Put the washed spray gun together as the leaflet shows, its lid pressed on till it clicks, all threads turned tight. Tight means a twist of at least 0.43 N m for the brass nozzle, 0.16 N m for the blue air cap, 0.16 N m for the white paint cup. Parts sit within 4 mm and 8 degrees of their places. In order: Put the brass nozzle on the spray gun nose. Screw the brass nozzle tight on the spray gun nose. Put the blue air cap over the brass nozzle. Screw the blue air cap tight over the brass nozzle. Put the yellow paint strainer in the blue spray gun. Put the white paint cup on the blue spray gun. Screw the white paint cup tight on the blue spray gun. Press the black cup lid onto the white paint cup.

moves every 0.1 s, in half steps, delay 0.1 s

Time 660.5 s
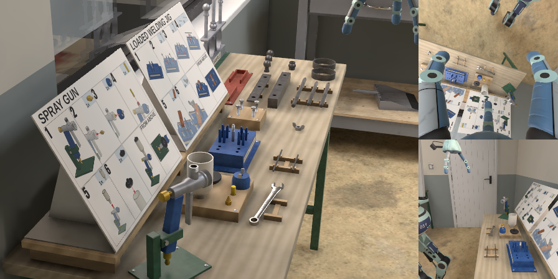C525 R591593591500600501456501410142t500418647i571541647m429541647e667516551

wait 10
B502503500
B508509500
B516517500
B523525499
B527529499
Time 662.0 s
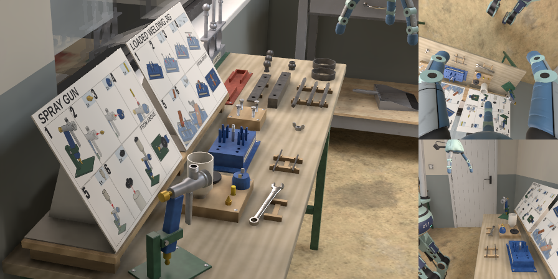C525 R585593589499600501456500410142t500418647i571541647m429541647e662516549

B527529499
B524526500
B518520500
B510511500
hold
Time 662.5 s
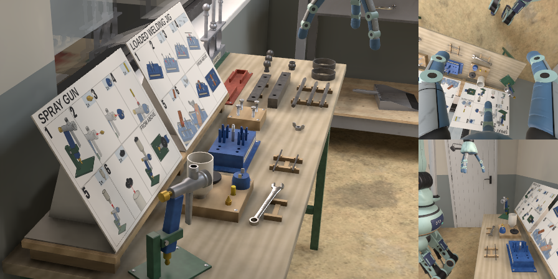C525 R567593582500600501456501410142t500418647i571541647m429541647e644516542

hold
hold
hold
hold
hold
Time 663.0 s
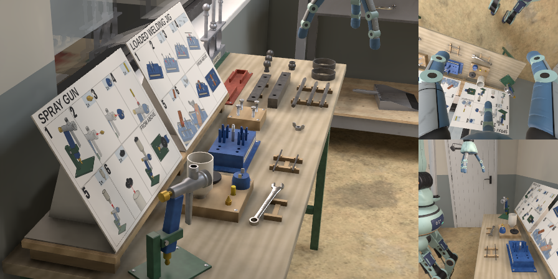C525 R568593582500600501456501410142t500418647i571541647m429541647e643516542

hold
R498502501500502500500t500504500i496498500m504498500
R491506499500504500500t500512500i490494500m510494500
R483514500500510500500i490494500m510494500
R475520500500516500500t500510499i491495499m509495499
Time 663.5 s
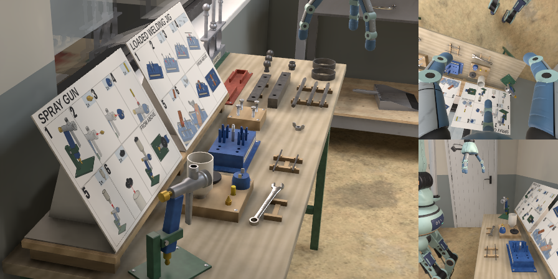C525 R566595582500600501452501412127t500428647i562536647m438536647e642517543

R465528502500522500500t500506500i491495500m509495500
R456536501500526500500t500505500i490495500m510495500
R451544500500530500500t500505500i490494500m510494500
R449548501500534500500t500507500i490494500m510494500
R449548501501534502500t500508500i490494500m510494500
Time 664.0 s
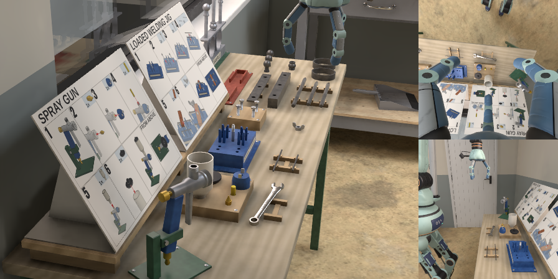C525 R555604582500600501434501425102t500437647i549528647m451528647e633518547

R449548501501534502500t500508500i490494499m510494499
R449550501501534502500t500508500i490494495m510494495
R449552501500536500500t500509500i490494491m510494491
R454554501498534501500t500509500i488493487m511493487
R454554501499534503500t500511495i490494490m510494490
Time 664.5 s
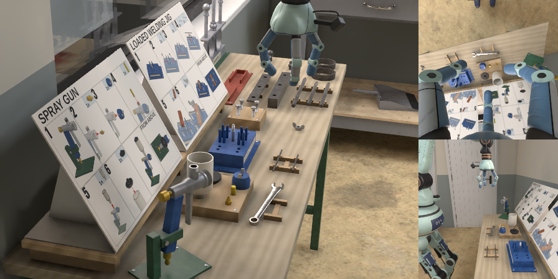C525 R542617583501600501413501451067t500450647i533519640m467519640e618523552

R456556501501534502500t500512491i491495495m510495495
R455556499501534502500t500512489i491495499m509495499
R456558501500534500500t500513491i495497500m505497500
R458558502500534500500i495497500m505497500
R462560501501536502500t500507497i496498499m504498499
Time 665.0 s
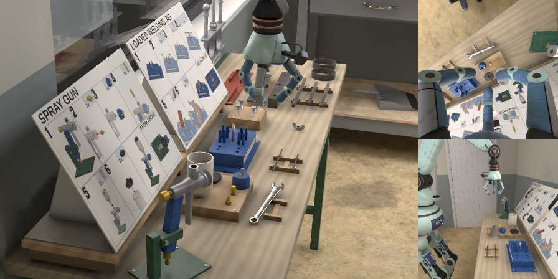C525 R529633584501600500402501481035t500470634i520511633m480511633e603530557

R464560500501536502500t500505499i497498500m503498500
R466562499500532500500t500505500
R466564501501530502500t500506500
R471564502501524502500t500504499i497499498m503499498
R473566501501518502500t500506497i492496495m508495495
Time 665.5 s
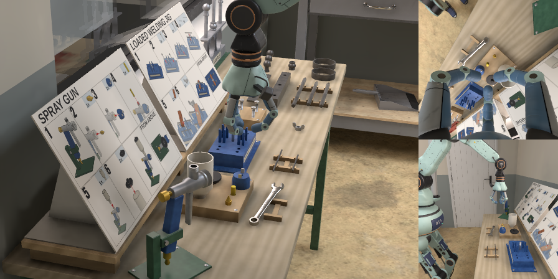C525 R520649584500600500401500511024t500479633i517509633m483509633e590540560

R477568500500510500500t500501499i498499499m502499499
R481566500500504500500t500500501i503501502m498501502
R483564500501502502500
R487560500
R492556501
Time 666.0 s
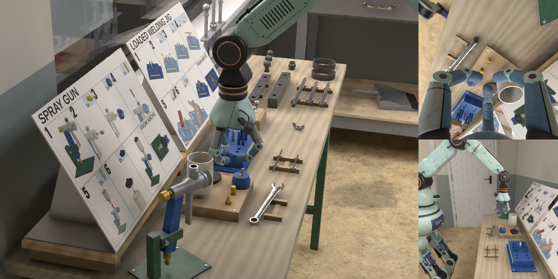C525 R514667584500600500402500518021t500481632i516509632m485509633e580551563

R496550499m499501500
R497540499
R498530501
R500518500
R500512500
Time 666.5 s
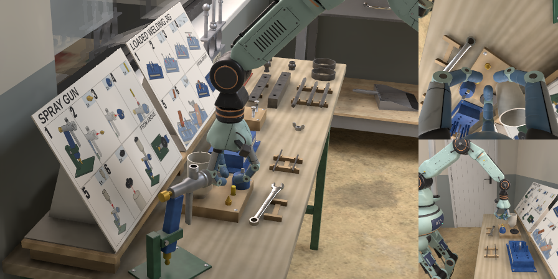C525 R513679585500600500402500518022t500481633i517509633m484510633e575558564

hold
hold
hold
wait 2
R502506499
R504516499
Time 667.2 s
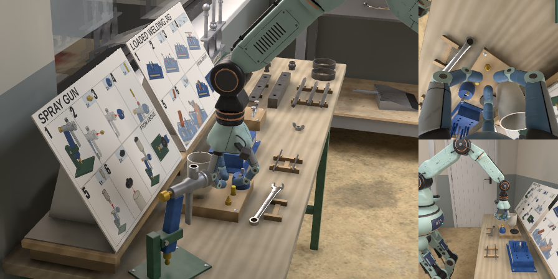C525 R513680584500600500402500518022t500481633i517509633m484510633e574559564

R504528499
R504536499
R502538499
R502534499499500498500
R500520500
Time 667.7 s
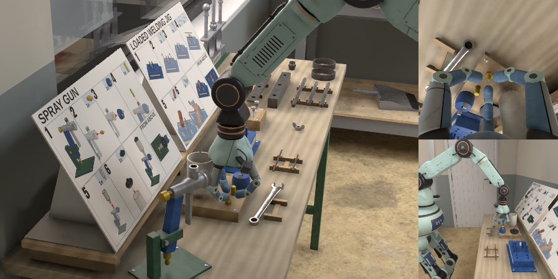C525 R514688584500600500402500518022t500481633i517509633m484510633e572563565

R500512500
hold
R500502500
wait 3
R500502500
R500504500
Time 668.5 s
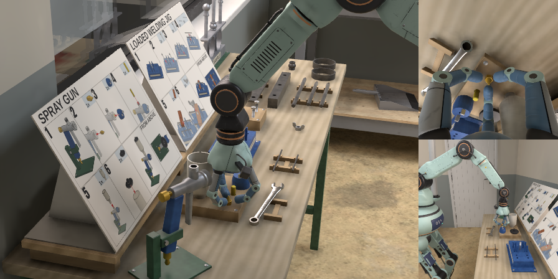C525 R514691584501600500402501518022t500481633i517509633m484510633e570566565

R500508500
R500510500
R500510500
R500510500
R500500500
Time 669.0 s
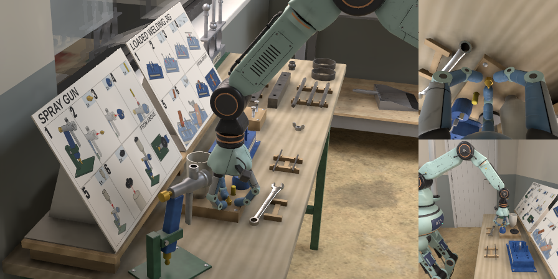C525 R513692584500600500402500518022t500481633i517509632m484509632e570567566

Ri500501500
hold
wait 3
R500498500t500503500i498499500m502499500
R501498502t500505500i496498500m504497500
Rt500505500
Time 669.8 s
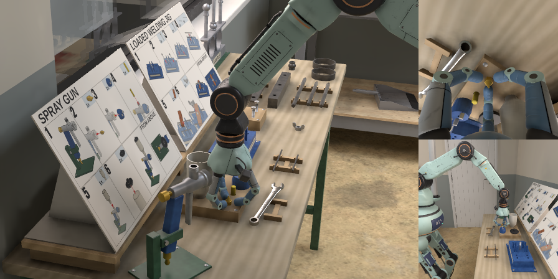C525 R513692584500600500402500518020t500482633i516509632m484509633e570567566

Rt500504500i496497500m504497500
Rt500504500i496497500m504498500
Rt500504500i496497500m504498500
Rt500500499i499500499m501500499
Rt500502497i495498496m505498496
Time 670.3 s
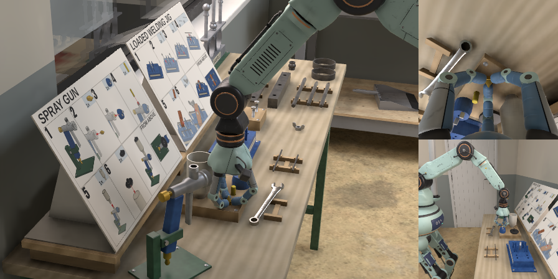C525 R513692584500600500402500518010t500488633i512507633m489506633e570567566

Rt500506495i491495493m509495493
Rt500507495i489494492m511494492
R500498500i490494493
R500494500
R500486500499500503500i490495493m509495493
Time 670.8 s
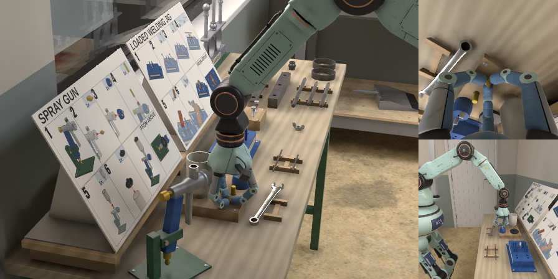C525 R513692584500600500402500518008t500488631i511506632m490506632e570567566

R500472500492500507500
R503456501486498514500
R506436504478496523500
R510422505470494530500
R520410508463494539500
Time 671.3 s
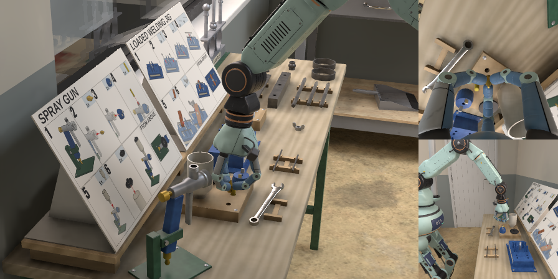C525 R514680584488598488402490517008t500488631i511506632m490506632e576558568

R528404507457494545500
R535412498456492550500
R538424487455492552500
R531448468453494553500
R516470450454494555500
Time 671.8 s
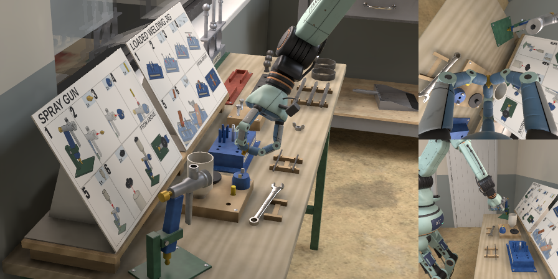C525 R522657580448569450415452522008t500488631i511506632m490506632e595544578

R491492433454496556500
R468508422455496554500
R453516421460498550500
R447514429465500546500
R454510442470500536500
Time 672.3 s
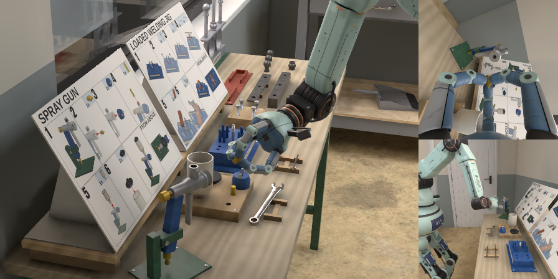C525 R514656562429522433440430539008t500488631i511506632m490506632e585559584

R463508456480500526500
R475504471487500517500
R485502482
hold
R499500496498500501500
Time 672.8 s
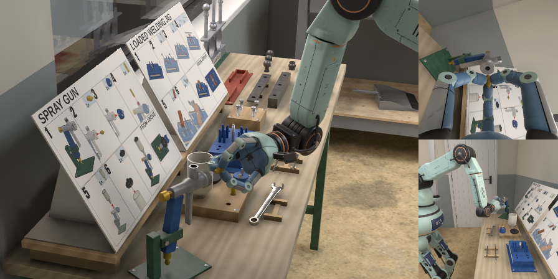C525 R507656554428501431453426549008t500488631i511506632m490506632e574573583

hold
Rt500506497m509494493
hold
hold
hold
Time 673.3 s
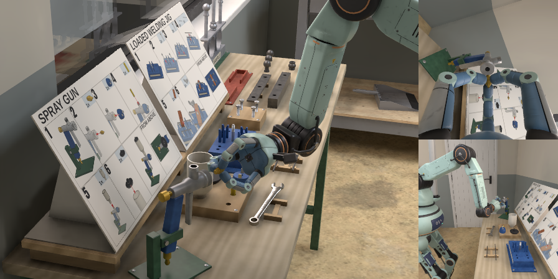C525 R507656553428500431453427549008t500488632i511506632m490506632e574574582

R499500498
R496500495
R495500491
R495502491
R495502491500498500500
R495500491
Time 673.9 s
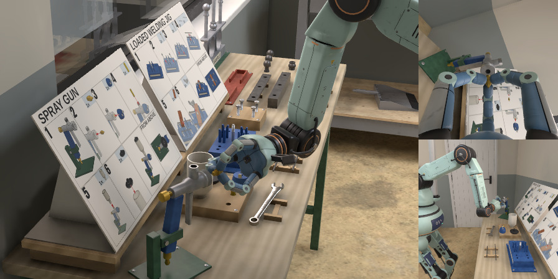C525 R505656552428500431453427549008t500488632i511506632m490506632e573574581

R493500492
R493500492
R493500492
R493500492
R493500492
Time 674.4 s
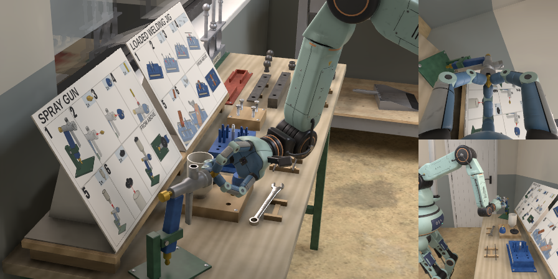C525 R503656550428500430453427549008t500488632i511506632m490506632e572574580

R493500492
R493500492
R494500494
R500500500
hold
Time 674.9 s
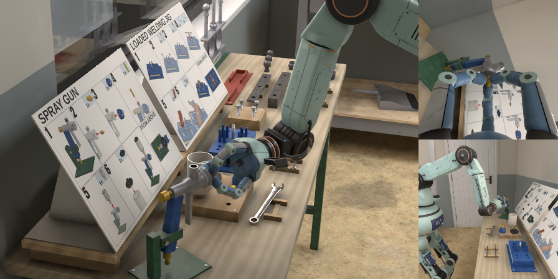C525 R502656548428500430453427549008t500488632i511506632m489506632e571575578

hold
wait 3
R500500500499500498500i489495492m510493492
R500500500489500487500t500507496i488495491m510492492
R500500500474500473500
R500500500453500451500
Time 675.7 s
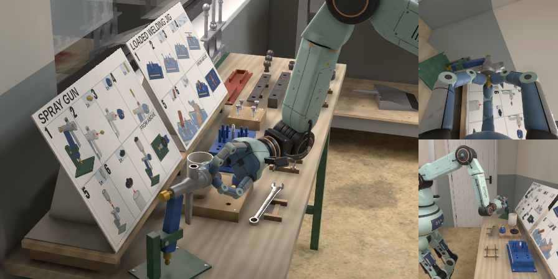C525 R502656548428500430448433553008t500488632i511506632m489505632e571574578

R499500498434500432500
R499498498425500425500
R499498498424500423500
R499500498423500421500
R500500500423502421500
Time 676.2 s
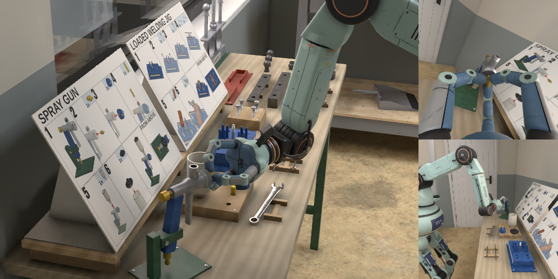C525 R502656548429500430430507571008t500488632i511506632m489505632e571574578

R500500500423502421500
R499500498423500421500
R499500498424500423500
R500500500423500421500
R500500500421500420500
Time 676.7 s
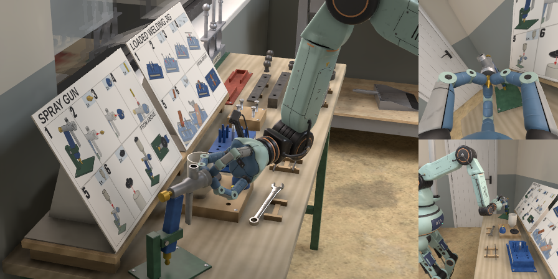C525 R502656548429500430468589533008t500488632i511506631m489505632e571574578

R500500500424502423500
R499500498424502423500
R499500498423500421500
R500500500423500421500
R500500500423500421500
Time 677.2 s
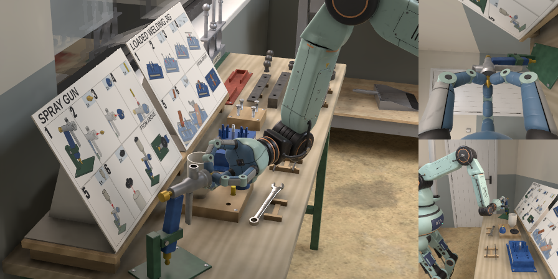C525 R501656548428500430537585462008t500488632i511506631m489505632e571575578

R499500498423500421500
R500500500423500421500
R500500500423500421500
R499500498423500419500
R499500498423502419500
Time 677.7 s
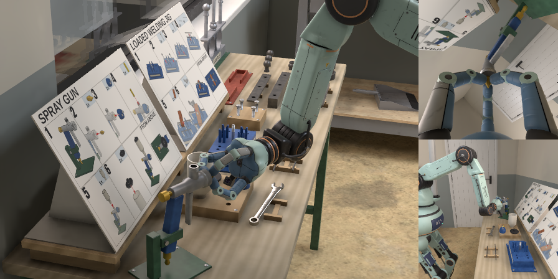C525 R501656548429500430570499429008t500488632i511506631m489505632e571575578

R499500498424502423500
R499500498424500423500
R500500500427500426500
R500500500453500451500
R499500498481500481500
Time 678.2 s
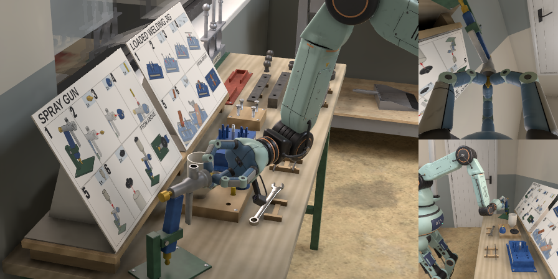C525 R501656548428500430532411467008t500488632i510506631m489505632e571574578

hold
hold
R502500499503500501500t500506496i491496494m509494493
R500500500509500507500t500502499i496498498m504498498
R499500498536500536500t500499500i501500500m499500500
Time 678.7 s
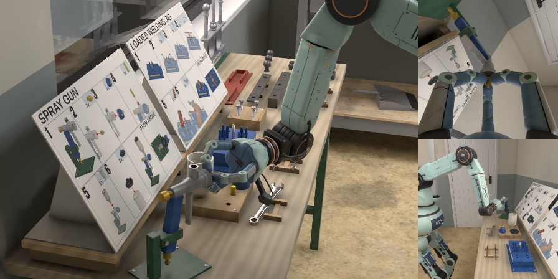C525 R501656548428500430529409470008t500488632i510506631m489505632e571575578

R499500498566500568500t500497500i503501500m498502500
R499500498580500582500t500495500i504502500m496503500
R500500500582500583500t500493500i506504500m495505500
R500500500583500585500
R500500500583500585500t500497500
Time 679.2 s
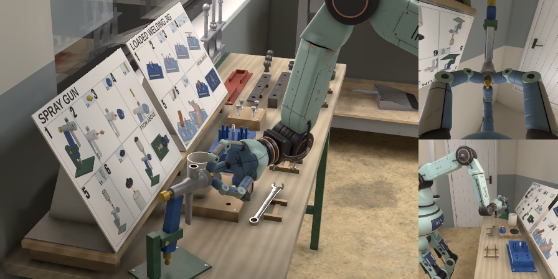C525 R501656548428500430568477430020t500481632i515509632m484509632e571575578

R500500500583500585500i501500501
R500500500582500583500i500500501
R500500500582500583500
R500500500582500583500t500501500
R500500500583500585500
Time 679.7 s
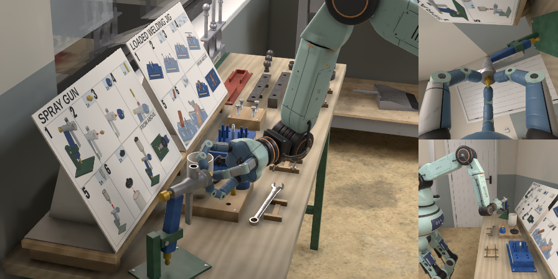C525 R501656548428500430550569448025t500479632i517510633m483510632e571575578

R500500500583500585500
R500500500583498585500
R500500500583498585500
R500500500582500583500
R500500500583500585500
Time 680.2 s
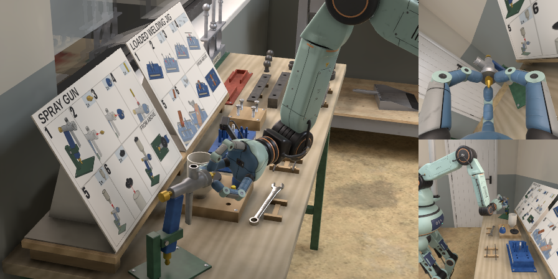C525 R501656548429500430479595521024t500480632i517510633m483510632e571575578

R500500500583500585500
R500502500583500585500
R500500500583500585500
R500500500583498585500
R500500500582498583500
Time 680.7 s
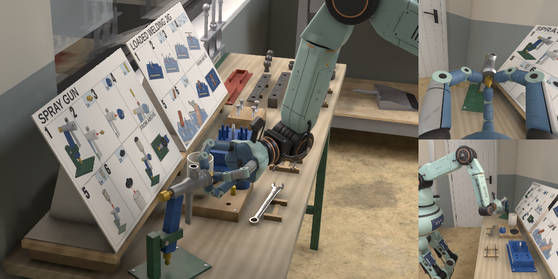C525 R501656548428500430431516571024t500480632i517510633m483510632e571575578

R500500500582500583500
R498498501582500583500
R497500499576500577500
R500500500550500550500
hold
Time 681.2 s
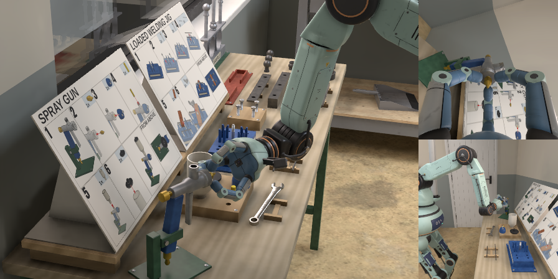C525 R501656548428500430458420543024t500480632i517510633m483510632e571574578

hold
hold
R499500498t500504500i496497500m504498500
R499500496497500499500
R499500498497500497500t500504501i496497500
R500500500496500495500t500504501i495498500m504498501
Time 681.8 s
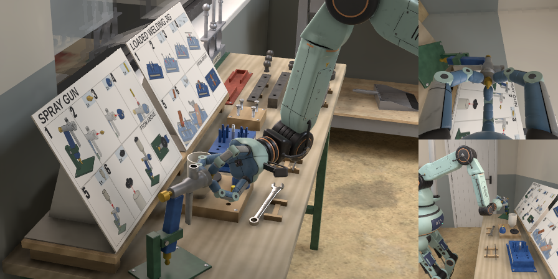C525 R501656547428500430464415537018t500483632i515508633m485509632e571574578

R500500500490500489500t500504500i495498500m504498500
R500500500480500479500t500505500i495498500m504497500
R500500500457500458500t500501499i499499499m501499499
R500500500437500435500t500504497i494496495m506496496
R498502501427500426500t500508493i489493490m511493490
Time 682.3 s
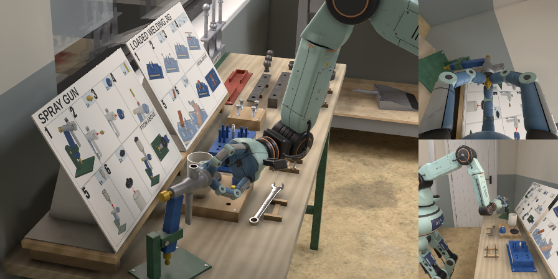C525 R501656547428500430450431552010t500487634i511506634m488507633e571574578

R500502500425500425500t500510492i486492488m514491488
R502500499424500423500m513492490
R503500501426500422500t500509494
R503500501427500424500
R503500501425502425500
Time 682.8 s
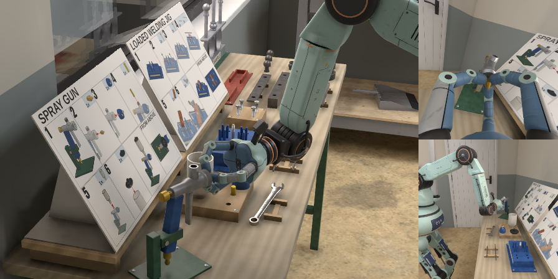C525 R501656547429500430432523570008t500488631i510506632m490507632e571574578

R503502501425502425500
R503502501427500424500
R503500501427500424500
R503500501424500423500
R503500501424500423500
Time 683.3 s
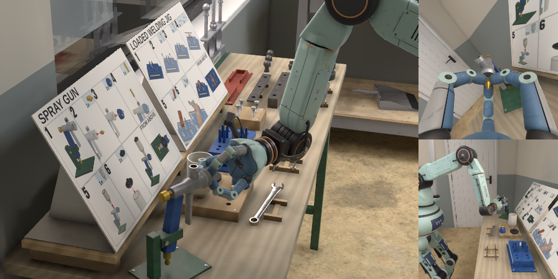C525 R501656547429500430483597518008t500488632i510505632m490506632e571575578

R503500501427500424500
R503500501427502424500
R503500501426502422500
R503500501426500422500
R503500501425500425500
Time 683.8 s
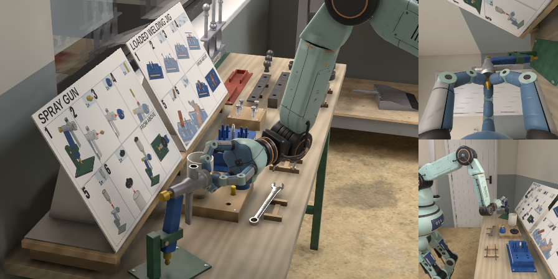C525 R501656547428500430542580457007t500488632i510505632m490506632e571575577

R503500501425502425500
R503500501427500424500
R503498501426500422500
R503498501427500424500
R503500501425500425500
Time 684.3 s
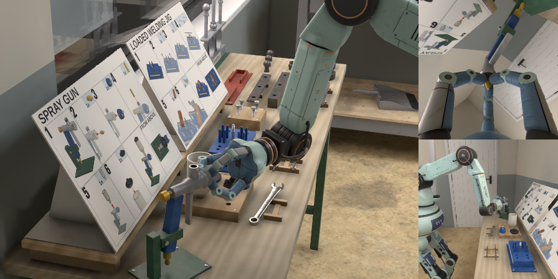C525 R501656547429500430570493429007t500488632i510505632m490506632e571575577

R503500501425500425500
R503500501426500422500
R503500501432500427500
R503500503456500454500
hold
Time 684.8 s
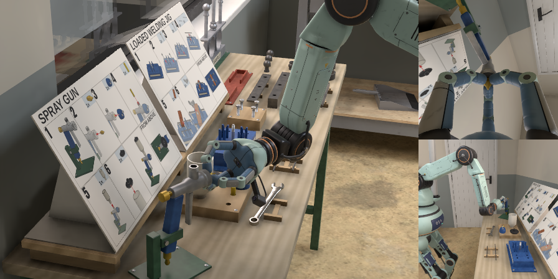C525 R501656547429500430535413464007t500488632i510505632m490506632e571575577

hold
R503500501500500500500
hold
Rt500507496i490495493m509494493
Rt500502499i496498498m504498498
R503500503508500510500t500499500i501500500m499500500
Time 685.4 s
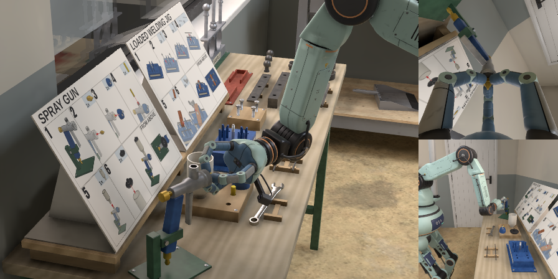C525 R501656547429500430528409471008t500488632i510506632m489506632e571575577

R501500502534500537500t500497500i503501500m498502500
R501500502562500563500t500495499i504502499m497503499
R500500500576500577500t500493500i507504500m495504500
R500500500577500579500t500495500
R500500500577500579500i503502500m497501500
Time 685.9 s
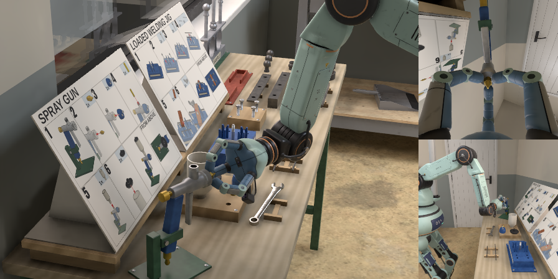C525 R501656547429500430562453437021t500481632i515509632m485509632e571575578

R500500500577500579500i501501500m499500500
R500500500577500579500
R500500500577500579500
R500500500579500580500
R500500500577500579500
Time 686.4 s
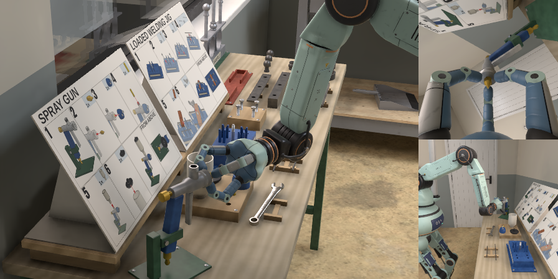C525 R501656547428500430560552439024t500479632i517510632m483510632e571575578

R500500500577500579500
R500500500577500579500
R500500500577500579500
R500500500577500579500
R500500500579500578500
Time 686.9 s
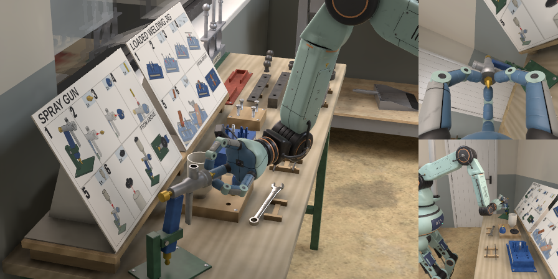C525 R501656547428500430499600501024t500479632i517510632m483510632e571575578

R500500500579498578500
R500500500577498579500
R500500500577500579500
R500500500577500579500
R500500500577498579500
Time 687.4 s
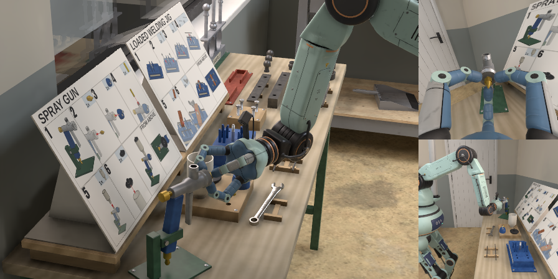C525 R501656547428500430440550562024t500479632i517510632m483510632e571575578

R500500500577500579500
R500500500577500579500
R500500500579500580500
R500500500579500578500
R500500500577500579500
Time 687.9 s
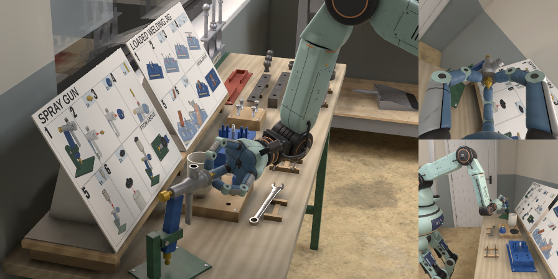C525 R501656547428500430439451562024t500479632i517510632m483510632e571575578

R500500500572498572500
R500500500546500545500
R500500500517500517500
hold
hold
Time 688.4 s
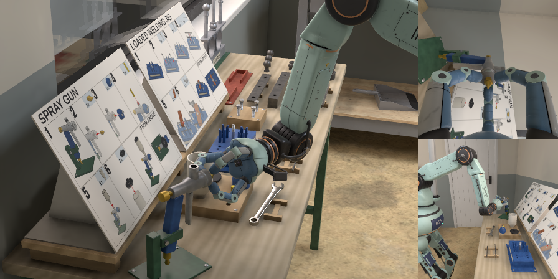C525 R501656547428500430469410531024t500479632i517510632m483510632e571575578

R500498500497500499500t500505500i496498500m504498500
R500498500497500497500
R500500500496500495500t500505500i496498500m504498500
R500500500496500495500t500504500i496497500m504497500
R500500500490500491500t500504500i496497500m504497500
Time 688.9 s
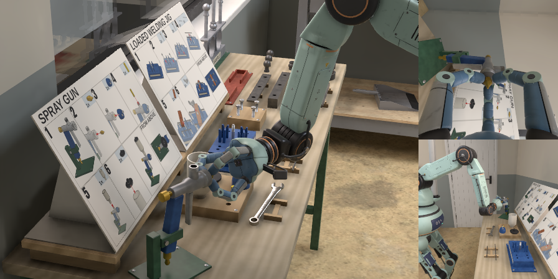C525 R501656547428500430467412533015t500485632i514508632m487508632e571575578

R500500500480500479500t500504500i496497500m504497500
R500500500457500456500t500499500i496498500m500501500
R500500500437500435500t500501498i497499497m503498497
R497500499427500426500t500506495i492496493m509494493
R497500499424500423500t500510493i487493489m514491489
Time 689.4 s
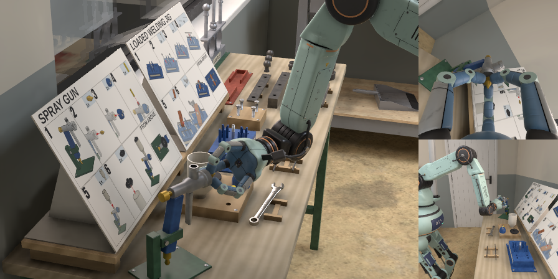C525 R501656547429500430440448561010t500486632i511506633m489507633e571575578

R500500500423500421500t500510494
R503500501424500423500
R503500501427502424500
R501500502424502423500
R503500501423500421500
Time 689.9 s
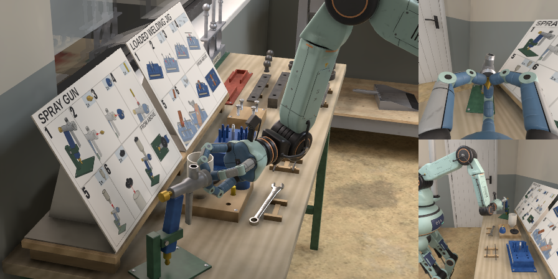C525 R501656547428500430438544564007t500488631i510505631m490506632e571575578

R503500501423500421500
R502500499424500423500
R503498501424502423500
R503498501424500423500
R503498501424500423500
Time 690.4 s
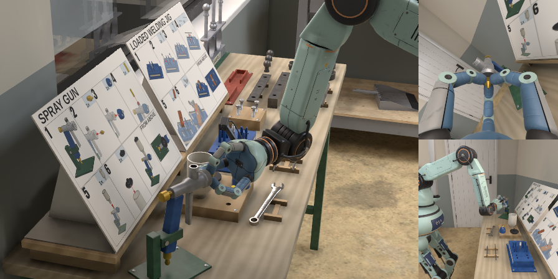C525 R501656547429500430501600499007t500488631i510506632m490507632e571575578

R503500501426500422500
R503498501424502423500m512490490
R503498501424502423500
R501498502424500423500
R501498502423500421500
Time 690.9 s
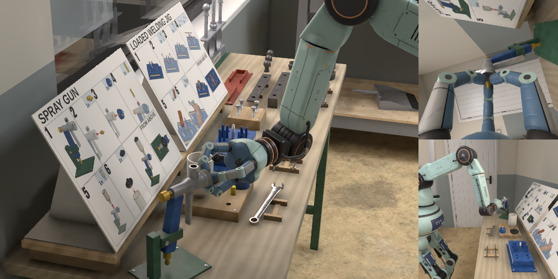C525 R501656547428500430556560443007t500488631i510505632m490506632e571575578

R501498502426500422500
R501498502424500423500
R501498502425500425500
R501498502426500422500
R501498502426500422500
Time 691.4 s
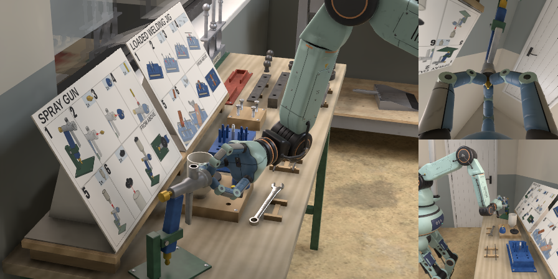C525 R501656547429500430565464433007t500488632i510505632m490506632e571575578

R501498502424500423500
R501500502430500427500
R501500502457500456500
hold
hold
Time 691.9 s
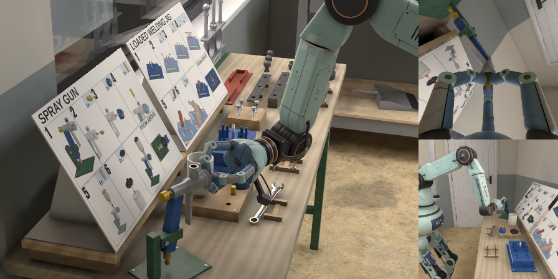C525 R501656547429500430529409471007t500488632i510505632m490506632e571575578

R501500502500500500500
hold
Rt500507496i490496493m509493493
R501500502503500501500t500502499i496498498m503497498
R501500502509500507500t500499500i501500500m499500500
R501500502534500535500t500497500i503501500m498501500
R501500502561500563500t500495499i504502499m496502499
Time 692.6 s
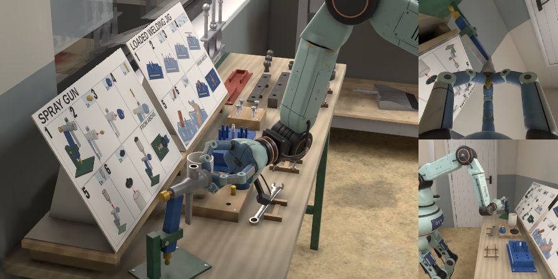C525 R501656547428500430538416461011t500486632i512506632m488506633e571575578

R500500500573500576500t500493500i506504500m494504500
R500500500577500579500t500495500i506504500
R500500500577500579500t500498501i503502501
R500500500579500578500
R500500500579500578500
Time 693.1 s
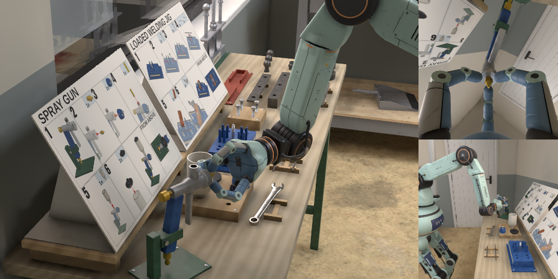C525 R501656547428500430570492429025t500480632i518510632m483510633e571575578

R499500498577500579500
R500500500577500579500
R500500500577500579500
R500500500579500580500
R500500500577500579500
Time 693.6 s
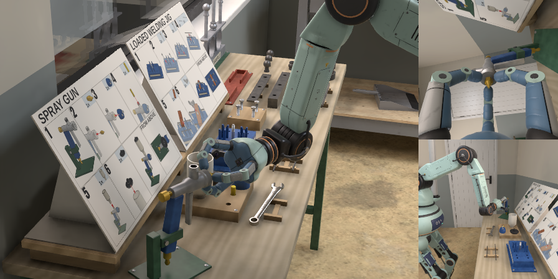C525 R501656547428500430540582459025t500480633i518510633m482510633e571575578

R500500500577498579500
R500500500579498578500
R500500500577500579500
R500500500577500579500
R500500500577500581500
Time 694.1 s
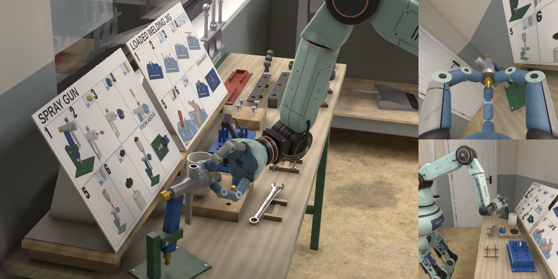C525 R501656547428500430471591529024t500480633i518510633m482510633e571574578

R500500500577500579500
R500500500579500578500
R500500500577498579500
R500500500577498579500
R500500500577500579500
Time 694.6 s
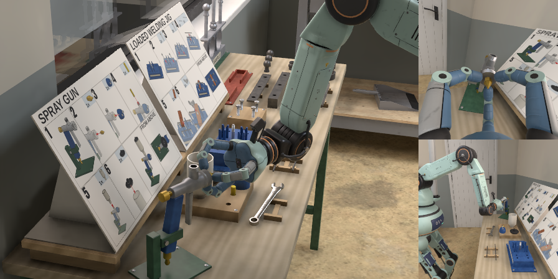C525 R501656547429500430430511571024t500480633i518510633m482510633e571575578

R500500500577500579500
R500500500577500579500
R500500500579500580500
R500500500572500572500
R500500500546500545500
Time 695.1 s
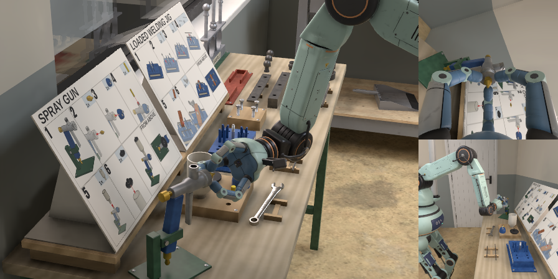C525 R501656547428500430458421544024t500480633i518510633m482510633e571575578

hold
hold
R500500500500500500500
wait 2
R500500500497500499500t500506500i495497500m504497500
R500500500497500497500
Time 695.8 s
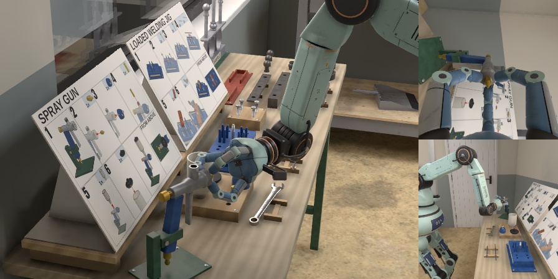C525 R501656547428500430469411532024t500480633i517510633m482510633e571575578

R500500500497500497500t500505500m505497500
R502500499496500495500t500504500i495497500m505498500
R500500500490500489500t500502500i495497500m505498500
R500500500480500479500t500499500i495497500m505497500
R500500500457500458500t500502498i497499498m503498498
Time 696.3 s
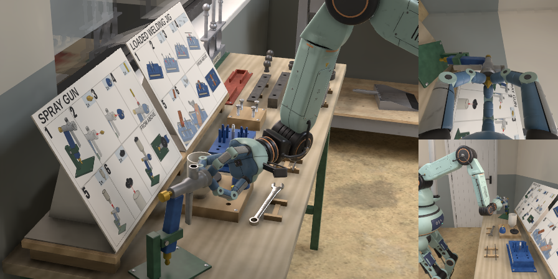C525 R501656547428500430463416538010t500487633i511506634m489507633e571575578

R499500498437500435500t500507495i492496493m507495493
R499502498427500426500t500511493i487494489m512492489
R500500500424500423500t500511493i486493488m513492488
R501500502424500423500i487493489m513492489
R501500502424500423500t500509494
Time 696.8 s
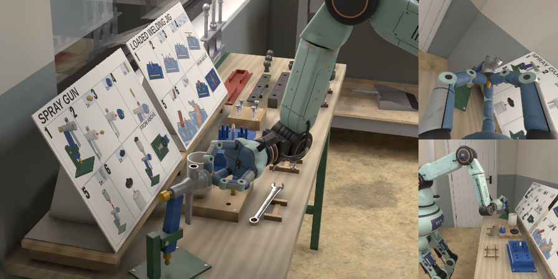C525 R501656547428500430431486571007t500488632i510505632m490506632e571575578

R503500501424500423500
R503500501424500423500
R503500501424500423500
R503500501426502422500
R503500501425502420500
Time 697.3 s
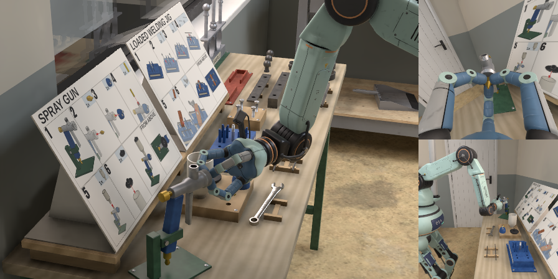C525 R501656547429500430455577546007t500488632i510505632m490507632e571575578

R503500501424500423500
R503500501425500425500m512491490
R503500501424500423500
R503500501426500422500
R503500501426502422500
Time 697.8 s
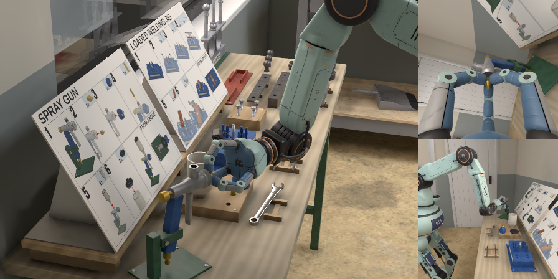C525 R501656547429500430522595478007t500488632i510505632m490506632e571575578

R503500501424502423500
R503500501424500423500
R503500501424500423500
R503498501424500423500
R503498501426500422500
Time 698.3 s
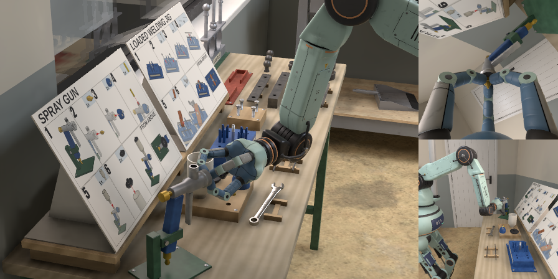C525 R501656547428500430568524430007t500488632i510505632m490506632e571575578

R503500501426500422500
R503500501424500423500
R503500501425500425500
R503500503426500422500
R503500503430500427500
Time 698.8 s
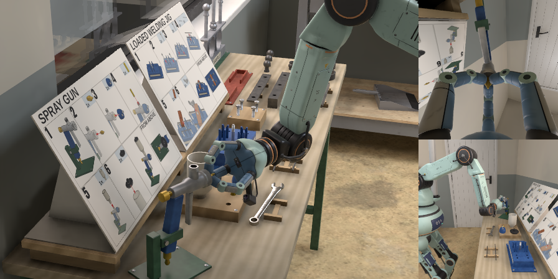C525 R501656547429500430550430449007t500488632i510505632m490506632e571575578

R501500502457500456500
R501500502484500484500
hold
hold
R503500503503500501500t500507496i489495493m509493493
R503500503509500507500t500502499i496498498m503497498
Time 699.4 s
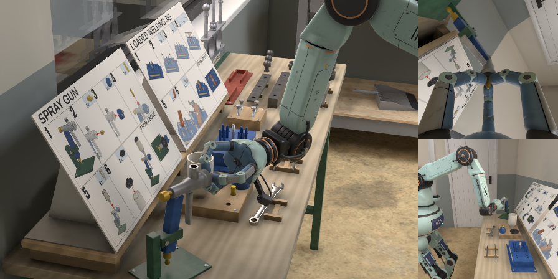C525 R501656547429500430529409471007t500488632i510505632m490506632e571575578

R501500502534500535500t500499500i501500500m499500500
R501500502561500565500t500497499i503501499m498502499
R501500502576500577500t500495499i504502499m497503499
R500500500577500579500t500493500i507504499m494504499
R500500500577500581500t500495501i506504500m495503500
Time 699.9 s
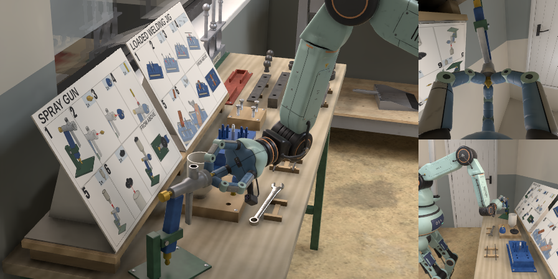C525 R501656547428500430558444441014t500485632i513507632m487508632e571575578

R500500500577500579500i503502501
R500498500579500578500m499500501
R500500500577500579500
R500500500577500581500
R500500500577500579500
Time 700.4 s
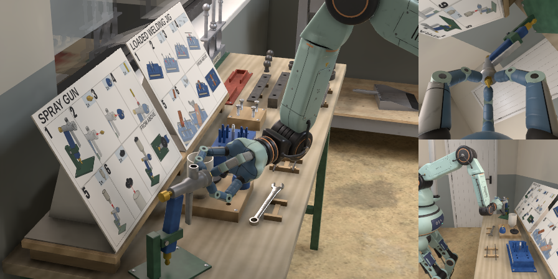C525 R501656547429500430563543435025t500480633i518510633m482510633e571575578

R500500500579500578500
R500500500577500579500
R500500500577500579500
R500500500577500579500
R500500500577500579500
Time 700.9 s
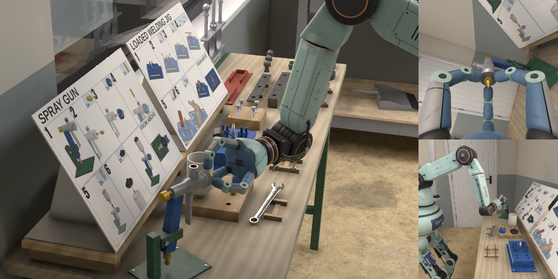C525 R501656547428500430506600494025t500480633i518510633m482510633e571575578

R500500500577500579500
R500500500579500580500
R500500500579500578500
R500500500579498578500
R500500500577498579500
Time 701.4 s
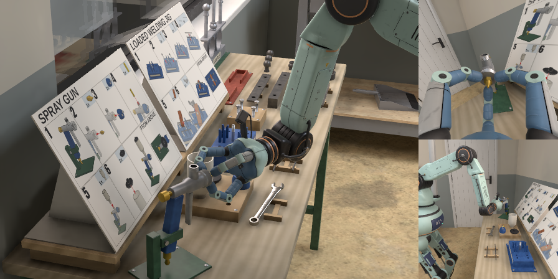C525 R501656547428500431444558559025t500480633i518510633m482510633e571574578

R500500500577500579500
R500502500577500579500
R500500500577500579500
R500500500577500579500
R500500500576500577500
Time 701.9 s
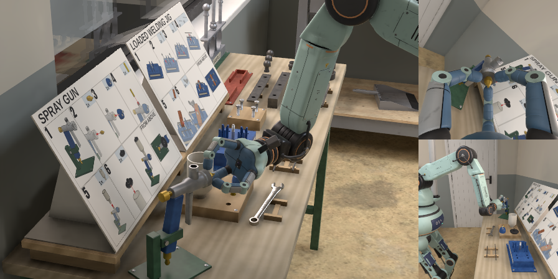C525 R501656547428500430436460566025t500480633i518510633m482510633e571575578

R500500500572500572500
R500500500546500545500
R500500500519500517500
hold
hold
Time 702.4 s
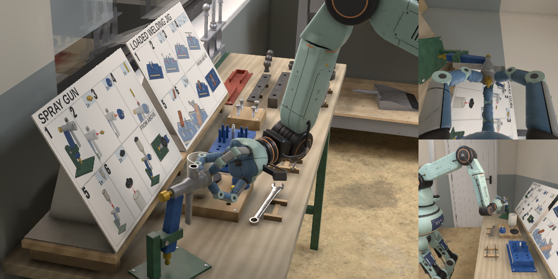C525 R501656547428500430469410531025t500480633i518510633m482510633e571575578

R499500498497500499500t500505500i495497500m504498500
R499500498497500497500
R502500499497500497500t500505500i495497500m505497500
R502500499494500496500t500504500i495497500m505497500
R500500500490500489500t500504500i495497500m505497500
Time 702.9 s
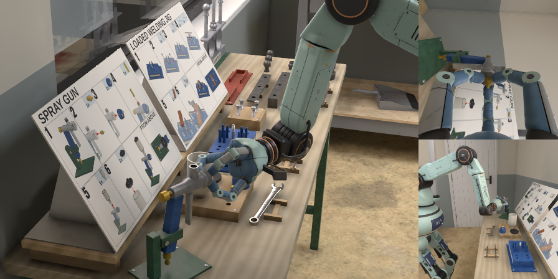C525 R501656547428500430468411533015t500485633i513508633m486508633e571574578

R500500500480500479500t500504500i495497500m501500500
R500500500460500459500t500501499i497498498m503498498
R497500499440500438500t500505495i492496493m509495493
R497500499428500428500t500509493i487493488m514491489
R500500500427500426500t500510493i486493488m514491489
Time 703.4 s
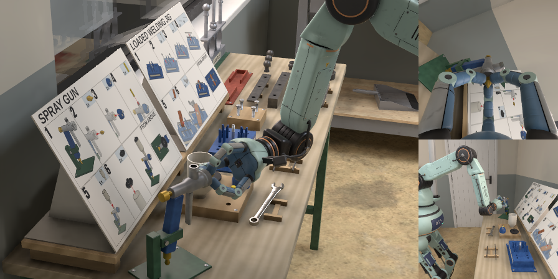C525 R501656547428500430445438556009t500487633i510505633m489507633e571574578

R503500501427500426500t500509494
R503500501427500426500
R503502501427500426500
R503502501427500426500
R503500501427502426500
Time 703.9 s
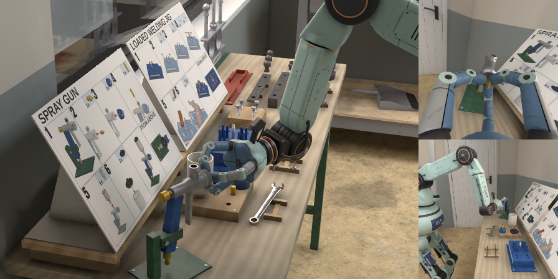C525 R501656547429500430433530568008t500488632i510506632m490506632e571575578

R503500501427502426500
R503500501427500426500
R503500501427500426500
R503500501427500424500
R503500501427500424500
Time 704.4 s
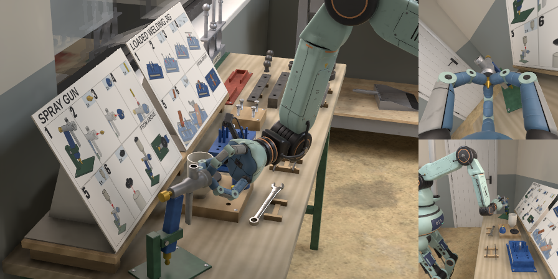C525 R501656547429500430480596520008t500488632i510506632m490506632e571575578

R503500501427500426500
R503500501429502425500
R503500501429502425500
R503500501430500427500
R503500501438500437500
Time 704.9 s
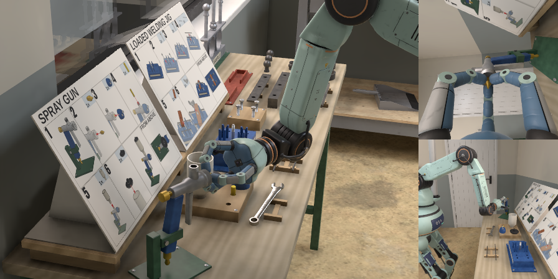C525 R501656547428500430544577455008t500488632i510506632m490506632e571575577

R503500501447500447500
R503498501453500451500
R503498501453500451500
R503498501454500453500
R503498501454500453500
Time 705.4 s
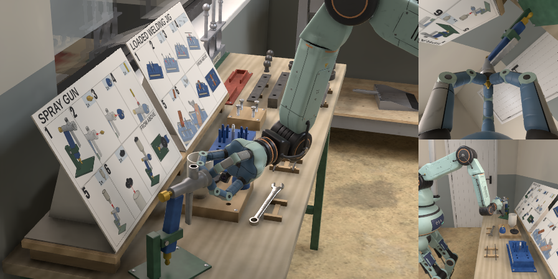C525 R501656547429500430569516429008t500488632i510505632m490506632e571575577

R503498501454500453500
R503498501453500451500
R503500501453500451500
R503500501454500453500
R503498501454500453500
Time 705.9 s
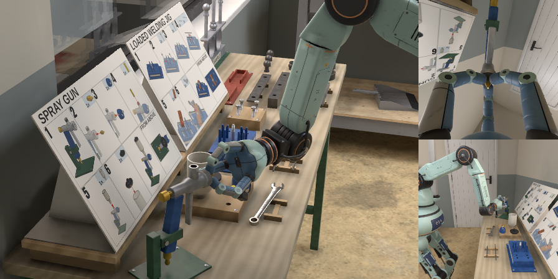C525 R501656547429500430562454436008t500488632i510505632m490506632e571575577

R503500501453500451500
R503500501453502451500
R503500501457502456500
R503500501474500473500
R501500504490500491500
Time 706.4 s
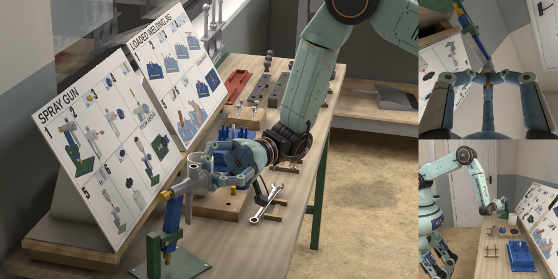C525 R501656547428500430532411466008t500488632i510505632m489506632e571574577

R501500504497500499500
hold
hold
R503500501503500501500t500507495i490494492m510494492
R503500501510500509500t500502499i496498498m504498498
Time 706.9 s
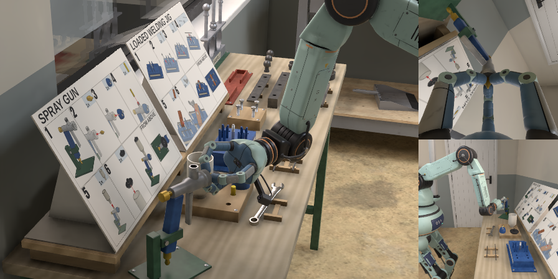C525 R501656547428500430528409471008t500488632i510505632m490506632e571575577

R503500501534500537500t500499500i501500500m499500500
R501500502561500563500t500497500i503501500m498502500
R501500502575500575500t500495499i504502499m496503499
R501500502576500577500t500493500i507504499m494504499
R500500500576500577500i507504500m495503500
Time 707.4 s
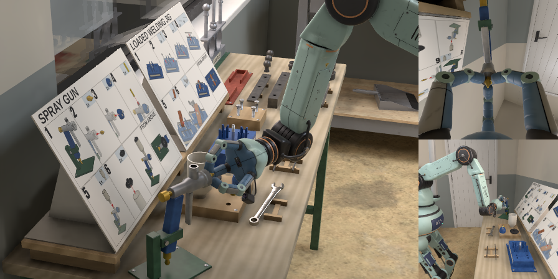C525 R501656547428500430561453437016t500483632i513507632m486508632e571575578

R500500500577500579500t500498501i504502501m497502501
R500500500577500581500
R500500500576500577500i499500500
R500500500579500578500i499500500
R500500500576500577500m501500500
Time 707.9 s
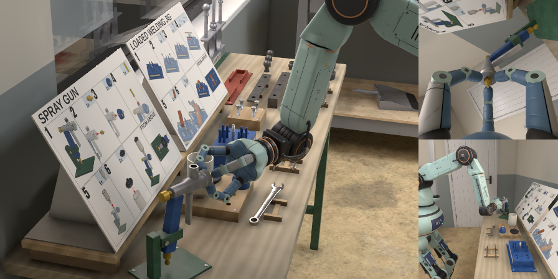C525 R501656547428500430560551438025t500480633i518510633m482510633e571575578

R500500500577498579500
R500500500577498579500
R500500500577500579500
R500500500577500579500
R499500498577500579500
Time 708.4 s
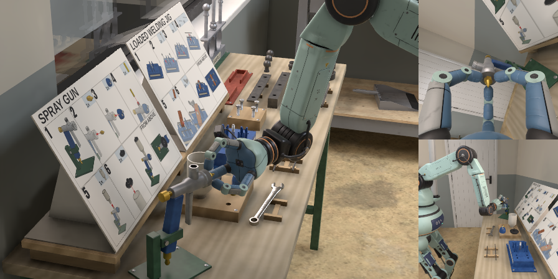C525 R501656547428500430494600507024t500480633i517510633m483510633e571575578

R500500500570500573500
R500500500544500546500
R500500500517500517500
hold
hold
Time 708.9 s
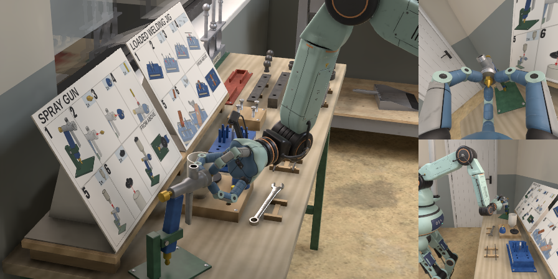C525 R501656547428500430462583540024t500480633i517510633m483510633e571575578

R500500500499500498500t500505500i496497500m504497500
R501500502497500497500
R501500502497500497500t500505500i495497500m504497500
R500500500496500495500t500504500i495498500m505497500
R500500500490500489500t500504500i495498500m505497500
R500500500481500481500t500504500i495497500m505497500
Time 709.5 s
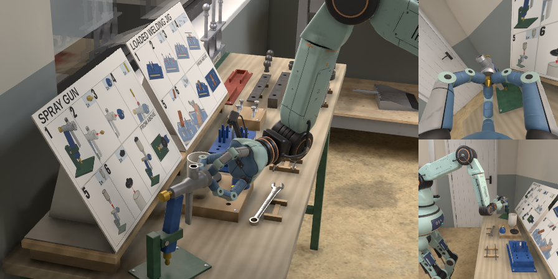C525 R501656547428500430465586537011t500487633i512507633m488507633e571574578

R500500500468500469500t500502498i496498497m503498497
R499500498457500458500t500505495i491495492m509495492
R499500498453500451500t500509492i487492488m513492488
R500500500450500450500i486492488m514492488
R503500501450500450500m513493489
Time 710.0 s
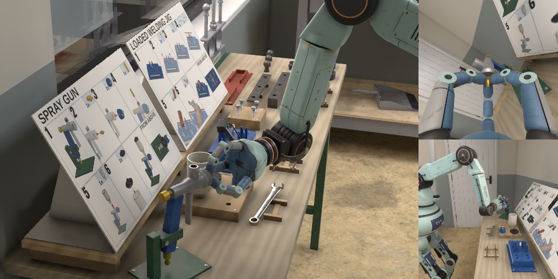C525 R501656547428500430498600503008t500488632i510506632m489506632e571575578

R503500501450500450500i487492490
R503500501452500449500
R503500501450500450500
R503500501451500452500
R503500501452500449500
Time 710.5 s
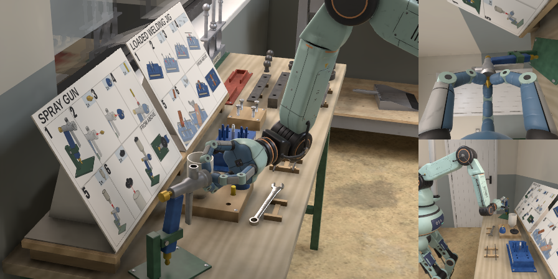C525 R501656547429500430544577455008t500488632i510506632m489505632e571575578

R503498501450500450500
R503498501450502450500
R503500501450500450500
R501500502450500450500
R501500502450500450500
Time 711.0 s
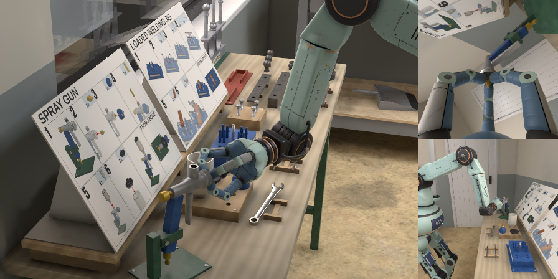C525 R501656547429500430567528431009t500487632i512505633m490507632e571575578

R501500502454500453500
R500500500514500514500i484495488m511489489
R500500500534500535500
hold
Ri484496489
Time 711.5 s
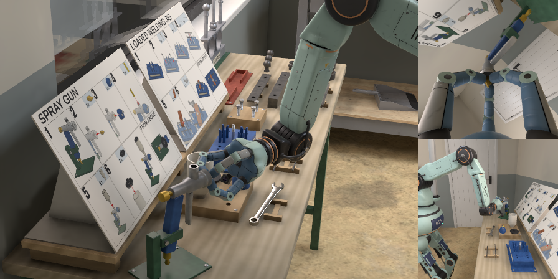C525 R501656547429500430569518430010t500487632i512504632m490508632e571575578

hold
Rt500506497i490497494m507493494
Rt500501499i498499499m502499499
R503500501t500498500i501501500m499501500
R507500508t500496500i503502500m497502500
R516500516t500492500i507505500m492504500
R526498527t500489500i510507500m489505500
R528498530t500492500i507506500m491503500
R521500522t500497500m495501500
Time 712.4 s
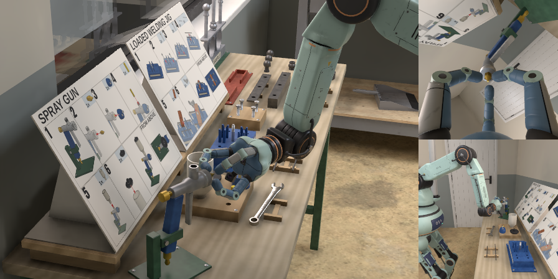C525 R504656551428500430569518430026t500478633i518508633m483512633e572574580

R514500514
hold
R501500502
hold
hold
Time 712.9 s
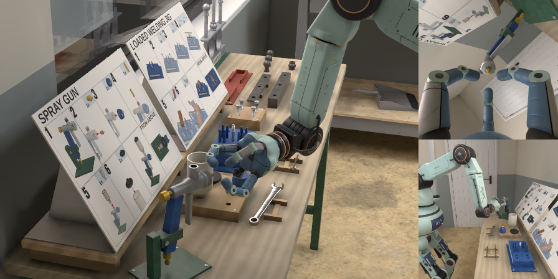C525 R508656554429500430569517430034t500475633i522512633m479513633e574574583

R500500500501500502500t500504500i496499500m503498500
R499500498507500508500t500502499i497499499m503498499
R494500494533500533500t500505497i493496496m507496496
R487500488559500560500t500501500i498499499m502499499
R484500484572500572500t500504499i494496497m506497497
R486502484573500576500t500499501i500500501m500500501
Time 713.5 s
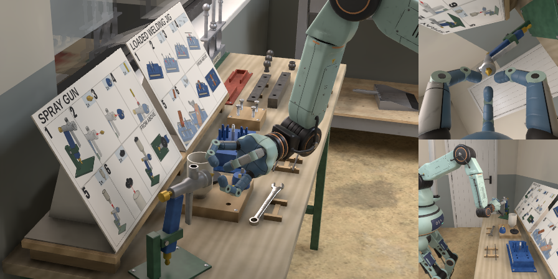C525 R506656553429500430561549438023t500480631i517510630m484510630e573574582

R486500486574500578500t500503498i494497498m505497498
R485500486573500576500t500501500i500500501m500500501
R484500484573500576500t500500501i503501502m497501502
R486502484569500569500t500498502i504502503m496502503
R490502491543500544500
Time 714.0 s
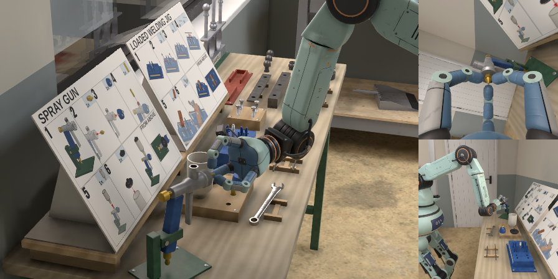C525 R502656548429500430498600502020t500481631i515509631m485509631e571575578

R497500497
hold
R502500499500500500500
R500500500
Rt500506500i495498500m504497500
R501498502497500499500
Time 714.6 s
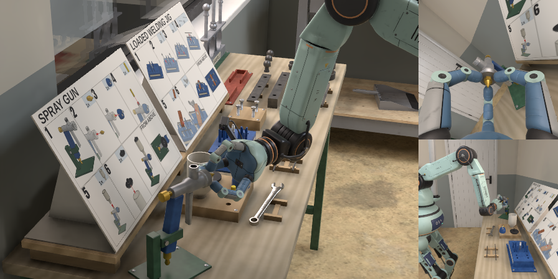C525 R501656547429500430485598515024t500480632i517510633m483510633e571575578

R503498501497500497500i495497500m505497500
R502500499497500497500t500504500i495497500m505498500
R500500500496500495500t500504500i496497500m505498500
R500500500490500489500t500504500i500500499m500500499
R499500498486500484500t500501499i496498497m504498497
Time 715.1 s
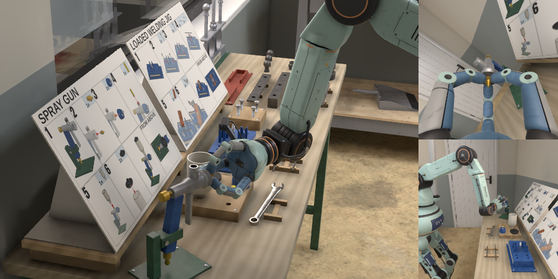C525 R501656548429500430488598513010t500487633i511506634m488507633e571575578

R497500499490500489500t500504496i490495493m509495493
R500500500491500493500t500508493i485492489m514492489
R500500500477500476500i485492489m514491489
R500500500459500457500
R500500500450502448500
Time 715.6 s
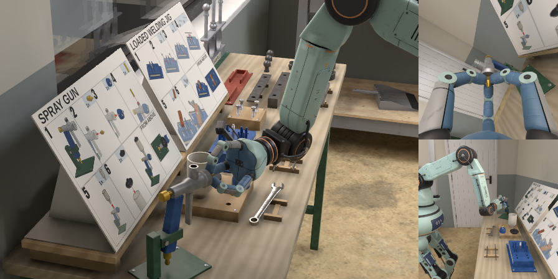C525 R501656547429500430502600498008t500488632i511505632m490507632e571575578

R500500500450502450500i484494488m512490489
R500500500517498519500i483496488
hold
hold
hold
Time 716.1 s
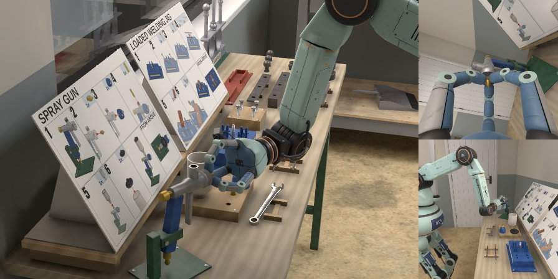C525 R501656547429500430512598488009t500488632i511504633m490508633e571575578

hold
Rt500505497i490498494m507493494
Rt500501500i499500500m501499500
R506500504t500498500i502501500m498501500
R513500512t500496500i504502500m496502500
R523500522t500490501i508506499m491505499
R527498529t500489501i509507500m490505500
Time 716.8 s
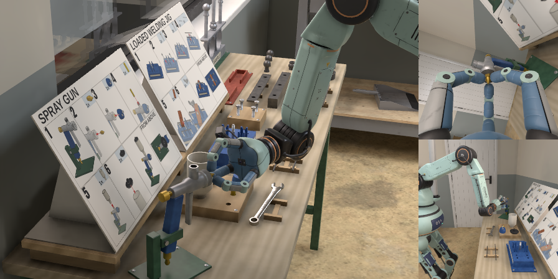C525 R503656549429500430512598487015t500485632i514506633m487509633e571575579

R524500526
R517500517i503503500m496501500
R507500508
hold
R500500500
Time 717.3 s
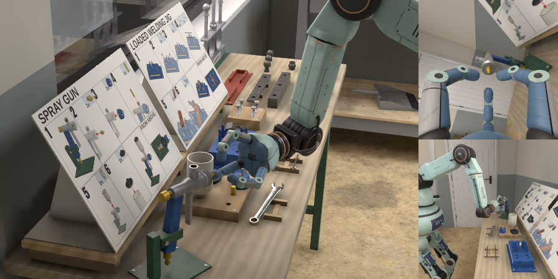C525 R508656554429500430512598487034t500475633i522512633m479513632e574574583

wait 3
R500500500503500501500t500502499i498499499m501499499
R498500501503500503500t500506498i494497497m506496497
R494500494507500508500t500502499i498499499m501499499
R487500488513500512500t500505498i494497497m506497497
R484500484516500516500t500502501i499500502m501500502
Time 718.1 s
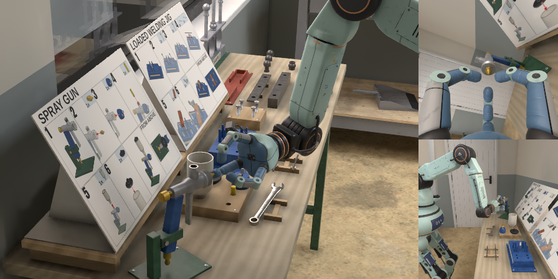C525 R507656553429500430509599490026t500478632i518510631m482510631e574574583

R484500484516500516500t500501499i497498499m503498499
R486502484516500516500t500500501i501501502m499500502
R486500484516500516500t500502499i496498498m504498498
R484500484514500516500t500499501i501501501m498501501
R485500486514500516500t500499501m499501501
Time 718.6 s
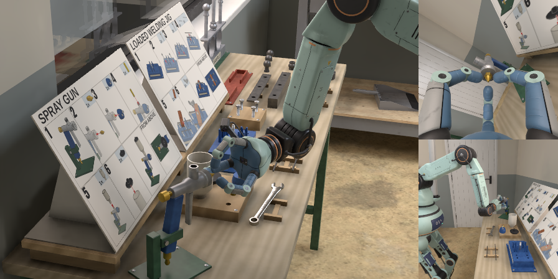C525 R503656549429501430495600506021t500481631i516509631m484509631e572574579

Rm498501502
R499500498503502503500t500500501
R500500500i501500501
R500500500500500500500
Rt500505500i496498500m504498500
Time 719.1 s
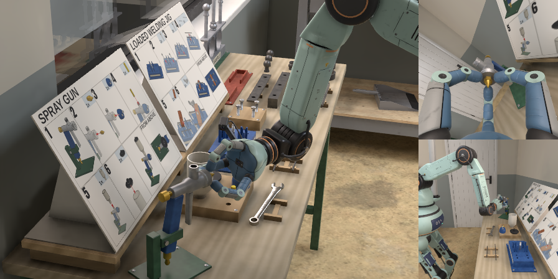C525 R501656547429500430488598513024t500480633i517510633m483510632e571575578

R499500498499500498500
R499500498497500497500t500505500i496498500m504498500
R499500498497500497500t500504500i496497500m504497500
R500500500496500495500t500504500i496497500m504497500
R500500500490500491500t500504500i496497500m504497500
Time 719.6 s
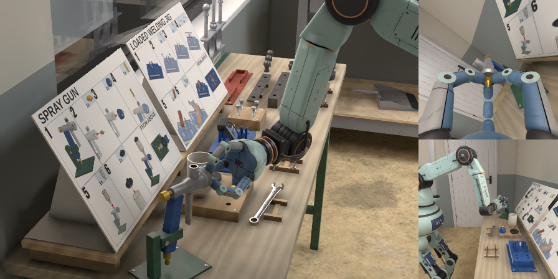C525 R501656547429500430490599511012t500486633i512507633m488507633e571575578

R500500500481500481500t500501498i498499498m502499498
R500500500467500467500t500505496i492496494m507496494
R500500500456500454500t500509493i488494490m512493490
R500500500450500450500t500510493i486493489m513491489
R500500500450500448500i485494489
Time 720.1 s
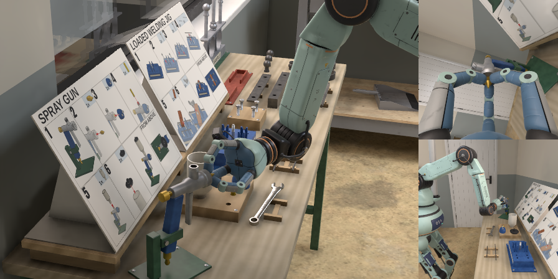C525 R501656547429500430518597482009t500488632i512505632m490508632e571575578

R500500500449500446500i484495489m511489490
R500500500517500517500i483497489
Rm510486489
hold
hold
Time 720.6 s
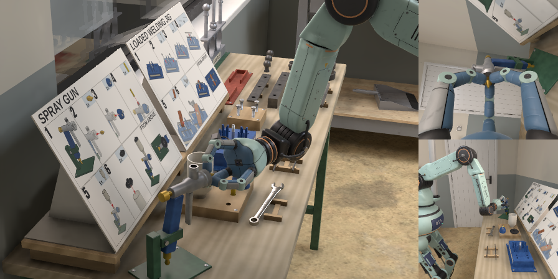C525 R501656547429500430524594476010t500488632i512504632m490509632e571575578

hold
Rt500505496i491498494m507493494
Rt500501500i499500500m501499500
R503500503t500498500i502501500m498501500
R509500507t500496500i504502500m496502500
R516500516t500490501i508506500m491504500
R520500521t500489500i509507500m490504500
R521500522t500492500i506506500m492502500
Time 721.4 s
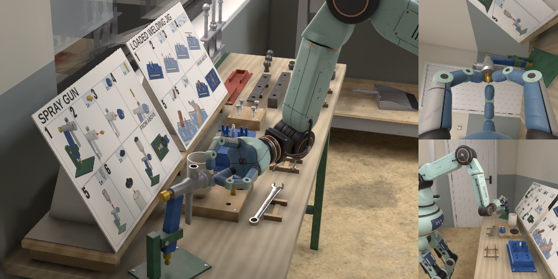C525 R503656549429500430524594476023t500480633i518508633m484512633e572574579

R523500522t500497499
R517500517
R510500511
hold
R501500502
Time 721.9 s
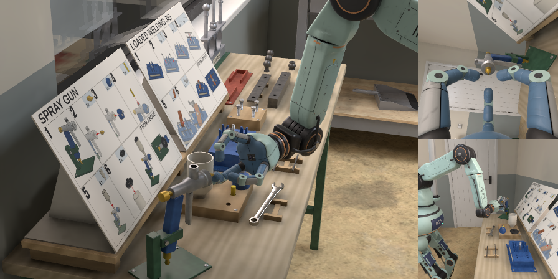C525 R508656554429500430524594476034t500475632i522512633m478513633e574574583

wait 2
R500500500501500502500t500505500i496498500m504497500
R499500498504500505500
R494500494513500512500t500501500i499500499m501499499
R488498489520500521500t500503498i494497497m505497497
R484498484523500524500t500500499i497499499m503499499
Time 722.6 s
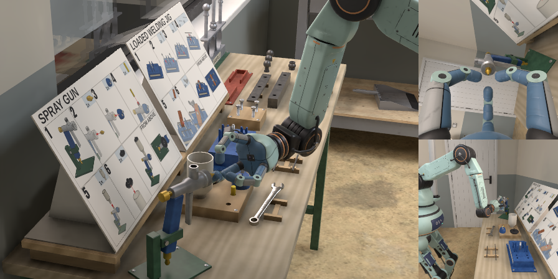C525 R507656553429500430518597482027t500478632i519511632m481511632e574574583

R486500484523500524500t500504498i492496497m508496497
R486502484523500524500t500498501i502501501m499501501
R485502486523500524500t500503500i497498499m503498499
R484500484523500524500t500499502i504502503m496502503
R486500486521500522500m497501502
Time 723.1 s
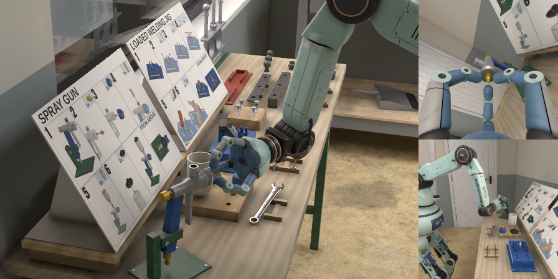C525 R502656549429500430496600504019t500481631i514509630m486508630e572575579

R493500492513500512500
R497500497504500505500
hold
R500500500
Rt500506500i495497500m504498500
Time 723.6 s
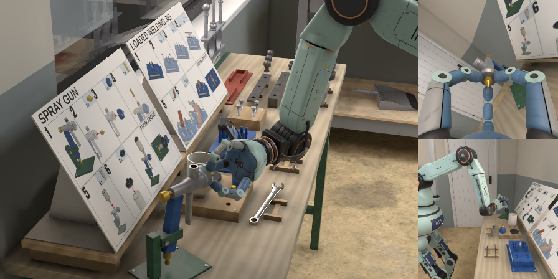C525 R501656547429500430487598512024t500480633i517510633m483510632e571575578

R502500499499500498500
R502500499497500497500m504498500
R500500500497500497500t500504500i495497499m504498500
R498500501496500495500t500504500i495497500m504498500
R500500500490500489500t500504500i498499500m504498500
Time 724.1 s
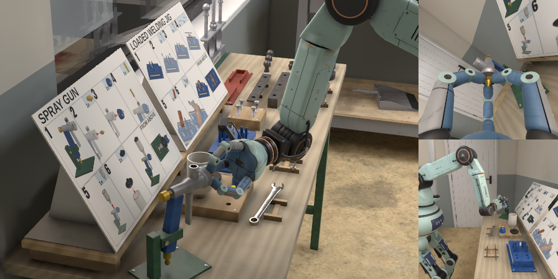C525 R501656547429500430490599510011t500487633i511507633m488507633e571575578

R500500500481500481500t500501499i497498498m502499498
R499500498467500467500t500505496i492495493m507495494
R499500498456500454500t500508493i487493489m512493490
R500500500452500447500t500507495i489495492m509494493
R500500500450500448500i488496492
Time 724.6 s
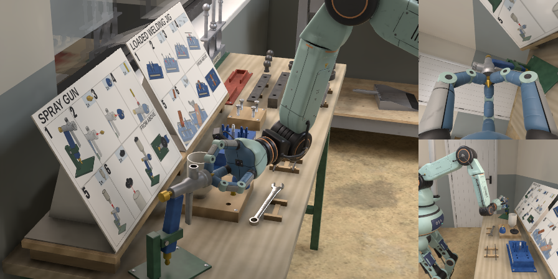C525 R501656547429500430518597482009t500488632i513505633m490508632e571575578

R500500500500500500500t500508495i485497491m508491493
Rm507489492
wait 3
Rt500507495i486496491m508492493
Rt500504498i493499496m504495497
Rt500499500i500500501m500500501
R506500506t500497500i502501500m498501500
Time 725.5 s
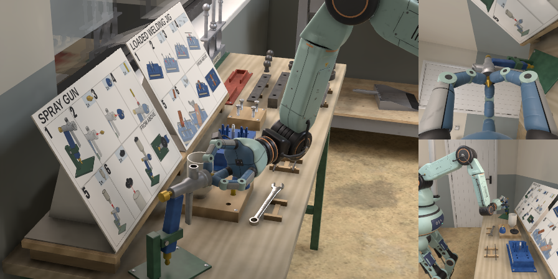C525 R501656547429500430523595478010t500488632i513504633m490508632e571575578

R513500512t500496500i504502500m496502500
R521500522t500489499i509507499m489505499
R527500529t500490500m490504500
R526500525i505506500
R517500517m496500500
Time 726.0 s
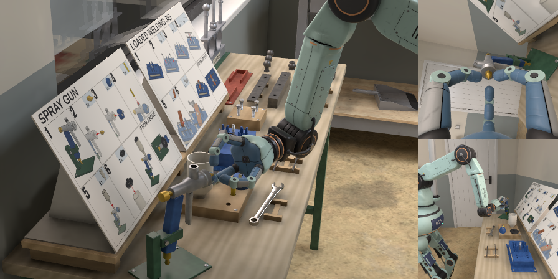C525 R505656551429500430523595477029t500477632i520509633m482512632e573574581

R507500508
hold
hold
R504500505502500499500
R510500511505500496500
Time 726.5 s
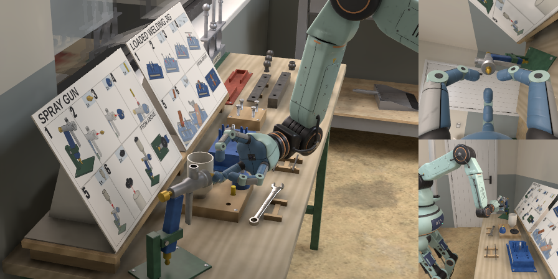C525 R508656554429500430523595478034t500475633i522512633m478512632e574574583

R521498522514500491500
R533498533522502484500
R545496548536502475500
R552496558546500469500
R555500565552498462500
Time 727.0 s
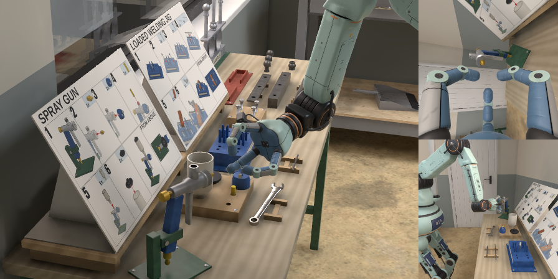C525 R516657563430526434537593497034t500475633i522513633m478512632e582562585

R554504570556498459500
R551510571559498458500
R546518571559498456500
R535532568558496454500
R525544563558494454500
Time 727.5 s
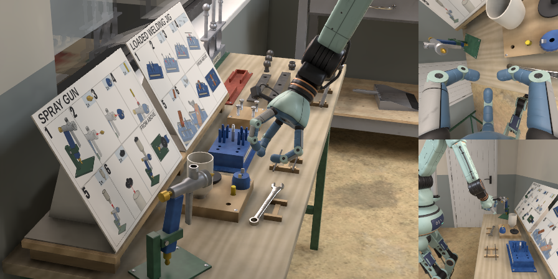C525 R531661582451577459568563538034t500475633i522513633m478512632e597541577

R512552551552494456500
R503558537549496459500
R498566524546496462500
R494568513539494467500
R493560505531496474500
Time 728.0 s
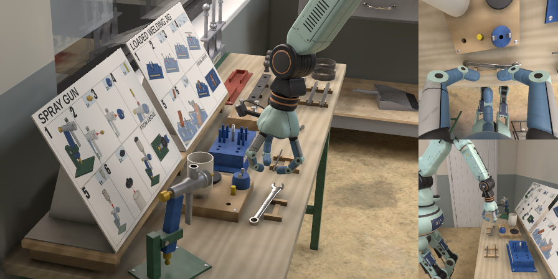C525 R535677594487599497580513558034t500475633i522513633m478512632e590544571

R494550502523498481500
R496534501515498488500
R499522498
R499512498
R500504500502500499500
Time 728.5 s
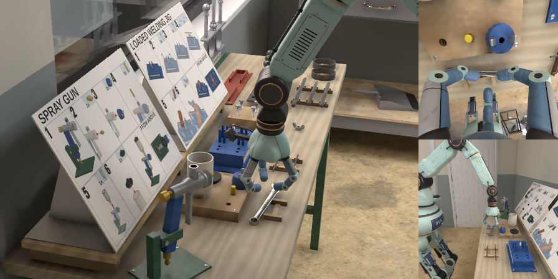C525 R535687595499599510580494560034t500475633i522513633m478512632e580553569

R500500500
hold
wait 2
R500502500
R502504499
R502508499
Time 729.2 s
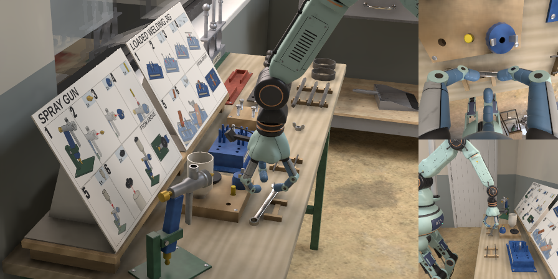C525 R534688595499599511580494560034t500475633i522513633m478512632e580554569

R502510499499502498500
R500510500
R502510499
R502510499499500498500
R503510501
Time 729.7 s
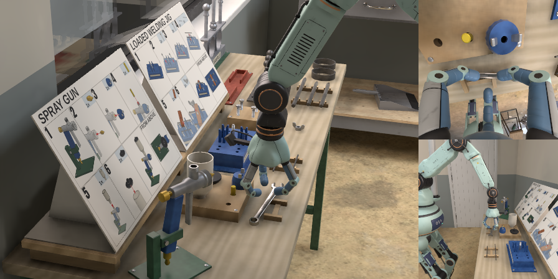C525 R535690594501599511580493559034t500475633i522513633m478512632e578556569

R503510501
R500510500
R500512500
R500512500
R500510500
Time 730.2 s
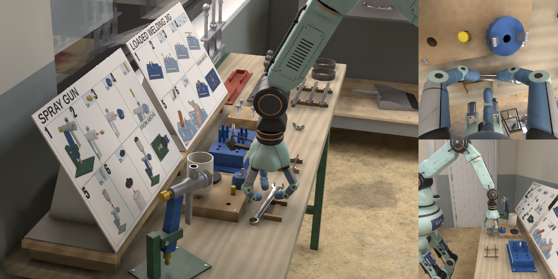C525 R535693595501599510580493559034t500475633i522513633m478512632e577558570

R500510500
R500510500
R500510500
R500508500
R500506500
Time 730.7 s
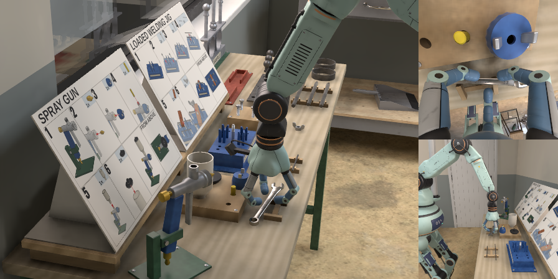C525 R535696595501599510580493559034t500475633i522513633m478512632e576560570

hold
hold
hold
Rt500506500i495497500m504498501
R500502500
Rt500505500i495497500m504498500
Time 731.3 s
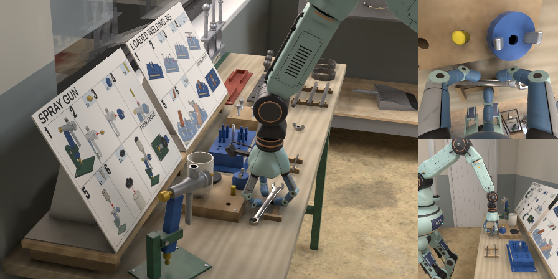C525 R535697595501599510580493559030t500478633i520511633m480512633e576560570

Rt500503500i495497500m505497500
Rt500503500i495497500m505497500
Rt500503500i495497500m505497500
Rt500504499i495497499m500500499
Rt500504500i494497499
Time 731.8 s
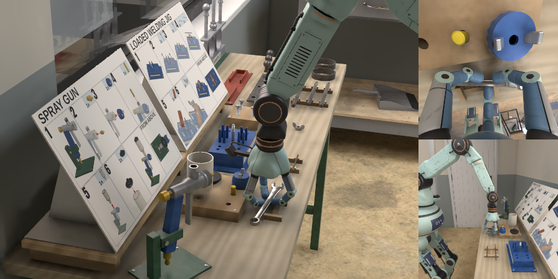C525 R535697595501599510580493559018t500483633i514507634m484509634e576560570

Rt500505500i494498499
Rt500504500i495498499
Rt500505499i495498499
Rt500505499i495498499
Rt500505500i495498500
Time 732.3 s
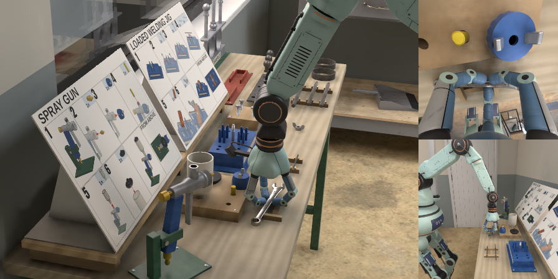C525 R535697595501599510580493559011t500489633i508504633m482510633e576560570

Rt500505500m501499499
Rt500505499i496499499
Rt500502498i496499497m504498498
Rt500503496i494497494m507496496
Ri493496494m508496495
hold
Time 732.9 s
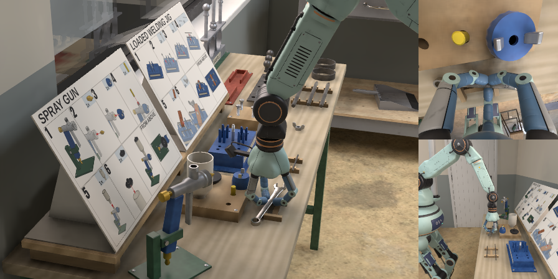C525 R535697595501599510580493559008t500492632i506503633m481511633e576560570

Rt500502499i496498497m505497497
hold
Rm505497498
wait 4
R500498500498500501500
R500494500496498499500
R499488498496494499500
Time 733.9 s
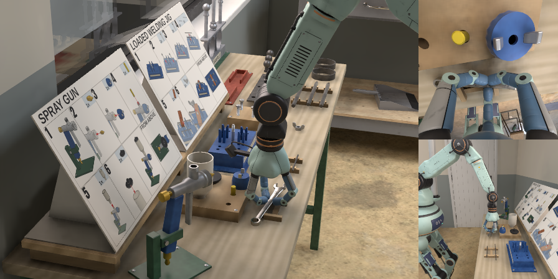C525 R535696595501600509580494560008t500492632i506503633m482510633e576560571

R501486496494490500500
R506488492494490500500
R508492487492490501500
R510494481492488501500t500503498i495498496m505497497
R510498481492488501500m506497497
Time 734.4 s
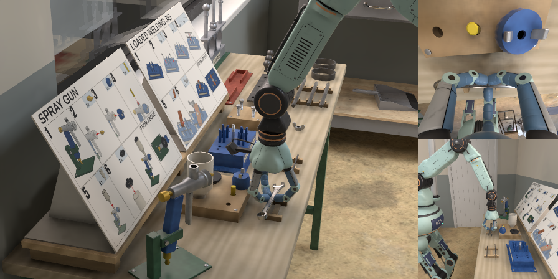C525 R537693591500600503574498568007t500492632i506503633m483510632e578557571

R507500485494492500500t500504497i494497495
R505500490496496499500
hold
hold
hold
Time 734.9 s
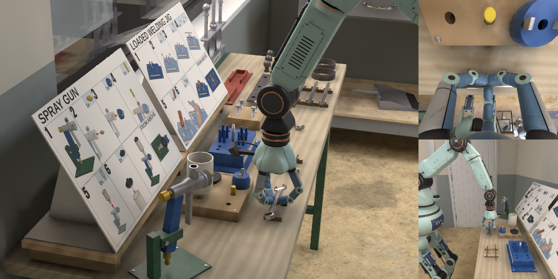C525 R538694589500600500571500571007t500492632i506503633m483510632e578557571

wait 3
R502502499
R501506497
R499510498
R499512498
R500510500
R500510500
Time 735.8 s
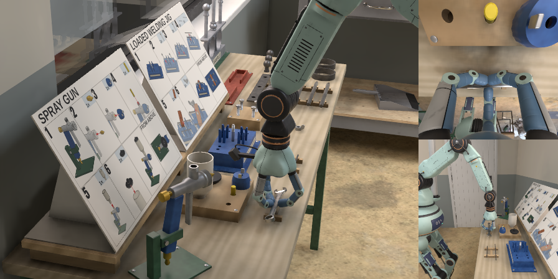C525 R538696588500600500571500571007t500492632i506503633m483510632e577558571

R500510500
R500498500
hold
hold
hold
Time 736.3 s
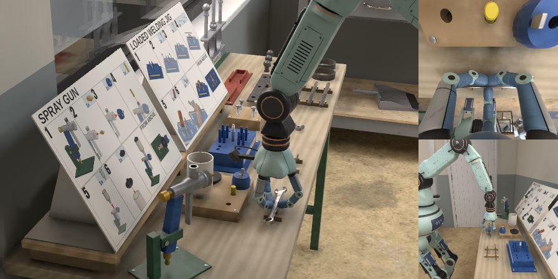C525 R538696588500600500571500571007t500492632i506502632m483510632e577558571

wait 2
Rt500503498i495498496m505497498
Rt500496499i502502498m502499499
Rt500488501i511507500m497502500
R500500500500502500500t500484501i515510501m496503501
Rt500486501i514510501m495503501
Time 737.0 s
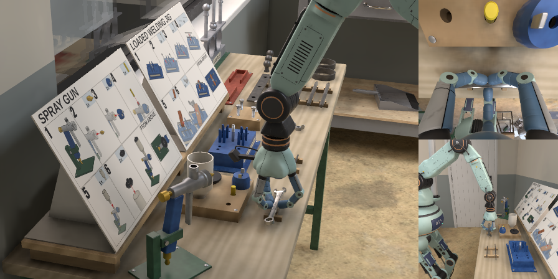C525 R538696588500600500571500571013t500487632i509504632m483510632e577558571

R500498500500498500500t500493500i508505501
R500496500t500498500i503502500m499501500
R499490498500498500500
R498480494500492500500
R498470488500482500500
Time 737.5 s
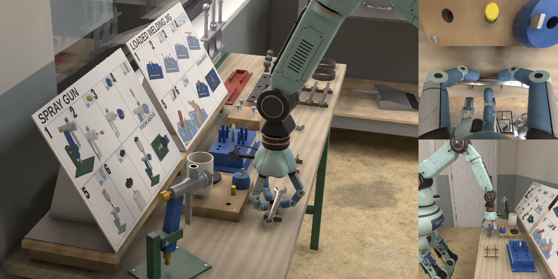C525 R538695588500600500570500571035t500475633i522513633m478513632e578558571

R498464475500464500500
R495460462500448500500
R493466450500436500500
R493476443500430500500
R492490448497440499500
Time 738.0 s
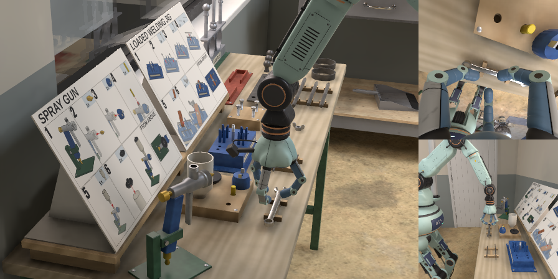C525 R536686580500600500539500592035t500475633i522513633m478513632e581551564

R494502460497456499500
R498510477500472500500
R499510490500486500500
R499506496
hold
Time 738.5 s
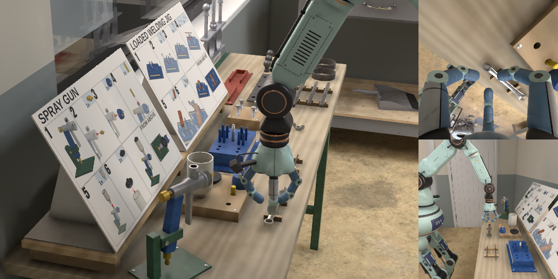C525 R535686571500600500503500600035t500475633i522513633m478513632e580550560

hold
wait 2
R500502500
R500504500500504500500
R500506500500510500500
R500508500500514500500
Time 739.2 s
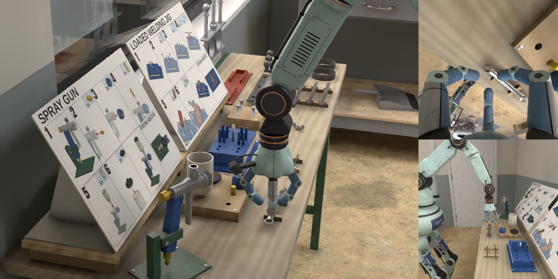C525 R535687571500600500505500600035t500475633i522513633m478513632e579551560

R500510500500516500500
R498510501500516500500
R498510501500516500500
R500512500501516502500
R500512500501514502500
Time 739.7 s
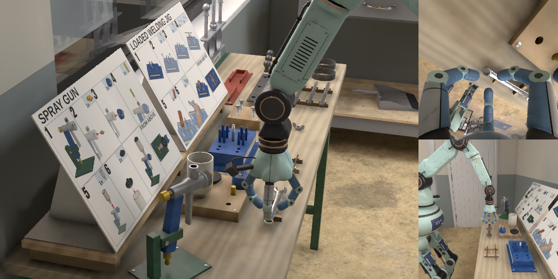C525 R535689571500600500520500598035t500475633i522513633m478513632e578552560

R500510500500512500500
R498510501500508500500
R500510500
R500510500
R500510500
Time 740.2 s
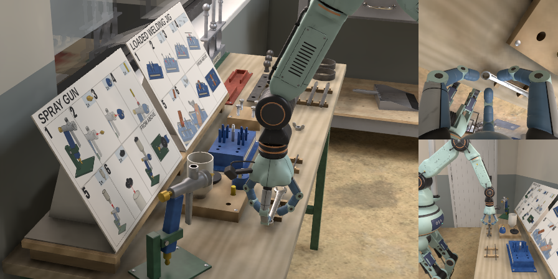C525 R535692571500600500527500596035t500475633i522513633m478513632e576554561

R500510500
R500510500
R501510502
R501510504
R501510504
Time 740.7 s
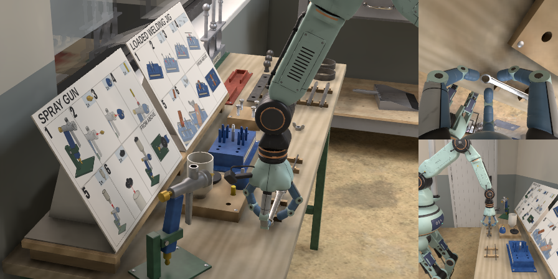C525 R535695571500600500527500596035t500475633i522513633m478513632e575556561

R501508502
hold
hold
hold
Rt500506500i496497500m504497500
hold
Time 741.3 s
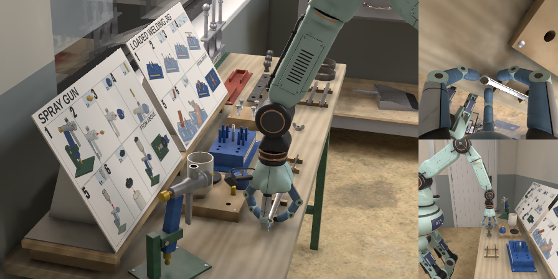C525 R535696572500600500527500596033t500476633i521512633m479513632e574557561

Rt500506500i496498500m504497500
Rt500504500i495498500m504497500
Rt500503500i495498500m504498500
Rt500503500i495497500m504498500
Rt500499500i495497500m501500500
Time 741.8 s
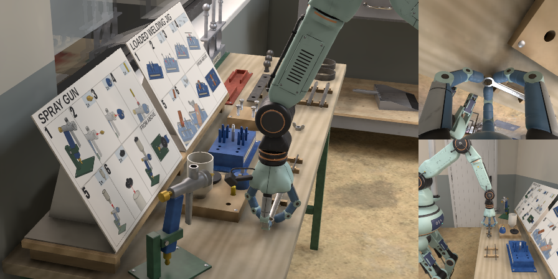C525 R535696572500600500527500596020t500482633i515509633m484509633e574557561

Rt500502498i496498497m504498497
Rt500507495i491494492m510494493
Rt500509494i489494491m512493491
hold
Ri491495493
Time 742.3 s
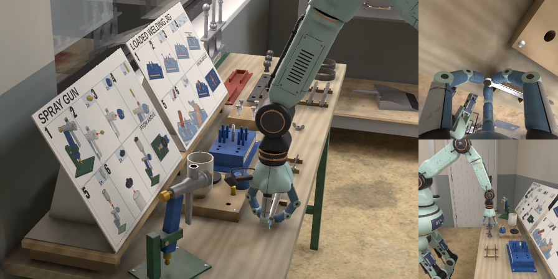C525 R535696572500600500527500596016t500483632i513507631m485508632e574557561

Ri490495493
hold
Rt500508495i490494493m512492492
Ri489494493
Ri489494492m512492491
Rt500509495m513492491
Ri488494492
Rt500509494m513491490
Ri488493491
R500498500t500510494i487493491m514491489
R500494500
R500486500t500510493i487493490m514490488
R500476500i486493490m515490488
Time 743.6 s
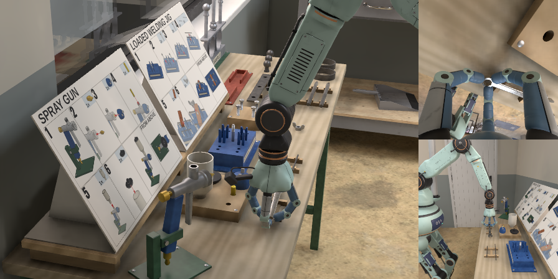C525 R535695572500600500527500596016t500483632i513507632m486508632e575557561

R500466500498500501500t500511493
R499456498497502503500i486492489m515489488
R499446498492502507500
R499436496484502514500
R499428492476504521500
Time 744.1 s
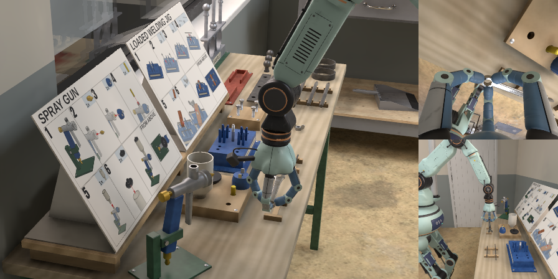C525 R534682571493600493528508596016t500484632i513507632m486508632e583547561

R499420485470506528500
R498414482463506534500
R494408477458506538500
R488404472455506539500
R487400469453506540500
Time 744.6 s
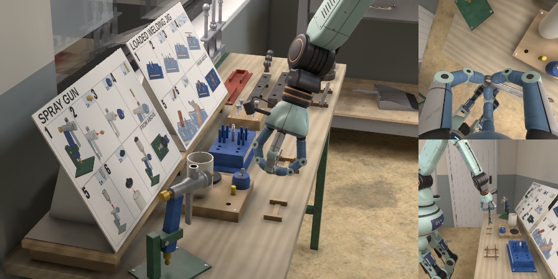C525 R533661565465588467525543587016t500484632i513507632m486508632e597536564

R484400466451506543500
R482402462450506543500
R479406459449504541500
R475408454449504541500
R472418451452502538500
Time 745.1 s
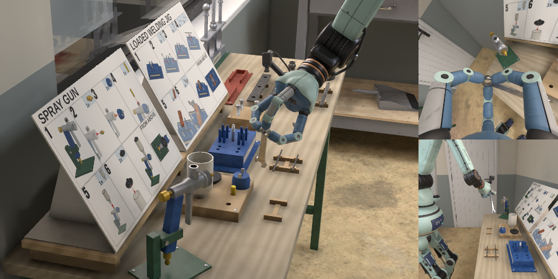C525 R527633554436547439504581559016t500483632i513507632m486508632e606531565

R467432450455502535500
R468450452462502530500
R470466458470500523500
R476480468480500516500
R484492480488500508500
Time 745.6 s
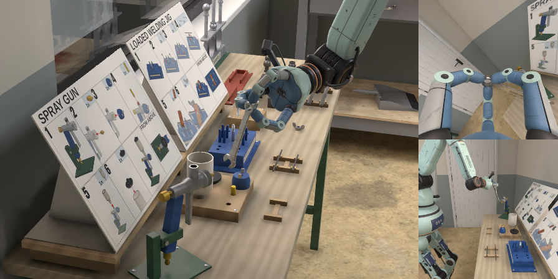C525 R518618542428507431480593530016t500483632i513507631m485508632e599536566

R492496488
hold
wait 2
Ri486493490m515489487
hold
hold
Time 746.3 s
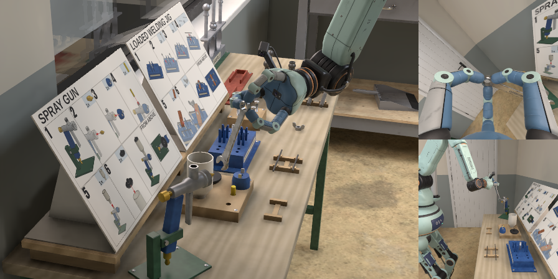C525 R517617540428503431478594527016t500483632i513507631m485508632e596537566

R499500498
R497500497498498501500
R494502496
R494502494497498499500
R493500492497498499500
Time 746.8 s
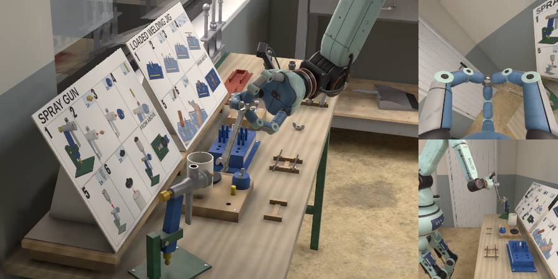C525 R516617540428502430477594526016t500483632i513507631m485508632e595538566

R490500491496498499500
R491500493496498499500
R491500493497498499500
R493500492
R493500492
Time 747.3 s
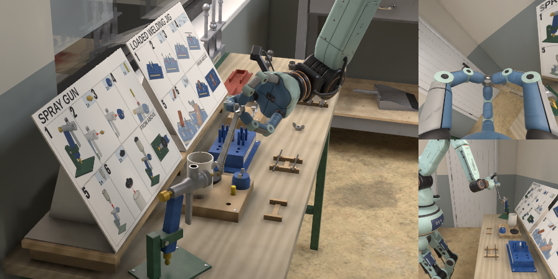C525 R514617537430500429478595523016t500483632i513507631m485508632e593539565

R494502494
R494504496
R493504498
R494506502501500502500
R495508504
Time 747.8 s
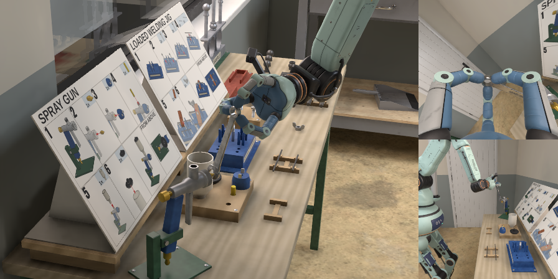C525 R512618536430500429478595522016t500483632i513507631m485508632e591541565

R496510506
R495510504
R494508502499500498500i487493491m516489486
R494506500
R494506500
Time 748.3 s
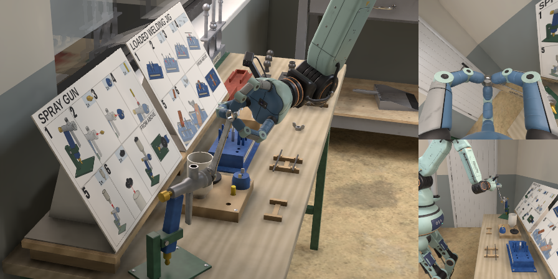C525 R510620537430500429478595522016t500483632i513507631m485508632e589542566

R496504499
hold
hold
R497500503497500499500
R494498506494500496500
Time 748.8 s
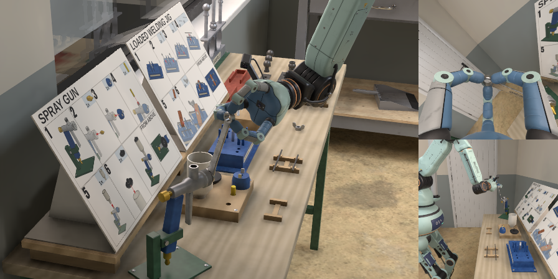C525 R510621537430500429478595522016t500483632i513507631m485507632e589543566

R489496510493500492500
R486494514490500489500
R484494516487500488500
R483494517487500488500
R483494517487500488500
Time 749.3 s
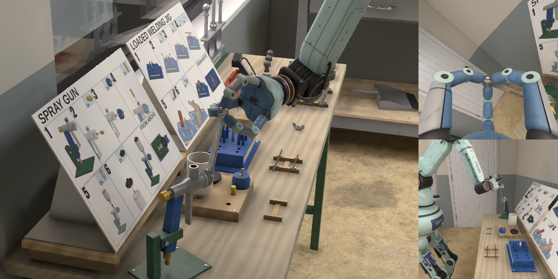C525 R506620540430500429487598513016t500483632i513507631m485508632e588544567

R483496517487500488500
R481496517487500488500
R481496517486500486500i488493492
R483498517487500488500
R483498517490500489500
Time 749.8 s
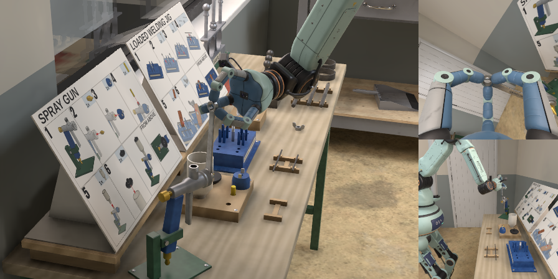C525 R502619545430500428499600501016t500483632i513507631m485508632e587546569

R486498514492500490500
R491500510494500494500
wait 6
Ri489494493m516488485
hold
R497498503
hold
hold
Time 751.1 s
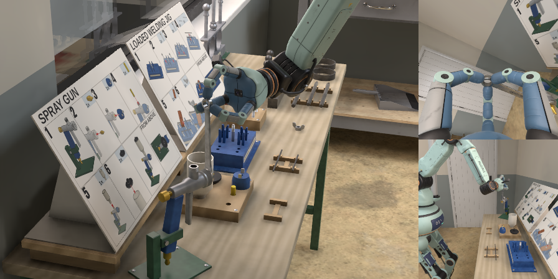C525 R500619547430499428505600495016t500483632i513507631m485508632e586547570

R500500500501500502500
R501498497503500503500
R504498494506500504500
R507496491506500506500
R509490490505500507500
R510484492504500505500
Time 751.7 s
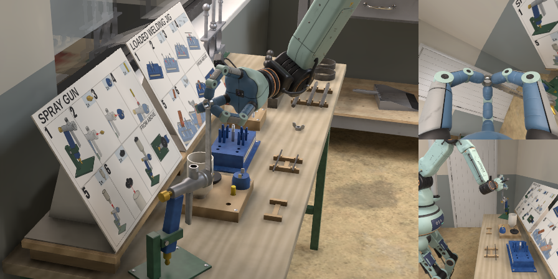C525 R501618546430500429501600498016t500483632i513507632m485507632e587546569

R508482493
R507480495
R509480501
R515482507
R521486516
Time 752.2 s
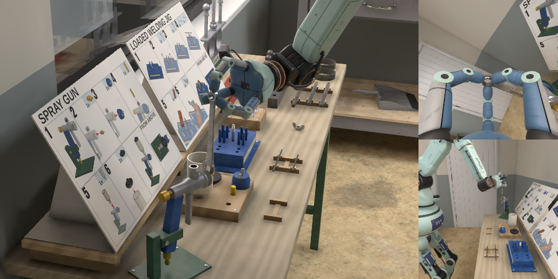C525 R503613545430500429500600500016t500483632i513507632m485507632e590542567

R525492523502498499500
R531502527509498495500
R537512532518498491500
R543534538533498484500
R546558539544496476500
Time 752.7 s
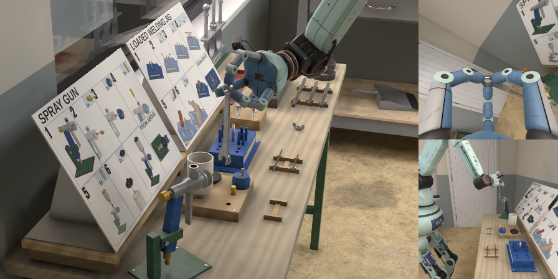C525 R511613551430507429503600507016t500483632i513507632m485507632e596538569

R546578539553494471500
R542592536559492469500
R538600529559490469500
R532606525560488466500
R529608522558486465500
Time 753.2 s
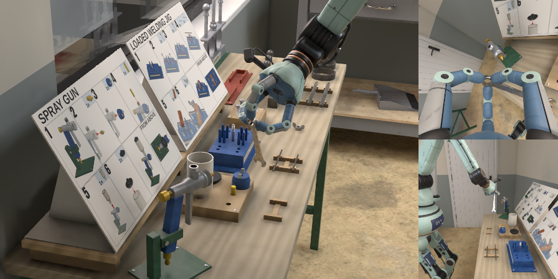C525 R523636561442556440526582551016t500483632i513507632m485507631e603533568

R528608520557486463500
R525608517556484461500
R522610514554484462500
R517604511549484464500
R512596509546484467500
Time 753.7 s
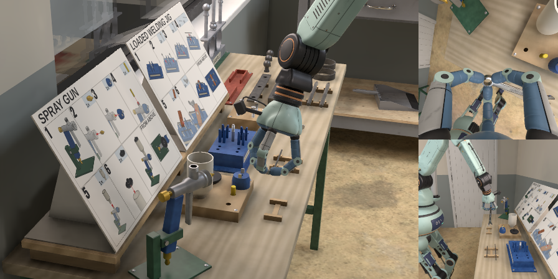C525 R531667567475593472537535586016t500483632i513507632m485507631e593539564

R506582504537488472500
R504568501527492480500
R504554499517494488500
R502544499508498493500
R502538499503500497500
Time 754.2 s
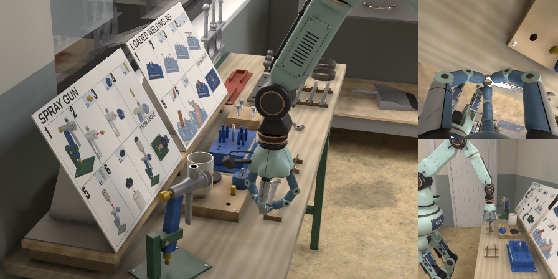C525 R533688569499600498531502595016t500483632i514507632m485507631e578552559

R502534499
R502526499
R500516500
R502508499
hold
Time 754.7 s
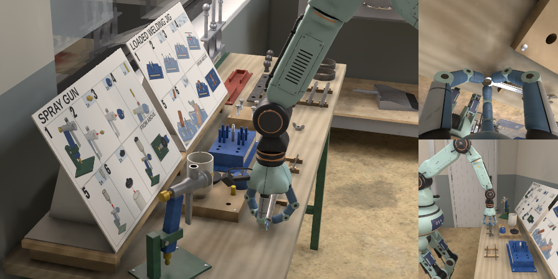C525 R534696569500600500531500595016t500483632i514506632m485506631e574557560

R500500500
hold
Rt500509494i490496494m513493490
R500500500500502500500t500503498i496499498m505497497
Rt500499500i501500500m499500500
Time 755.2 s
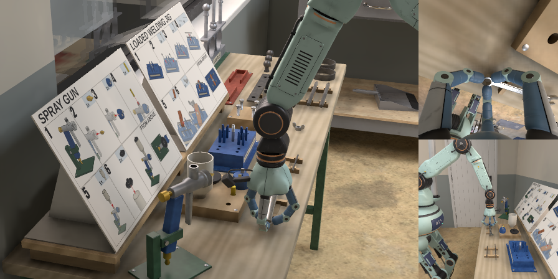C525 R534696569500600500532500595016t500483632i514506632m485506631e574557560

Rt500497500i503502500m497501500
R500500500500498500500t500495500i504502500m496503500
R500496500t500490501i509506500m492506501
R500490500t500493500i507505500m495505501
R500480500t500497500i504504500m497504501
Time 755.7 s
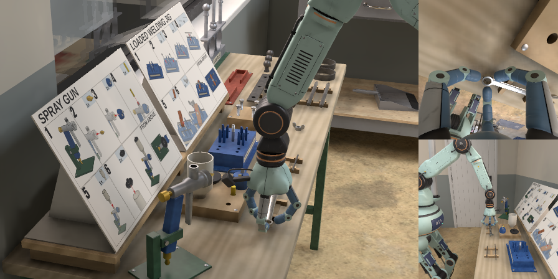C525 R534695569500600500532500595031t500475633i520510632m479510632e574557560

R500468500
R500456500
R500448500
R500458500
R498472501
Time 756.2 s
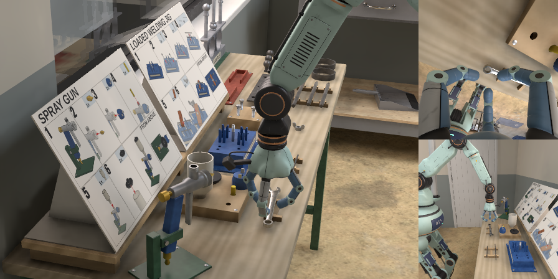C525 R534685569500600500532500595035t500474633i522513632m478513632e579550559

R498486501
hold
R500500500
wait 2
Rt500493506i506503506m494504506
Rt500481512i521512514m479512514
Rt500462515i533519515m467519515
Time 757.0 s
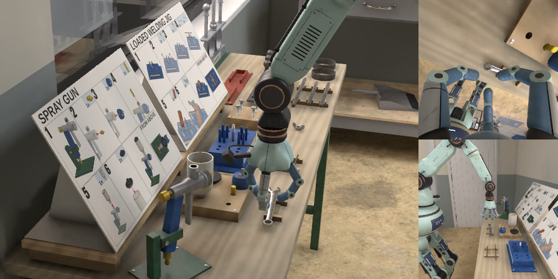C525 R534682569500600500532500595038t500473634i524514634m477513634e581548558

Rt500454508i537522508m462522508
Rt500466501
Rt500481498i517510498m483510498
Rt500493498
hold
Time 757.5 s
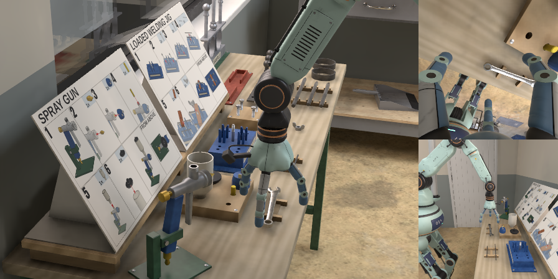C525 R534682569500600500532500595140t500421647i566539648m433539648e581548558

Rt500505500i495497500m505497500
R500494500500498500500t500515500i490494500m510494500
R500486500500494500500i491494500
R498470505500486500500t500509499i491495499m508495499
R495454510500478500500t500505499i491495499m509495499
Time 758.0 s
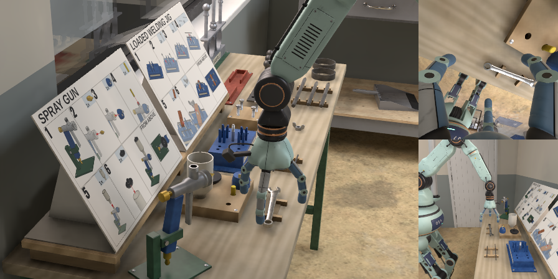C525 R534681569500600500530500595125t500431647i561535647m439536647e582547558

R492436520498468501500t500504500i491495500m509495500
R487424530498458501500t500505500i490494500m510494500
R481418543500452500500t500506500i489494500m511494500
R477420555500448500500t500508500i490494500m510494500
R473432567500448500500t500508500i490494500m510494500
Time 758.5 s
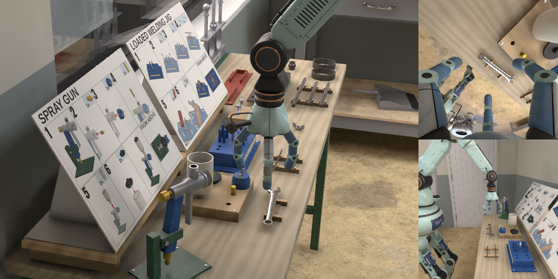C525 R531661578500600500492500600094t500440646i545526647m454526647e591539559

R469448575500446500500t500508500i490494500m510494500
R469474579500444500500t500508500i490494500m510494500
R470504576500446500500t500508500i496497500m504498500
R473536567500448500500t500512500i495497500m505498500
R477560555500448500500t500512500m504498500
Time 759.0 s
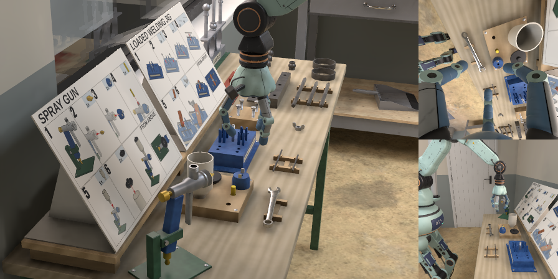C525 R524653596500600499449501586068t500452646i534519647m466520647e589543566

R485574537501452502500t500501500i497498499m503498499
R491576522501458502500t500507499i488493497m513492497
R497564510501468502500t500503499i496498499m504497499
R499550504501478502500t500512497i488494496m511493496
R500534500501488502500t500501501i506504502m494503502
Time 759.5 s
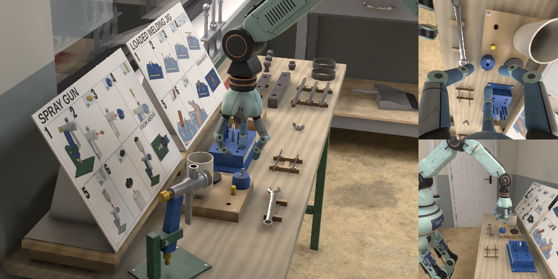C525 R521670605501600499419501558046t500464646i525514645m475514645e581555574

R500520500
R500508500
hold
Rm499501500
hold
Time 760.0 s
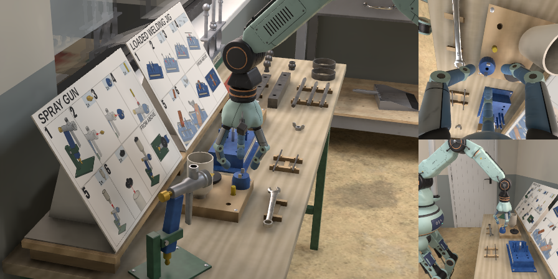C525 R520675606500600499416500554054t500465647i530518647m470517647e579558575

hold
R500508500
R502518499
R503532501
R503540501
R503542501
R500536500
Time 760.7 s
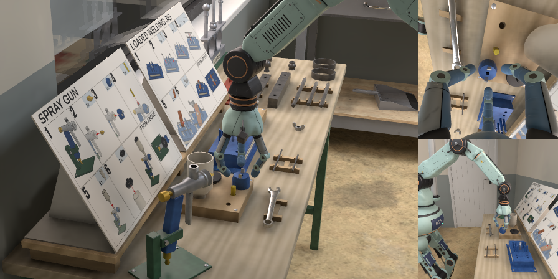C525 R521682606500600499416501554054t500465647i530518647m470517647e578561576

R500526500
R500514500
hold
hold
R500500500
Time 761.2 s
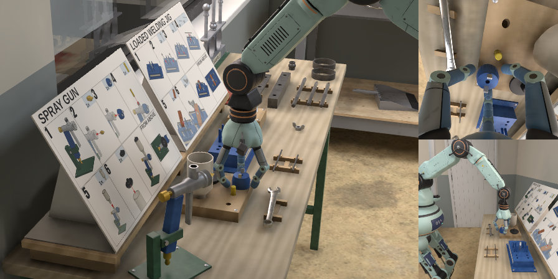C525 R521687606500600499416500554054t500465647i530518647m470517647e576565577

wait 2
Rt500510500i495497500m505497500
hold
Rt500506500i495497500m505497500
Rt500503500i495497500m505497500
Ri498499499m501499499
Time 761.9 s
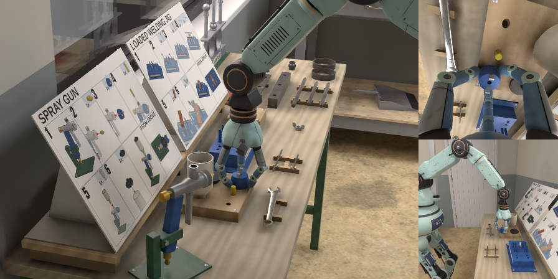C525 R521688606500600499416500554041t500474647i526515647m475514647e576565577

Rt500510496i488493495m511494495
Rt500517493i480488490m520489490
Rt500518492i479488490m521488490
Rt500516493
hold
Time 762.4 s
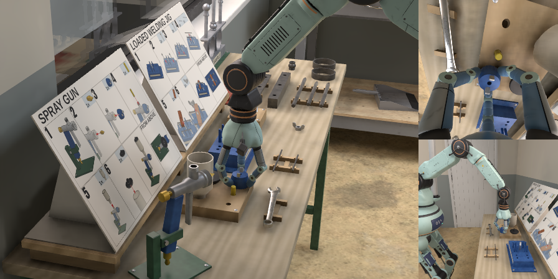C525 R521688606500600499416500554036t500477646i524514646m477513646e576565577

Rt500515494i481488491m519490491
Rt500514494i481489491
hold
R500496500500498500500i482489491m518490492
R500492500
R502482499496494506500m518491492
R501468497489490512500
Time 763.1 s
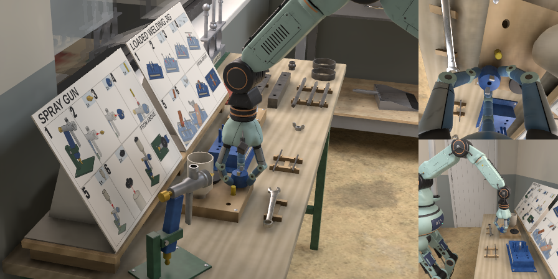C525 R521686606499600499415500553036t500476646i524514646m477513646e576564576

R502452493482482521500
R504440486475474530500t500515494i480489491m520490491
R504436475470470540500t500517492i478487489m522488489
R504438463468466547500t500519491i475486487m525487487
R504442450468464554500
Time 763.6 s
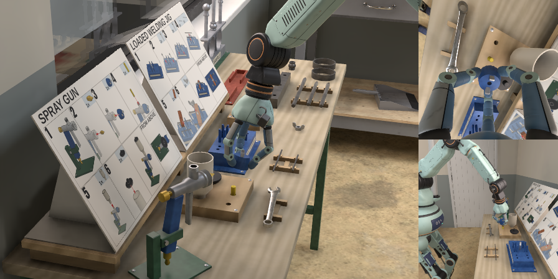C525 R521672601475594477408484535035t500477646i523514646m477513646e585554579

R502450440470464559500
R499458432472466565500
R497468425473468569500
R493478420476472570500
R490486417477478574500
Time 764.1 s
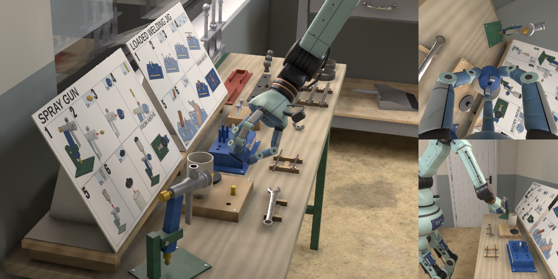C525 R519659579440556443426434514035t500477646i523514646m477513646e591551584

R484490419479482573500
R478496421482486570500
R476500432485492560500
R476502445488496549500
R481502458491498535500
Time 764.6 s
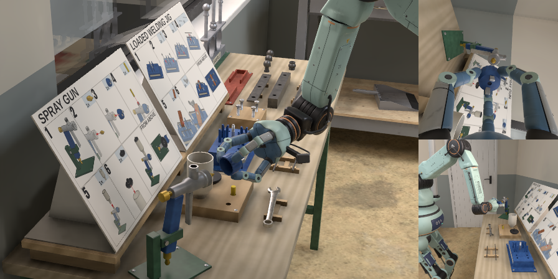C525 R513657562428512431468407517035t500477646i523514646m477513646e581566587

R486502473494498519500
R491502486496498508500
R496502495499500503500
hold
hold
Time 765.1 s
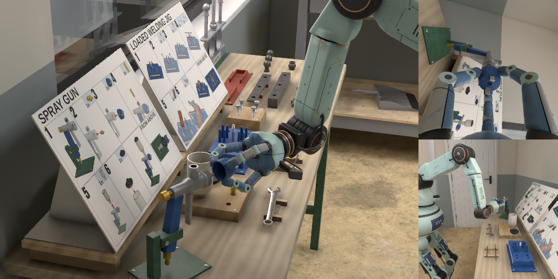C525 R510657556428500430480404520035t500477646i523514646m477513646e575574585

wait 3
R497500497
R496500495
R494500494
R493500492
R492500490
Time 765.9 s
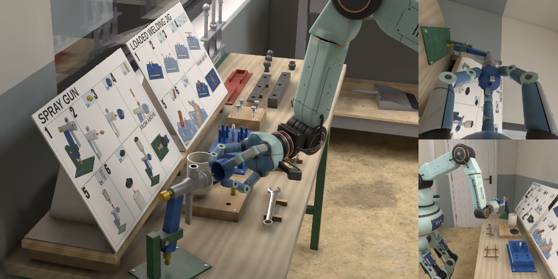C525 R509657555428500430480404520035t500477646i523514646m477513646e575574584

R492502490i475487486m526488487
R491502493
R491500493
R493500492
R493500492t500519491i474486486
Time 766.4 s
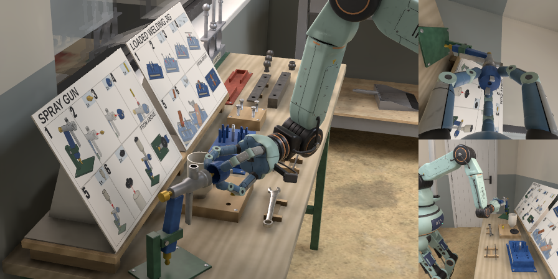C525 R507657553428500430480404520035t500477646i523514646m477513646e574574583

R491500493m527488486
R491500493
R493500492
R493500492
R493500492
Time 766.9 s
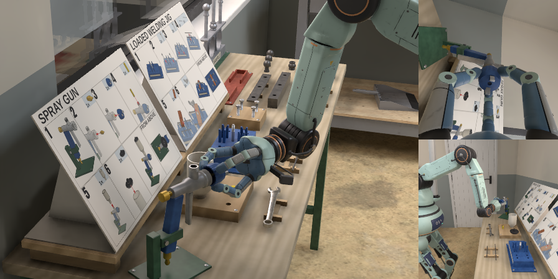C525 R505657551428500430480404520035t500477646i523514646m477514646e573575581

R492500490
R492500490
R500500500
hold
hold
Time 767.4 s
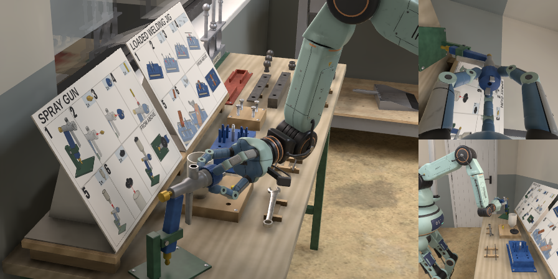C525 R504657550428500430480404520035t500477646i523514646m477514646e572575580

hold
hold
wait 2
R500498500491500493500t500520490i473486485
R499498498477500478500
R501498497460500459500
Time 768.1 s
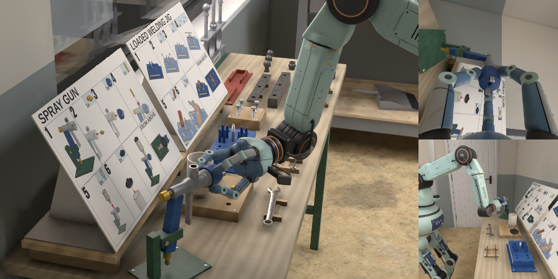C525 R504657550429500430476406524035t500477646i523514646m477514646e572575580

R501498497440500438500m528487485
R501498497430500427500
R501496497427500424500
R501496497427502426500
R499496498425502425500
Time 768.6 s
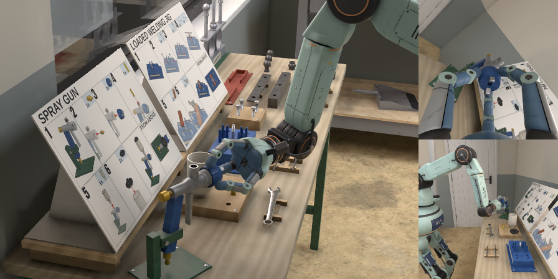C525 R504657549429500430435463566035t500478645i523514646m477514646e572574580

R500496500427500424500t500520490i472486484m529486484
R500496500427500424500
R500496500427500424500i471485484
R498496501425500425500
R498498501427500426500
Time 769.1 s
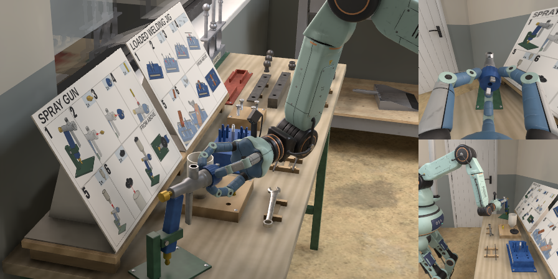C525 R504656549429500430443557559035t500478645i523515646m477514646e572574579

R498498501426500422500
R498498501427500424500
R498498501427502424500
R498498501426502422500
R498500501427500424500
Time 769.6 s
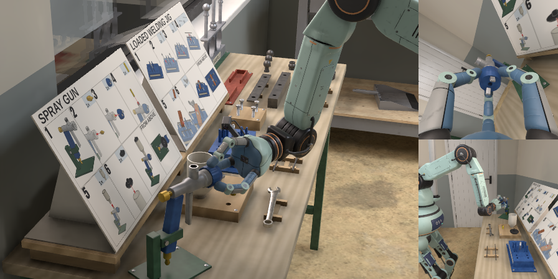C525 R503655550428501430509599491035t500478645i523515646m477514646e572573579

R498500501425500425500
R498500501425500425500
R497500499427500424500t500519491i471486484
R498500501427500424500
R500502500427502424500
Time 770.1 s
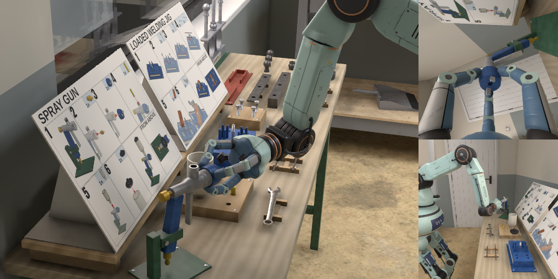C525 R503656550429500430560552439035t500478645i524515646m478515646e572574580

R499502498427502424500
R499502498425500425500
R499502498425500425500
R501500497427500424500
R501500497427500424500i471487485m528486485
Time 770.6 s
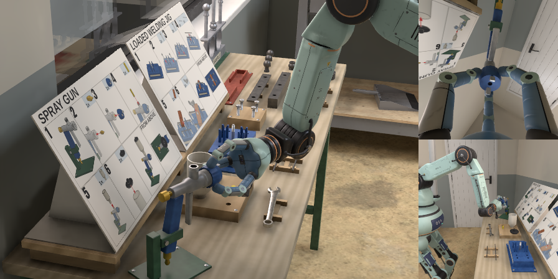C525 R503657550429500430563457435035t500478645i524514646m478514646e572575580

R501500497427500424500
R501500497437500435500t500519491i472488485m527487485
R501500497466500465500
R500498500490500489500
R500498500
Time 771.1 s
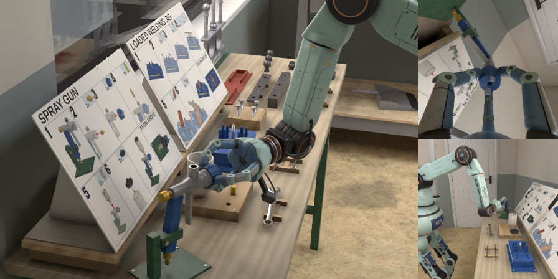C525 R503657550429501430528408471035t500477646i523514646m478514646e572575580

hold
R500500500
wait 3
R500498500501500502500t500513494i480492491m520491491
R500498500507500508500t500504499i494497498m506497498
R500498500534500535500t500499500i501501500m499501500
R502498499561500563500t500497500i503501500m497502500
R502498499574500578500t500494500i504502500m496503500
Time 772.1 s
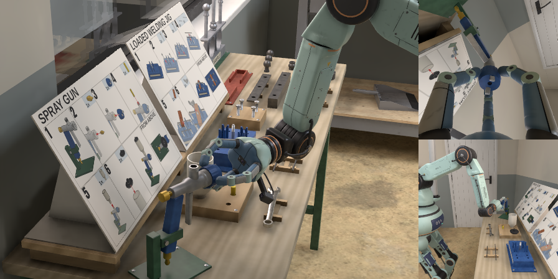C525 R503657550429500430538416461038t500476646i525515646m476514646e572575580

R502498499577500579500t500491500i506503500m494504500
R502498499577500579500t500492500i503501500m496502500
R502500499577500581500t500496500
R500500500579500580500
R500500500577500579500
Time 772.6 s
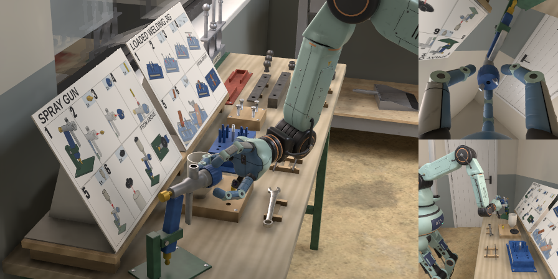C525 R504656550429500430570503429053t500466646i530517646m470517646e572575580

R502498499577500579500
R502500499577500579500
R500500500577500579500
R500500500577500581500
R500500500577500579500
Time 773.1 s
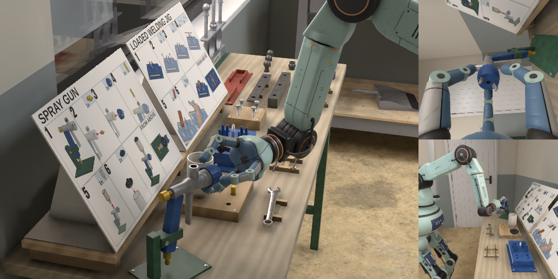C525 R504656550429500430534587465053t500466646i530517646m470517646e572574580

R500500500577500579500
R500500500577500581500
R500500500577500579500
R500500500579500580500
R500500500579498580500
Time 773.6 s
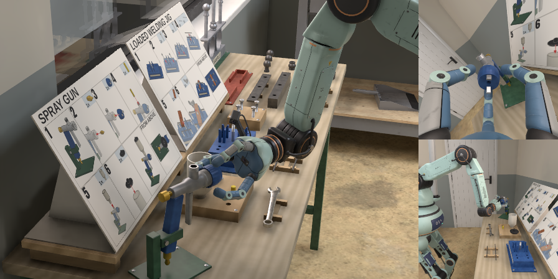C525 R504656550428500430459581542053t500466646i530517646m470517646e572574580

R500500500577498579500
R500500500577500579500
R500500500577500579500
R500500500577500579500
R500500500577500579500
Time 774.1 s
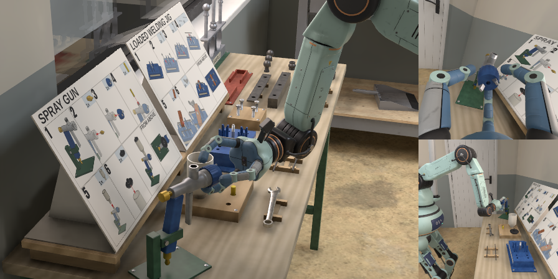C525 R504656550429500430430501571053t500466646i530517646m470517646e572574580

R500500500577500579500
R500500500579500578500
R500500500579500578500
R500500500577498579500
R500500500573498574500
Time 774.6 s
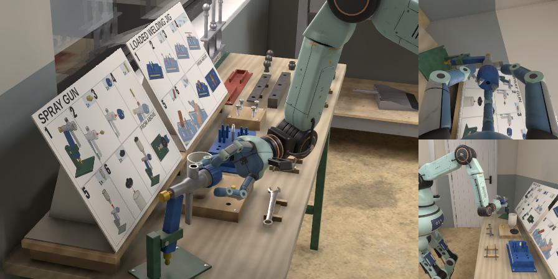C525 R504656550428500430464414537053t500466646i530517646m470517646e572574580

R500500500546500545500
R500500500517500517500
hold
hold
R500500500497500499500t500505500i496497500m504497500
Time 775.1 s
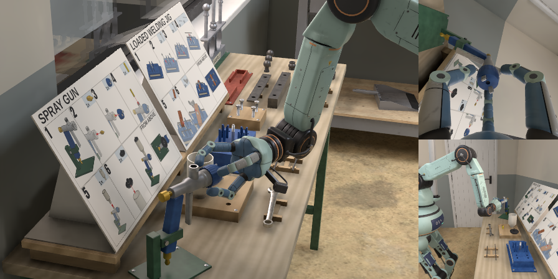C525 R504656550429500430497400502053t500466646i530517646m470517646e572574580

R500500500496500495500t500502500i497498500m502498500
R500500500492500490500t500511497i485492495m515491495
R500498500483500483500t500504500i496498500m503498500
R500500500458502460500i498499501m502499501
R500500500436502433500t500506498i491496497m508495497
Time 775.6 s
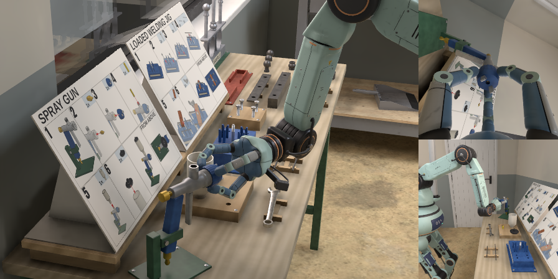C525 R504656550429500430490401510038t500472645i523513645m476513645e572574580

R499500498427500424500t500518493i477488488m523487489
R500500500423500421500t500527486i466482477m533480477
R500500500423500421500
R500500500421500422500t500525487m531480478
R501500502424500423500i468483479
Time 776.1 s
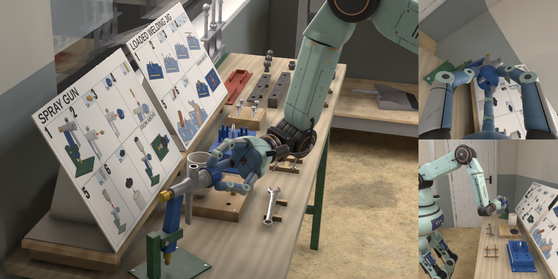C525 R504656550429501430438454563035t500474645i522512645m478514645e572574580

R503500501424500423500
R503500501423500421500
R503500501423500421500
R503500501424502423500
R503500501423502421500
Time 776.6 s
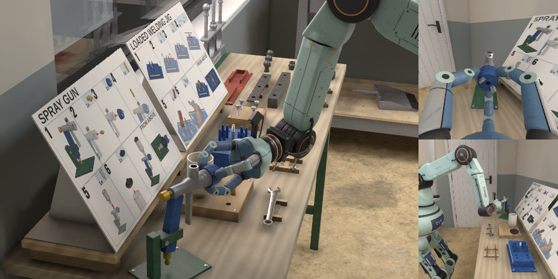C525 R503656550429500430440551561035t500475645i522512645m478514645e572574580

R503500501424500423500
R503500501424500423500
R503498501424500423500
R503498501423500421500i468484478m530479478
R503498501423502421500
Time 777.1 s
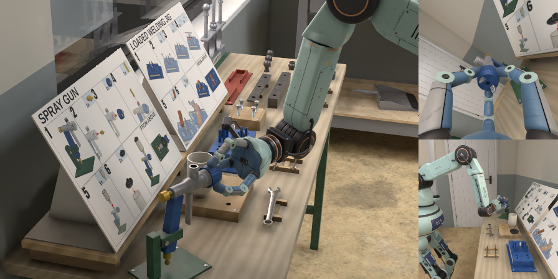C525 R503656550429500430499600501035t500475645i522512645m478514645e572574580

R503498501423502421500
R503498501423500421500
R503498501424500423500
R503498501424500423500
R503498501424500423500
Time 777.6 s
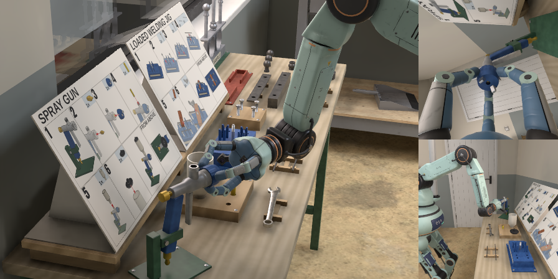C525 R503656550429500430560553440035t500475645i522512645m478514645e572575580

R503498501424502423500
R503498501425502420500
R503498503423500421500t500524488i467485479m530478479
R501498504423500421500
R501498504423500421500
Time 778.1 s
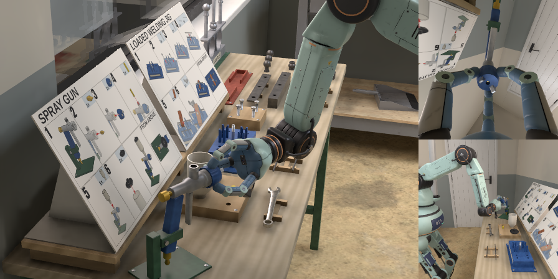C525 R504656550428500430563455436035t500474645i521512645m478513645e572574580

R501498504430500427500
R501498504454500455500
hold
hold
hold
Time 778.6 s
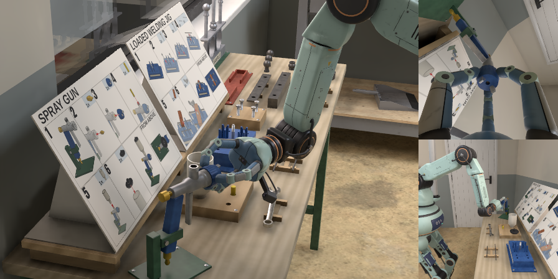C525 R504656550429500430528408472035t500474645i521512645m478513645e572574580

R500500500500500500500
hold
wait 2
R501498504503500501500t500515493i480490489m520486489
R501498504509500507500t500503499i496498499m504497499
R501498504534500535500t500499500i501501500m499501500
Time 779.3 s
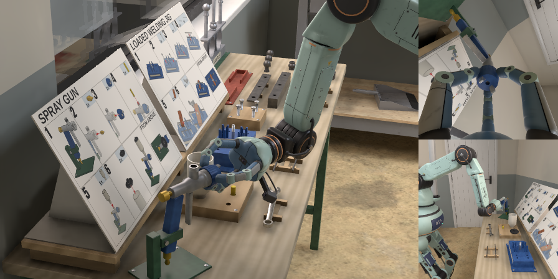C525 R504656549429500430529409470035t500473645i521513645m477512645e572574580

R499500504561500563500t500497500i503502500m497502500
R499500503574500578500t500497500i503502500m497502500
R500500500579500580500
R499500498579500580500t500499500
R499500498577500579500t500501500
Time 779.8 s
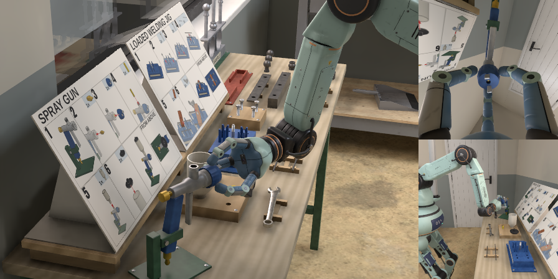C525 R504656550429500430567472431044t500469645i525515646m473514646e572574580

R500500500577500579500t500501500i501500500m499501500
R500500500577500579500t500499500i502501500
R500500500577500579500m499501500
R499500498577500581500t500498501i502501501m499501501
R500500500577500579500t500498501i502501501m499501501
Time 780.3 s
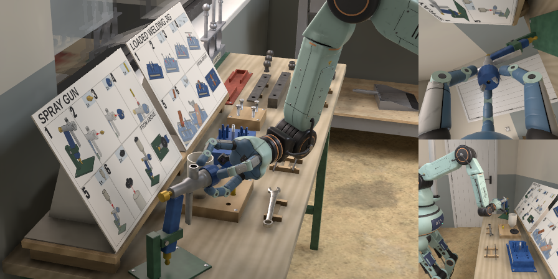C525 R503656550428500430551568448047t500469645i527516646m472515646e572574580

R500500500577500579500t500498501i502501501m499501501
R500500500577500579500m499501500
R500500500577500579500t500499500i501500500
R500500500577500579500i501500500
R500500500577500579500
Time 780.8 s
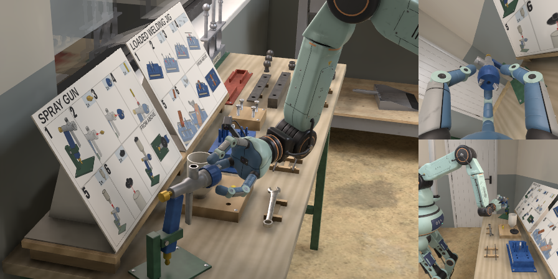C525 R503656550428500430485598515051t500467647i529517647m471517646e572574580

R500500500579500580500
R500500500579500578500
R500500500577500579500
R500500500577498579500
R500500500577498579500
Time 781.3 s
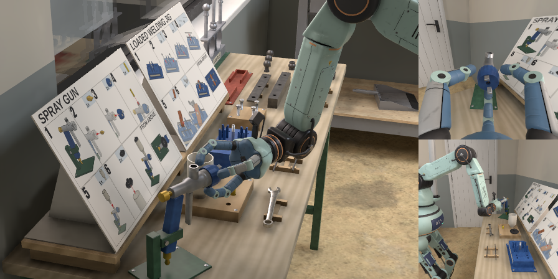C525 R503656550429500430432521570051t500466646i529517647m471517646e572574580

R500500500577500581500
R500500500577500579500
R500500500579500578500
R500500500579500580500
R500500500577500581500
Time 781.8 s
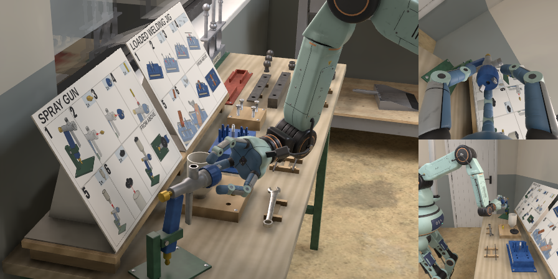C525 R503656550428500430453426548051t500466646i529517647m471517646e572574580

R500500500577500579500
R500500500572500572500
R500500500546500545500
R500500500517500517500
hold
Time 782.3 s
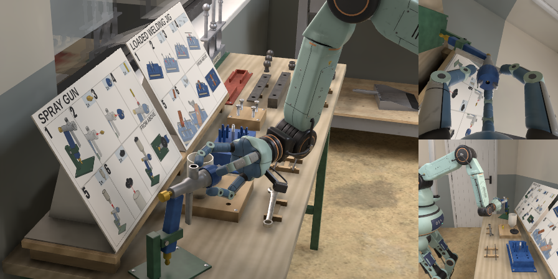C525 R503656550428500430497400503051t500466646i529517647m471517646e572574580

hold
R500500500499500498500t500505500i495497500m504498500
R500500500496500495500
R500500500490500491500t500505500m504498500
R500500500483500483500t500505500i495497500m504498500
R500500500460500459500t500500501m504498500
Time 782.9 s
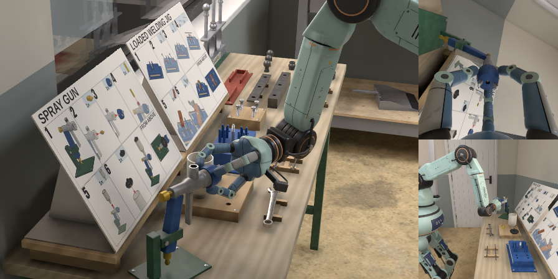C525 R503656550428500430492401508042t500471647i524514647m475515646e572574580

R500500500437500435500t500501500i499499500m501499500
R500500500425500425500t500512495i486493493m512492494
R500500500423500421500t500523490i473486485m524485486
R500500500423500421500t500526487i468483480m530482481
R501500502424500423500t500526487i468483480m530481481
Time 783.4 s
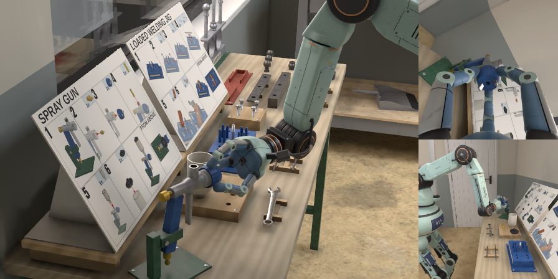C525 R503656550429500430442444559035t500474646i522512646m478514645e572574580

R501500502424500423500i469483480
R501500502423500421500m529480481
R503500501423500421500
R503500501423502421500
R503500501423502421500
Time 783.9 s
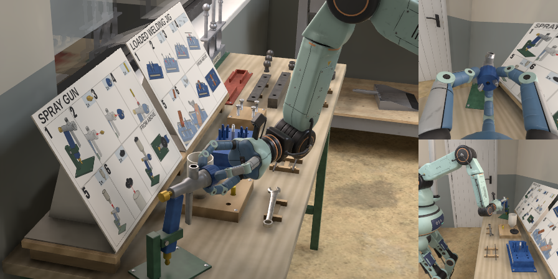C525 R503656550429500430436542565035t500475646i521512646m478514645e572574580

R503500501423500421500
R503500501423500421500
R503500501423500421500
R503500501423500421500
R504498501424500423500
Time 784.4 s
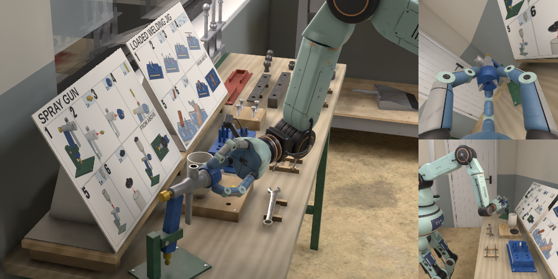C525 R503656550429500430493599508035t500475646i521512646m478514645e572574580

R504498501424502423500
R503498501423502421500i469484480m528479481
R503498501424500423500
R503498501424500423500
R503498501423500421500
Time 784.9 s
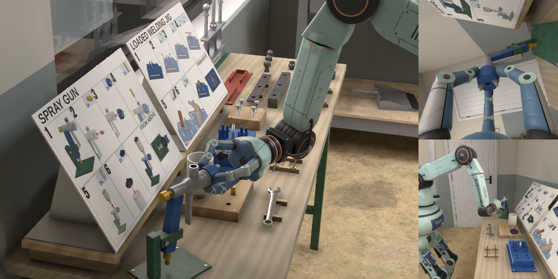C525 R503657550429500430555562444035t500475646i521512646m478514645e572575580

R503496501423500421500
R503496503424500423500
R503496503423502421500
R503496503423502421500
R503498503424500423500
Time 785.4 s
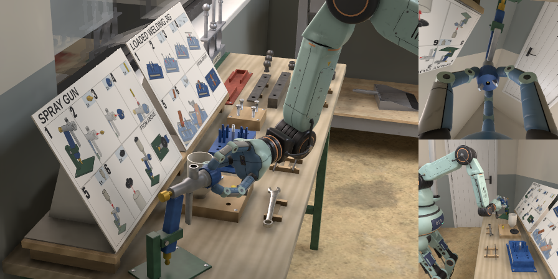C525 R503656549428500430562455436035t500474646i521512646m478514645e572574579

R501498504424500423500
R501498504427500426500
R501498504456500454500m528478481
R501498504484500484500
hold
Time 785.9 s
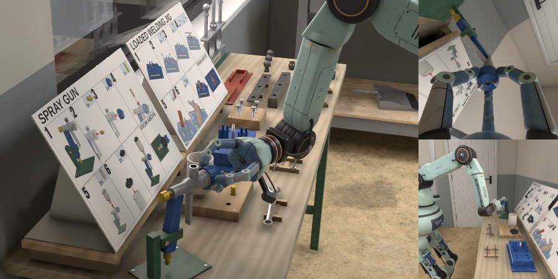C525 R503656549429500430528408471035t500474646i521512646m478513645e572574579

hold
R500500500500500500500
hold
R501500502
hold
Rt500522490i474486485m525482485
R501498504503500501500t500509496i488494495m511492495
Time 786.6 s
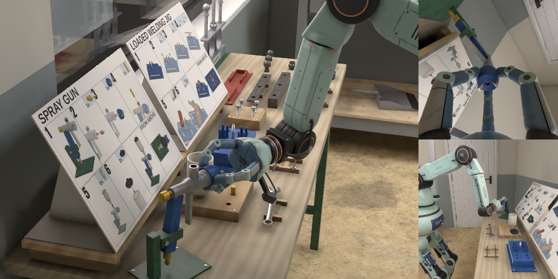C525 R503656549429500430528408472035t500474646i521512646m477513645e572575579

R501498504506500504500t500499500i501500500m499500500
R501498504528500530500t500497500i502501500m498501500
R499498504557500560500t500496500i504502500m497502500
R499500503573500576500t500495500i506504500m495504500
R500500500577500579500i507503500m496503501
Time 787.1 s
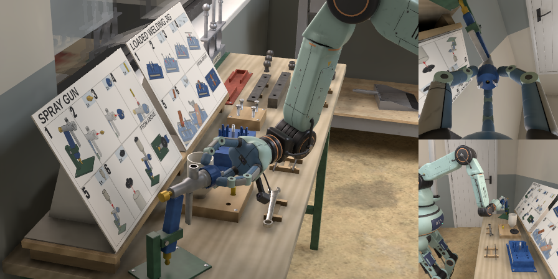C525 R503656550429500430551432448043t500470646i525515646m474514646e572574580

R499500498577500581500i505502500
R499500498579500580500i502500500
R499500498579500578500
R500500500577500581500
R500500500577500579500
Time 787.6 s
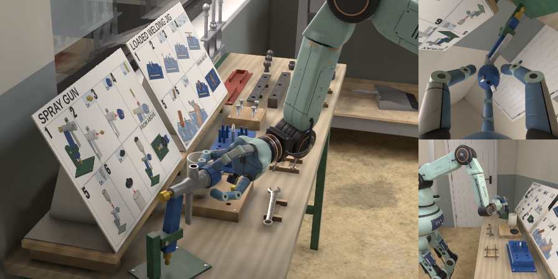C525 R503656550429500430569519430052t500466646i530517646m471517647e572574579

R500500500577500579500
R499500498577500579500
R500500500577500581500
R500500500577500581500
R500500500577500579500
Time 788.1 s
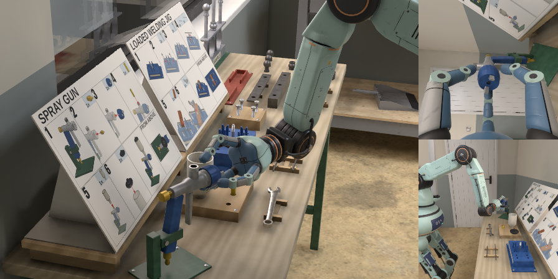C525 R503656550428500430524594476052t500466646i530517646m471517647e572574579

R500500500577500579500
R500500500579500580500
R500500500579500580500
R500500500577498581500
R500500500577498579500
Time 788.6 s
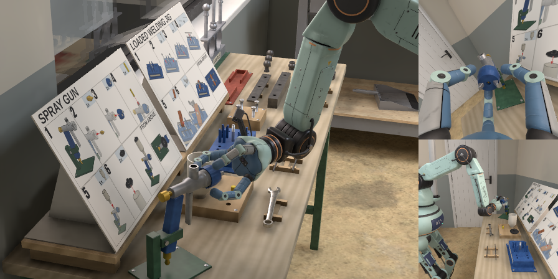C525 R503656550428500430456577546052t500466646i530517646m471517647e572574579

R500500500577500579500
R500500500577500579500
R500500500579500580500
R500500500579500580500
R500500500577500579500
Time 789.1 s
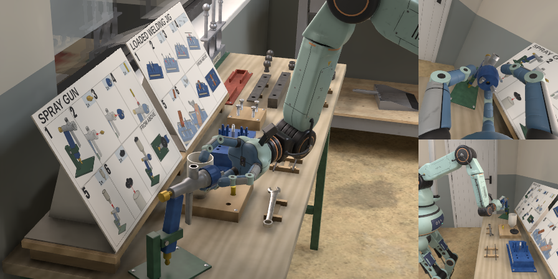C525 R503656550429500430431484571052t500466646i530517646m471517647e572574579

R500500500577500579500
R500500500577500579500
R500500500577500579500
R500500500576500577500
R500500500553500553500
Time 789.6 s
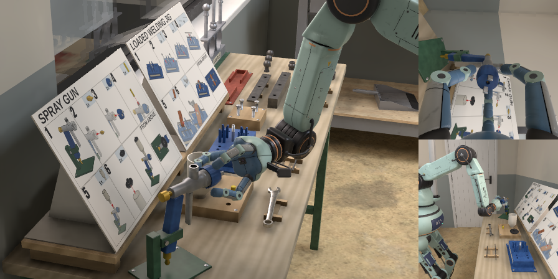C525 R503656550428500430481404520052t500466646i530517646m471517647e572574579

R500500500523500522500
hold
hold
R500500500497500499500t500504500i492496500m504497500
R500500500496500495500i491495500
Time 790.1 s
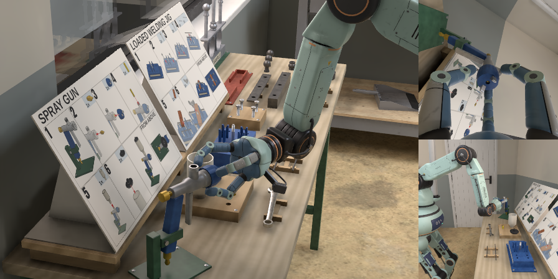C525 R503656550428500430497400503052t500466646i530517646m471517647e572574579

R500500500492500490500t500504500i496498500m504497500
R500500500483500483500t500504500i496498500m505498500
R500500500458500460500t500504500i500501500m504498500
R500500500435500436500t500499500i499500500m501500500
R500500500427500424500t500510496i486492494m513491494
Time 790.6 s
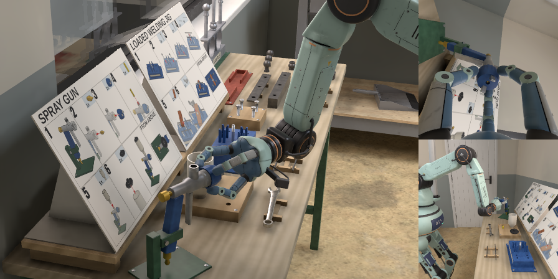C525 R503656550428500430475407526039t500472647i524514647m477514647e572574579

R500500500423500421500t500521490i473484484m526483484
R502500499423500421500t500529485i465480475m534479475
R502500499424500423500i466481476m533479476
R503500501424500423500i467480477
R503500501424500423500
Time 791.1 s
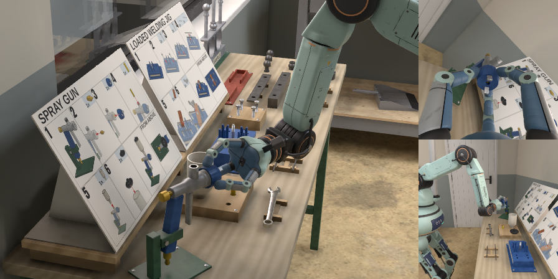C525 R503656549428500430431482570035t500474645i521513646m478513646e572574579

R503498501423500421500
R503498501423500421500
R503498501423500421500
R503498501423500421500
R503498501424502423500
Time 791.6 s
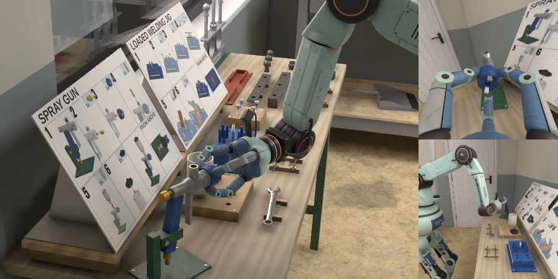C525 R503656549429501430449568553035t500474645i521513646m479513646e572574579

R503498501422502424500
R503498501424500423500
R503498503424500423500
R503496503423500421500
R503498503424500423500
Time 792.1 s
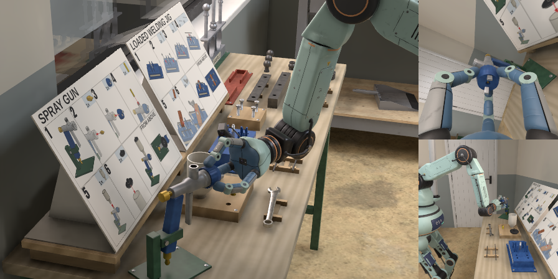C525 R503656549429500430514598486035t500474645i521513646m479513646e572574579

R503498503423502421500
R503498503423502421500
R501498504424500423500
R501498504424500423500
R501498504424502423500
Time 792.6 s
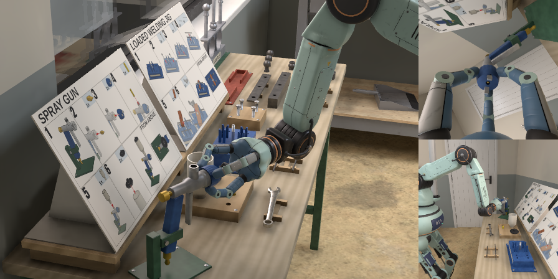C525 R503656549429500430568525431035t500474645i521513646m479513646e572575579

R501498504424502423500i467479476m531479477
R501498504424500423500
R501498504423500421500
R501500504423500421500
R501500504430500427500
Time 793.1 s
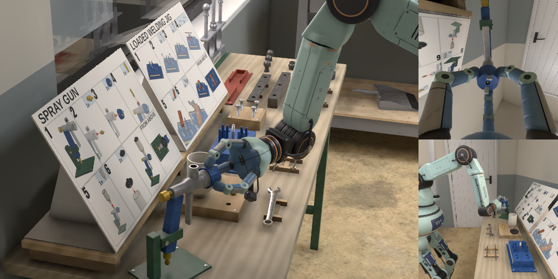C525 R503656549429500430555438444035t500474645i522512646m479513645e572574579

R503500503456500454500
hold
R503500503497500497500
hold
hold
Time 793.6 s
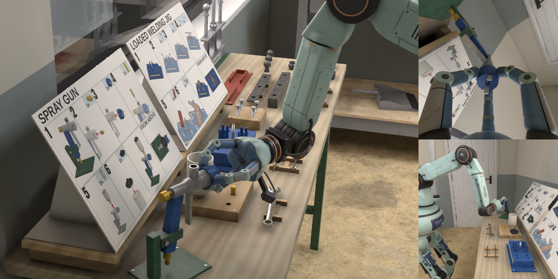C525 R503656549429500430528408472035t500474645i521512646m479513645e572574579

R500500500500500500500
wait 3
R503500503503500501500t500523489i472481481m527481482
R503500503510502509500t500510496i487491494m512491494
R503500503537502538500t500499500i501500500m500501500
R501500504566500568500t500498500i502501500m498502500
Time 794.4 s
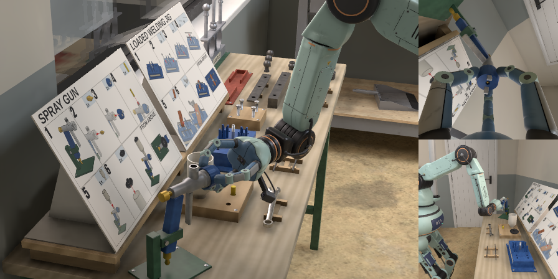C525 R503656549429500430533412466036t500473645i522513646m478512646e572574579

R501500504579500580500t500496500i504502500m497503500
R501500502582500583500
R500500500581500584500t500498500
R499500498581498584500t500501500
R499500498582500583500t500501500i503501500m498501500
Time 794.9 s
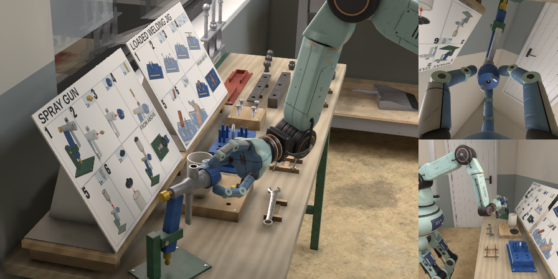C525 R503656550428500430569487429045t500468646i526515646m475515646e572574579

R499500498582500583500t500499500i503502500m497501500
R500500500581500584500t500498501
R500500500581500584500t500498501m498501501
R500500500580500582500t500498501
R500500500582500583500
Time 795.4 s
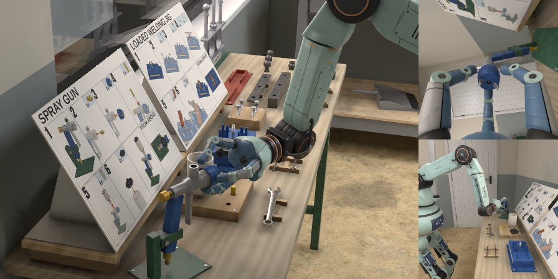C525 R503656549428500430540582459050t500467646i529517646m472516646e572574579

R500500500581500584500m499500500
R500500500581498584500i501500501
R500500500582500583500
R500500500581500584500
R500500500581500584500
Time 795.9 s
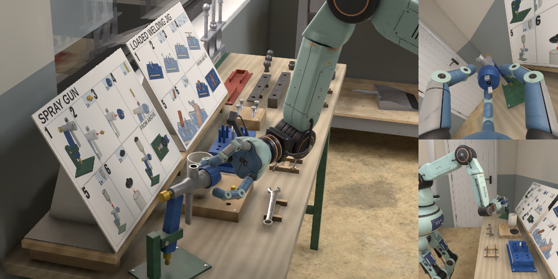C525 R503656549428500430461583540052t500466647i530517647m470517647e572574579

R500502500582500583500
R500500500582500583500
R500500500580498582500
R500500500580498582500
R500500500583500585500
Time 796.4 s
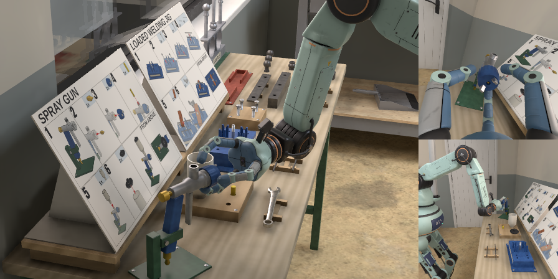C525 R503656549429500430430500571052t500466647i530517647m470517647e572574579

R500500500582500583500
R500500500576500577500
R500500500547500549500
R500500500517500517500
hold
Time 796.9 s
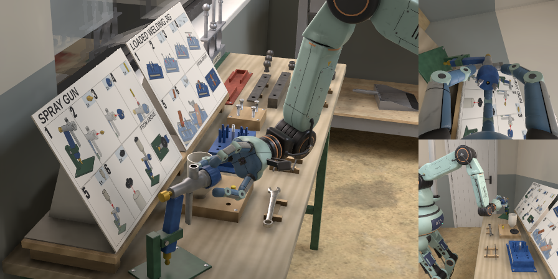C525 R503656549428500430459419542052t500466647i530517647m470517647e572574579

hold
R500500500497500497500t500505500i495497500m505498500
R500500500496500495500
R500500500490500491500t500505500i495497500m505497500
R500500500483500483500t500505500i495497500m504497500
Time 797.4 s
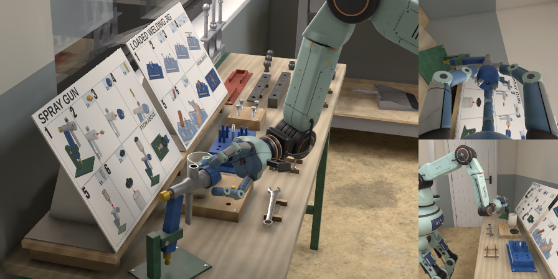C525 R503656549428500430459419542045t500470647i527515647m473516647e572574579

R500500500461500461500t500501499i498499499m501499499
R500500500440500438500t500511496i486492494m514492494
R500500500430500429500t500519492i476487487m523486488
R500500500427500426500t500525488i470484481m529482482
R500500500427500426500t500527487i468483479m531480479
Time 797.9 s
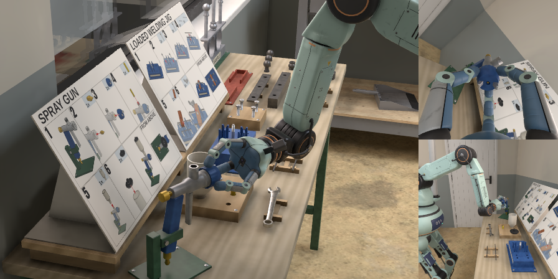C525 R503656549429500430434465567036t500474646i522512646m478514646e572574579

R501500502427500426500t500527486i467483478m532479478
R501500502427500426500t500526487m531479479
R501500502427500426500t500525487i468483479m530479479
R503500501429500425500i468484479
R503500501428500423500
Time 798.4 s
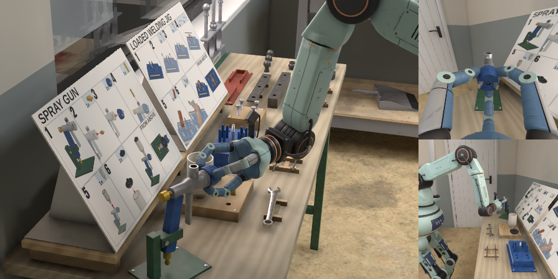C525 R503656549429500430442557558035t500475646i522512646m478515646e572575579

R503500501427502424500
R503500501427502426500
R503500501427500426500
R503500501430500427500
R503500501440500438500i467484479m530478479
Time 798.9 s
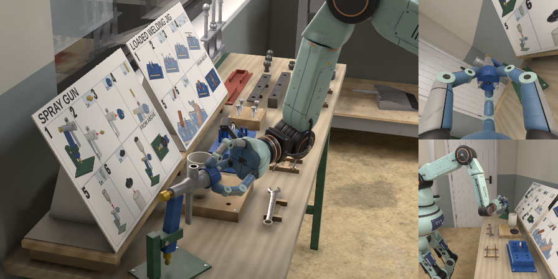C525 R503656549429500430501600499035t500475646i522512646m478515646e572574579

R503498501451500452500
R503498501457500458500
R504498501459500457500
R504498501459500457500
R503498501460500459500m529477479
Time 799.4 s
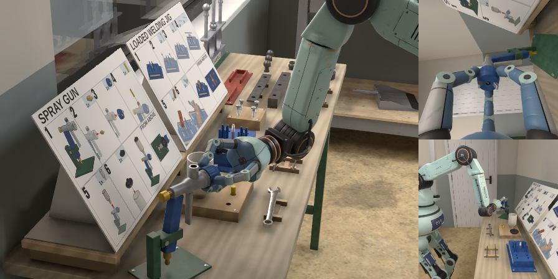C525 R503656549429500430545577455035t500475646i522512646m478514646e572575579

R503498501459502457500
R504498501459502457500
R503498501458500460500
R503498501457500458500
R503496501459500457500
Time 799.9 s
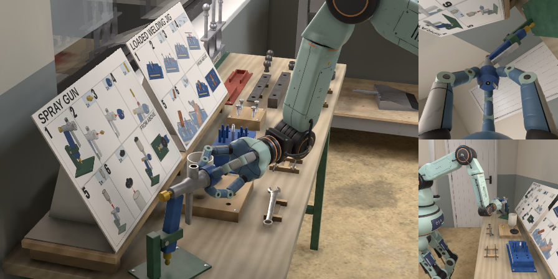C525 R503657549429500430566533432035t500475646i522512646m478514646e572575579

R503496501460500459500
R503496501457500458500
R503496501457500458500
R503498501457500458500
R503498503459500457500
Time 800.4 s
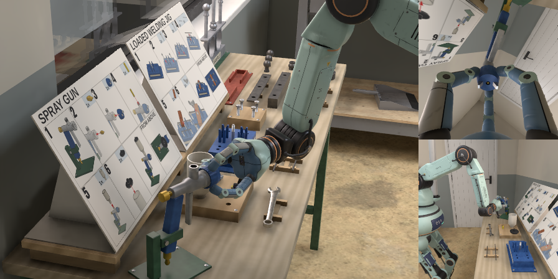C525 R503656549429500430568477431035t500475646i522511646m479514645e572575579

R503498503459500457500t500526487i466487479m527476480
R503498501460500459500
R503498503468500469500i465489479m525474480
R501500502507500508500i463492479m523471480
R502500499519500519500i462495480m521469480
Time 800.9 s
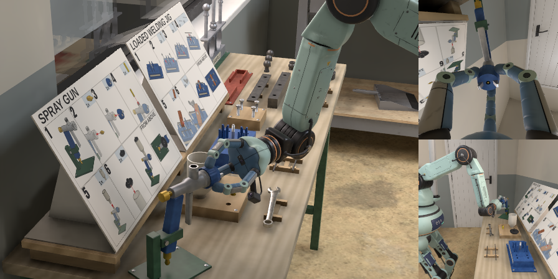C525 R503656549429500430553434447035t500475646i525506645m483518645e572574579

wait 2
R501498502
Rt500519492i473494487m522480486
Rt500506498i492498497m506493497
Rt500499500i501501500m499500500
R504498505t500497500i502502500m497501500
R510500509500500500500t500495500i504504500m495502500
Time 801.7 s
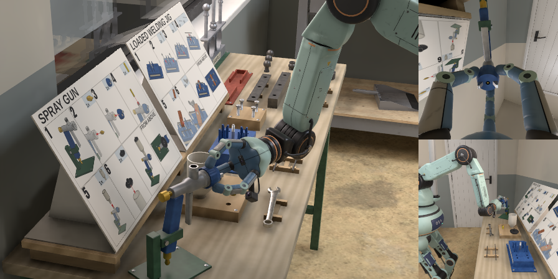C525 R503656549429500430558444441037t500473646i525509646m479517646e572574579

R517500517505500502500t500492500i506507500m492502500
R521498524513498508500t500494500i505507500m493501500
R528496530529496515500t500497500i503505500m495499500
R532494535547494524500i500502500m498499500
R531490540564490532500m499499501
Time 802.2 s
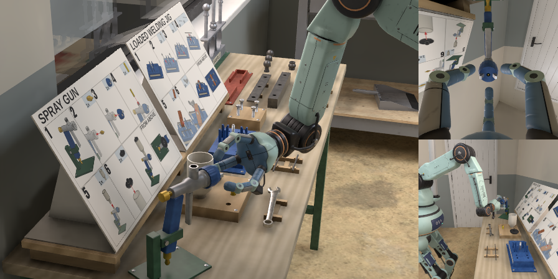C525 R509656555430506429563459434054t500465646i531517646m471518646e577569584

R529486541580486540500
R525482542587480543500
R522478543588474545500
R518474545588466545500
R514472546587460543500
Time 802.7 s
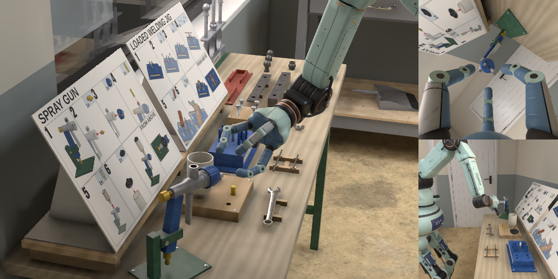C525 R516653565433531432574528439054t500465646i530517646m470517647e587556583

R510472545584454540500
R505472545582450539500
R501474546581446537500
R500478547578440534500
R495486546575434531500
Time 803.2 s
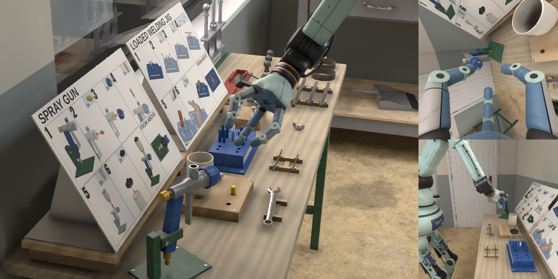C525 R519646578444560442564575517054t500465646i530517646m470517647e596543578

R491496546571430528500
R489510542568426525500
R489522536565422522500
R488534527561418517500
R490542520558416514500
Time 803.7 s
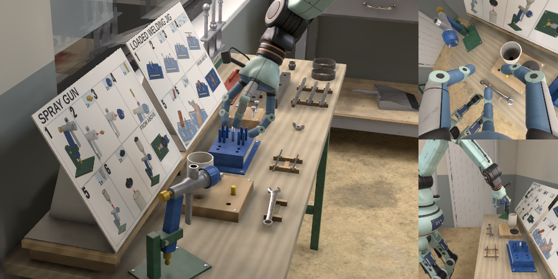C525 R518647590461582458508548587054t500465646i530517646m470517647e596542576

R490548514553412511500
R493550509549408506500
R496552506545408501500
R497552503542406498500
R496552499537408496500
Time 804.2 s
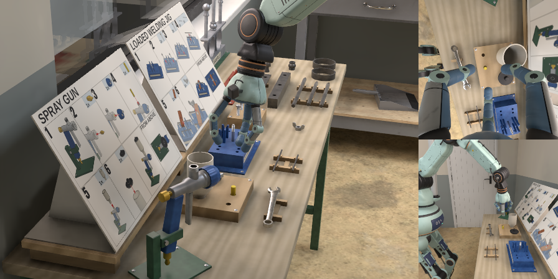C525 R516661595482596478432504573054t500465646i530517646m470517647e587548573

R497552499531414491500
R499546498524432489500
R499538498516448492500
R499526498509468495500
R500518500506484498500
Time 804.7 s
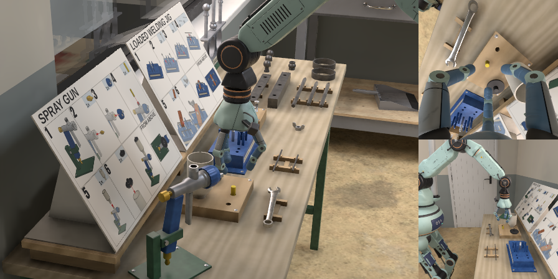C525 R516673596499600497401499511054t500465646i530517646m470517647e578556570

hold
hold
R500500500500500500500
hold
hold
Rm501499500
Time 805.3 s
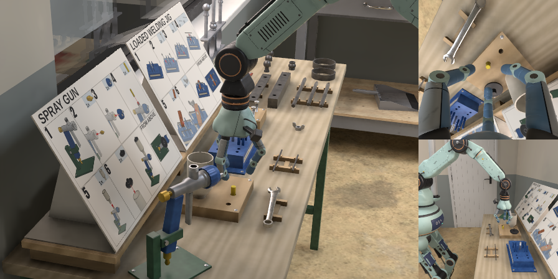C525 R516676596500600499400500503054t500465646i530517646m470517647e577558570

R502506499t500511501i490495501m511494500
R501516497
R501530497t500512500i490494500m511494500
R499538498t500505498i495497498m505497498
R500540500t500514494i484490492m516490492
R500534500t500504499i494497498m506497498
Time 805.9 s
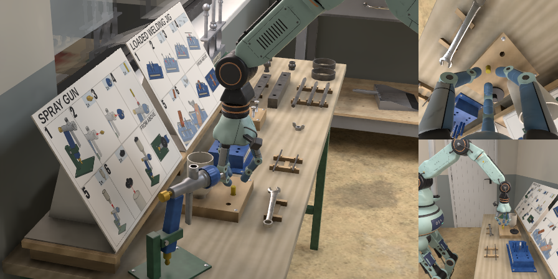C525 R516682595500600499400500503028t500478646i520512647m482511647e575561570

R502524499t500512495i484491492m516491492
R500512500t500496503i505503504m494504504
Rt500504499i495497498m505497498
hold
Rt500496502i505503503m494503503
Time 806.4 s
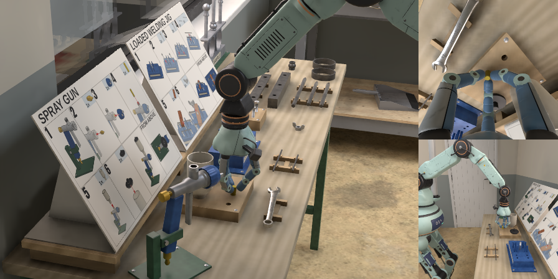C525 R516687595500600499400500503011t500485645i511507644m490506644e573564571

Rt500494503i508504504m491505504
Rt500494503i509505504m490506504
Rt500498501i504502502m496502502
Ri501500500m499500500
Ri499499500
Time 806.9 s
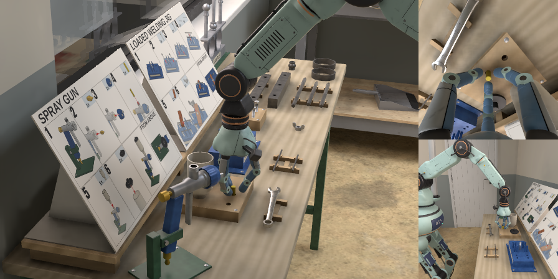C525 R516687595500600499400500503024t500480647i518510647m482510647e573564571

Rt500506499i494497499m506497499
Rt500506500m505498500
Rt500505500i495497500m504498500
Rt500505500i496497500m504497500
Rt500505500i496497500m504497500
Rt500505500i495497500m505497500
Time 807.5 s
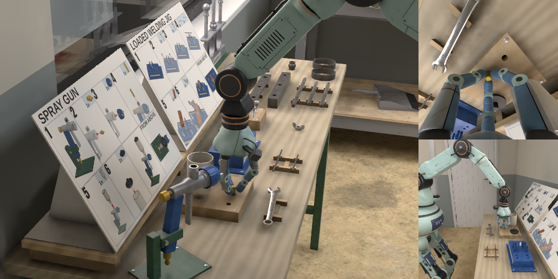C525 R516687595500600499400500503011t500487647i512507647m488507647e573564571

Rt500502499i497499499m503499499
Rt500506496i492496495m508496495
Rt500510494i487493491m513493491
Rt500511494i486492491m514492491
hold
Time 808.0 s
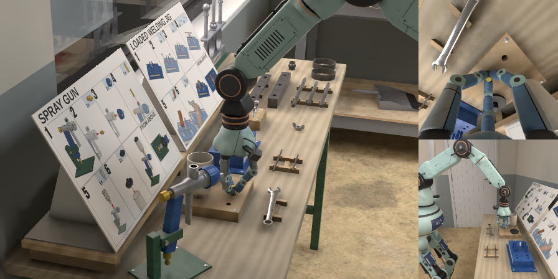C525 R516687595500600499400500503006t500490646i510506647m490506646e573564571

hold
R500496500t500510495
R500490500
R499478498
R498466494
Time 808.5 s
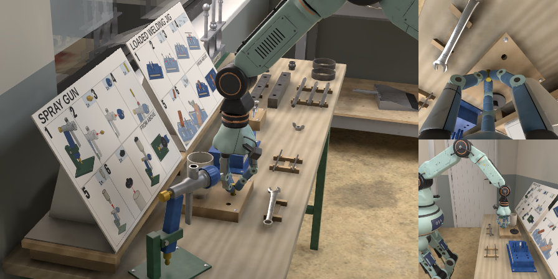C525 R516685595500600499400500503006t500490646i509505646m490506646e574564571

R495450485
R491438474
R484426461
R482420449
R479418440
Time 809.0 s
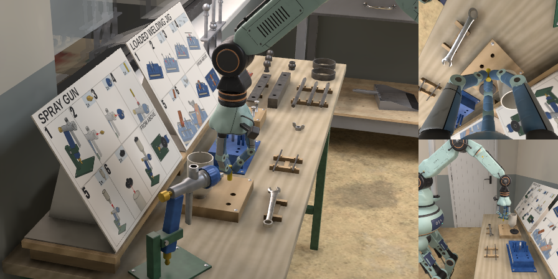C525 R513667587500600499400500503006t500490646i509505646m490506646e579553564

R474418433
R473422429
R471424425
R471426423
R470428421501498497500
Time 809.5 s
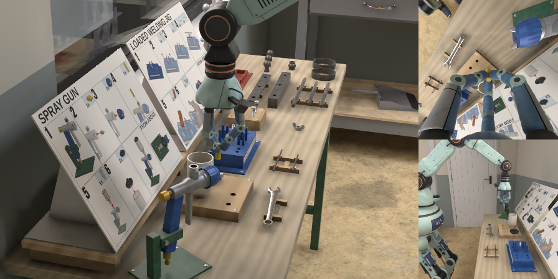C525 R506648570500600500400500503006t500490646i509505646m490506646e582547556

R469432420
R469440418500500500500
R470456421
R473474431
R479490448
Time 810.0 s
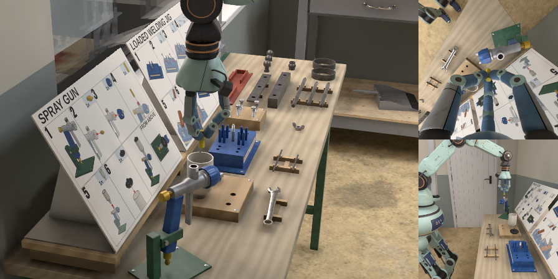C525 R497632548500600501400500503006t500490646i509505646m490506646e581546546

R487502462
R493510479
R497512491
hold
hold
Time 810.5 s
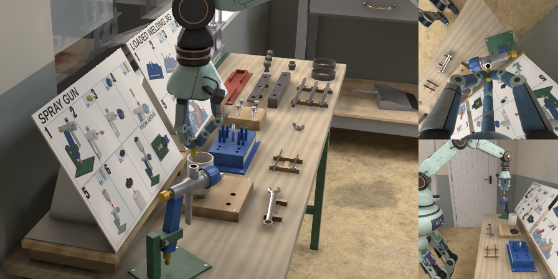C525 R495633541500600500400500503006t500490646i509505646m490506646e578548542

hold
hold
R500502500
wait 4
R500502500
R501506502
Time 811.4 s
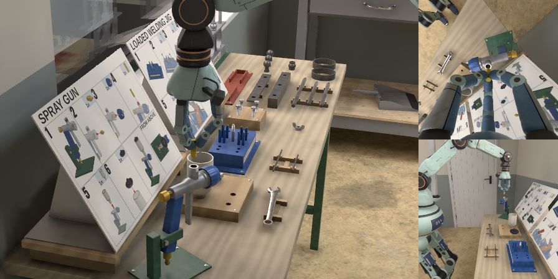C525 R495633541500600500400500503006t500490646i509505646m490506646e578549542

R501510502
R501512502
R500512500
R498510501
R498510501
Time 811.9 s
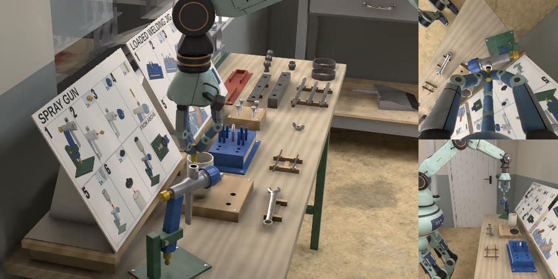C525 R495636542500600500400500503006t500490646i509505646m490506646e577549542

R500510500
R500512500
R500512500i487491492m512492492
R500512500
R502510499
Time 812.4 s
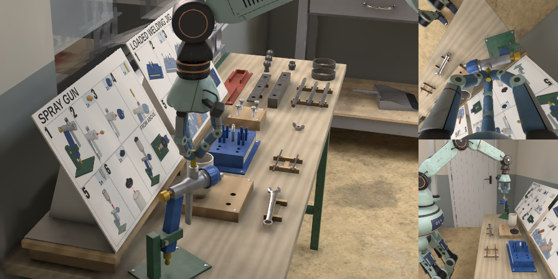C525 R494639542500600500400500503006t500490646i510505646m490505646e577550542

R502510499
R500512500
R500512500
R500512500
R500512500
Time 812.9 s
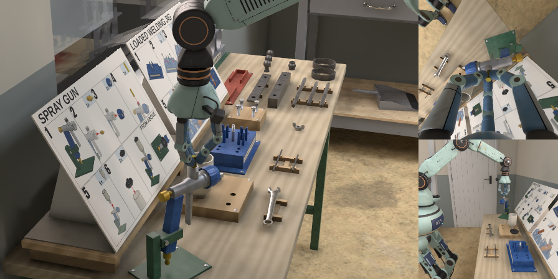C525 R495642542500600500400500503006t500490646i510505646m490505646e576551542

R500510500
R500508500
hold
R500500500
hold
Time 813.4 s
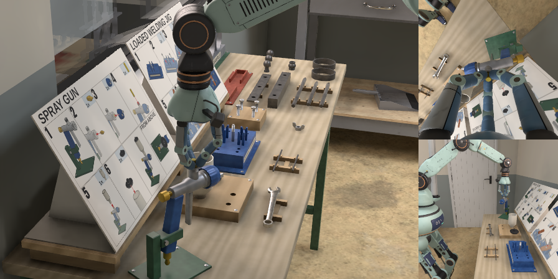C525 R495644542500600500400500503006t500490646i510505646m490505646e576551542

hold
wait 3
R500500500500502500500t500507496i491494494m508495495
Rt500502499i497498499m503499499
Rt500499500i501501500m499501500
R500500500500498500500t500497500i503502500m497502500
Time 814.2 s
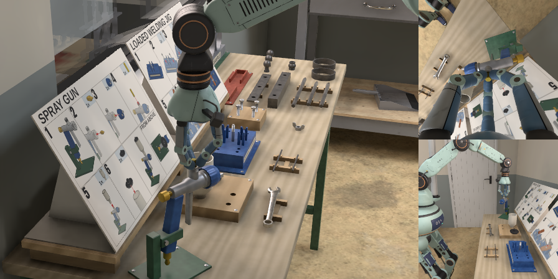C525 R495644542500600500400500504007t500489647i510505647m489506646e576551542

R500494500500496500500t500494500i505503500m496502500
R501486502500494500500t500481499i516510499m484509500
R500474506500484500500t500474500i524514500m476514501
R499462515500470500500t500474500i523514500m477513500
R499456534500450500500i515509500m485509500
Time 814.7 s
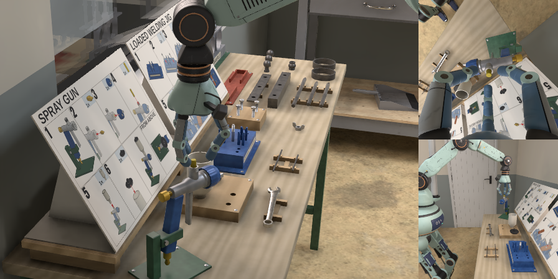C525 R495640542500600500400500494050t500466647i528516647m471516647e576550542

R502458554498430501500t500493500
R502472578498410501500
R502492595500398500500
R501518604500392500500
R501538604500392500500
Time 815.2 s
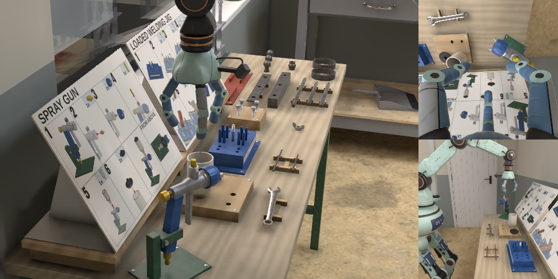C525 R496634564500600500440500420074t500455647i539523646m461522647e578549552

R502556603501390502500
R502566595501392502500
R504574583500398500500
R502574567500408500500
R500564547501428502500
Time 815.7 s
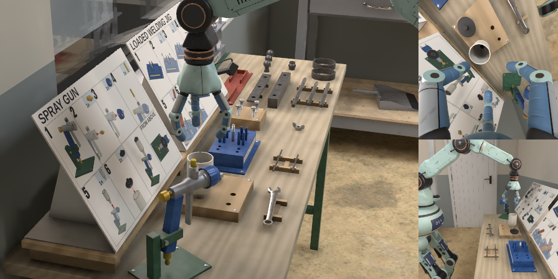C525 R497649587501600499524499403074t500455647i539523646m461522647e575557562

R501552532501448502500
R502536516501470502500
R502522506501486502500
R500510500
R500502500500498500500
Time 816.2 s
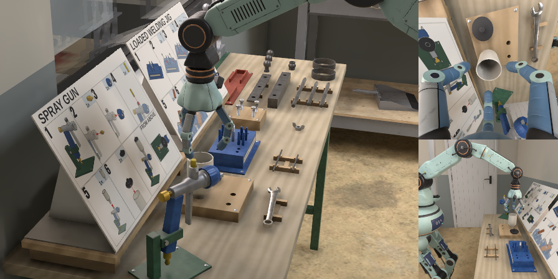C525 R497660593500600500556500417074t500455647i539523646m461522647e572563566

R500500500
hold
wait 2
R499510498
R501522497
R502540499
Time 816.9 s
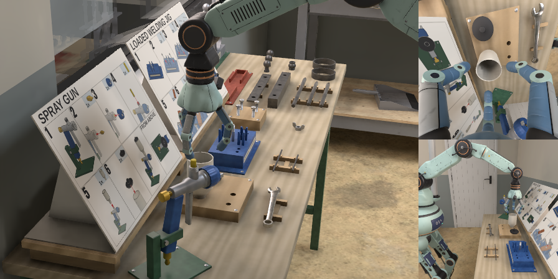C525 R497661593500600500556500417074t500455647i539523646m461522647e572564566

R502552499
R502556499
R502550499
R500534500
R500520500
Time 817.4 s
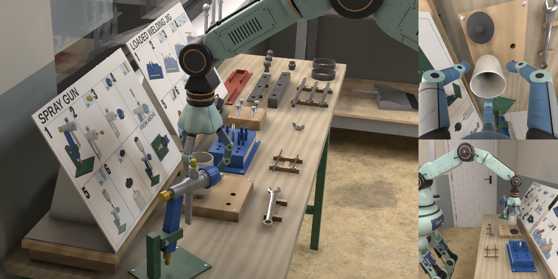C525 R498674593500600500556500417074t500455647i539523646m461522647e569570567

R500508500
hold
R500500500
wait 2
Rt500512500i490494500m510494500
hold
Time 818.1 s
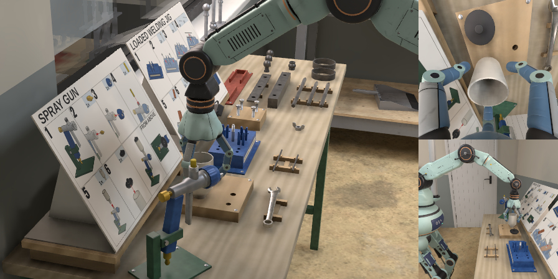C525 R497676593500600500556500417073t500455647i539523646m461522647e568571568

Rt500508500i493496500m507496500
Rt500508498i489494497m511494497
Rt500519493i476486490m523487490
Rt500529487i465480480m535480480
Rt500529487i465479480
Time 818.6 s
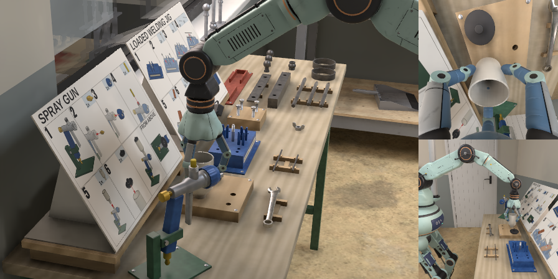C525 R497676593500600500556500417051t500467646i529517646m471516645e568571568

Rt500528488i466480481
Rm533481482
Rt500527488
Rt500527489i467479482
R500496500
R500492500
R500484500t500526489i467480482m532481483
R499474498
R500460494500496500500
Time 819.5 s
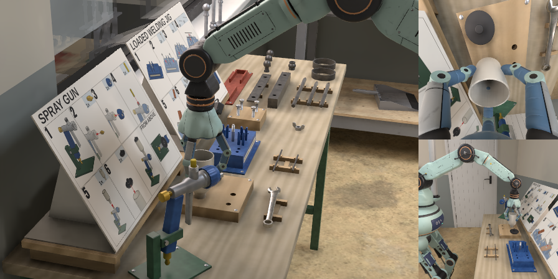C525 R498675593500600500556500417051t500467646i529517646m472517646e569570567

R500448487500490500500
R498434477500484500500
R498424465500480500500
R498416452500476500500
R496414442500472500500
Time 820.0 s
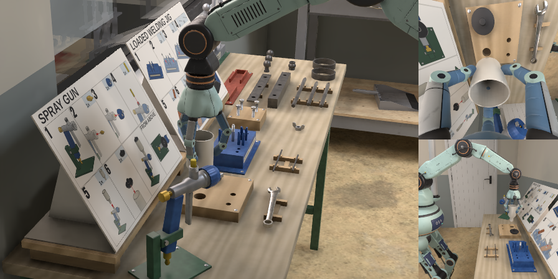C525 R497659588500600500565500424051t500467646i529517646m472517646e573561564

R497414437499470498500
R497414431499470498500
R496416427500470500500
R497420425500470500500
R496422423500470500500
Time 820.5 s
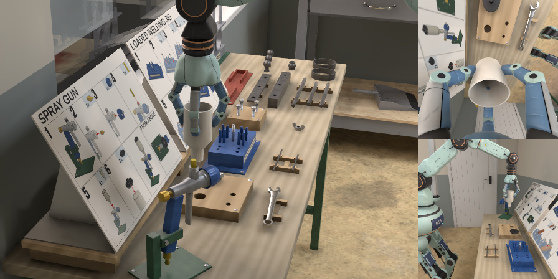C525 R496636570500600501583501444050t500467646i529517646m472517646e578550554

R495426421499470498500
R495436421497472499500
R497454425497474499500
R498476439500480500500
R499492454500484500500
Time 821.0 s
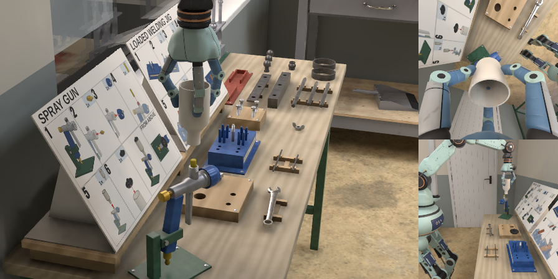C525 R494618549500600500595500469050t500467646i529517646m472516646e580546545

R500504470500490500500
R499510485498496501500
R498510494498498501500i468479482
hold
hold
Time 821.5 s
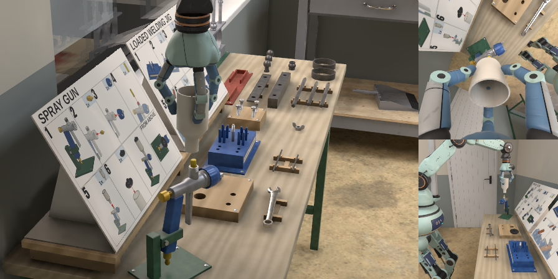C525 R494619542500600500597500477050t500467646i529517646m472516646e580546542

hold
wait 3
R503502501
R503506501
R503508501
R502510499
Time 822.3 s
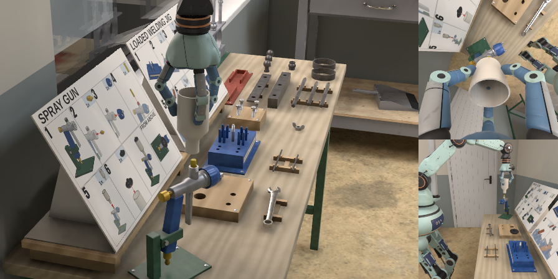C525 R494620542500600500597500477050t500467646i530517646m472517646e580546542

R502510499
R502510499499500498500
R501510502
R501510502
R500512500
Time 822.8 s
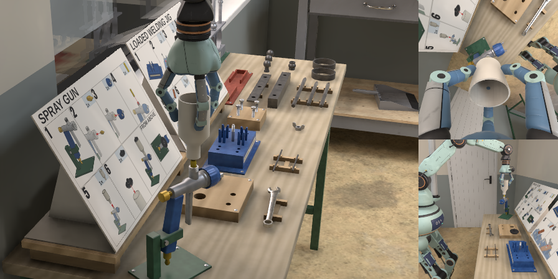C525 R494622542500600500597500477050t500467646i530517646m472517646e580546542

R500510500
R500510500
R500510500
R500512500
R500510500
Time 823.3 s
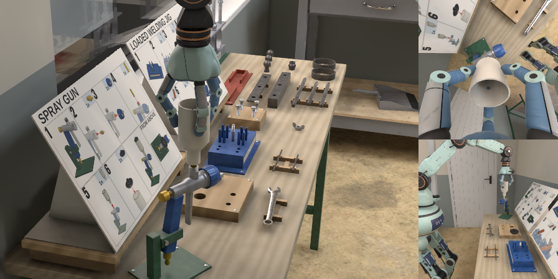C525 R494625542500600500597500477050t500467646i530517646m472517646e579547542

R500510500
R500510500m531481483
R500510500
R500500500
hold
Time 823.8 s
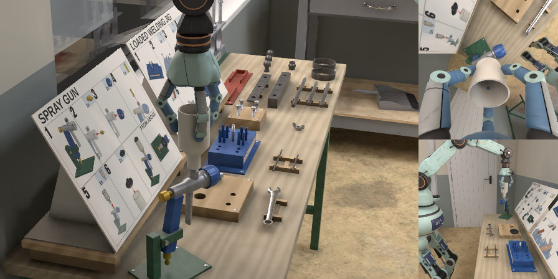C525 R495627542500600500597500477050t500467646i529517646m471516646e579547542

hold
hold
hold
hold
R501500502500506500500
R501500502500522500500
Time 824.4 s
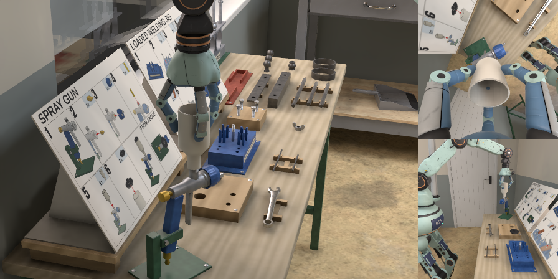C525 R495627542501600500597499476050t500467646i529517646m471516646e579547542

R501502502502546499500
R501502502502576499500
R501502502502598499500
R501500502502608499500
R501502502502608499500
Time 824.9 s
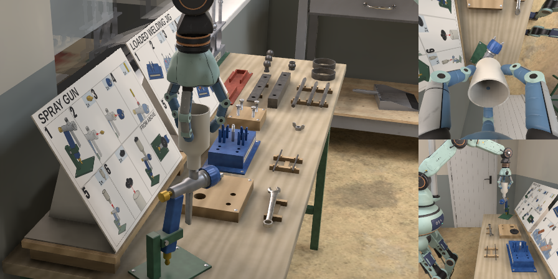C525 R495627542501600500556500417050t500467646i529517646m471516646e579547542

R501502502502608499500
R501502502502608499500
R501502502502610499500
R501502502502608499500
R501502502502606499500
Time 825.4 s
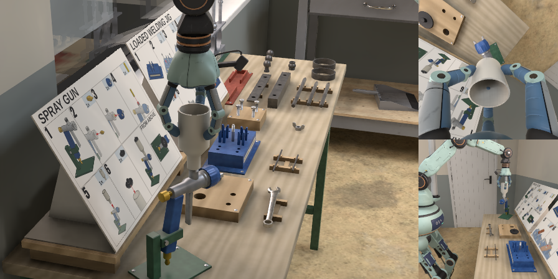C525 R495627542500600500469500405050t500467646i530517646m472517645e579547542

R503502501502606499500
R503502501501608497500i467479481m531480483
R503502501501608497500
R503502501501608497500
R503502501502608499500
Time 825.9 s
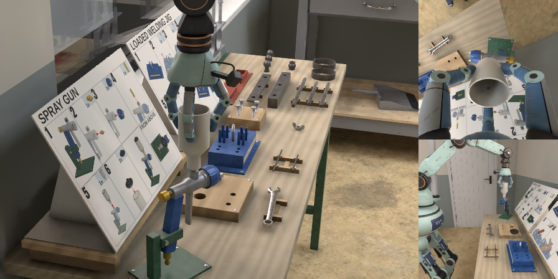C525 R495627542500600500403500475050t500467646i530517646m472517645e579547542

R503502501501608497500
R502502499501608497500
R502502499501608497500
R502502499500608500500
R500502500500608500500
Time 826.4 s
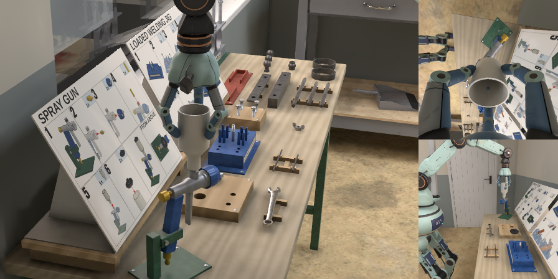C525 R495627542500600500427500568050t500467646i530516645m472516645e579547542

R500502500501608497500
R500502500501608497500
R500504500500608500500
R500502500500608500500t500528488m531480483
R500502500499606498500
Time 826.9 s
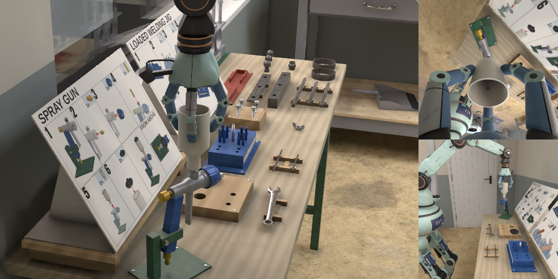C525 R495627542500600500519500598050t500467646i530516645m472516645e579547542

R498502501499608498500
R498502501502608499500
R498502501502608499500
R498502501500594500500
R498502501500554500500
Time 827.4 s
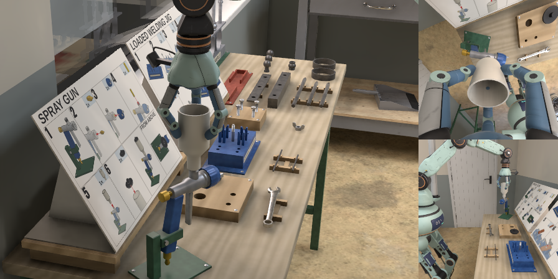C525 R495627542500600500595500530050t500467646i529517645m471516646e579547542

hold
hold
R500500500500500500500
hold
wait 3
R498502501500498500500t500515495i482488493m517489493
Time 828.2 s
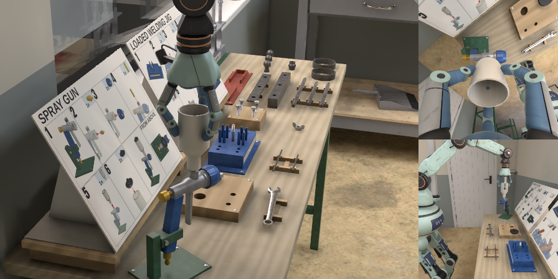C525 R495627542500600500598500522050t500467646i529517645m471515646e579547542

R498502501500488500500t500499500i499500500m501500500
R500502500500450500500t500498500i502501500m499501500
R500502500498410501500t500496500i504501500m497502500
R500502500498392501500t500494500i506502500m495504500
R501500502498390501500t500494500i506503500m494505500
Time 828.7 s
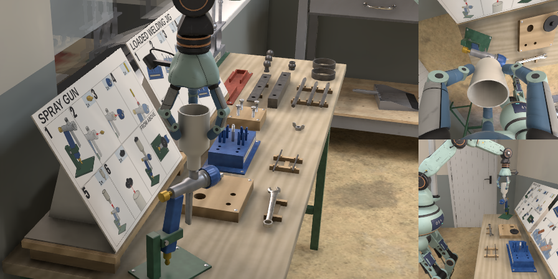C525 R495628542500600500578500563058t500463646i532518646m468517646e579547542

R500498500498388501500i503502501
R500498500498390501500m498502501
R500500500498390501500t500500501
R500500500500388500500
R500500500500388500500
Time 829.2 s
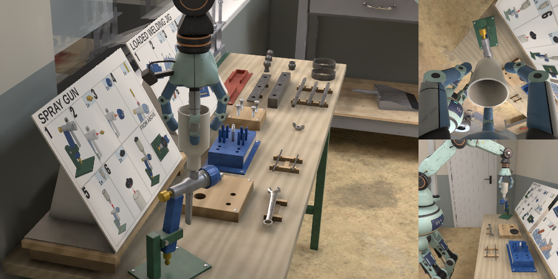C525 R495627542500600500485500599068t500458646i536521647m463521647e579547542

R500500500498390501500
R500500500498390501500
R501500502498388501500
R500500500498388501500
R500500500498390501500
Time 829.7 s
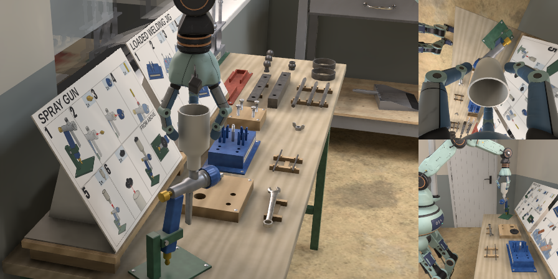C525 R495627542500600500407500537068t500458647i536521647m463521647e579547542

R500500500500390500500
R500500500500388500500
R500500500500388500500
R500500500498390501500
R500500500498390501500
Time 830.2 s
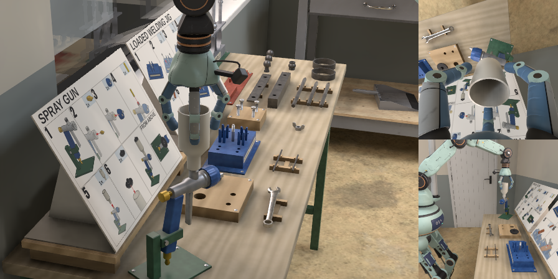C525 R495627542500600500427500432068t500458647i536521647m463521647e579547542

R500500500500388500500
R500500500500390500500
R500500500498390501500
R500500500498390501500
R500500500500390500500
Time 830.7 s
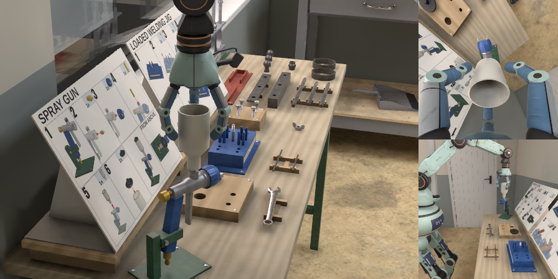C525 R495627542500600500512500401068t500458647i536521647m463521647e579547542

R500500500500388500500
R500500500498388501500
R500500500498388501500
R500500500498398501500
R500500500498436501500
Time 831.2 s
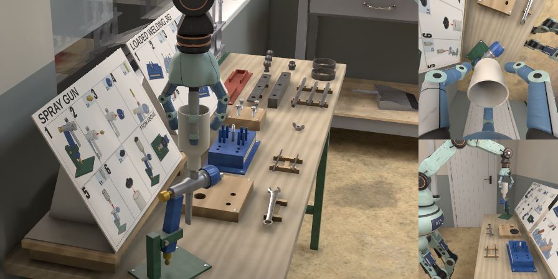C525 R495627542501600500595499468068t500458647i536521647m463521647e579547542

R500500500500476500500
hold
hold
R500500500500504500500t500506500i496498500m505497500
R500500500500506500500m509495500
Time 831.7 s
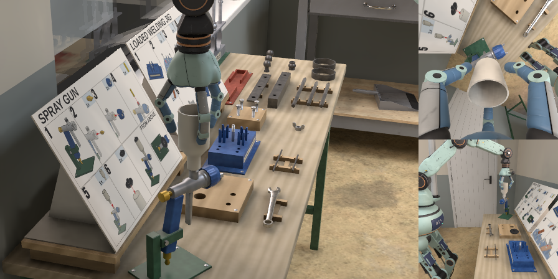C525 R495627542501600500597499478068t500459647i536521647m463521647e579547542

R500500500500512500500t500506500i496498500m505497500
R500500500500526500500t500505500i495498500m505497500
R500500500500558500500t500501500i495498500m500499500
R500500500502592499500t500502499i499499499m502498499
R500500500502608499500t500513496i487492495m515491494
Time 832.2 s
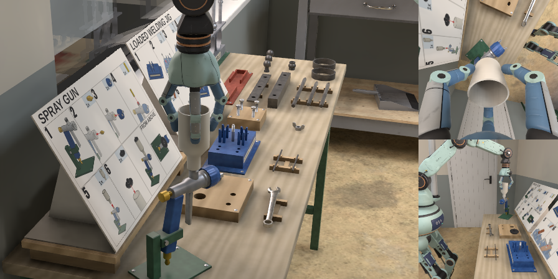C525 R495627542501600500585499447055t500464647i530518647m469518647e579547542

R500500500502610499500t500524491i475485488m528483487
R501498502502608499500t500531486i466480481m535479479
R501498502502610499500t500529487i467481482m534479481
R501498502502610499500t500527488i469481483m532480482
R500498500502608499500t500526489i470482484m531480483
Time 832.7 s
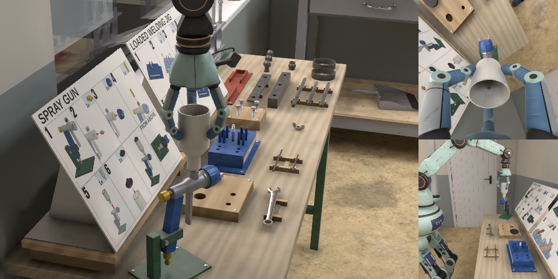C525 R495628542501600500489500401051t500467646i529517646m472518646e579547542

R500498500502610499500t500525490i470482485m530480484
R500498500502608499500
R500498500502610499500m529480484
R500498500502610499500i470483485
R501498502502610499500
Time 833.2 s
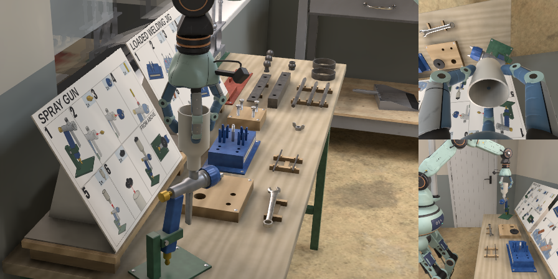C525 R495628542500600500414500449051t500467646i529517646m472517646e579547542

R501498502502610499500t500525490i471483486m528481485
R500498500502610499500
R500496500502608499500
R500496500502610499500
R501498502499610498500
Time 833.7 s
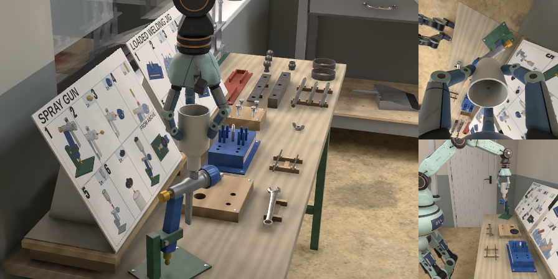C525 R495628542500600500412500547051t500466646i529517646m472517646e579547542

R501496502499608498500
R501496502502608499500t500524490i472484486
R500496500502610499500
R500496500501610497500i473484487m528482486
R500496500501610497500
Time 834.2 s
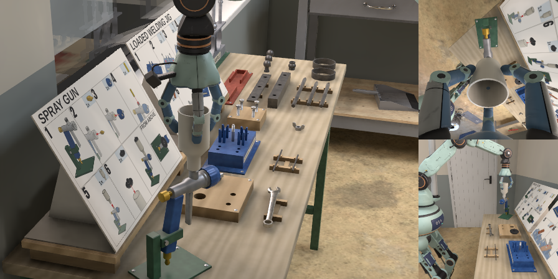C525 R495628542500600500494500600051t500466646i529517646m471517646e579547542

R500496500502610499500
R501496502500610500500
R501496502500608500500
R500496500502608499500
R500496500502602499500
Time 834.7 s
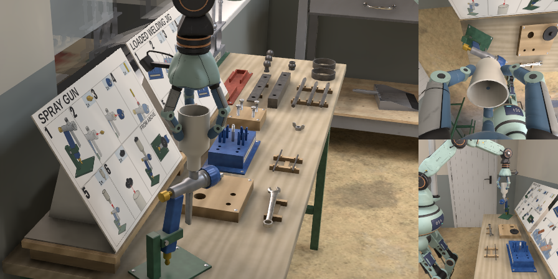C525 R495628542500600500582500557051t500466646i528517646m471517646e579547542

R500496500500564500500
R501496502500524500500
hold
hold
R500496500498498501500t500519493i480487491m522486490
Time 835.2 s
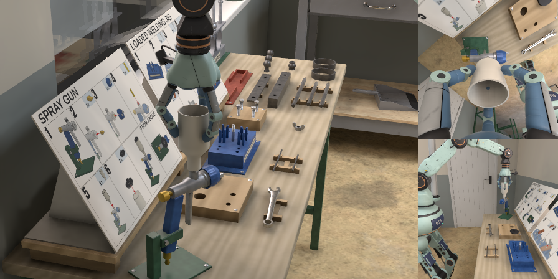C525 R495628542500600501598499521051t500467646i528517646m471517646e579547542

R500496500498488501500t500506498i493495498m508495498
R501496502500450500500t500499500i501500500m499500500
R500498500500412500500t500497500i503501500m498502500
R500498500498394501500t500496500i504502500m497503500
R502500499498388501500t500493500i507503500m495504499
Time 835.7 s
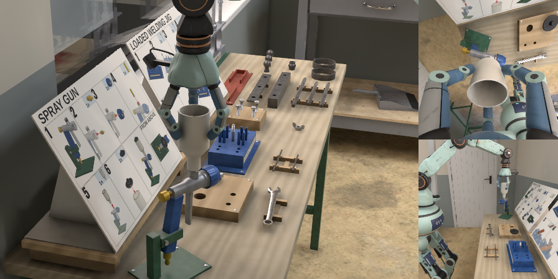C525 R495627542500600500571500570058t500463646i531519646m468518647e579547542

R502502499498388501500t500495500
R500502500498390501500i504501501m497502500
R500502500498390501500
R500502500500390500500
R500500500500390500500
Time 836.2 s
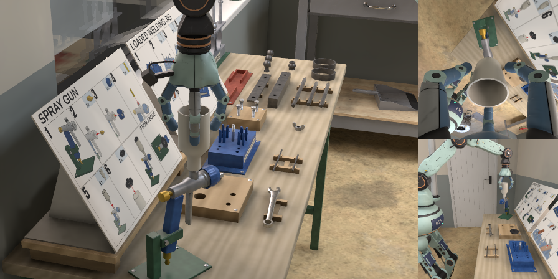C525 R495628542500600500486500599069t500458646i537521647m463522647e579547542

R500500500498390501500m500499500
R500500500498390501500
R501500502500390500500
R500500500500390500500
R500500500497390499500
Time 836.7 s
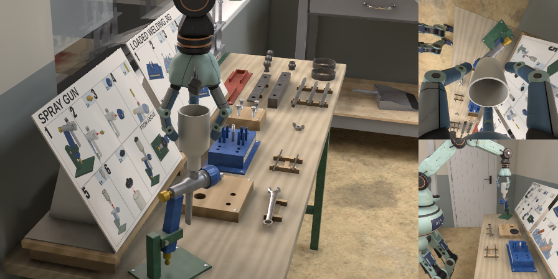C525 R495628542500600501408500538068t500458646i537521647m463521647e579547542

R500500500497390499500
R500500500498388501500
R500500500499388503500
R500500500500390500500
R500500500500390500500
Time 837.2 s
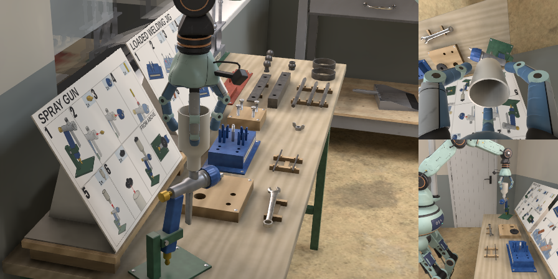C525 R495628542500600500420500439068t500458646i537521647m463521647e579547542

R500500500498390501500
R500498500498390501500
R500500500500388500500
R500500500500390500500
R500500500498390501500
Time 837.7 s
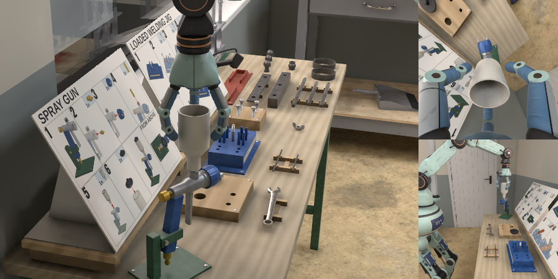C525 R495628542501600500512500401068t500458646i537521647m463521647e579547542

R500500500498390501500
R500500500498390501500
R500500500498390501500
R500500500498396501500
R500500500501436502500
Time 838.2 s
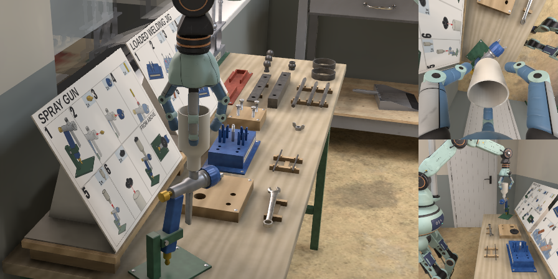C525 R495628542501600500591499459068t500458646i537521647m463521647e579547542

R500500500501476502500
hold
hold
R500500500500504500500t500506500i495498500m505497500
R500500500500506500500t500510500m509495500
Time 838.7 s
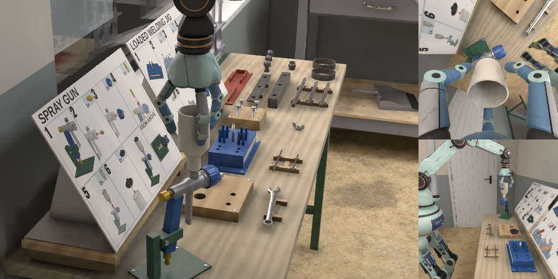C525 R495628542500600500597500476066t500459646i536521647m464520647e579547542

R500500500500512500500t500505500i495497500m505498500
R500500500500526500500t500505500i495497500m505498500
R500500500499560498500t500499500i495497500m500500499
R500500500501592497500t500512497i487492495m514491495
R500500500502606499500t500523491i474485487m527483487
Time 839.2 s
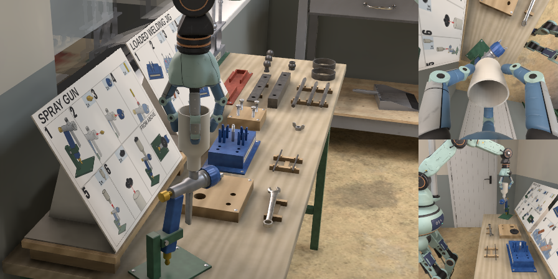C525 R495628542501600500584499446055t500464647i530517647m469519647e579547542

R500498500503608501500t500531486i465480479m536477479
R500498500502608499500t500529487i467482481m534478480
R500498500500608500500t500527488i468483482m532478481
R500498500500610500500t500526489i469483483m531478482
R500498500502610499500m530478483
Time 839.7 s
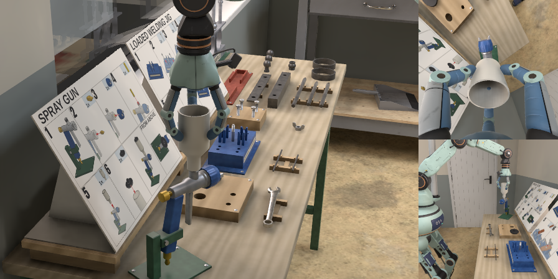C525 R495628542500600500499500400050t500467646i529516646m472518646e579547542

R500498500502610499500
R501496502502610499500i469484483
R501496502501608497500i469484484
R501498502501610497500
R501496502502610499500m529477483
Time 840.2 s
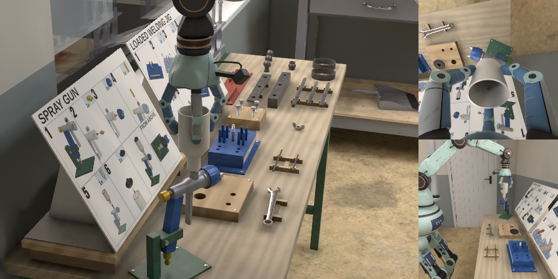C525 R495628542501600500409500458051t500467646i529516646m472518646e579547542

R501496502502610499500
R501496502502608499500
R501496502502610499500
R501496502502610499500
R501496504499608498500
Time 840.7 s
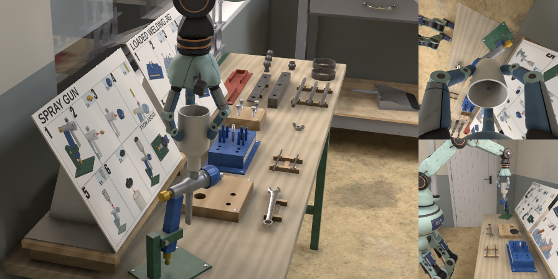C525 R495628541500600501417500556051t500467646i528516646m471518646e579547542

R501496504499610498500
R503496501502608499500
R503496501502608499500
R503496501499610498500
R503496501499610498500
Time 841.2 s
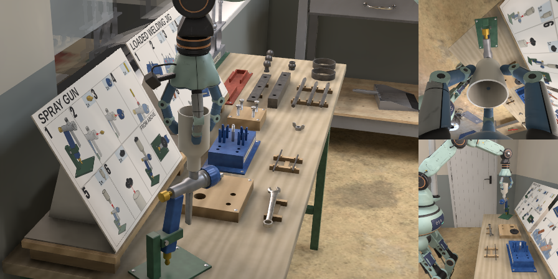C525 R494628542500600500494500600051t500466646i528516646m471518646e579547542

R503496501502608499500
R503496501502608499500i470485484m529477483
R503496501500610500500
R502496499500610500500
R502496499502602499500t500527489i470484484m530477482
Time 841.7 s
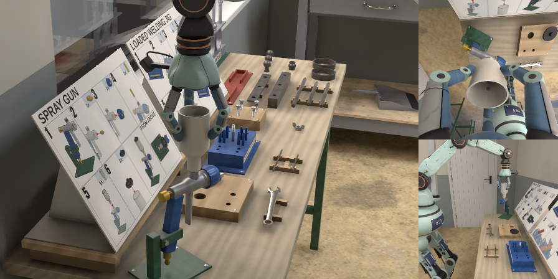C525 R495628542500600500582500557051t500466646i528516646m470517646e579547542

R502496499501564497500
R502496499500524500500
hold
hold
R500496500499496498500t500521492i476487489m525483488
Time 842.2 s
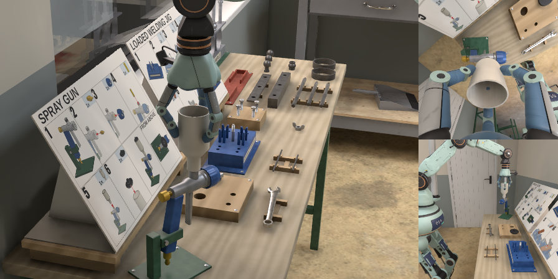C525 R495628542500600500598500521050t500466646i528516646m470517646e579547542

R502496499499488498500t500507498i492495497m509493497
R502496499500452500500t500499500i501500500m499500500
R502496499498412501500t500497500i503501500m498501500
R501498497498392501500t500496500i504502500m496502500
R500500500498388501500t500494500i507504500m495504500
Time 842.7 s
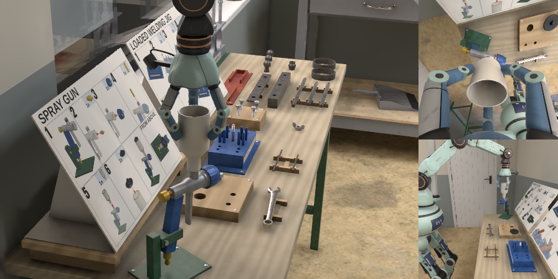C525 R495628542501600500578500562056t500463646i530518646m468518646e579547542

R500502500498390501500i507504500m496503500
R500502500498390501500t500498500i504502500
R500500500498388501500
R500500500500390500500
R500500500500388500500
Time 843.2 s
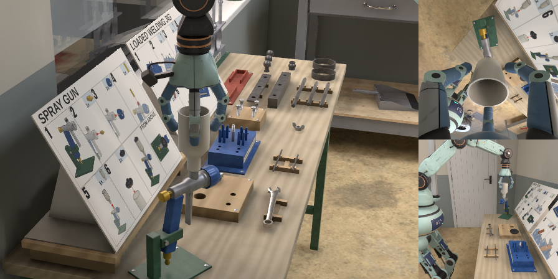C525 R495628542501600500486500599068t500458646i537521646m464521646e579547542

R500500500498390501500
R500500500498390501500
R501500502498388501500
R500500500498388501500
R500500500498390501500
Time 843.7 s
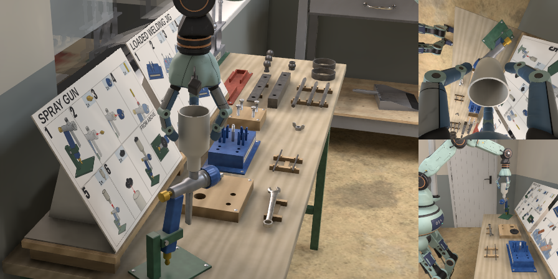C525 R495628542500600500408500538068t500458646i537521646m464521646e579547542

R500500500500390500500
R500500500500388500500
R500500500498388501500
R500500500498388501500
R500500500500390500500
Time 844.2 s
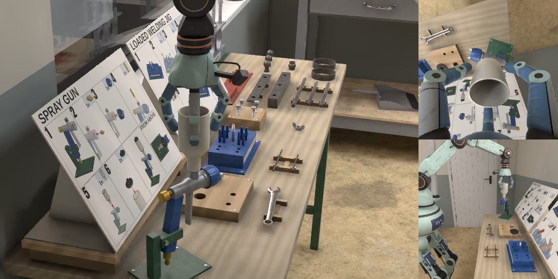C525 R495628542500600500421500439068t500458646i537521646m464521646e579547542

R500500500500392500500
R500500500498390501500
R500500500498388501500
R500500500500388500500
R500500500500390500500
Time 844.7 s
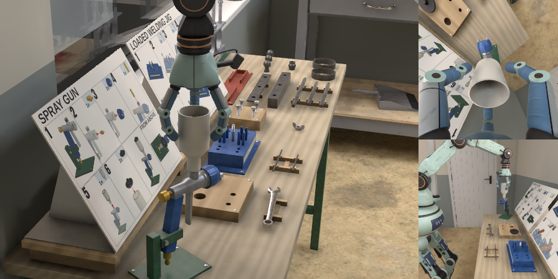C525 R495628542500600500512500401068t500458646i537521646m464521646e579547542

R500500500498390501500
R500500500498388501500
R500500500498390501500
R500500500498396501500
R500500500500436500500
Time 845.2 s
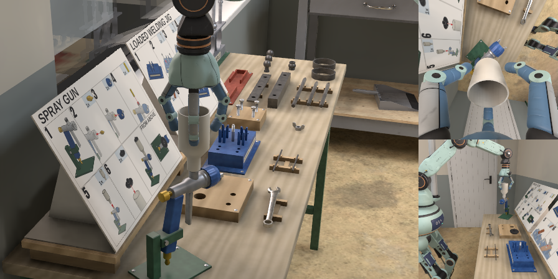C525 R495628542501600500591499458068t500458646i537521646m464521646e579547542

R500500500500476500500
hold
hold
R500500500500504500500t500505500i495497500m505497500
R500500500500506500500t500503500i497498500m504498500
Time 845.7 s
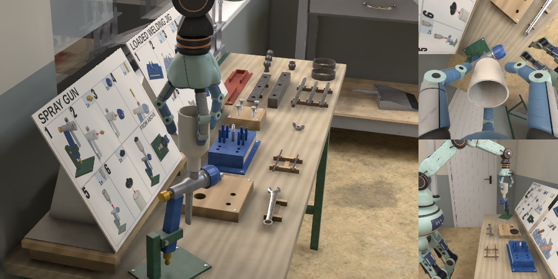C525 R495628542501600500597499477067t500459646i536521646m464521646e579547542

R500500500500512500500t500512497i484491496m516491496
R500500500500526500500t500504500i496498500m504498500
R500500500502558499500t500500501i498499501m498501501
R500498500502590499500t500509499i489494498m512492497
R500500500502606499500t500521493i475486489m527483488
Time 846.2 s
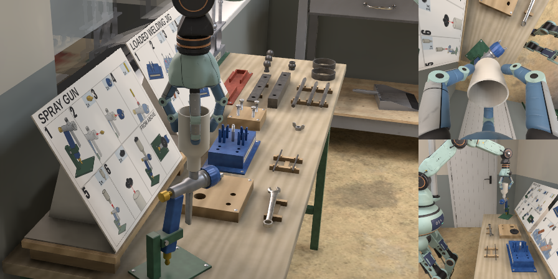C525 R495628542501600500584499446055t500464646i530517646m469519647e579547542

R500500500502608499500t500530487i465481480m537477478
R498500501502610499500t500528488i466482481m535478479
R498500501502610499500t500526488i468483482m533478480
R501498502502610499500t500525489i469483483m531479482
R501498502502610499500t500524490i469484483
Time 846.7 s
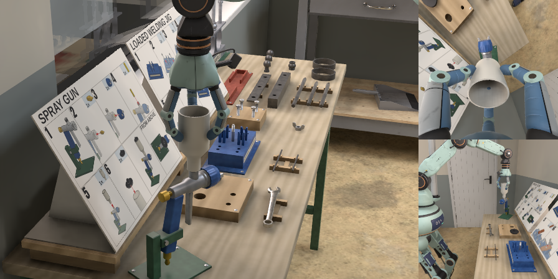C525 R495628542501600500499500400050t500467646i528516646m472518646e579548542

R501498502502610499500t500525490i468483483m532478482
R501498502502608499500
R501498502502610499500
R501498502502608499500
R501498502502610499500
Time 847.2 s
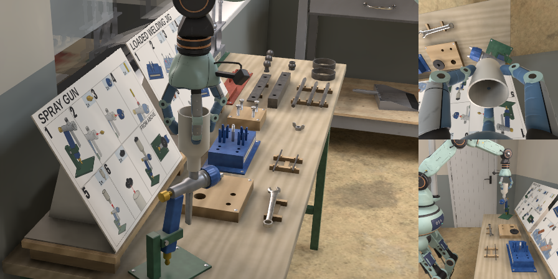C525 R495628541500600500414500450050t500467646i528516646m472518646e579547542

R501498502502608499500t500524490i468484483m531477482
R501498502501608497500
R501498504501610497500i468485483
R501498504501610497500
R503498503502608499500t500525489i468484483m532478481
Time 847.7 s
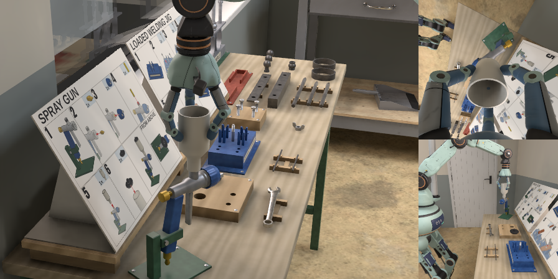C525 R494628542500600500412500547050t500466646i528516645m471518646e579547542

R503498503502610499500t500526489m532477481
R503498501501608497500i467484482m533477480
R503498501499610498500
R503496501500610500500
R503496501502610499500
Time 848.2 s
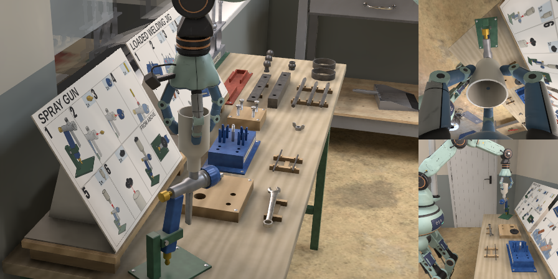C525 R494628542500600500505500600050t500466646i527516645m471517646e579547542

R503496501501608497500t500527489
R502496499499610498500t500528488m534477479
R502496499500610500500
R502496499502608499500t500527488i467483482
R502496499502602499500
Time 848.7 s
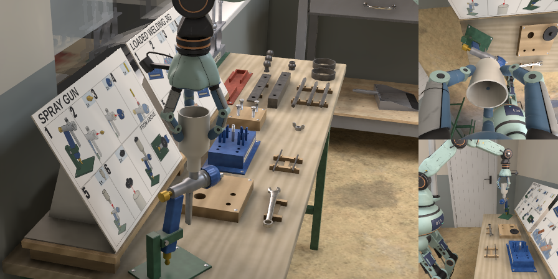C525 R495628542500600500582500557050t500466646i527516645m471517646e579547542

R502496499500564500500
R502496499500524500500
hold
hold
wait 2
R501494497
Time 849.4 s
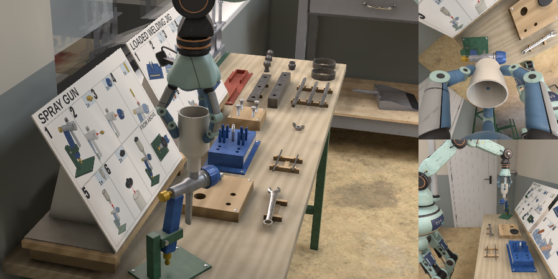C525 R495628542501600501598499522050t500466646i527516645m471517646e579547542

R501492497
hold
hold
R502500499
hold
hold
hold
R500500500
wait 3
R501496497500498500500t500521492i474487488m527482486
R501492497500490500500t500507498i491495497m510493497
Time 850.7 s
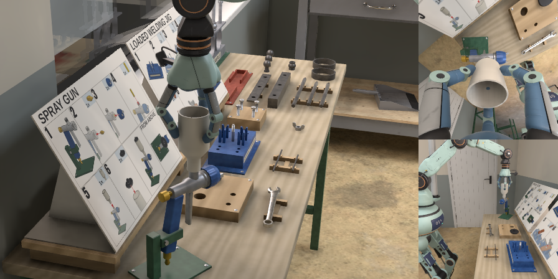C525 R495629542500600500598499522050t500466646i527516645m470517646e579547542

R501492497498452501500t500499500i501500500m499501500
R501494497498412501500t500497500i502501500m498502500
R501496497498392501500t500496500i503502500m496502500
R502498499498388501500t500494500i506504500m495503500
R500500500498388501500i507503500
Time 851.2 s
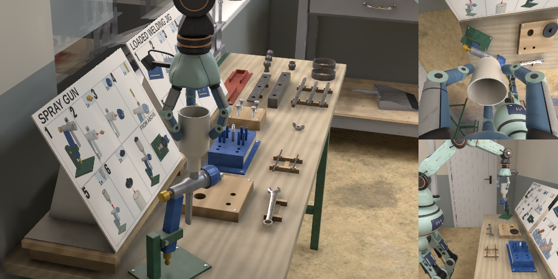C525 R495628542500600500564500577059t500462646i531519646m467519646e579547542

R498502501498388501500t500498500
R500502500500390500500i502501500
R500502500500390500500t500500501i500500501
R500500500498388501500
R500500500498390501500
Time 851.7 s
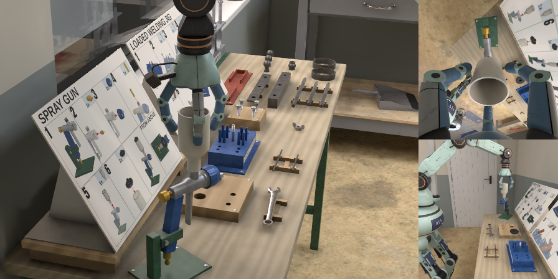C525 R495628542500600501475500597068t500458646i536521646m464521646e579547542

R500500500498388501500
R500500500498388501500
R500500500500390500500
R500500500500390500500
R500500500498390501500
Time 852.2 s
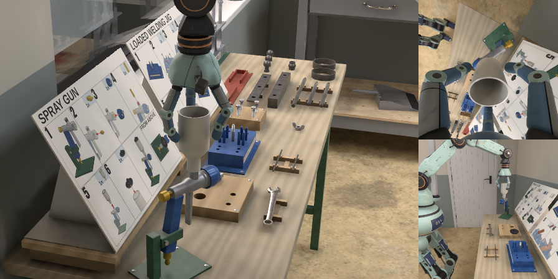C525 R495628542500600500404500527068t500458647i536521647m464521646e579547542

R500500500498388501500
R500500500500388500500
R500500500500390500500
R500500500498388501500
R500500500498388501500
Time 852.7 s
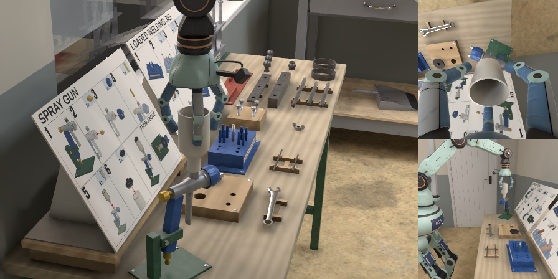C525 R495628542500600500428500431068t500458647i536521647m464521646e579547542

R500500500500388500500
R500500500500388500500
R500500500498390501500
R500500500498398501500
R500500500500436500500
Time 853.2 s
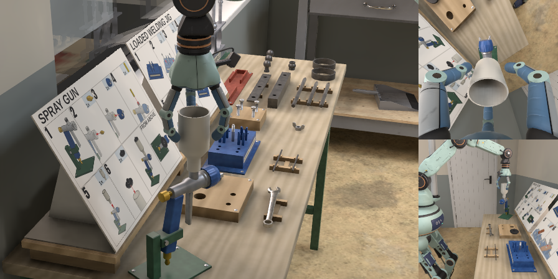C525 R495628542500600500524500403068t500458647i536521647m464521646e579547542

hold
hold
hold
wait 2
R498502501
hold
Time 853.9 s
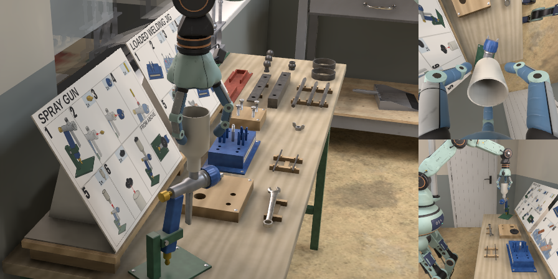C525 R495628542501600500550500413068t500458647i536521647m464521646e579547542

R501502502
hold
R500500500
Rt500506500i496497500m504498500
hold
R500500500500504500500t500506500i496497500m504498500
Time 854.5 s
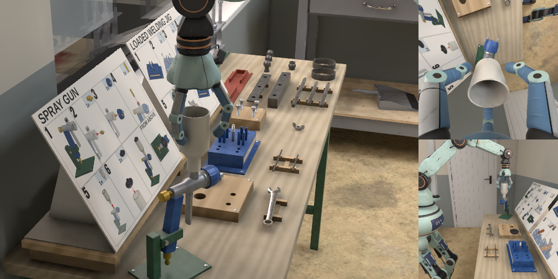C525 R495628542501600500550500413066t500459647i535521647m465520646e579547542

R500500500500512500500t500506500i495497500m504498500
R500500500500526500500i495497500m504498500
R500500500500558500500t500501499m504498500
R500500500502592499500t500512496i486493495m512492496
R500500500502608499500t500522492i474486488m524485489
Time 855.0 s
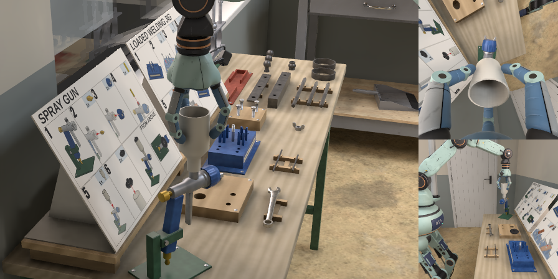C525 R495628542500600500528500404055t500465647i531517647m469519647e579547542

R500500500502610499500t500526490i469483484m530482485
R500498500500610500500t500524490i471484485m528483486
R500498500500610500500t500522491i472485487m526484488
R500498500502610499500t500521492i474486488m524485489
R500498500502610499500t500520493i475487489m523485490
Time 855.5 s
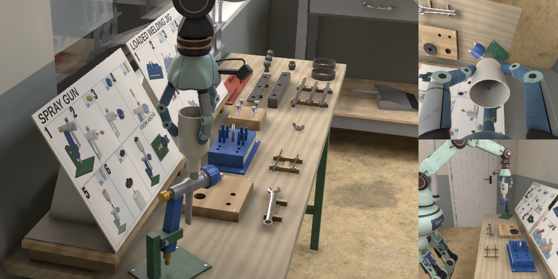C525 R495629542500600500425500433051t500468646i529517646m471518646e579547542

R500498500502608499500t500519493i476487489m522486490
R500498500502610499500m522486491
R498498501502610499500t500518493i477487490m521486491
R499498503502608499500
R501498502500590500500
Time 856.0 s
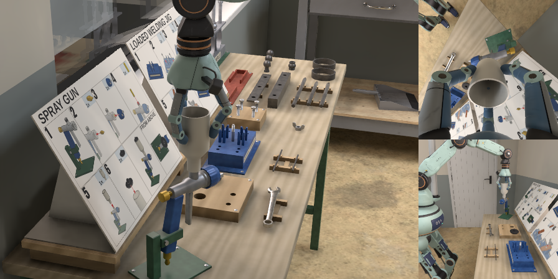C525 R495629542501600500402500519051t500467646i529516646m470517646e579547542

R501498502500570500500t500520492i475488489m523486490
R501498502502560499500
R501498502502558499500t500521492i474487488
R501498502500560500500
R501498502500558500500m524485489
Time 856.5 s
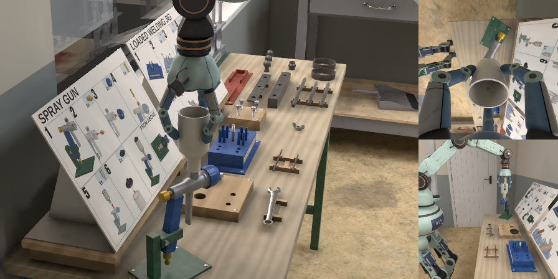C525 R495629541500600500441500580051t500467646i529516646m471517646e579547542

R501498502502558499500
R501498502501560497500
R501498502499560498500i473489489m522484490
R501498502500556500500
R500500500500496500500i471493489m518481490
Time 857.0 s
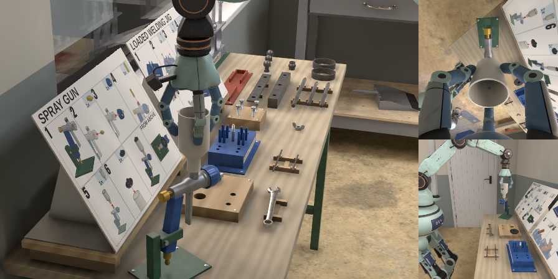C525 R495629542501600500485500599051t500467646i532513646m473520646e579547542

Ri467497489m514478491
hold
Ri470493489m518480490
hold
R501500502t500517494i475493491m517483492
Rt500507498i489497497m507492497
Rt500499500i501500500m499500500
R501496502t500497500i502502500m498501500
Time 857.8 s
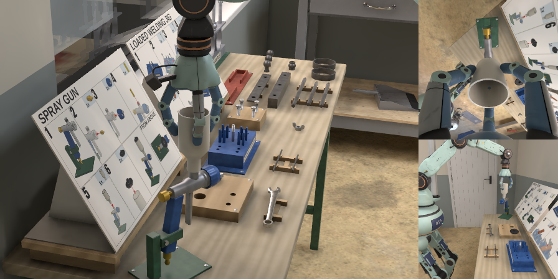C525 R495629541500600500482500598052t500467646i531514646m472519646e579547542

R500490500t500496500i503503500m496502500
R500480500t500492500i506506500m492503500
R500472500t500493500i505506500m493502500
R500464500i502504500
R500456500t500499500m498500500
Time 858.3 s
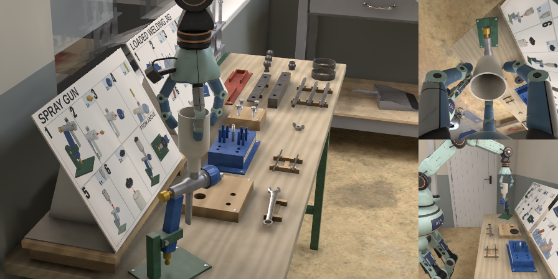C525 R495625542500600500483500599067t500458647i537519646m465522646e580547542

R500452511500504500500
R502450523500508500500
R505462543500512500500
R506476564500516500500
R505498581500520500500
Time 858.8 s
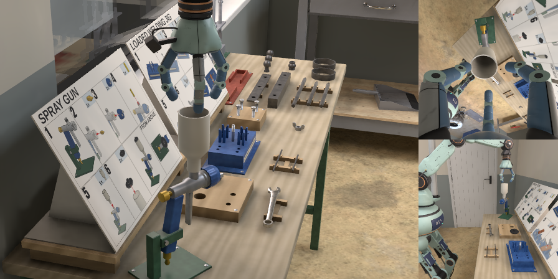C525 R496613547500600500489500599070t500457647i538521646m463522646e582545544

R507520593500522500500
R509542599502522499500
R509556599502522499500
R510564594500524500500
R510570590500524500500
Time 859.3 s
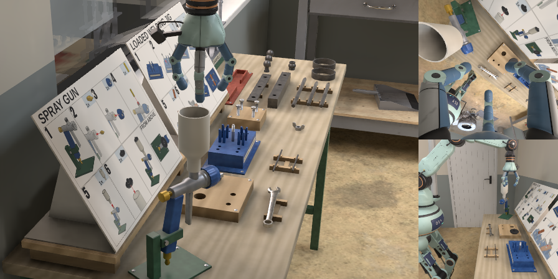C525 R498619571500600500509500600070t500457647i537521646m463522646e582546554

R509574586502522499500
R508578582502522499500
R506580578503524501500
R508584576503524501500
R508588569500522500500
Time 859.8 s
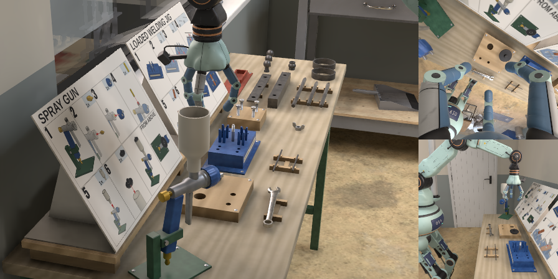C525 R501640594501600500530500595070t500457647i537521646m463522646e579553565

R507592563500522500500
R505590551503520501500
R504586541503518501500
R503572527501514502500
R502558516501512502500
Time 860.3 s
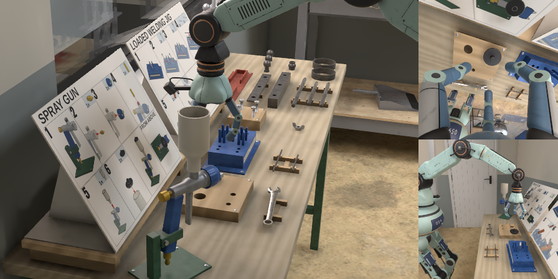C525 R503666611501600500550500587070t500457647i537521646m463522646e573569576

R501540508
R501524504500504500500
R500510500
hold
hold
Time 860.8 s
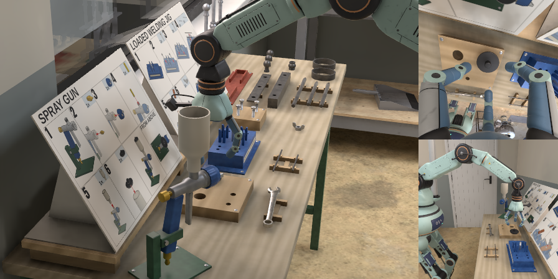C525 R504674612500600500554500584070t500457647i537521646m463522646e572572577

hold
hold
R500508500t500509500i492496500m508495500
R498518501t500512500i490495500m510494500
R496530501t500512500i490494500m510494500
R496538501t500512500i490494500m510494500
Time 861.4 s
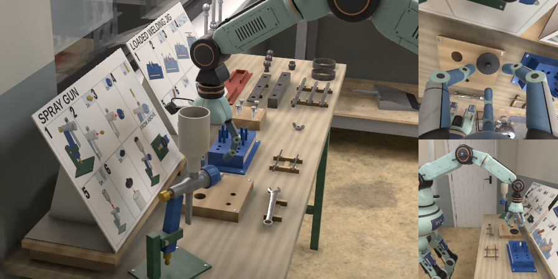C525 R503677612501600500554500584053t500467647i530518646m471517646e571573577

R497538499t500507500i490494500m509494500
R497534499t500505500i496498500m503498500
R500524500t500504500i496498500m504498500
R501514502t500508498i492496497m508495497
Rt500502500i498499500m502499500
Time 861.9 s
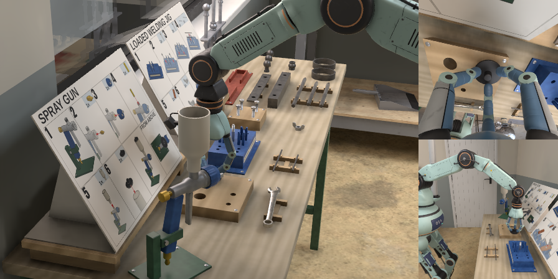C525 R503685612501600500554500584031t500477647i521512646m480512646e569579578

Rt500508497i489494496m510494496
Rt500497501i502501502m498501502
Rt500497501
Ri505503502m495503502
hold
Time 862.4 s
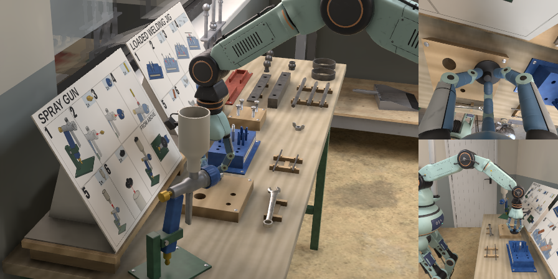C525 R503685613500600500554500584025t500479646i517510647m483510646e569580578

Rt500505500i496497500m504498500
Rt500505500i496497500m504498500
Rt500505500i496497500m504498500
Rt500505500i495497500m504497500
Rt500505500i495498500m504497500
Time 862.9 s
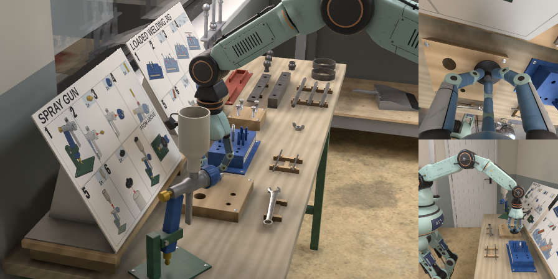C525 R503685613500600500554500584017t500484647i515508647m485509647e569579578

Rt500505500i495498500m504497500
Rt500501499i498499499m502499499
Rt500507496i491495494m509495494
R500502500t500513493i484490489m516491489
Rt500516491i480488486m520488486
Rm519489488
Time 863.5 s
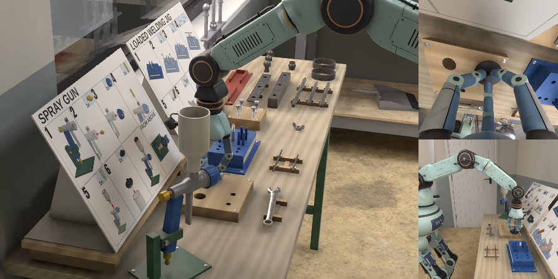C525 R503685613500600500554500584010t500487646i511506646m488507646e569580578

Ri481490487
Ri481490488
hold
hold
R500494500
R499486498
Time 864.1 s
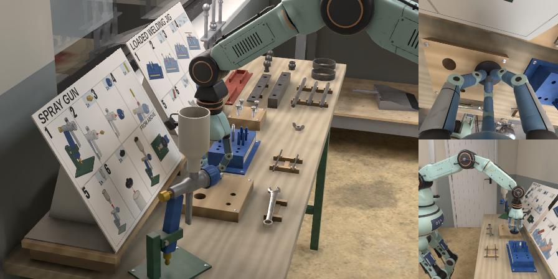C525 R503685613500600500554500584009t500488646i511506646m489507646e569580578

R499472492
R499456485
R498438475
R497422463
R495410449
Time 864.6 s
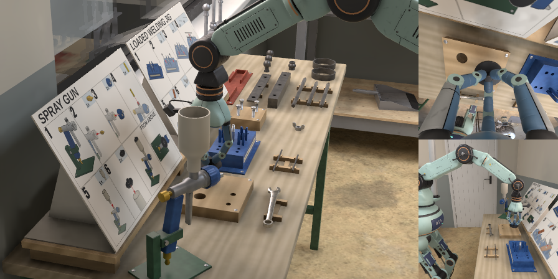C525 R502674608500600500554500584009t500488646i511506646m489507646e571573576

R494406436
R494404430
R493404426
R492406424
R492406422
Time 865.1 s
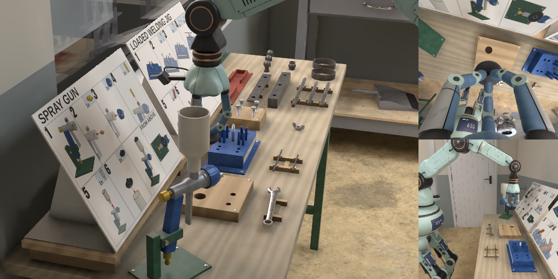C525 R500648590500600500554500584009t500488646i511506646m489507646e576556565

R493408420m518488488
R493410420500498500500
R492412418
R492412416
R491414414499500498500
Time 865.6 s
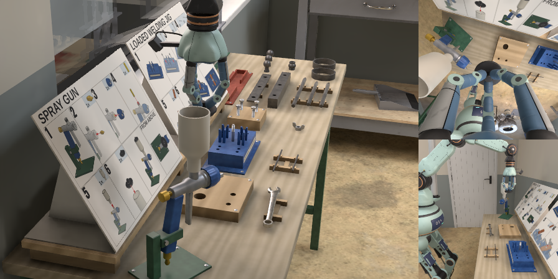C525 R498623568500600500553500585009t500488646i511506646m488507646e582546554

R491422414
R492436418
R494450424
R496472440
R495488455
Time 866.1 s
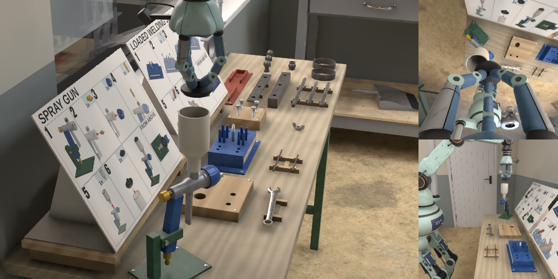C525 R495606546500600500553500585009t500488646i511506646m488507646e582544544

R498502475
R498508488
R499506496
hold
hold
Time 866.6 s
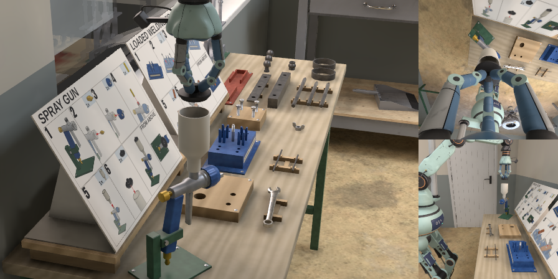C525 R495606541500600500553500585009t500488646i511506646m488507646e581545542

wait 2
R500502500
R500504500i480491488m518487488
R501506502
R501508502
R499510503
R499512503
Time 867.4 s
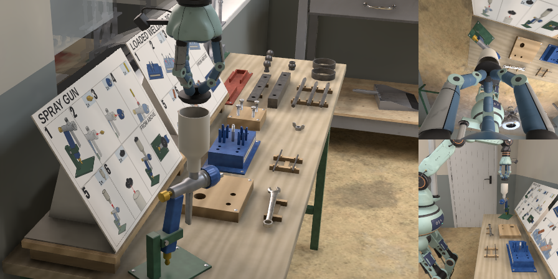C525 R495607542500600500553500585009t500488646i511506646m488507646e581545542

R498512501
R500510500
R500510500
R500510500
R500512500
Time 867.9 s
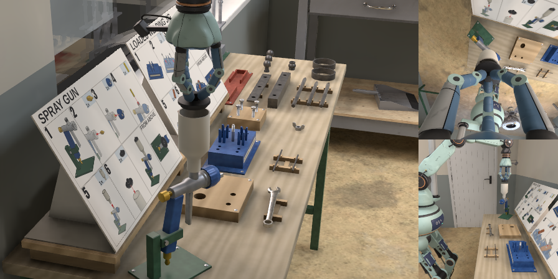C525 R494610542500600500553500585009t500488646i511506646m488507646e581545542

R500510500
R500510500
R500510500
R500512500
R502512499
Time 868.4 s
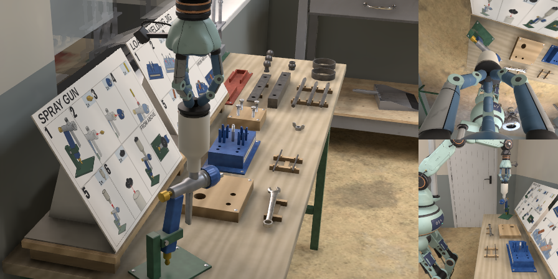C525 R494613542500600500553500585009t500488646i511506646m488507646e581546542

R500512500
R499512503i482490489m519488488
R501514502
R501518502
R500520500
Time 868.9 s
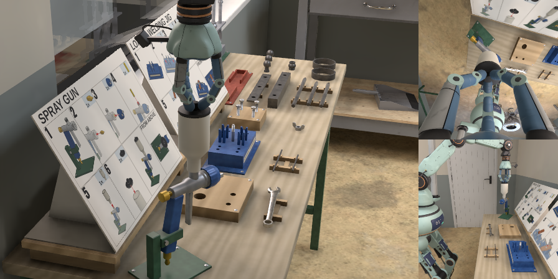C525 R495615542500600500553500585009t500487646i510506646m488506646e581545542

R501522502i481489488m520490488
R498500501
hold
hold
R501502502
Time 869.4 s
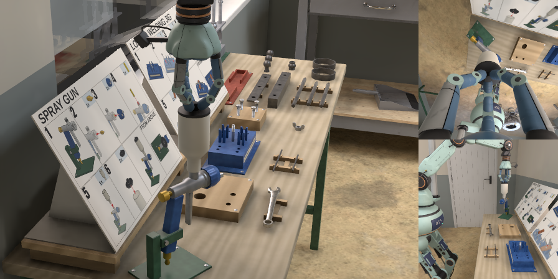C525 R494615542500600500553500585009t500487646i510506646m488506646e581546542

hold
hold
R500500500
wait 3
Rt500510495i487493492m513493492
R501502502t500502499i497498499m503498499
R501496502t500498500i501501500m499501500
R500490500t500497500i503502500m497502500
R504478499t500494500i507504500m495504500
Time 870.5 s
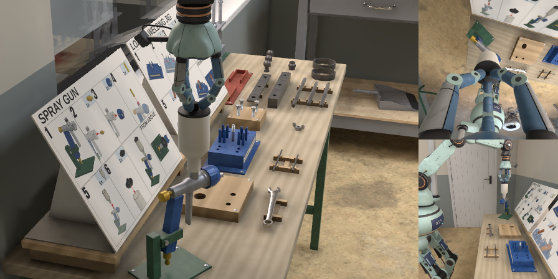C525 R495614542500600500553500585013t500485646i512506647m486507646e581545542

R512464498t500481500i517510500m483510500
R528452494t500484500m486508500
R545444488i510506500m491506500
R560438483m497502500
R570442482
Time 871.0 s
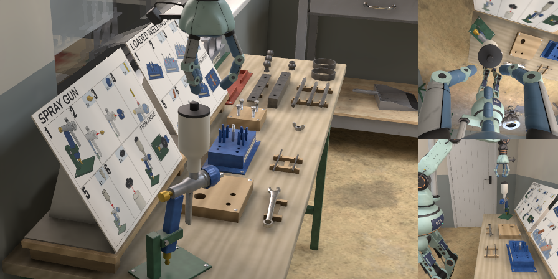C525 R504601539500600500553500585049t500467646i528516646m472516646e590537541

R566452483
R555462487
R535474492
R518484496
R506492498
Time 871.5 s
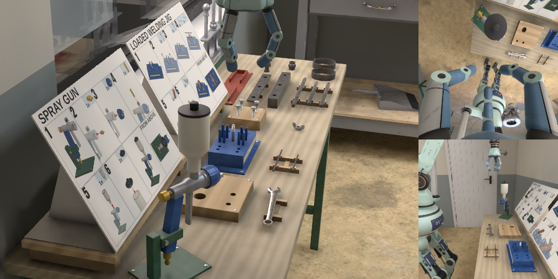C525 R516592536500600500553500585049t500467646i528516646m472516646e602529541

hold
hold
hold
hold
hold
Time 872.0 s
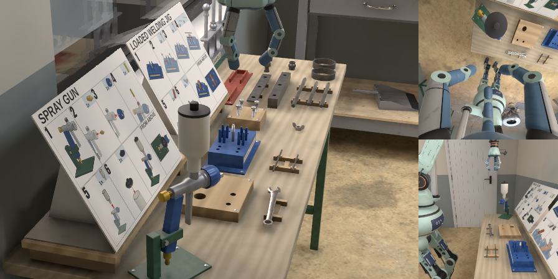C525 R516591536500600500553500585049t500467646i528516646m472516646e602528541

hold
hold
hold
hold
hold
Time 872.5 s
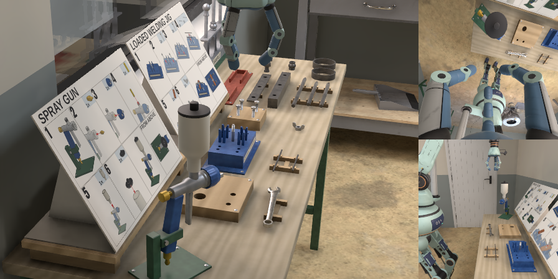C525 R516591536500600500553500585049t500467646i528516646m472516646e602529541

done
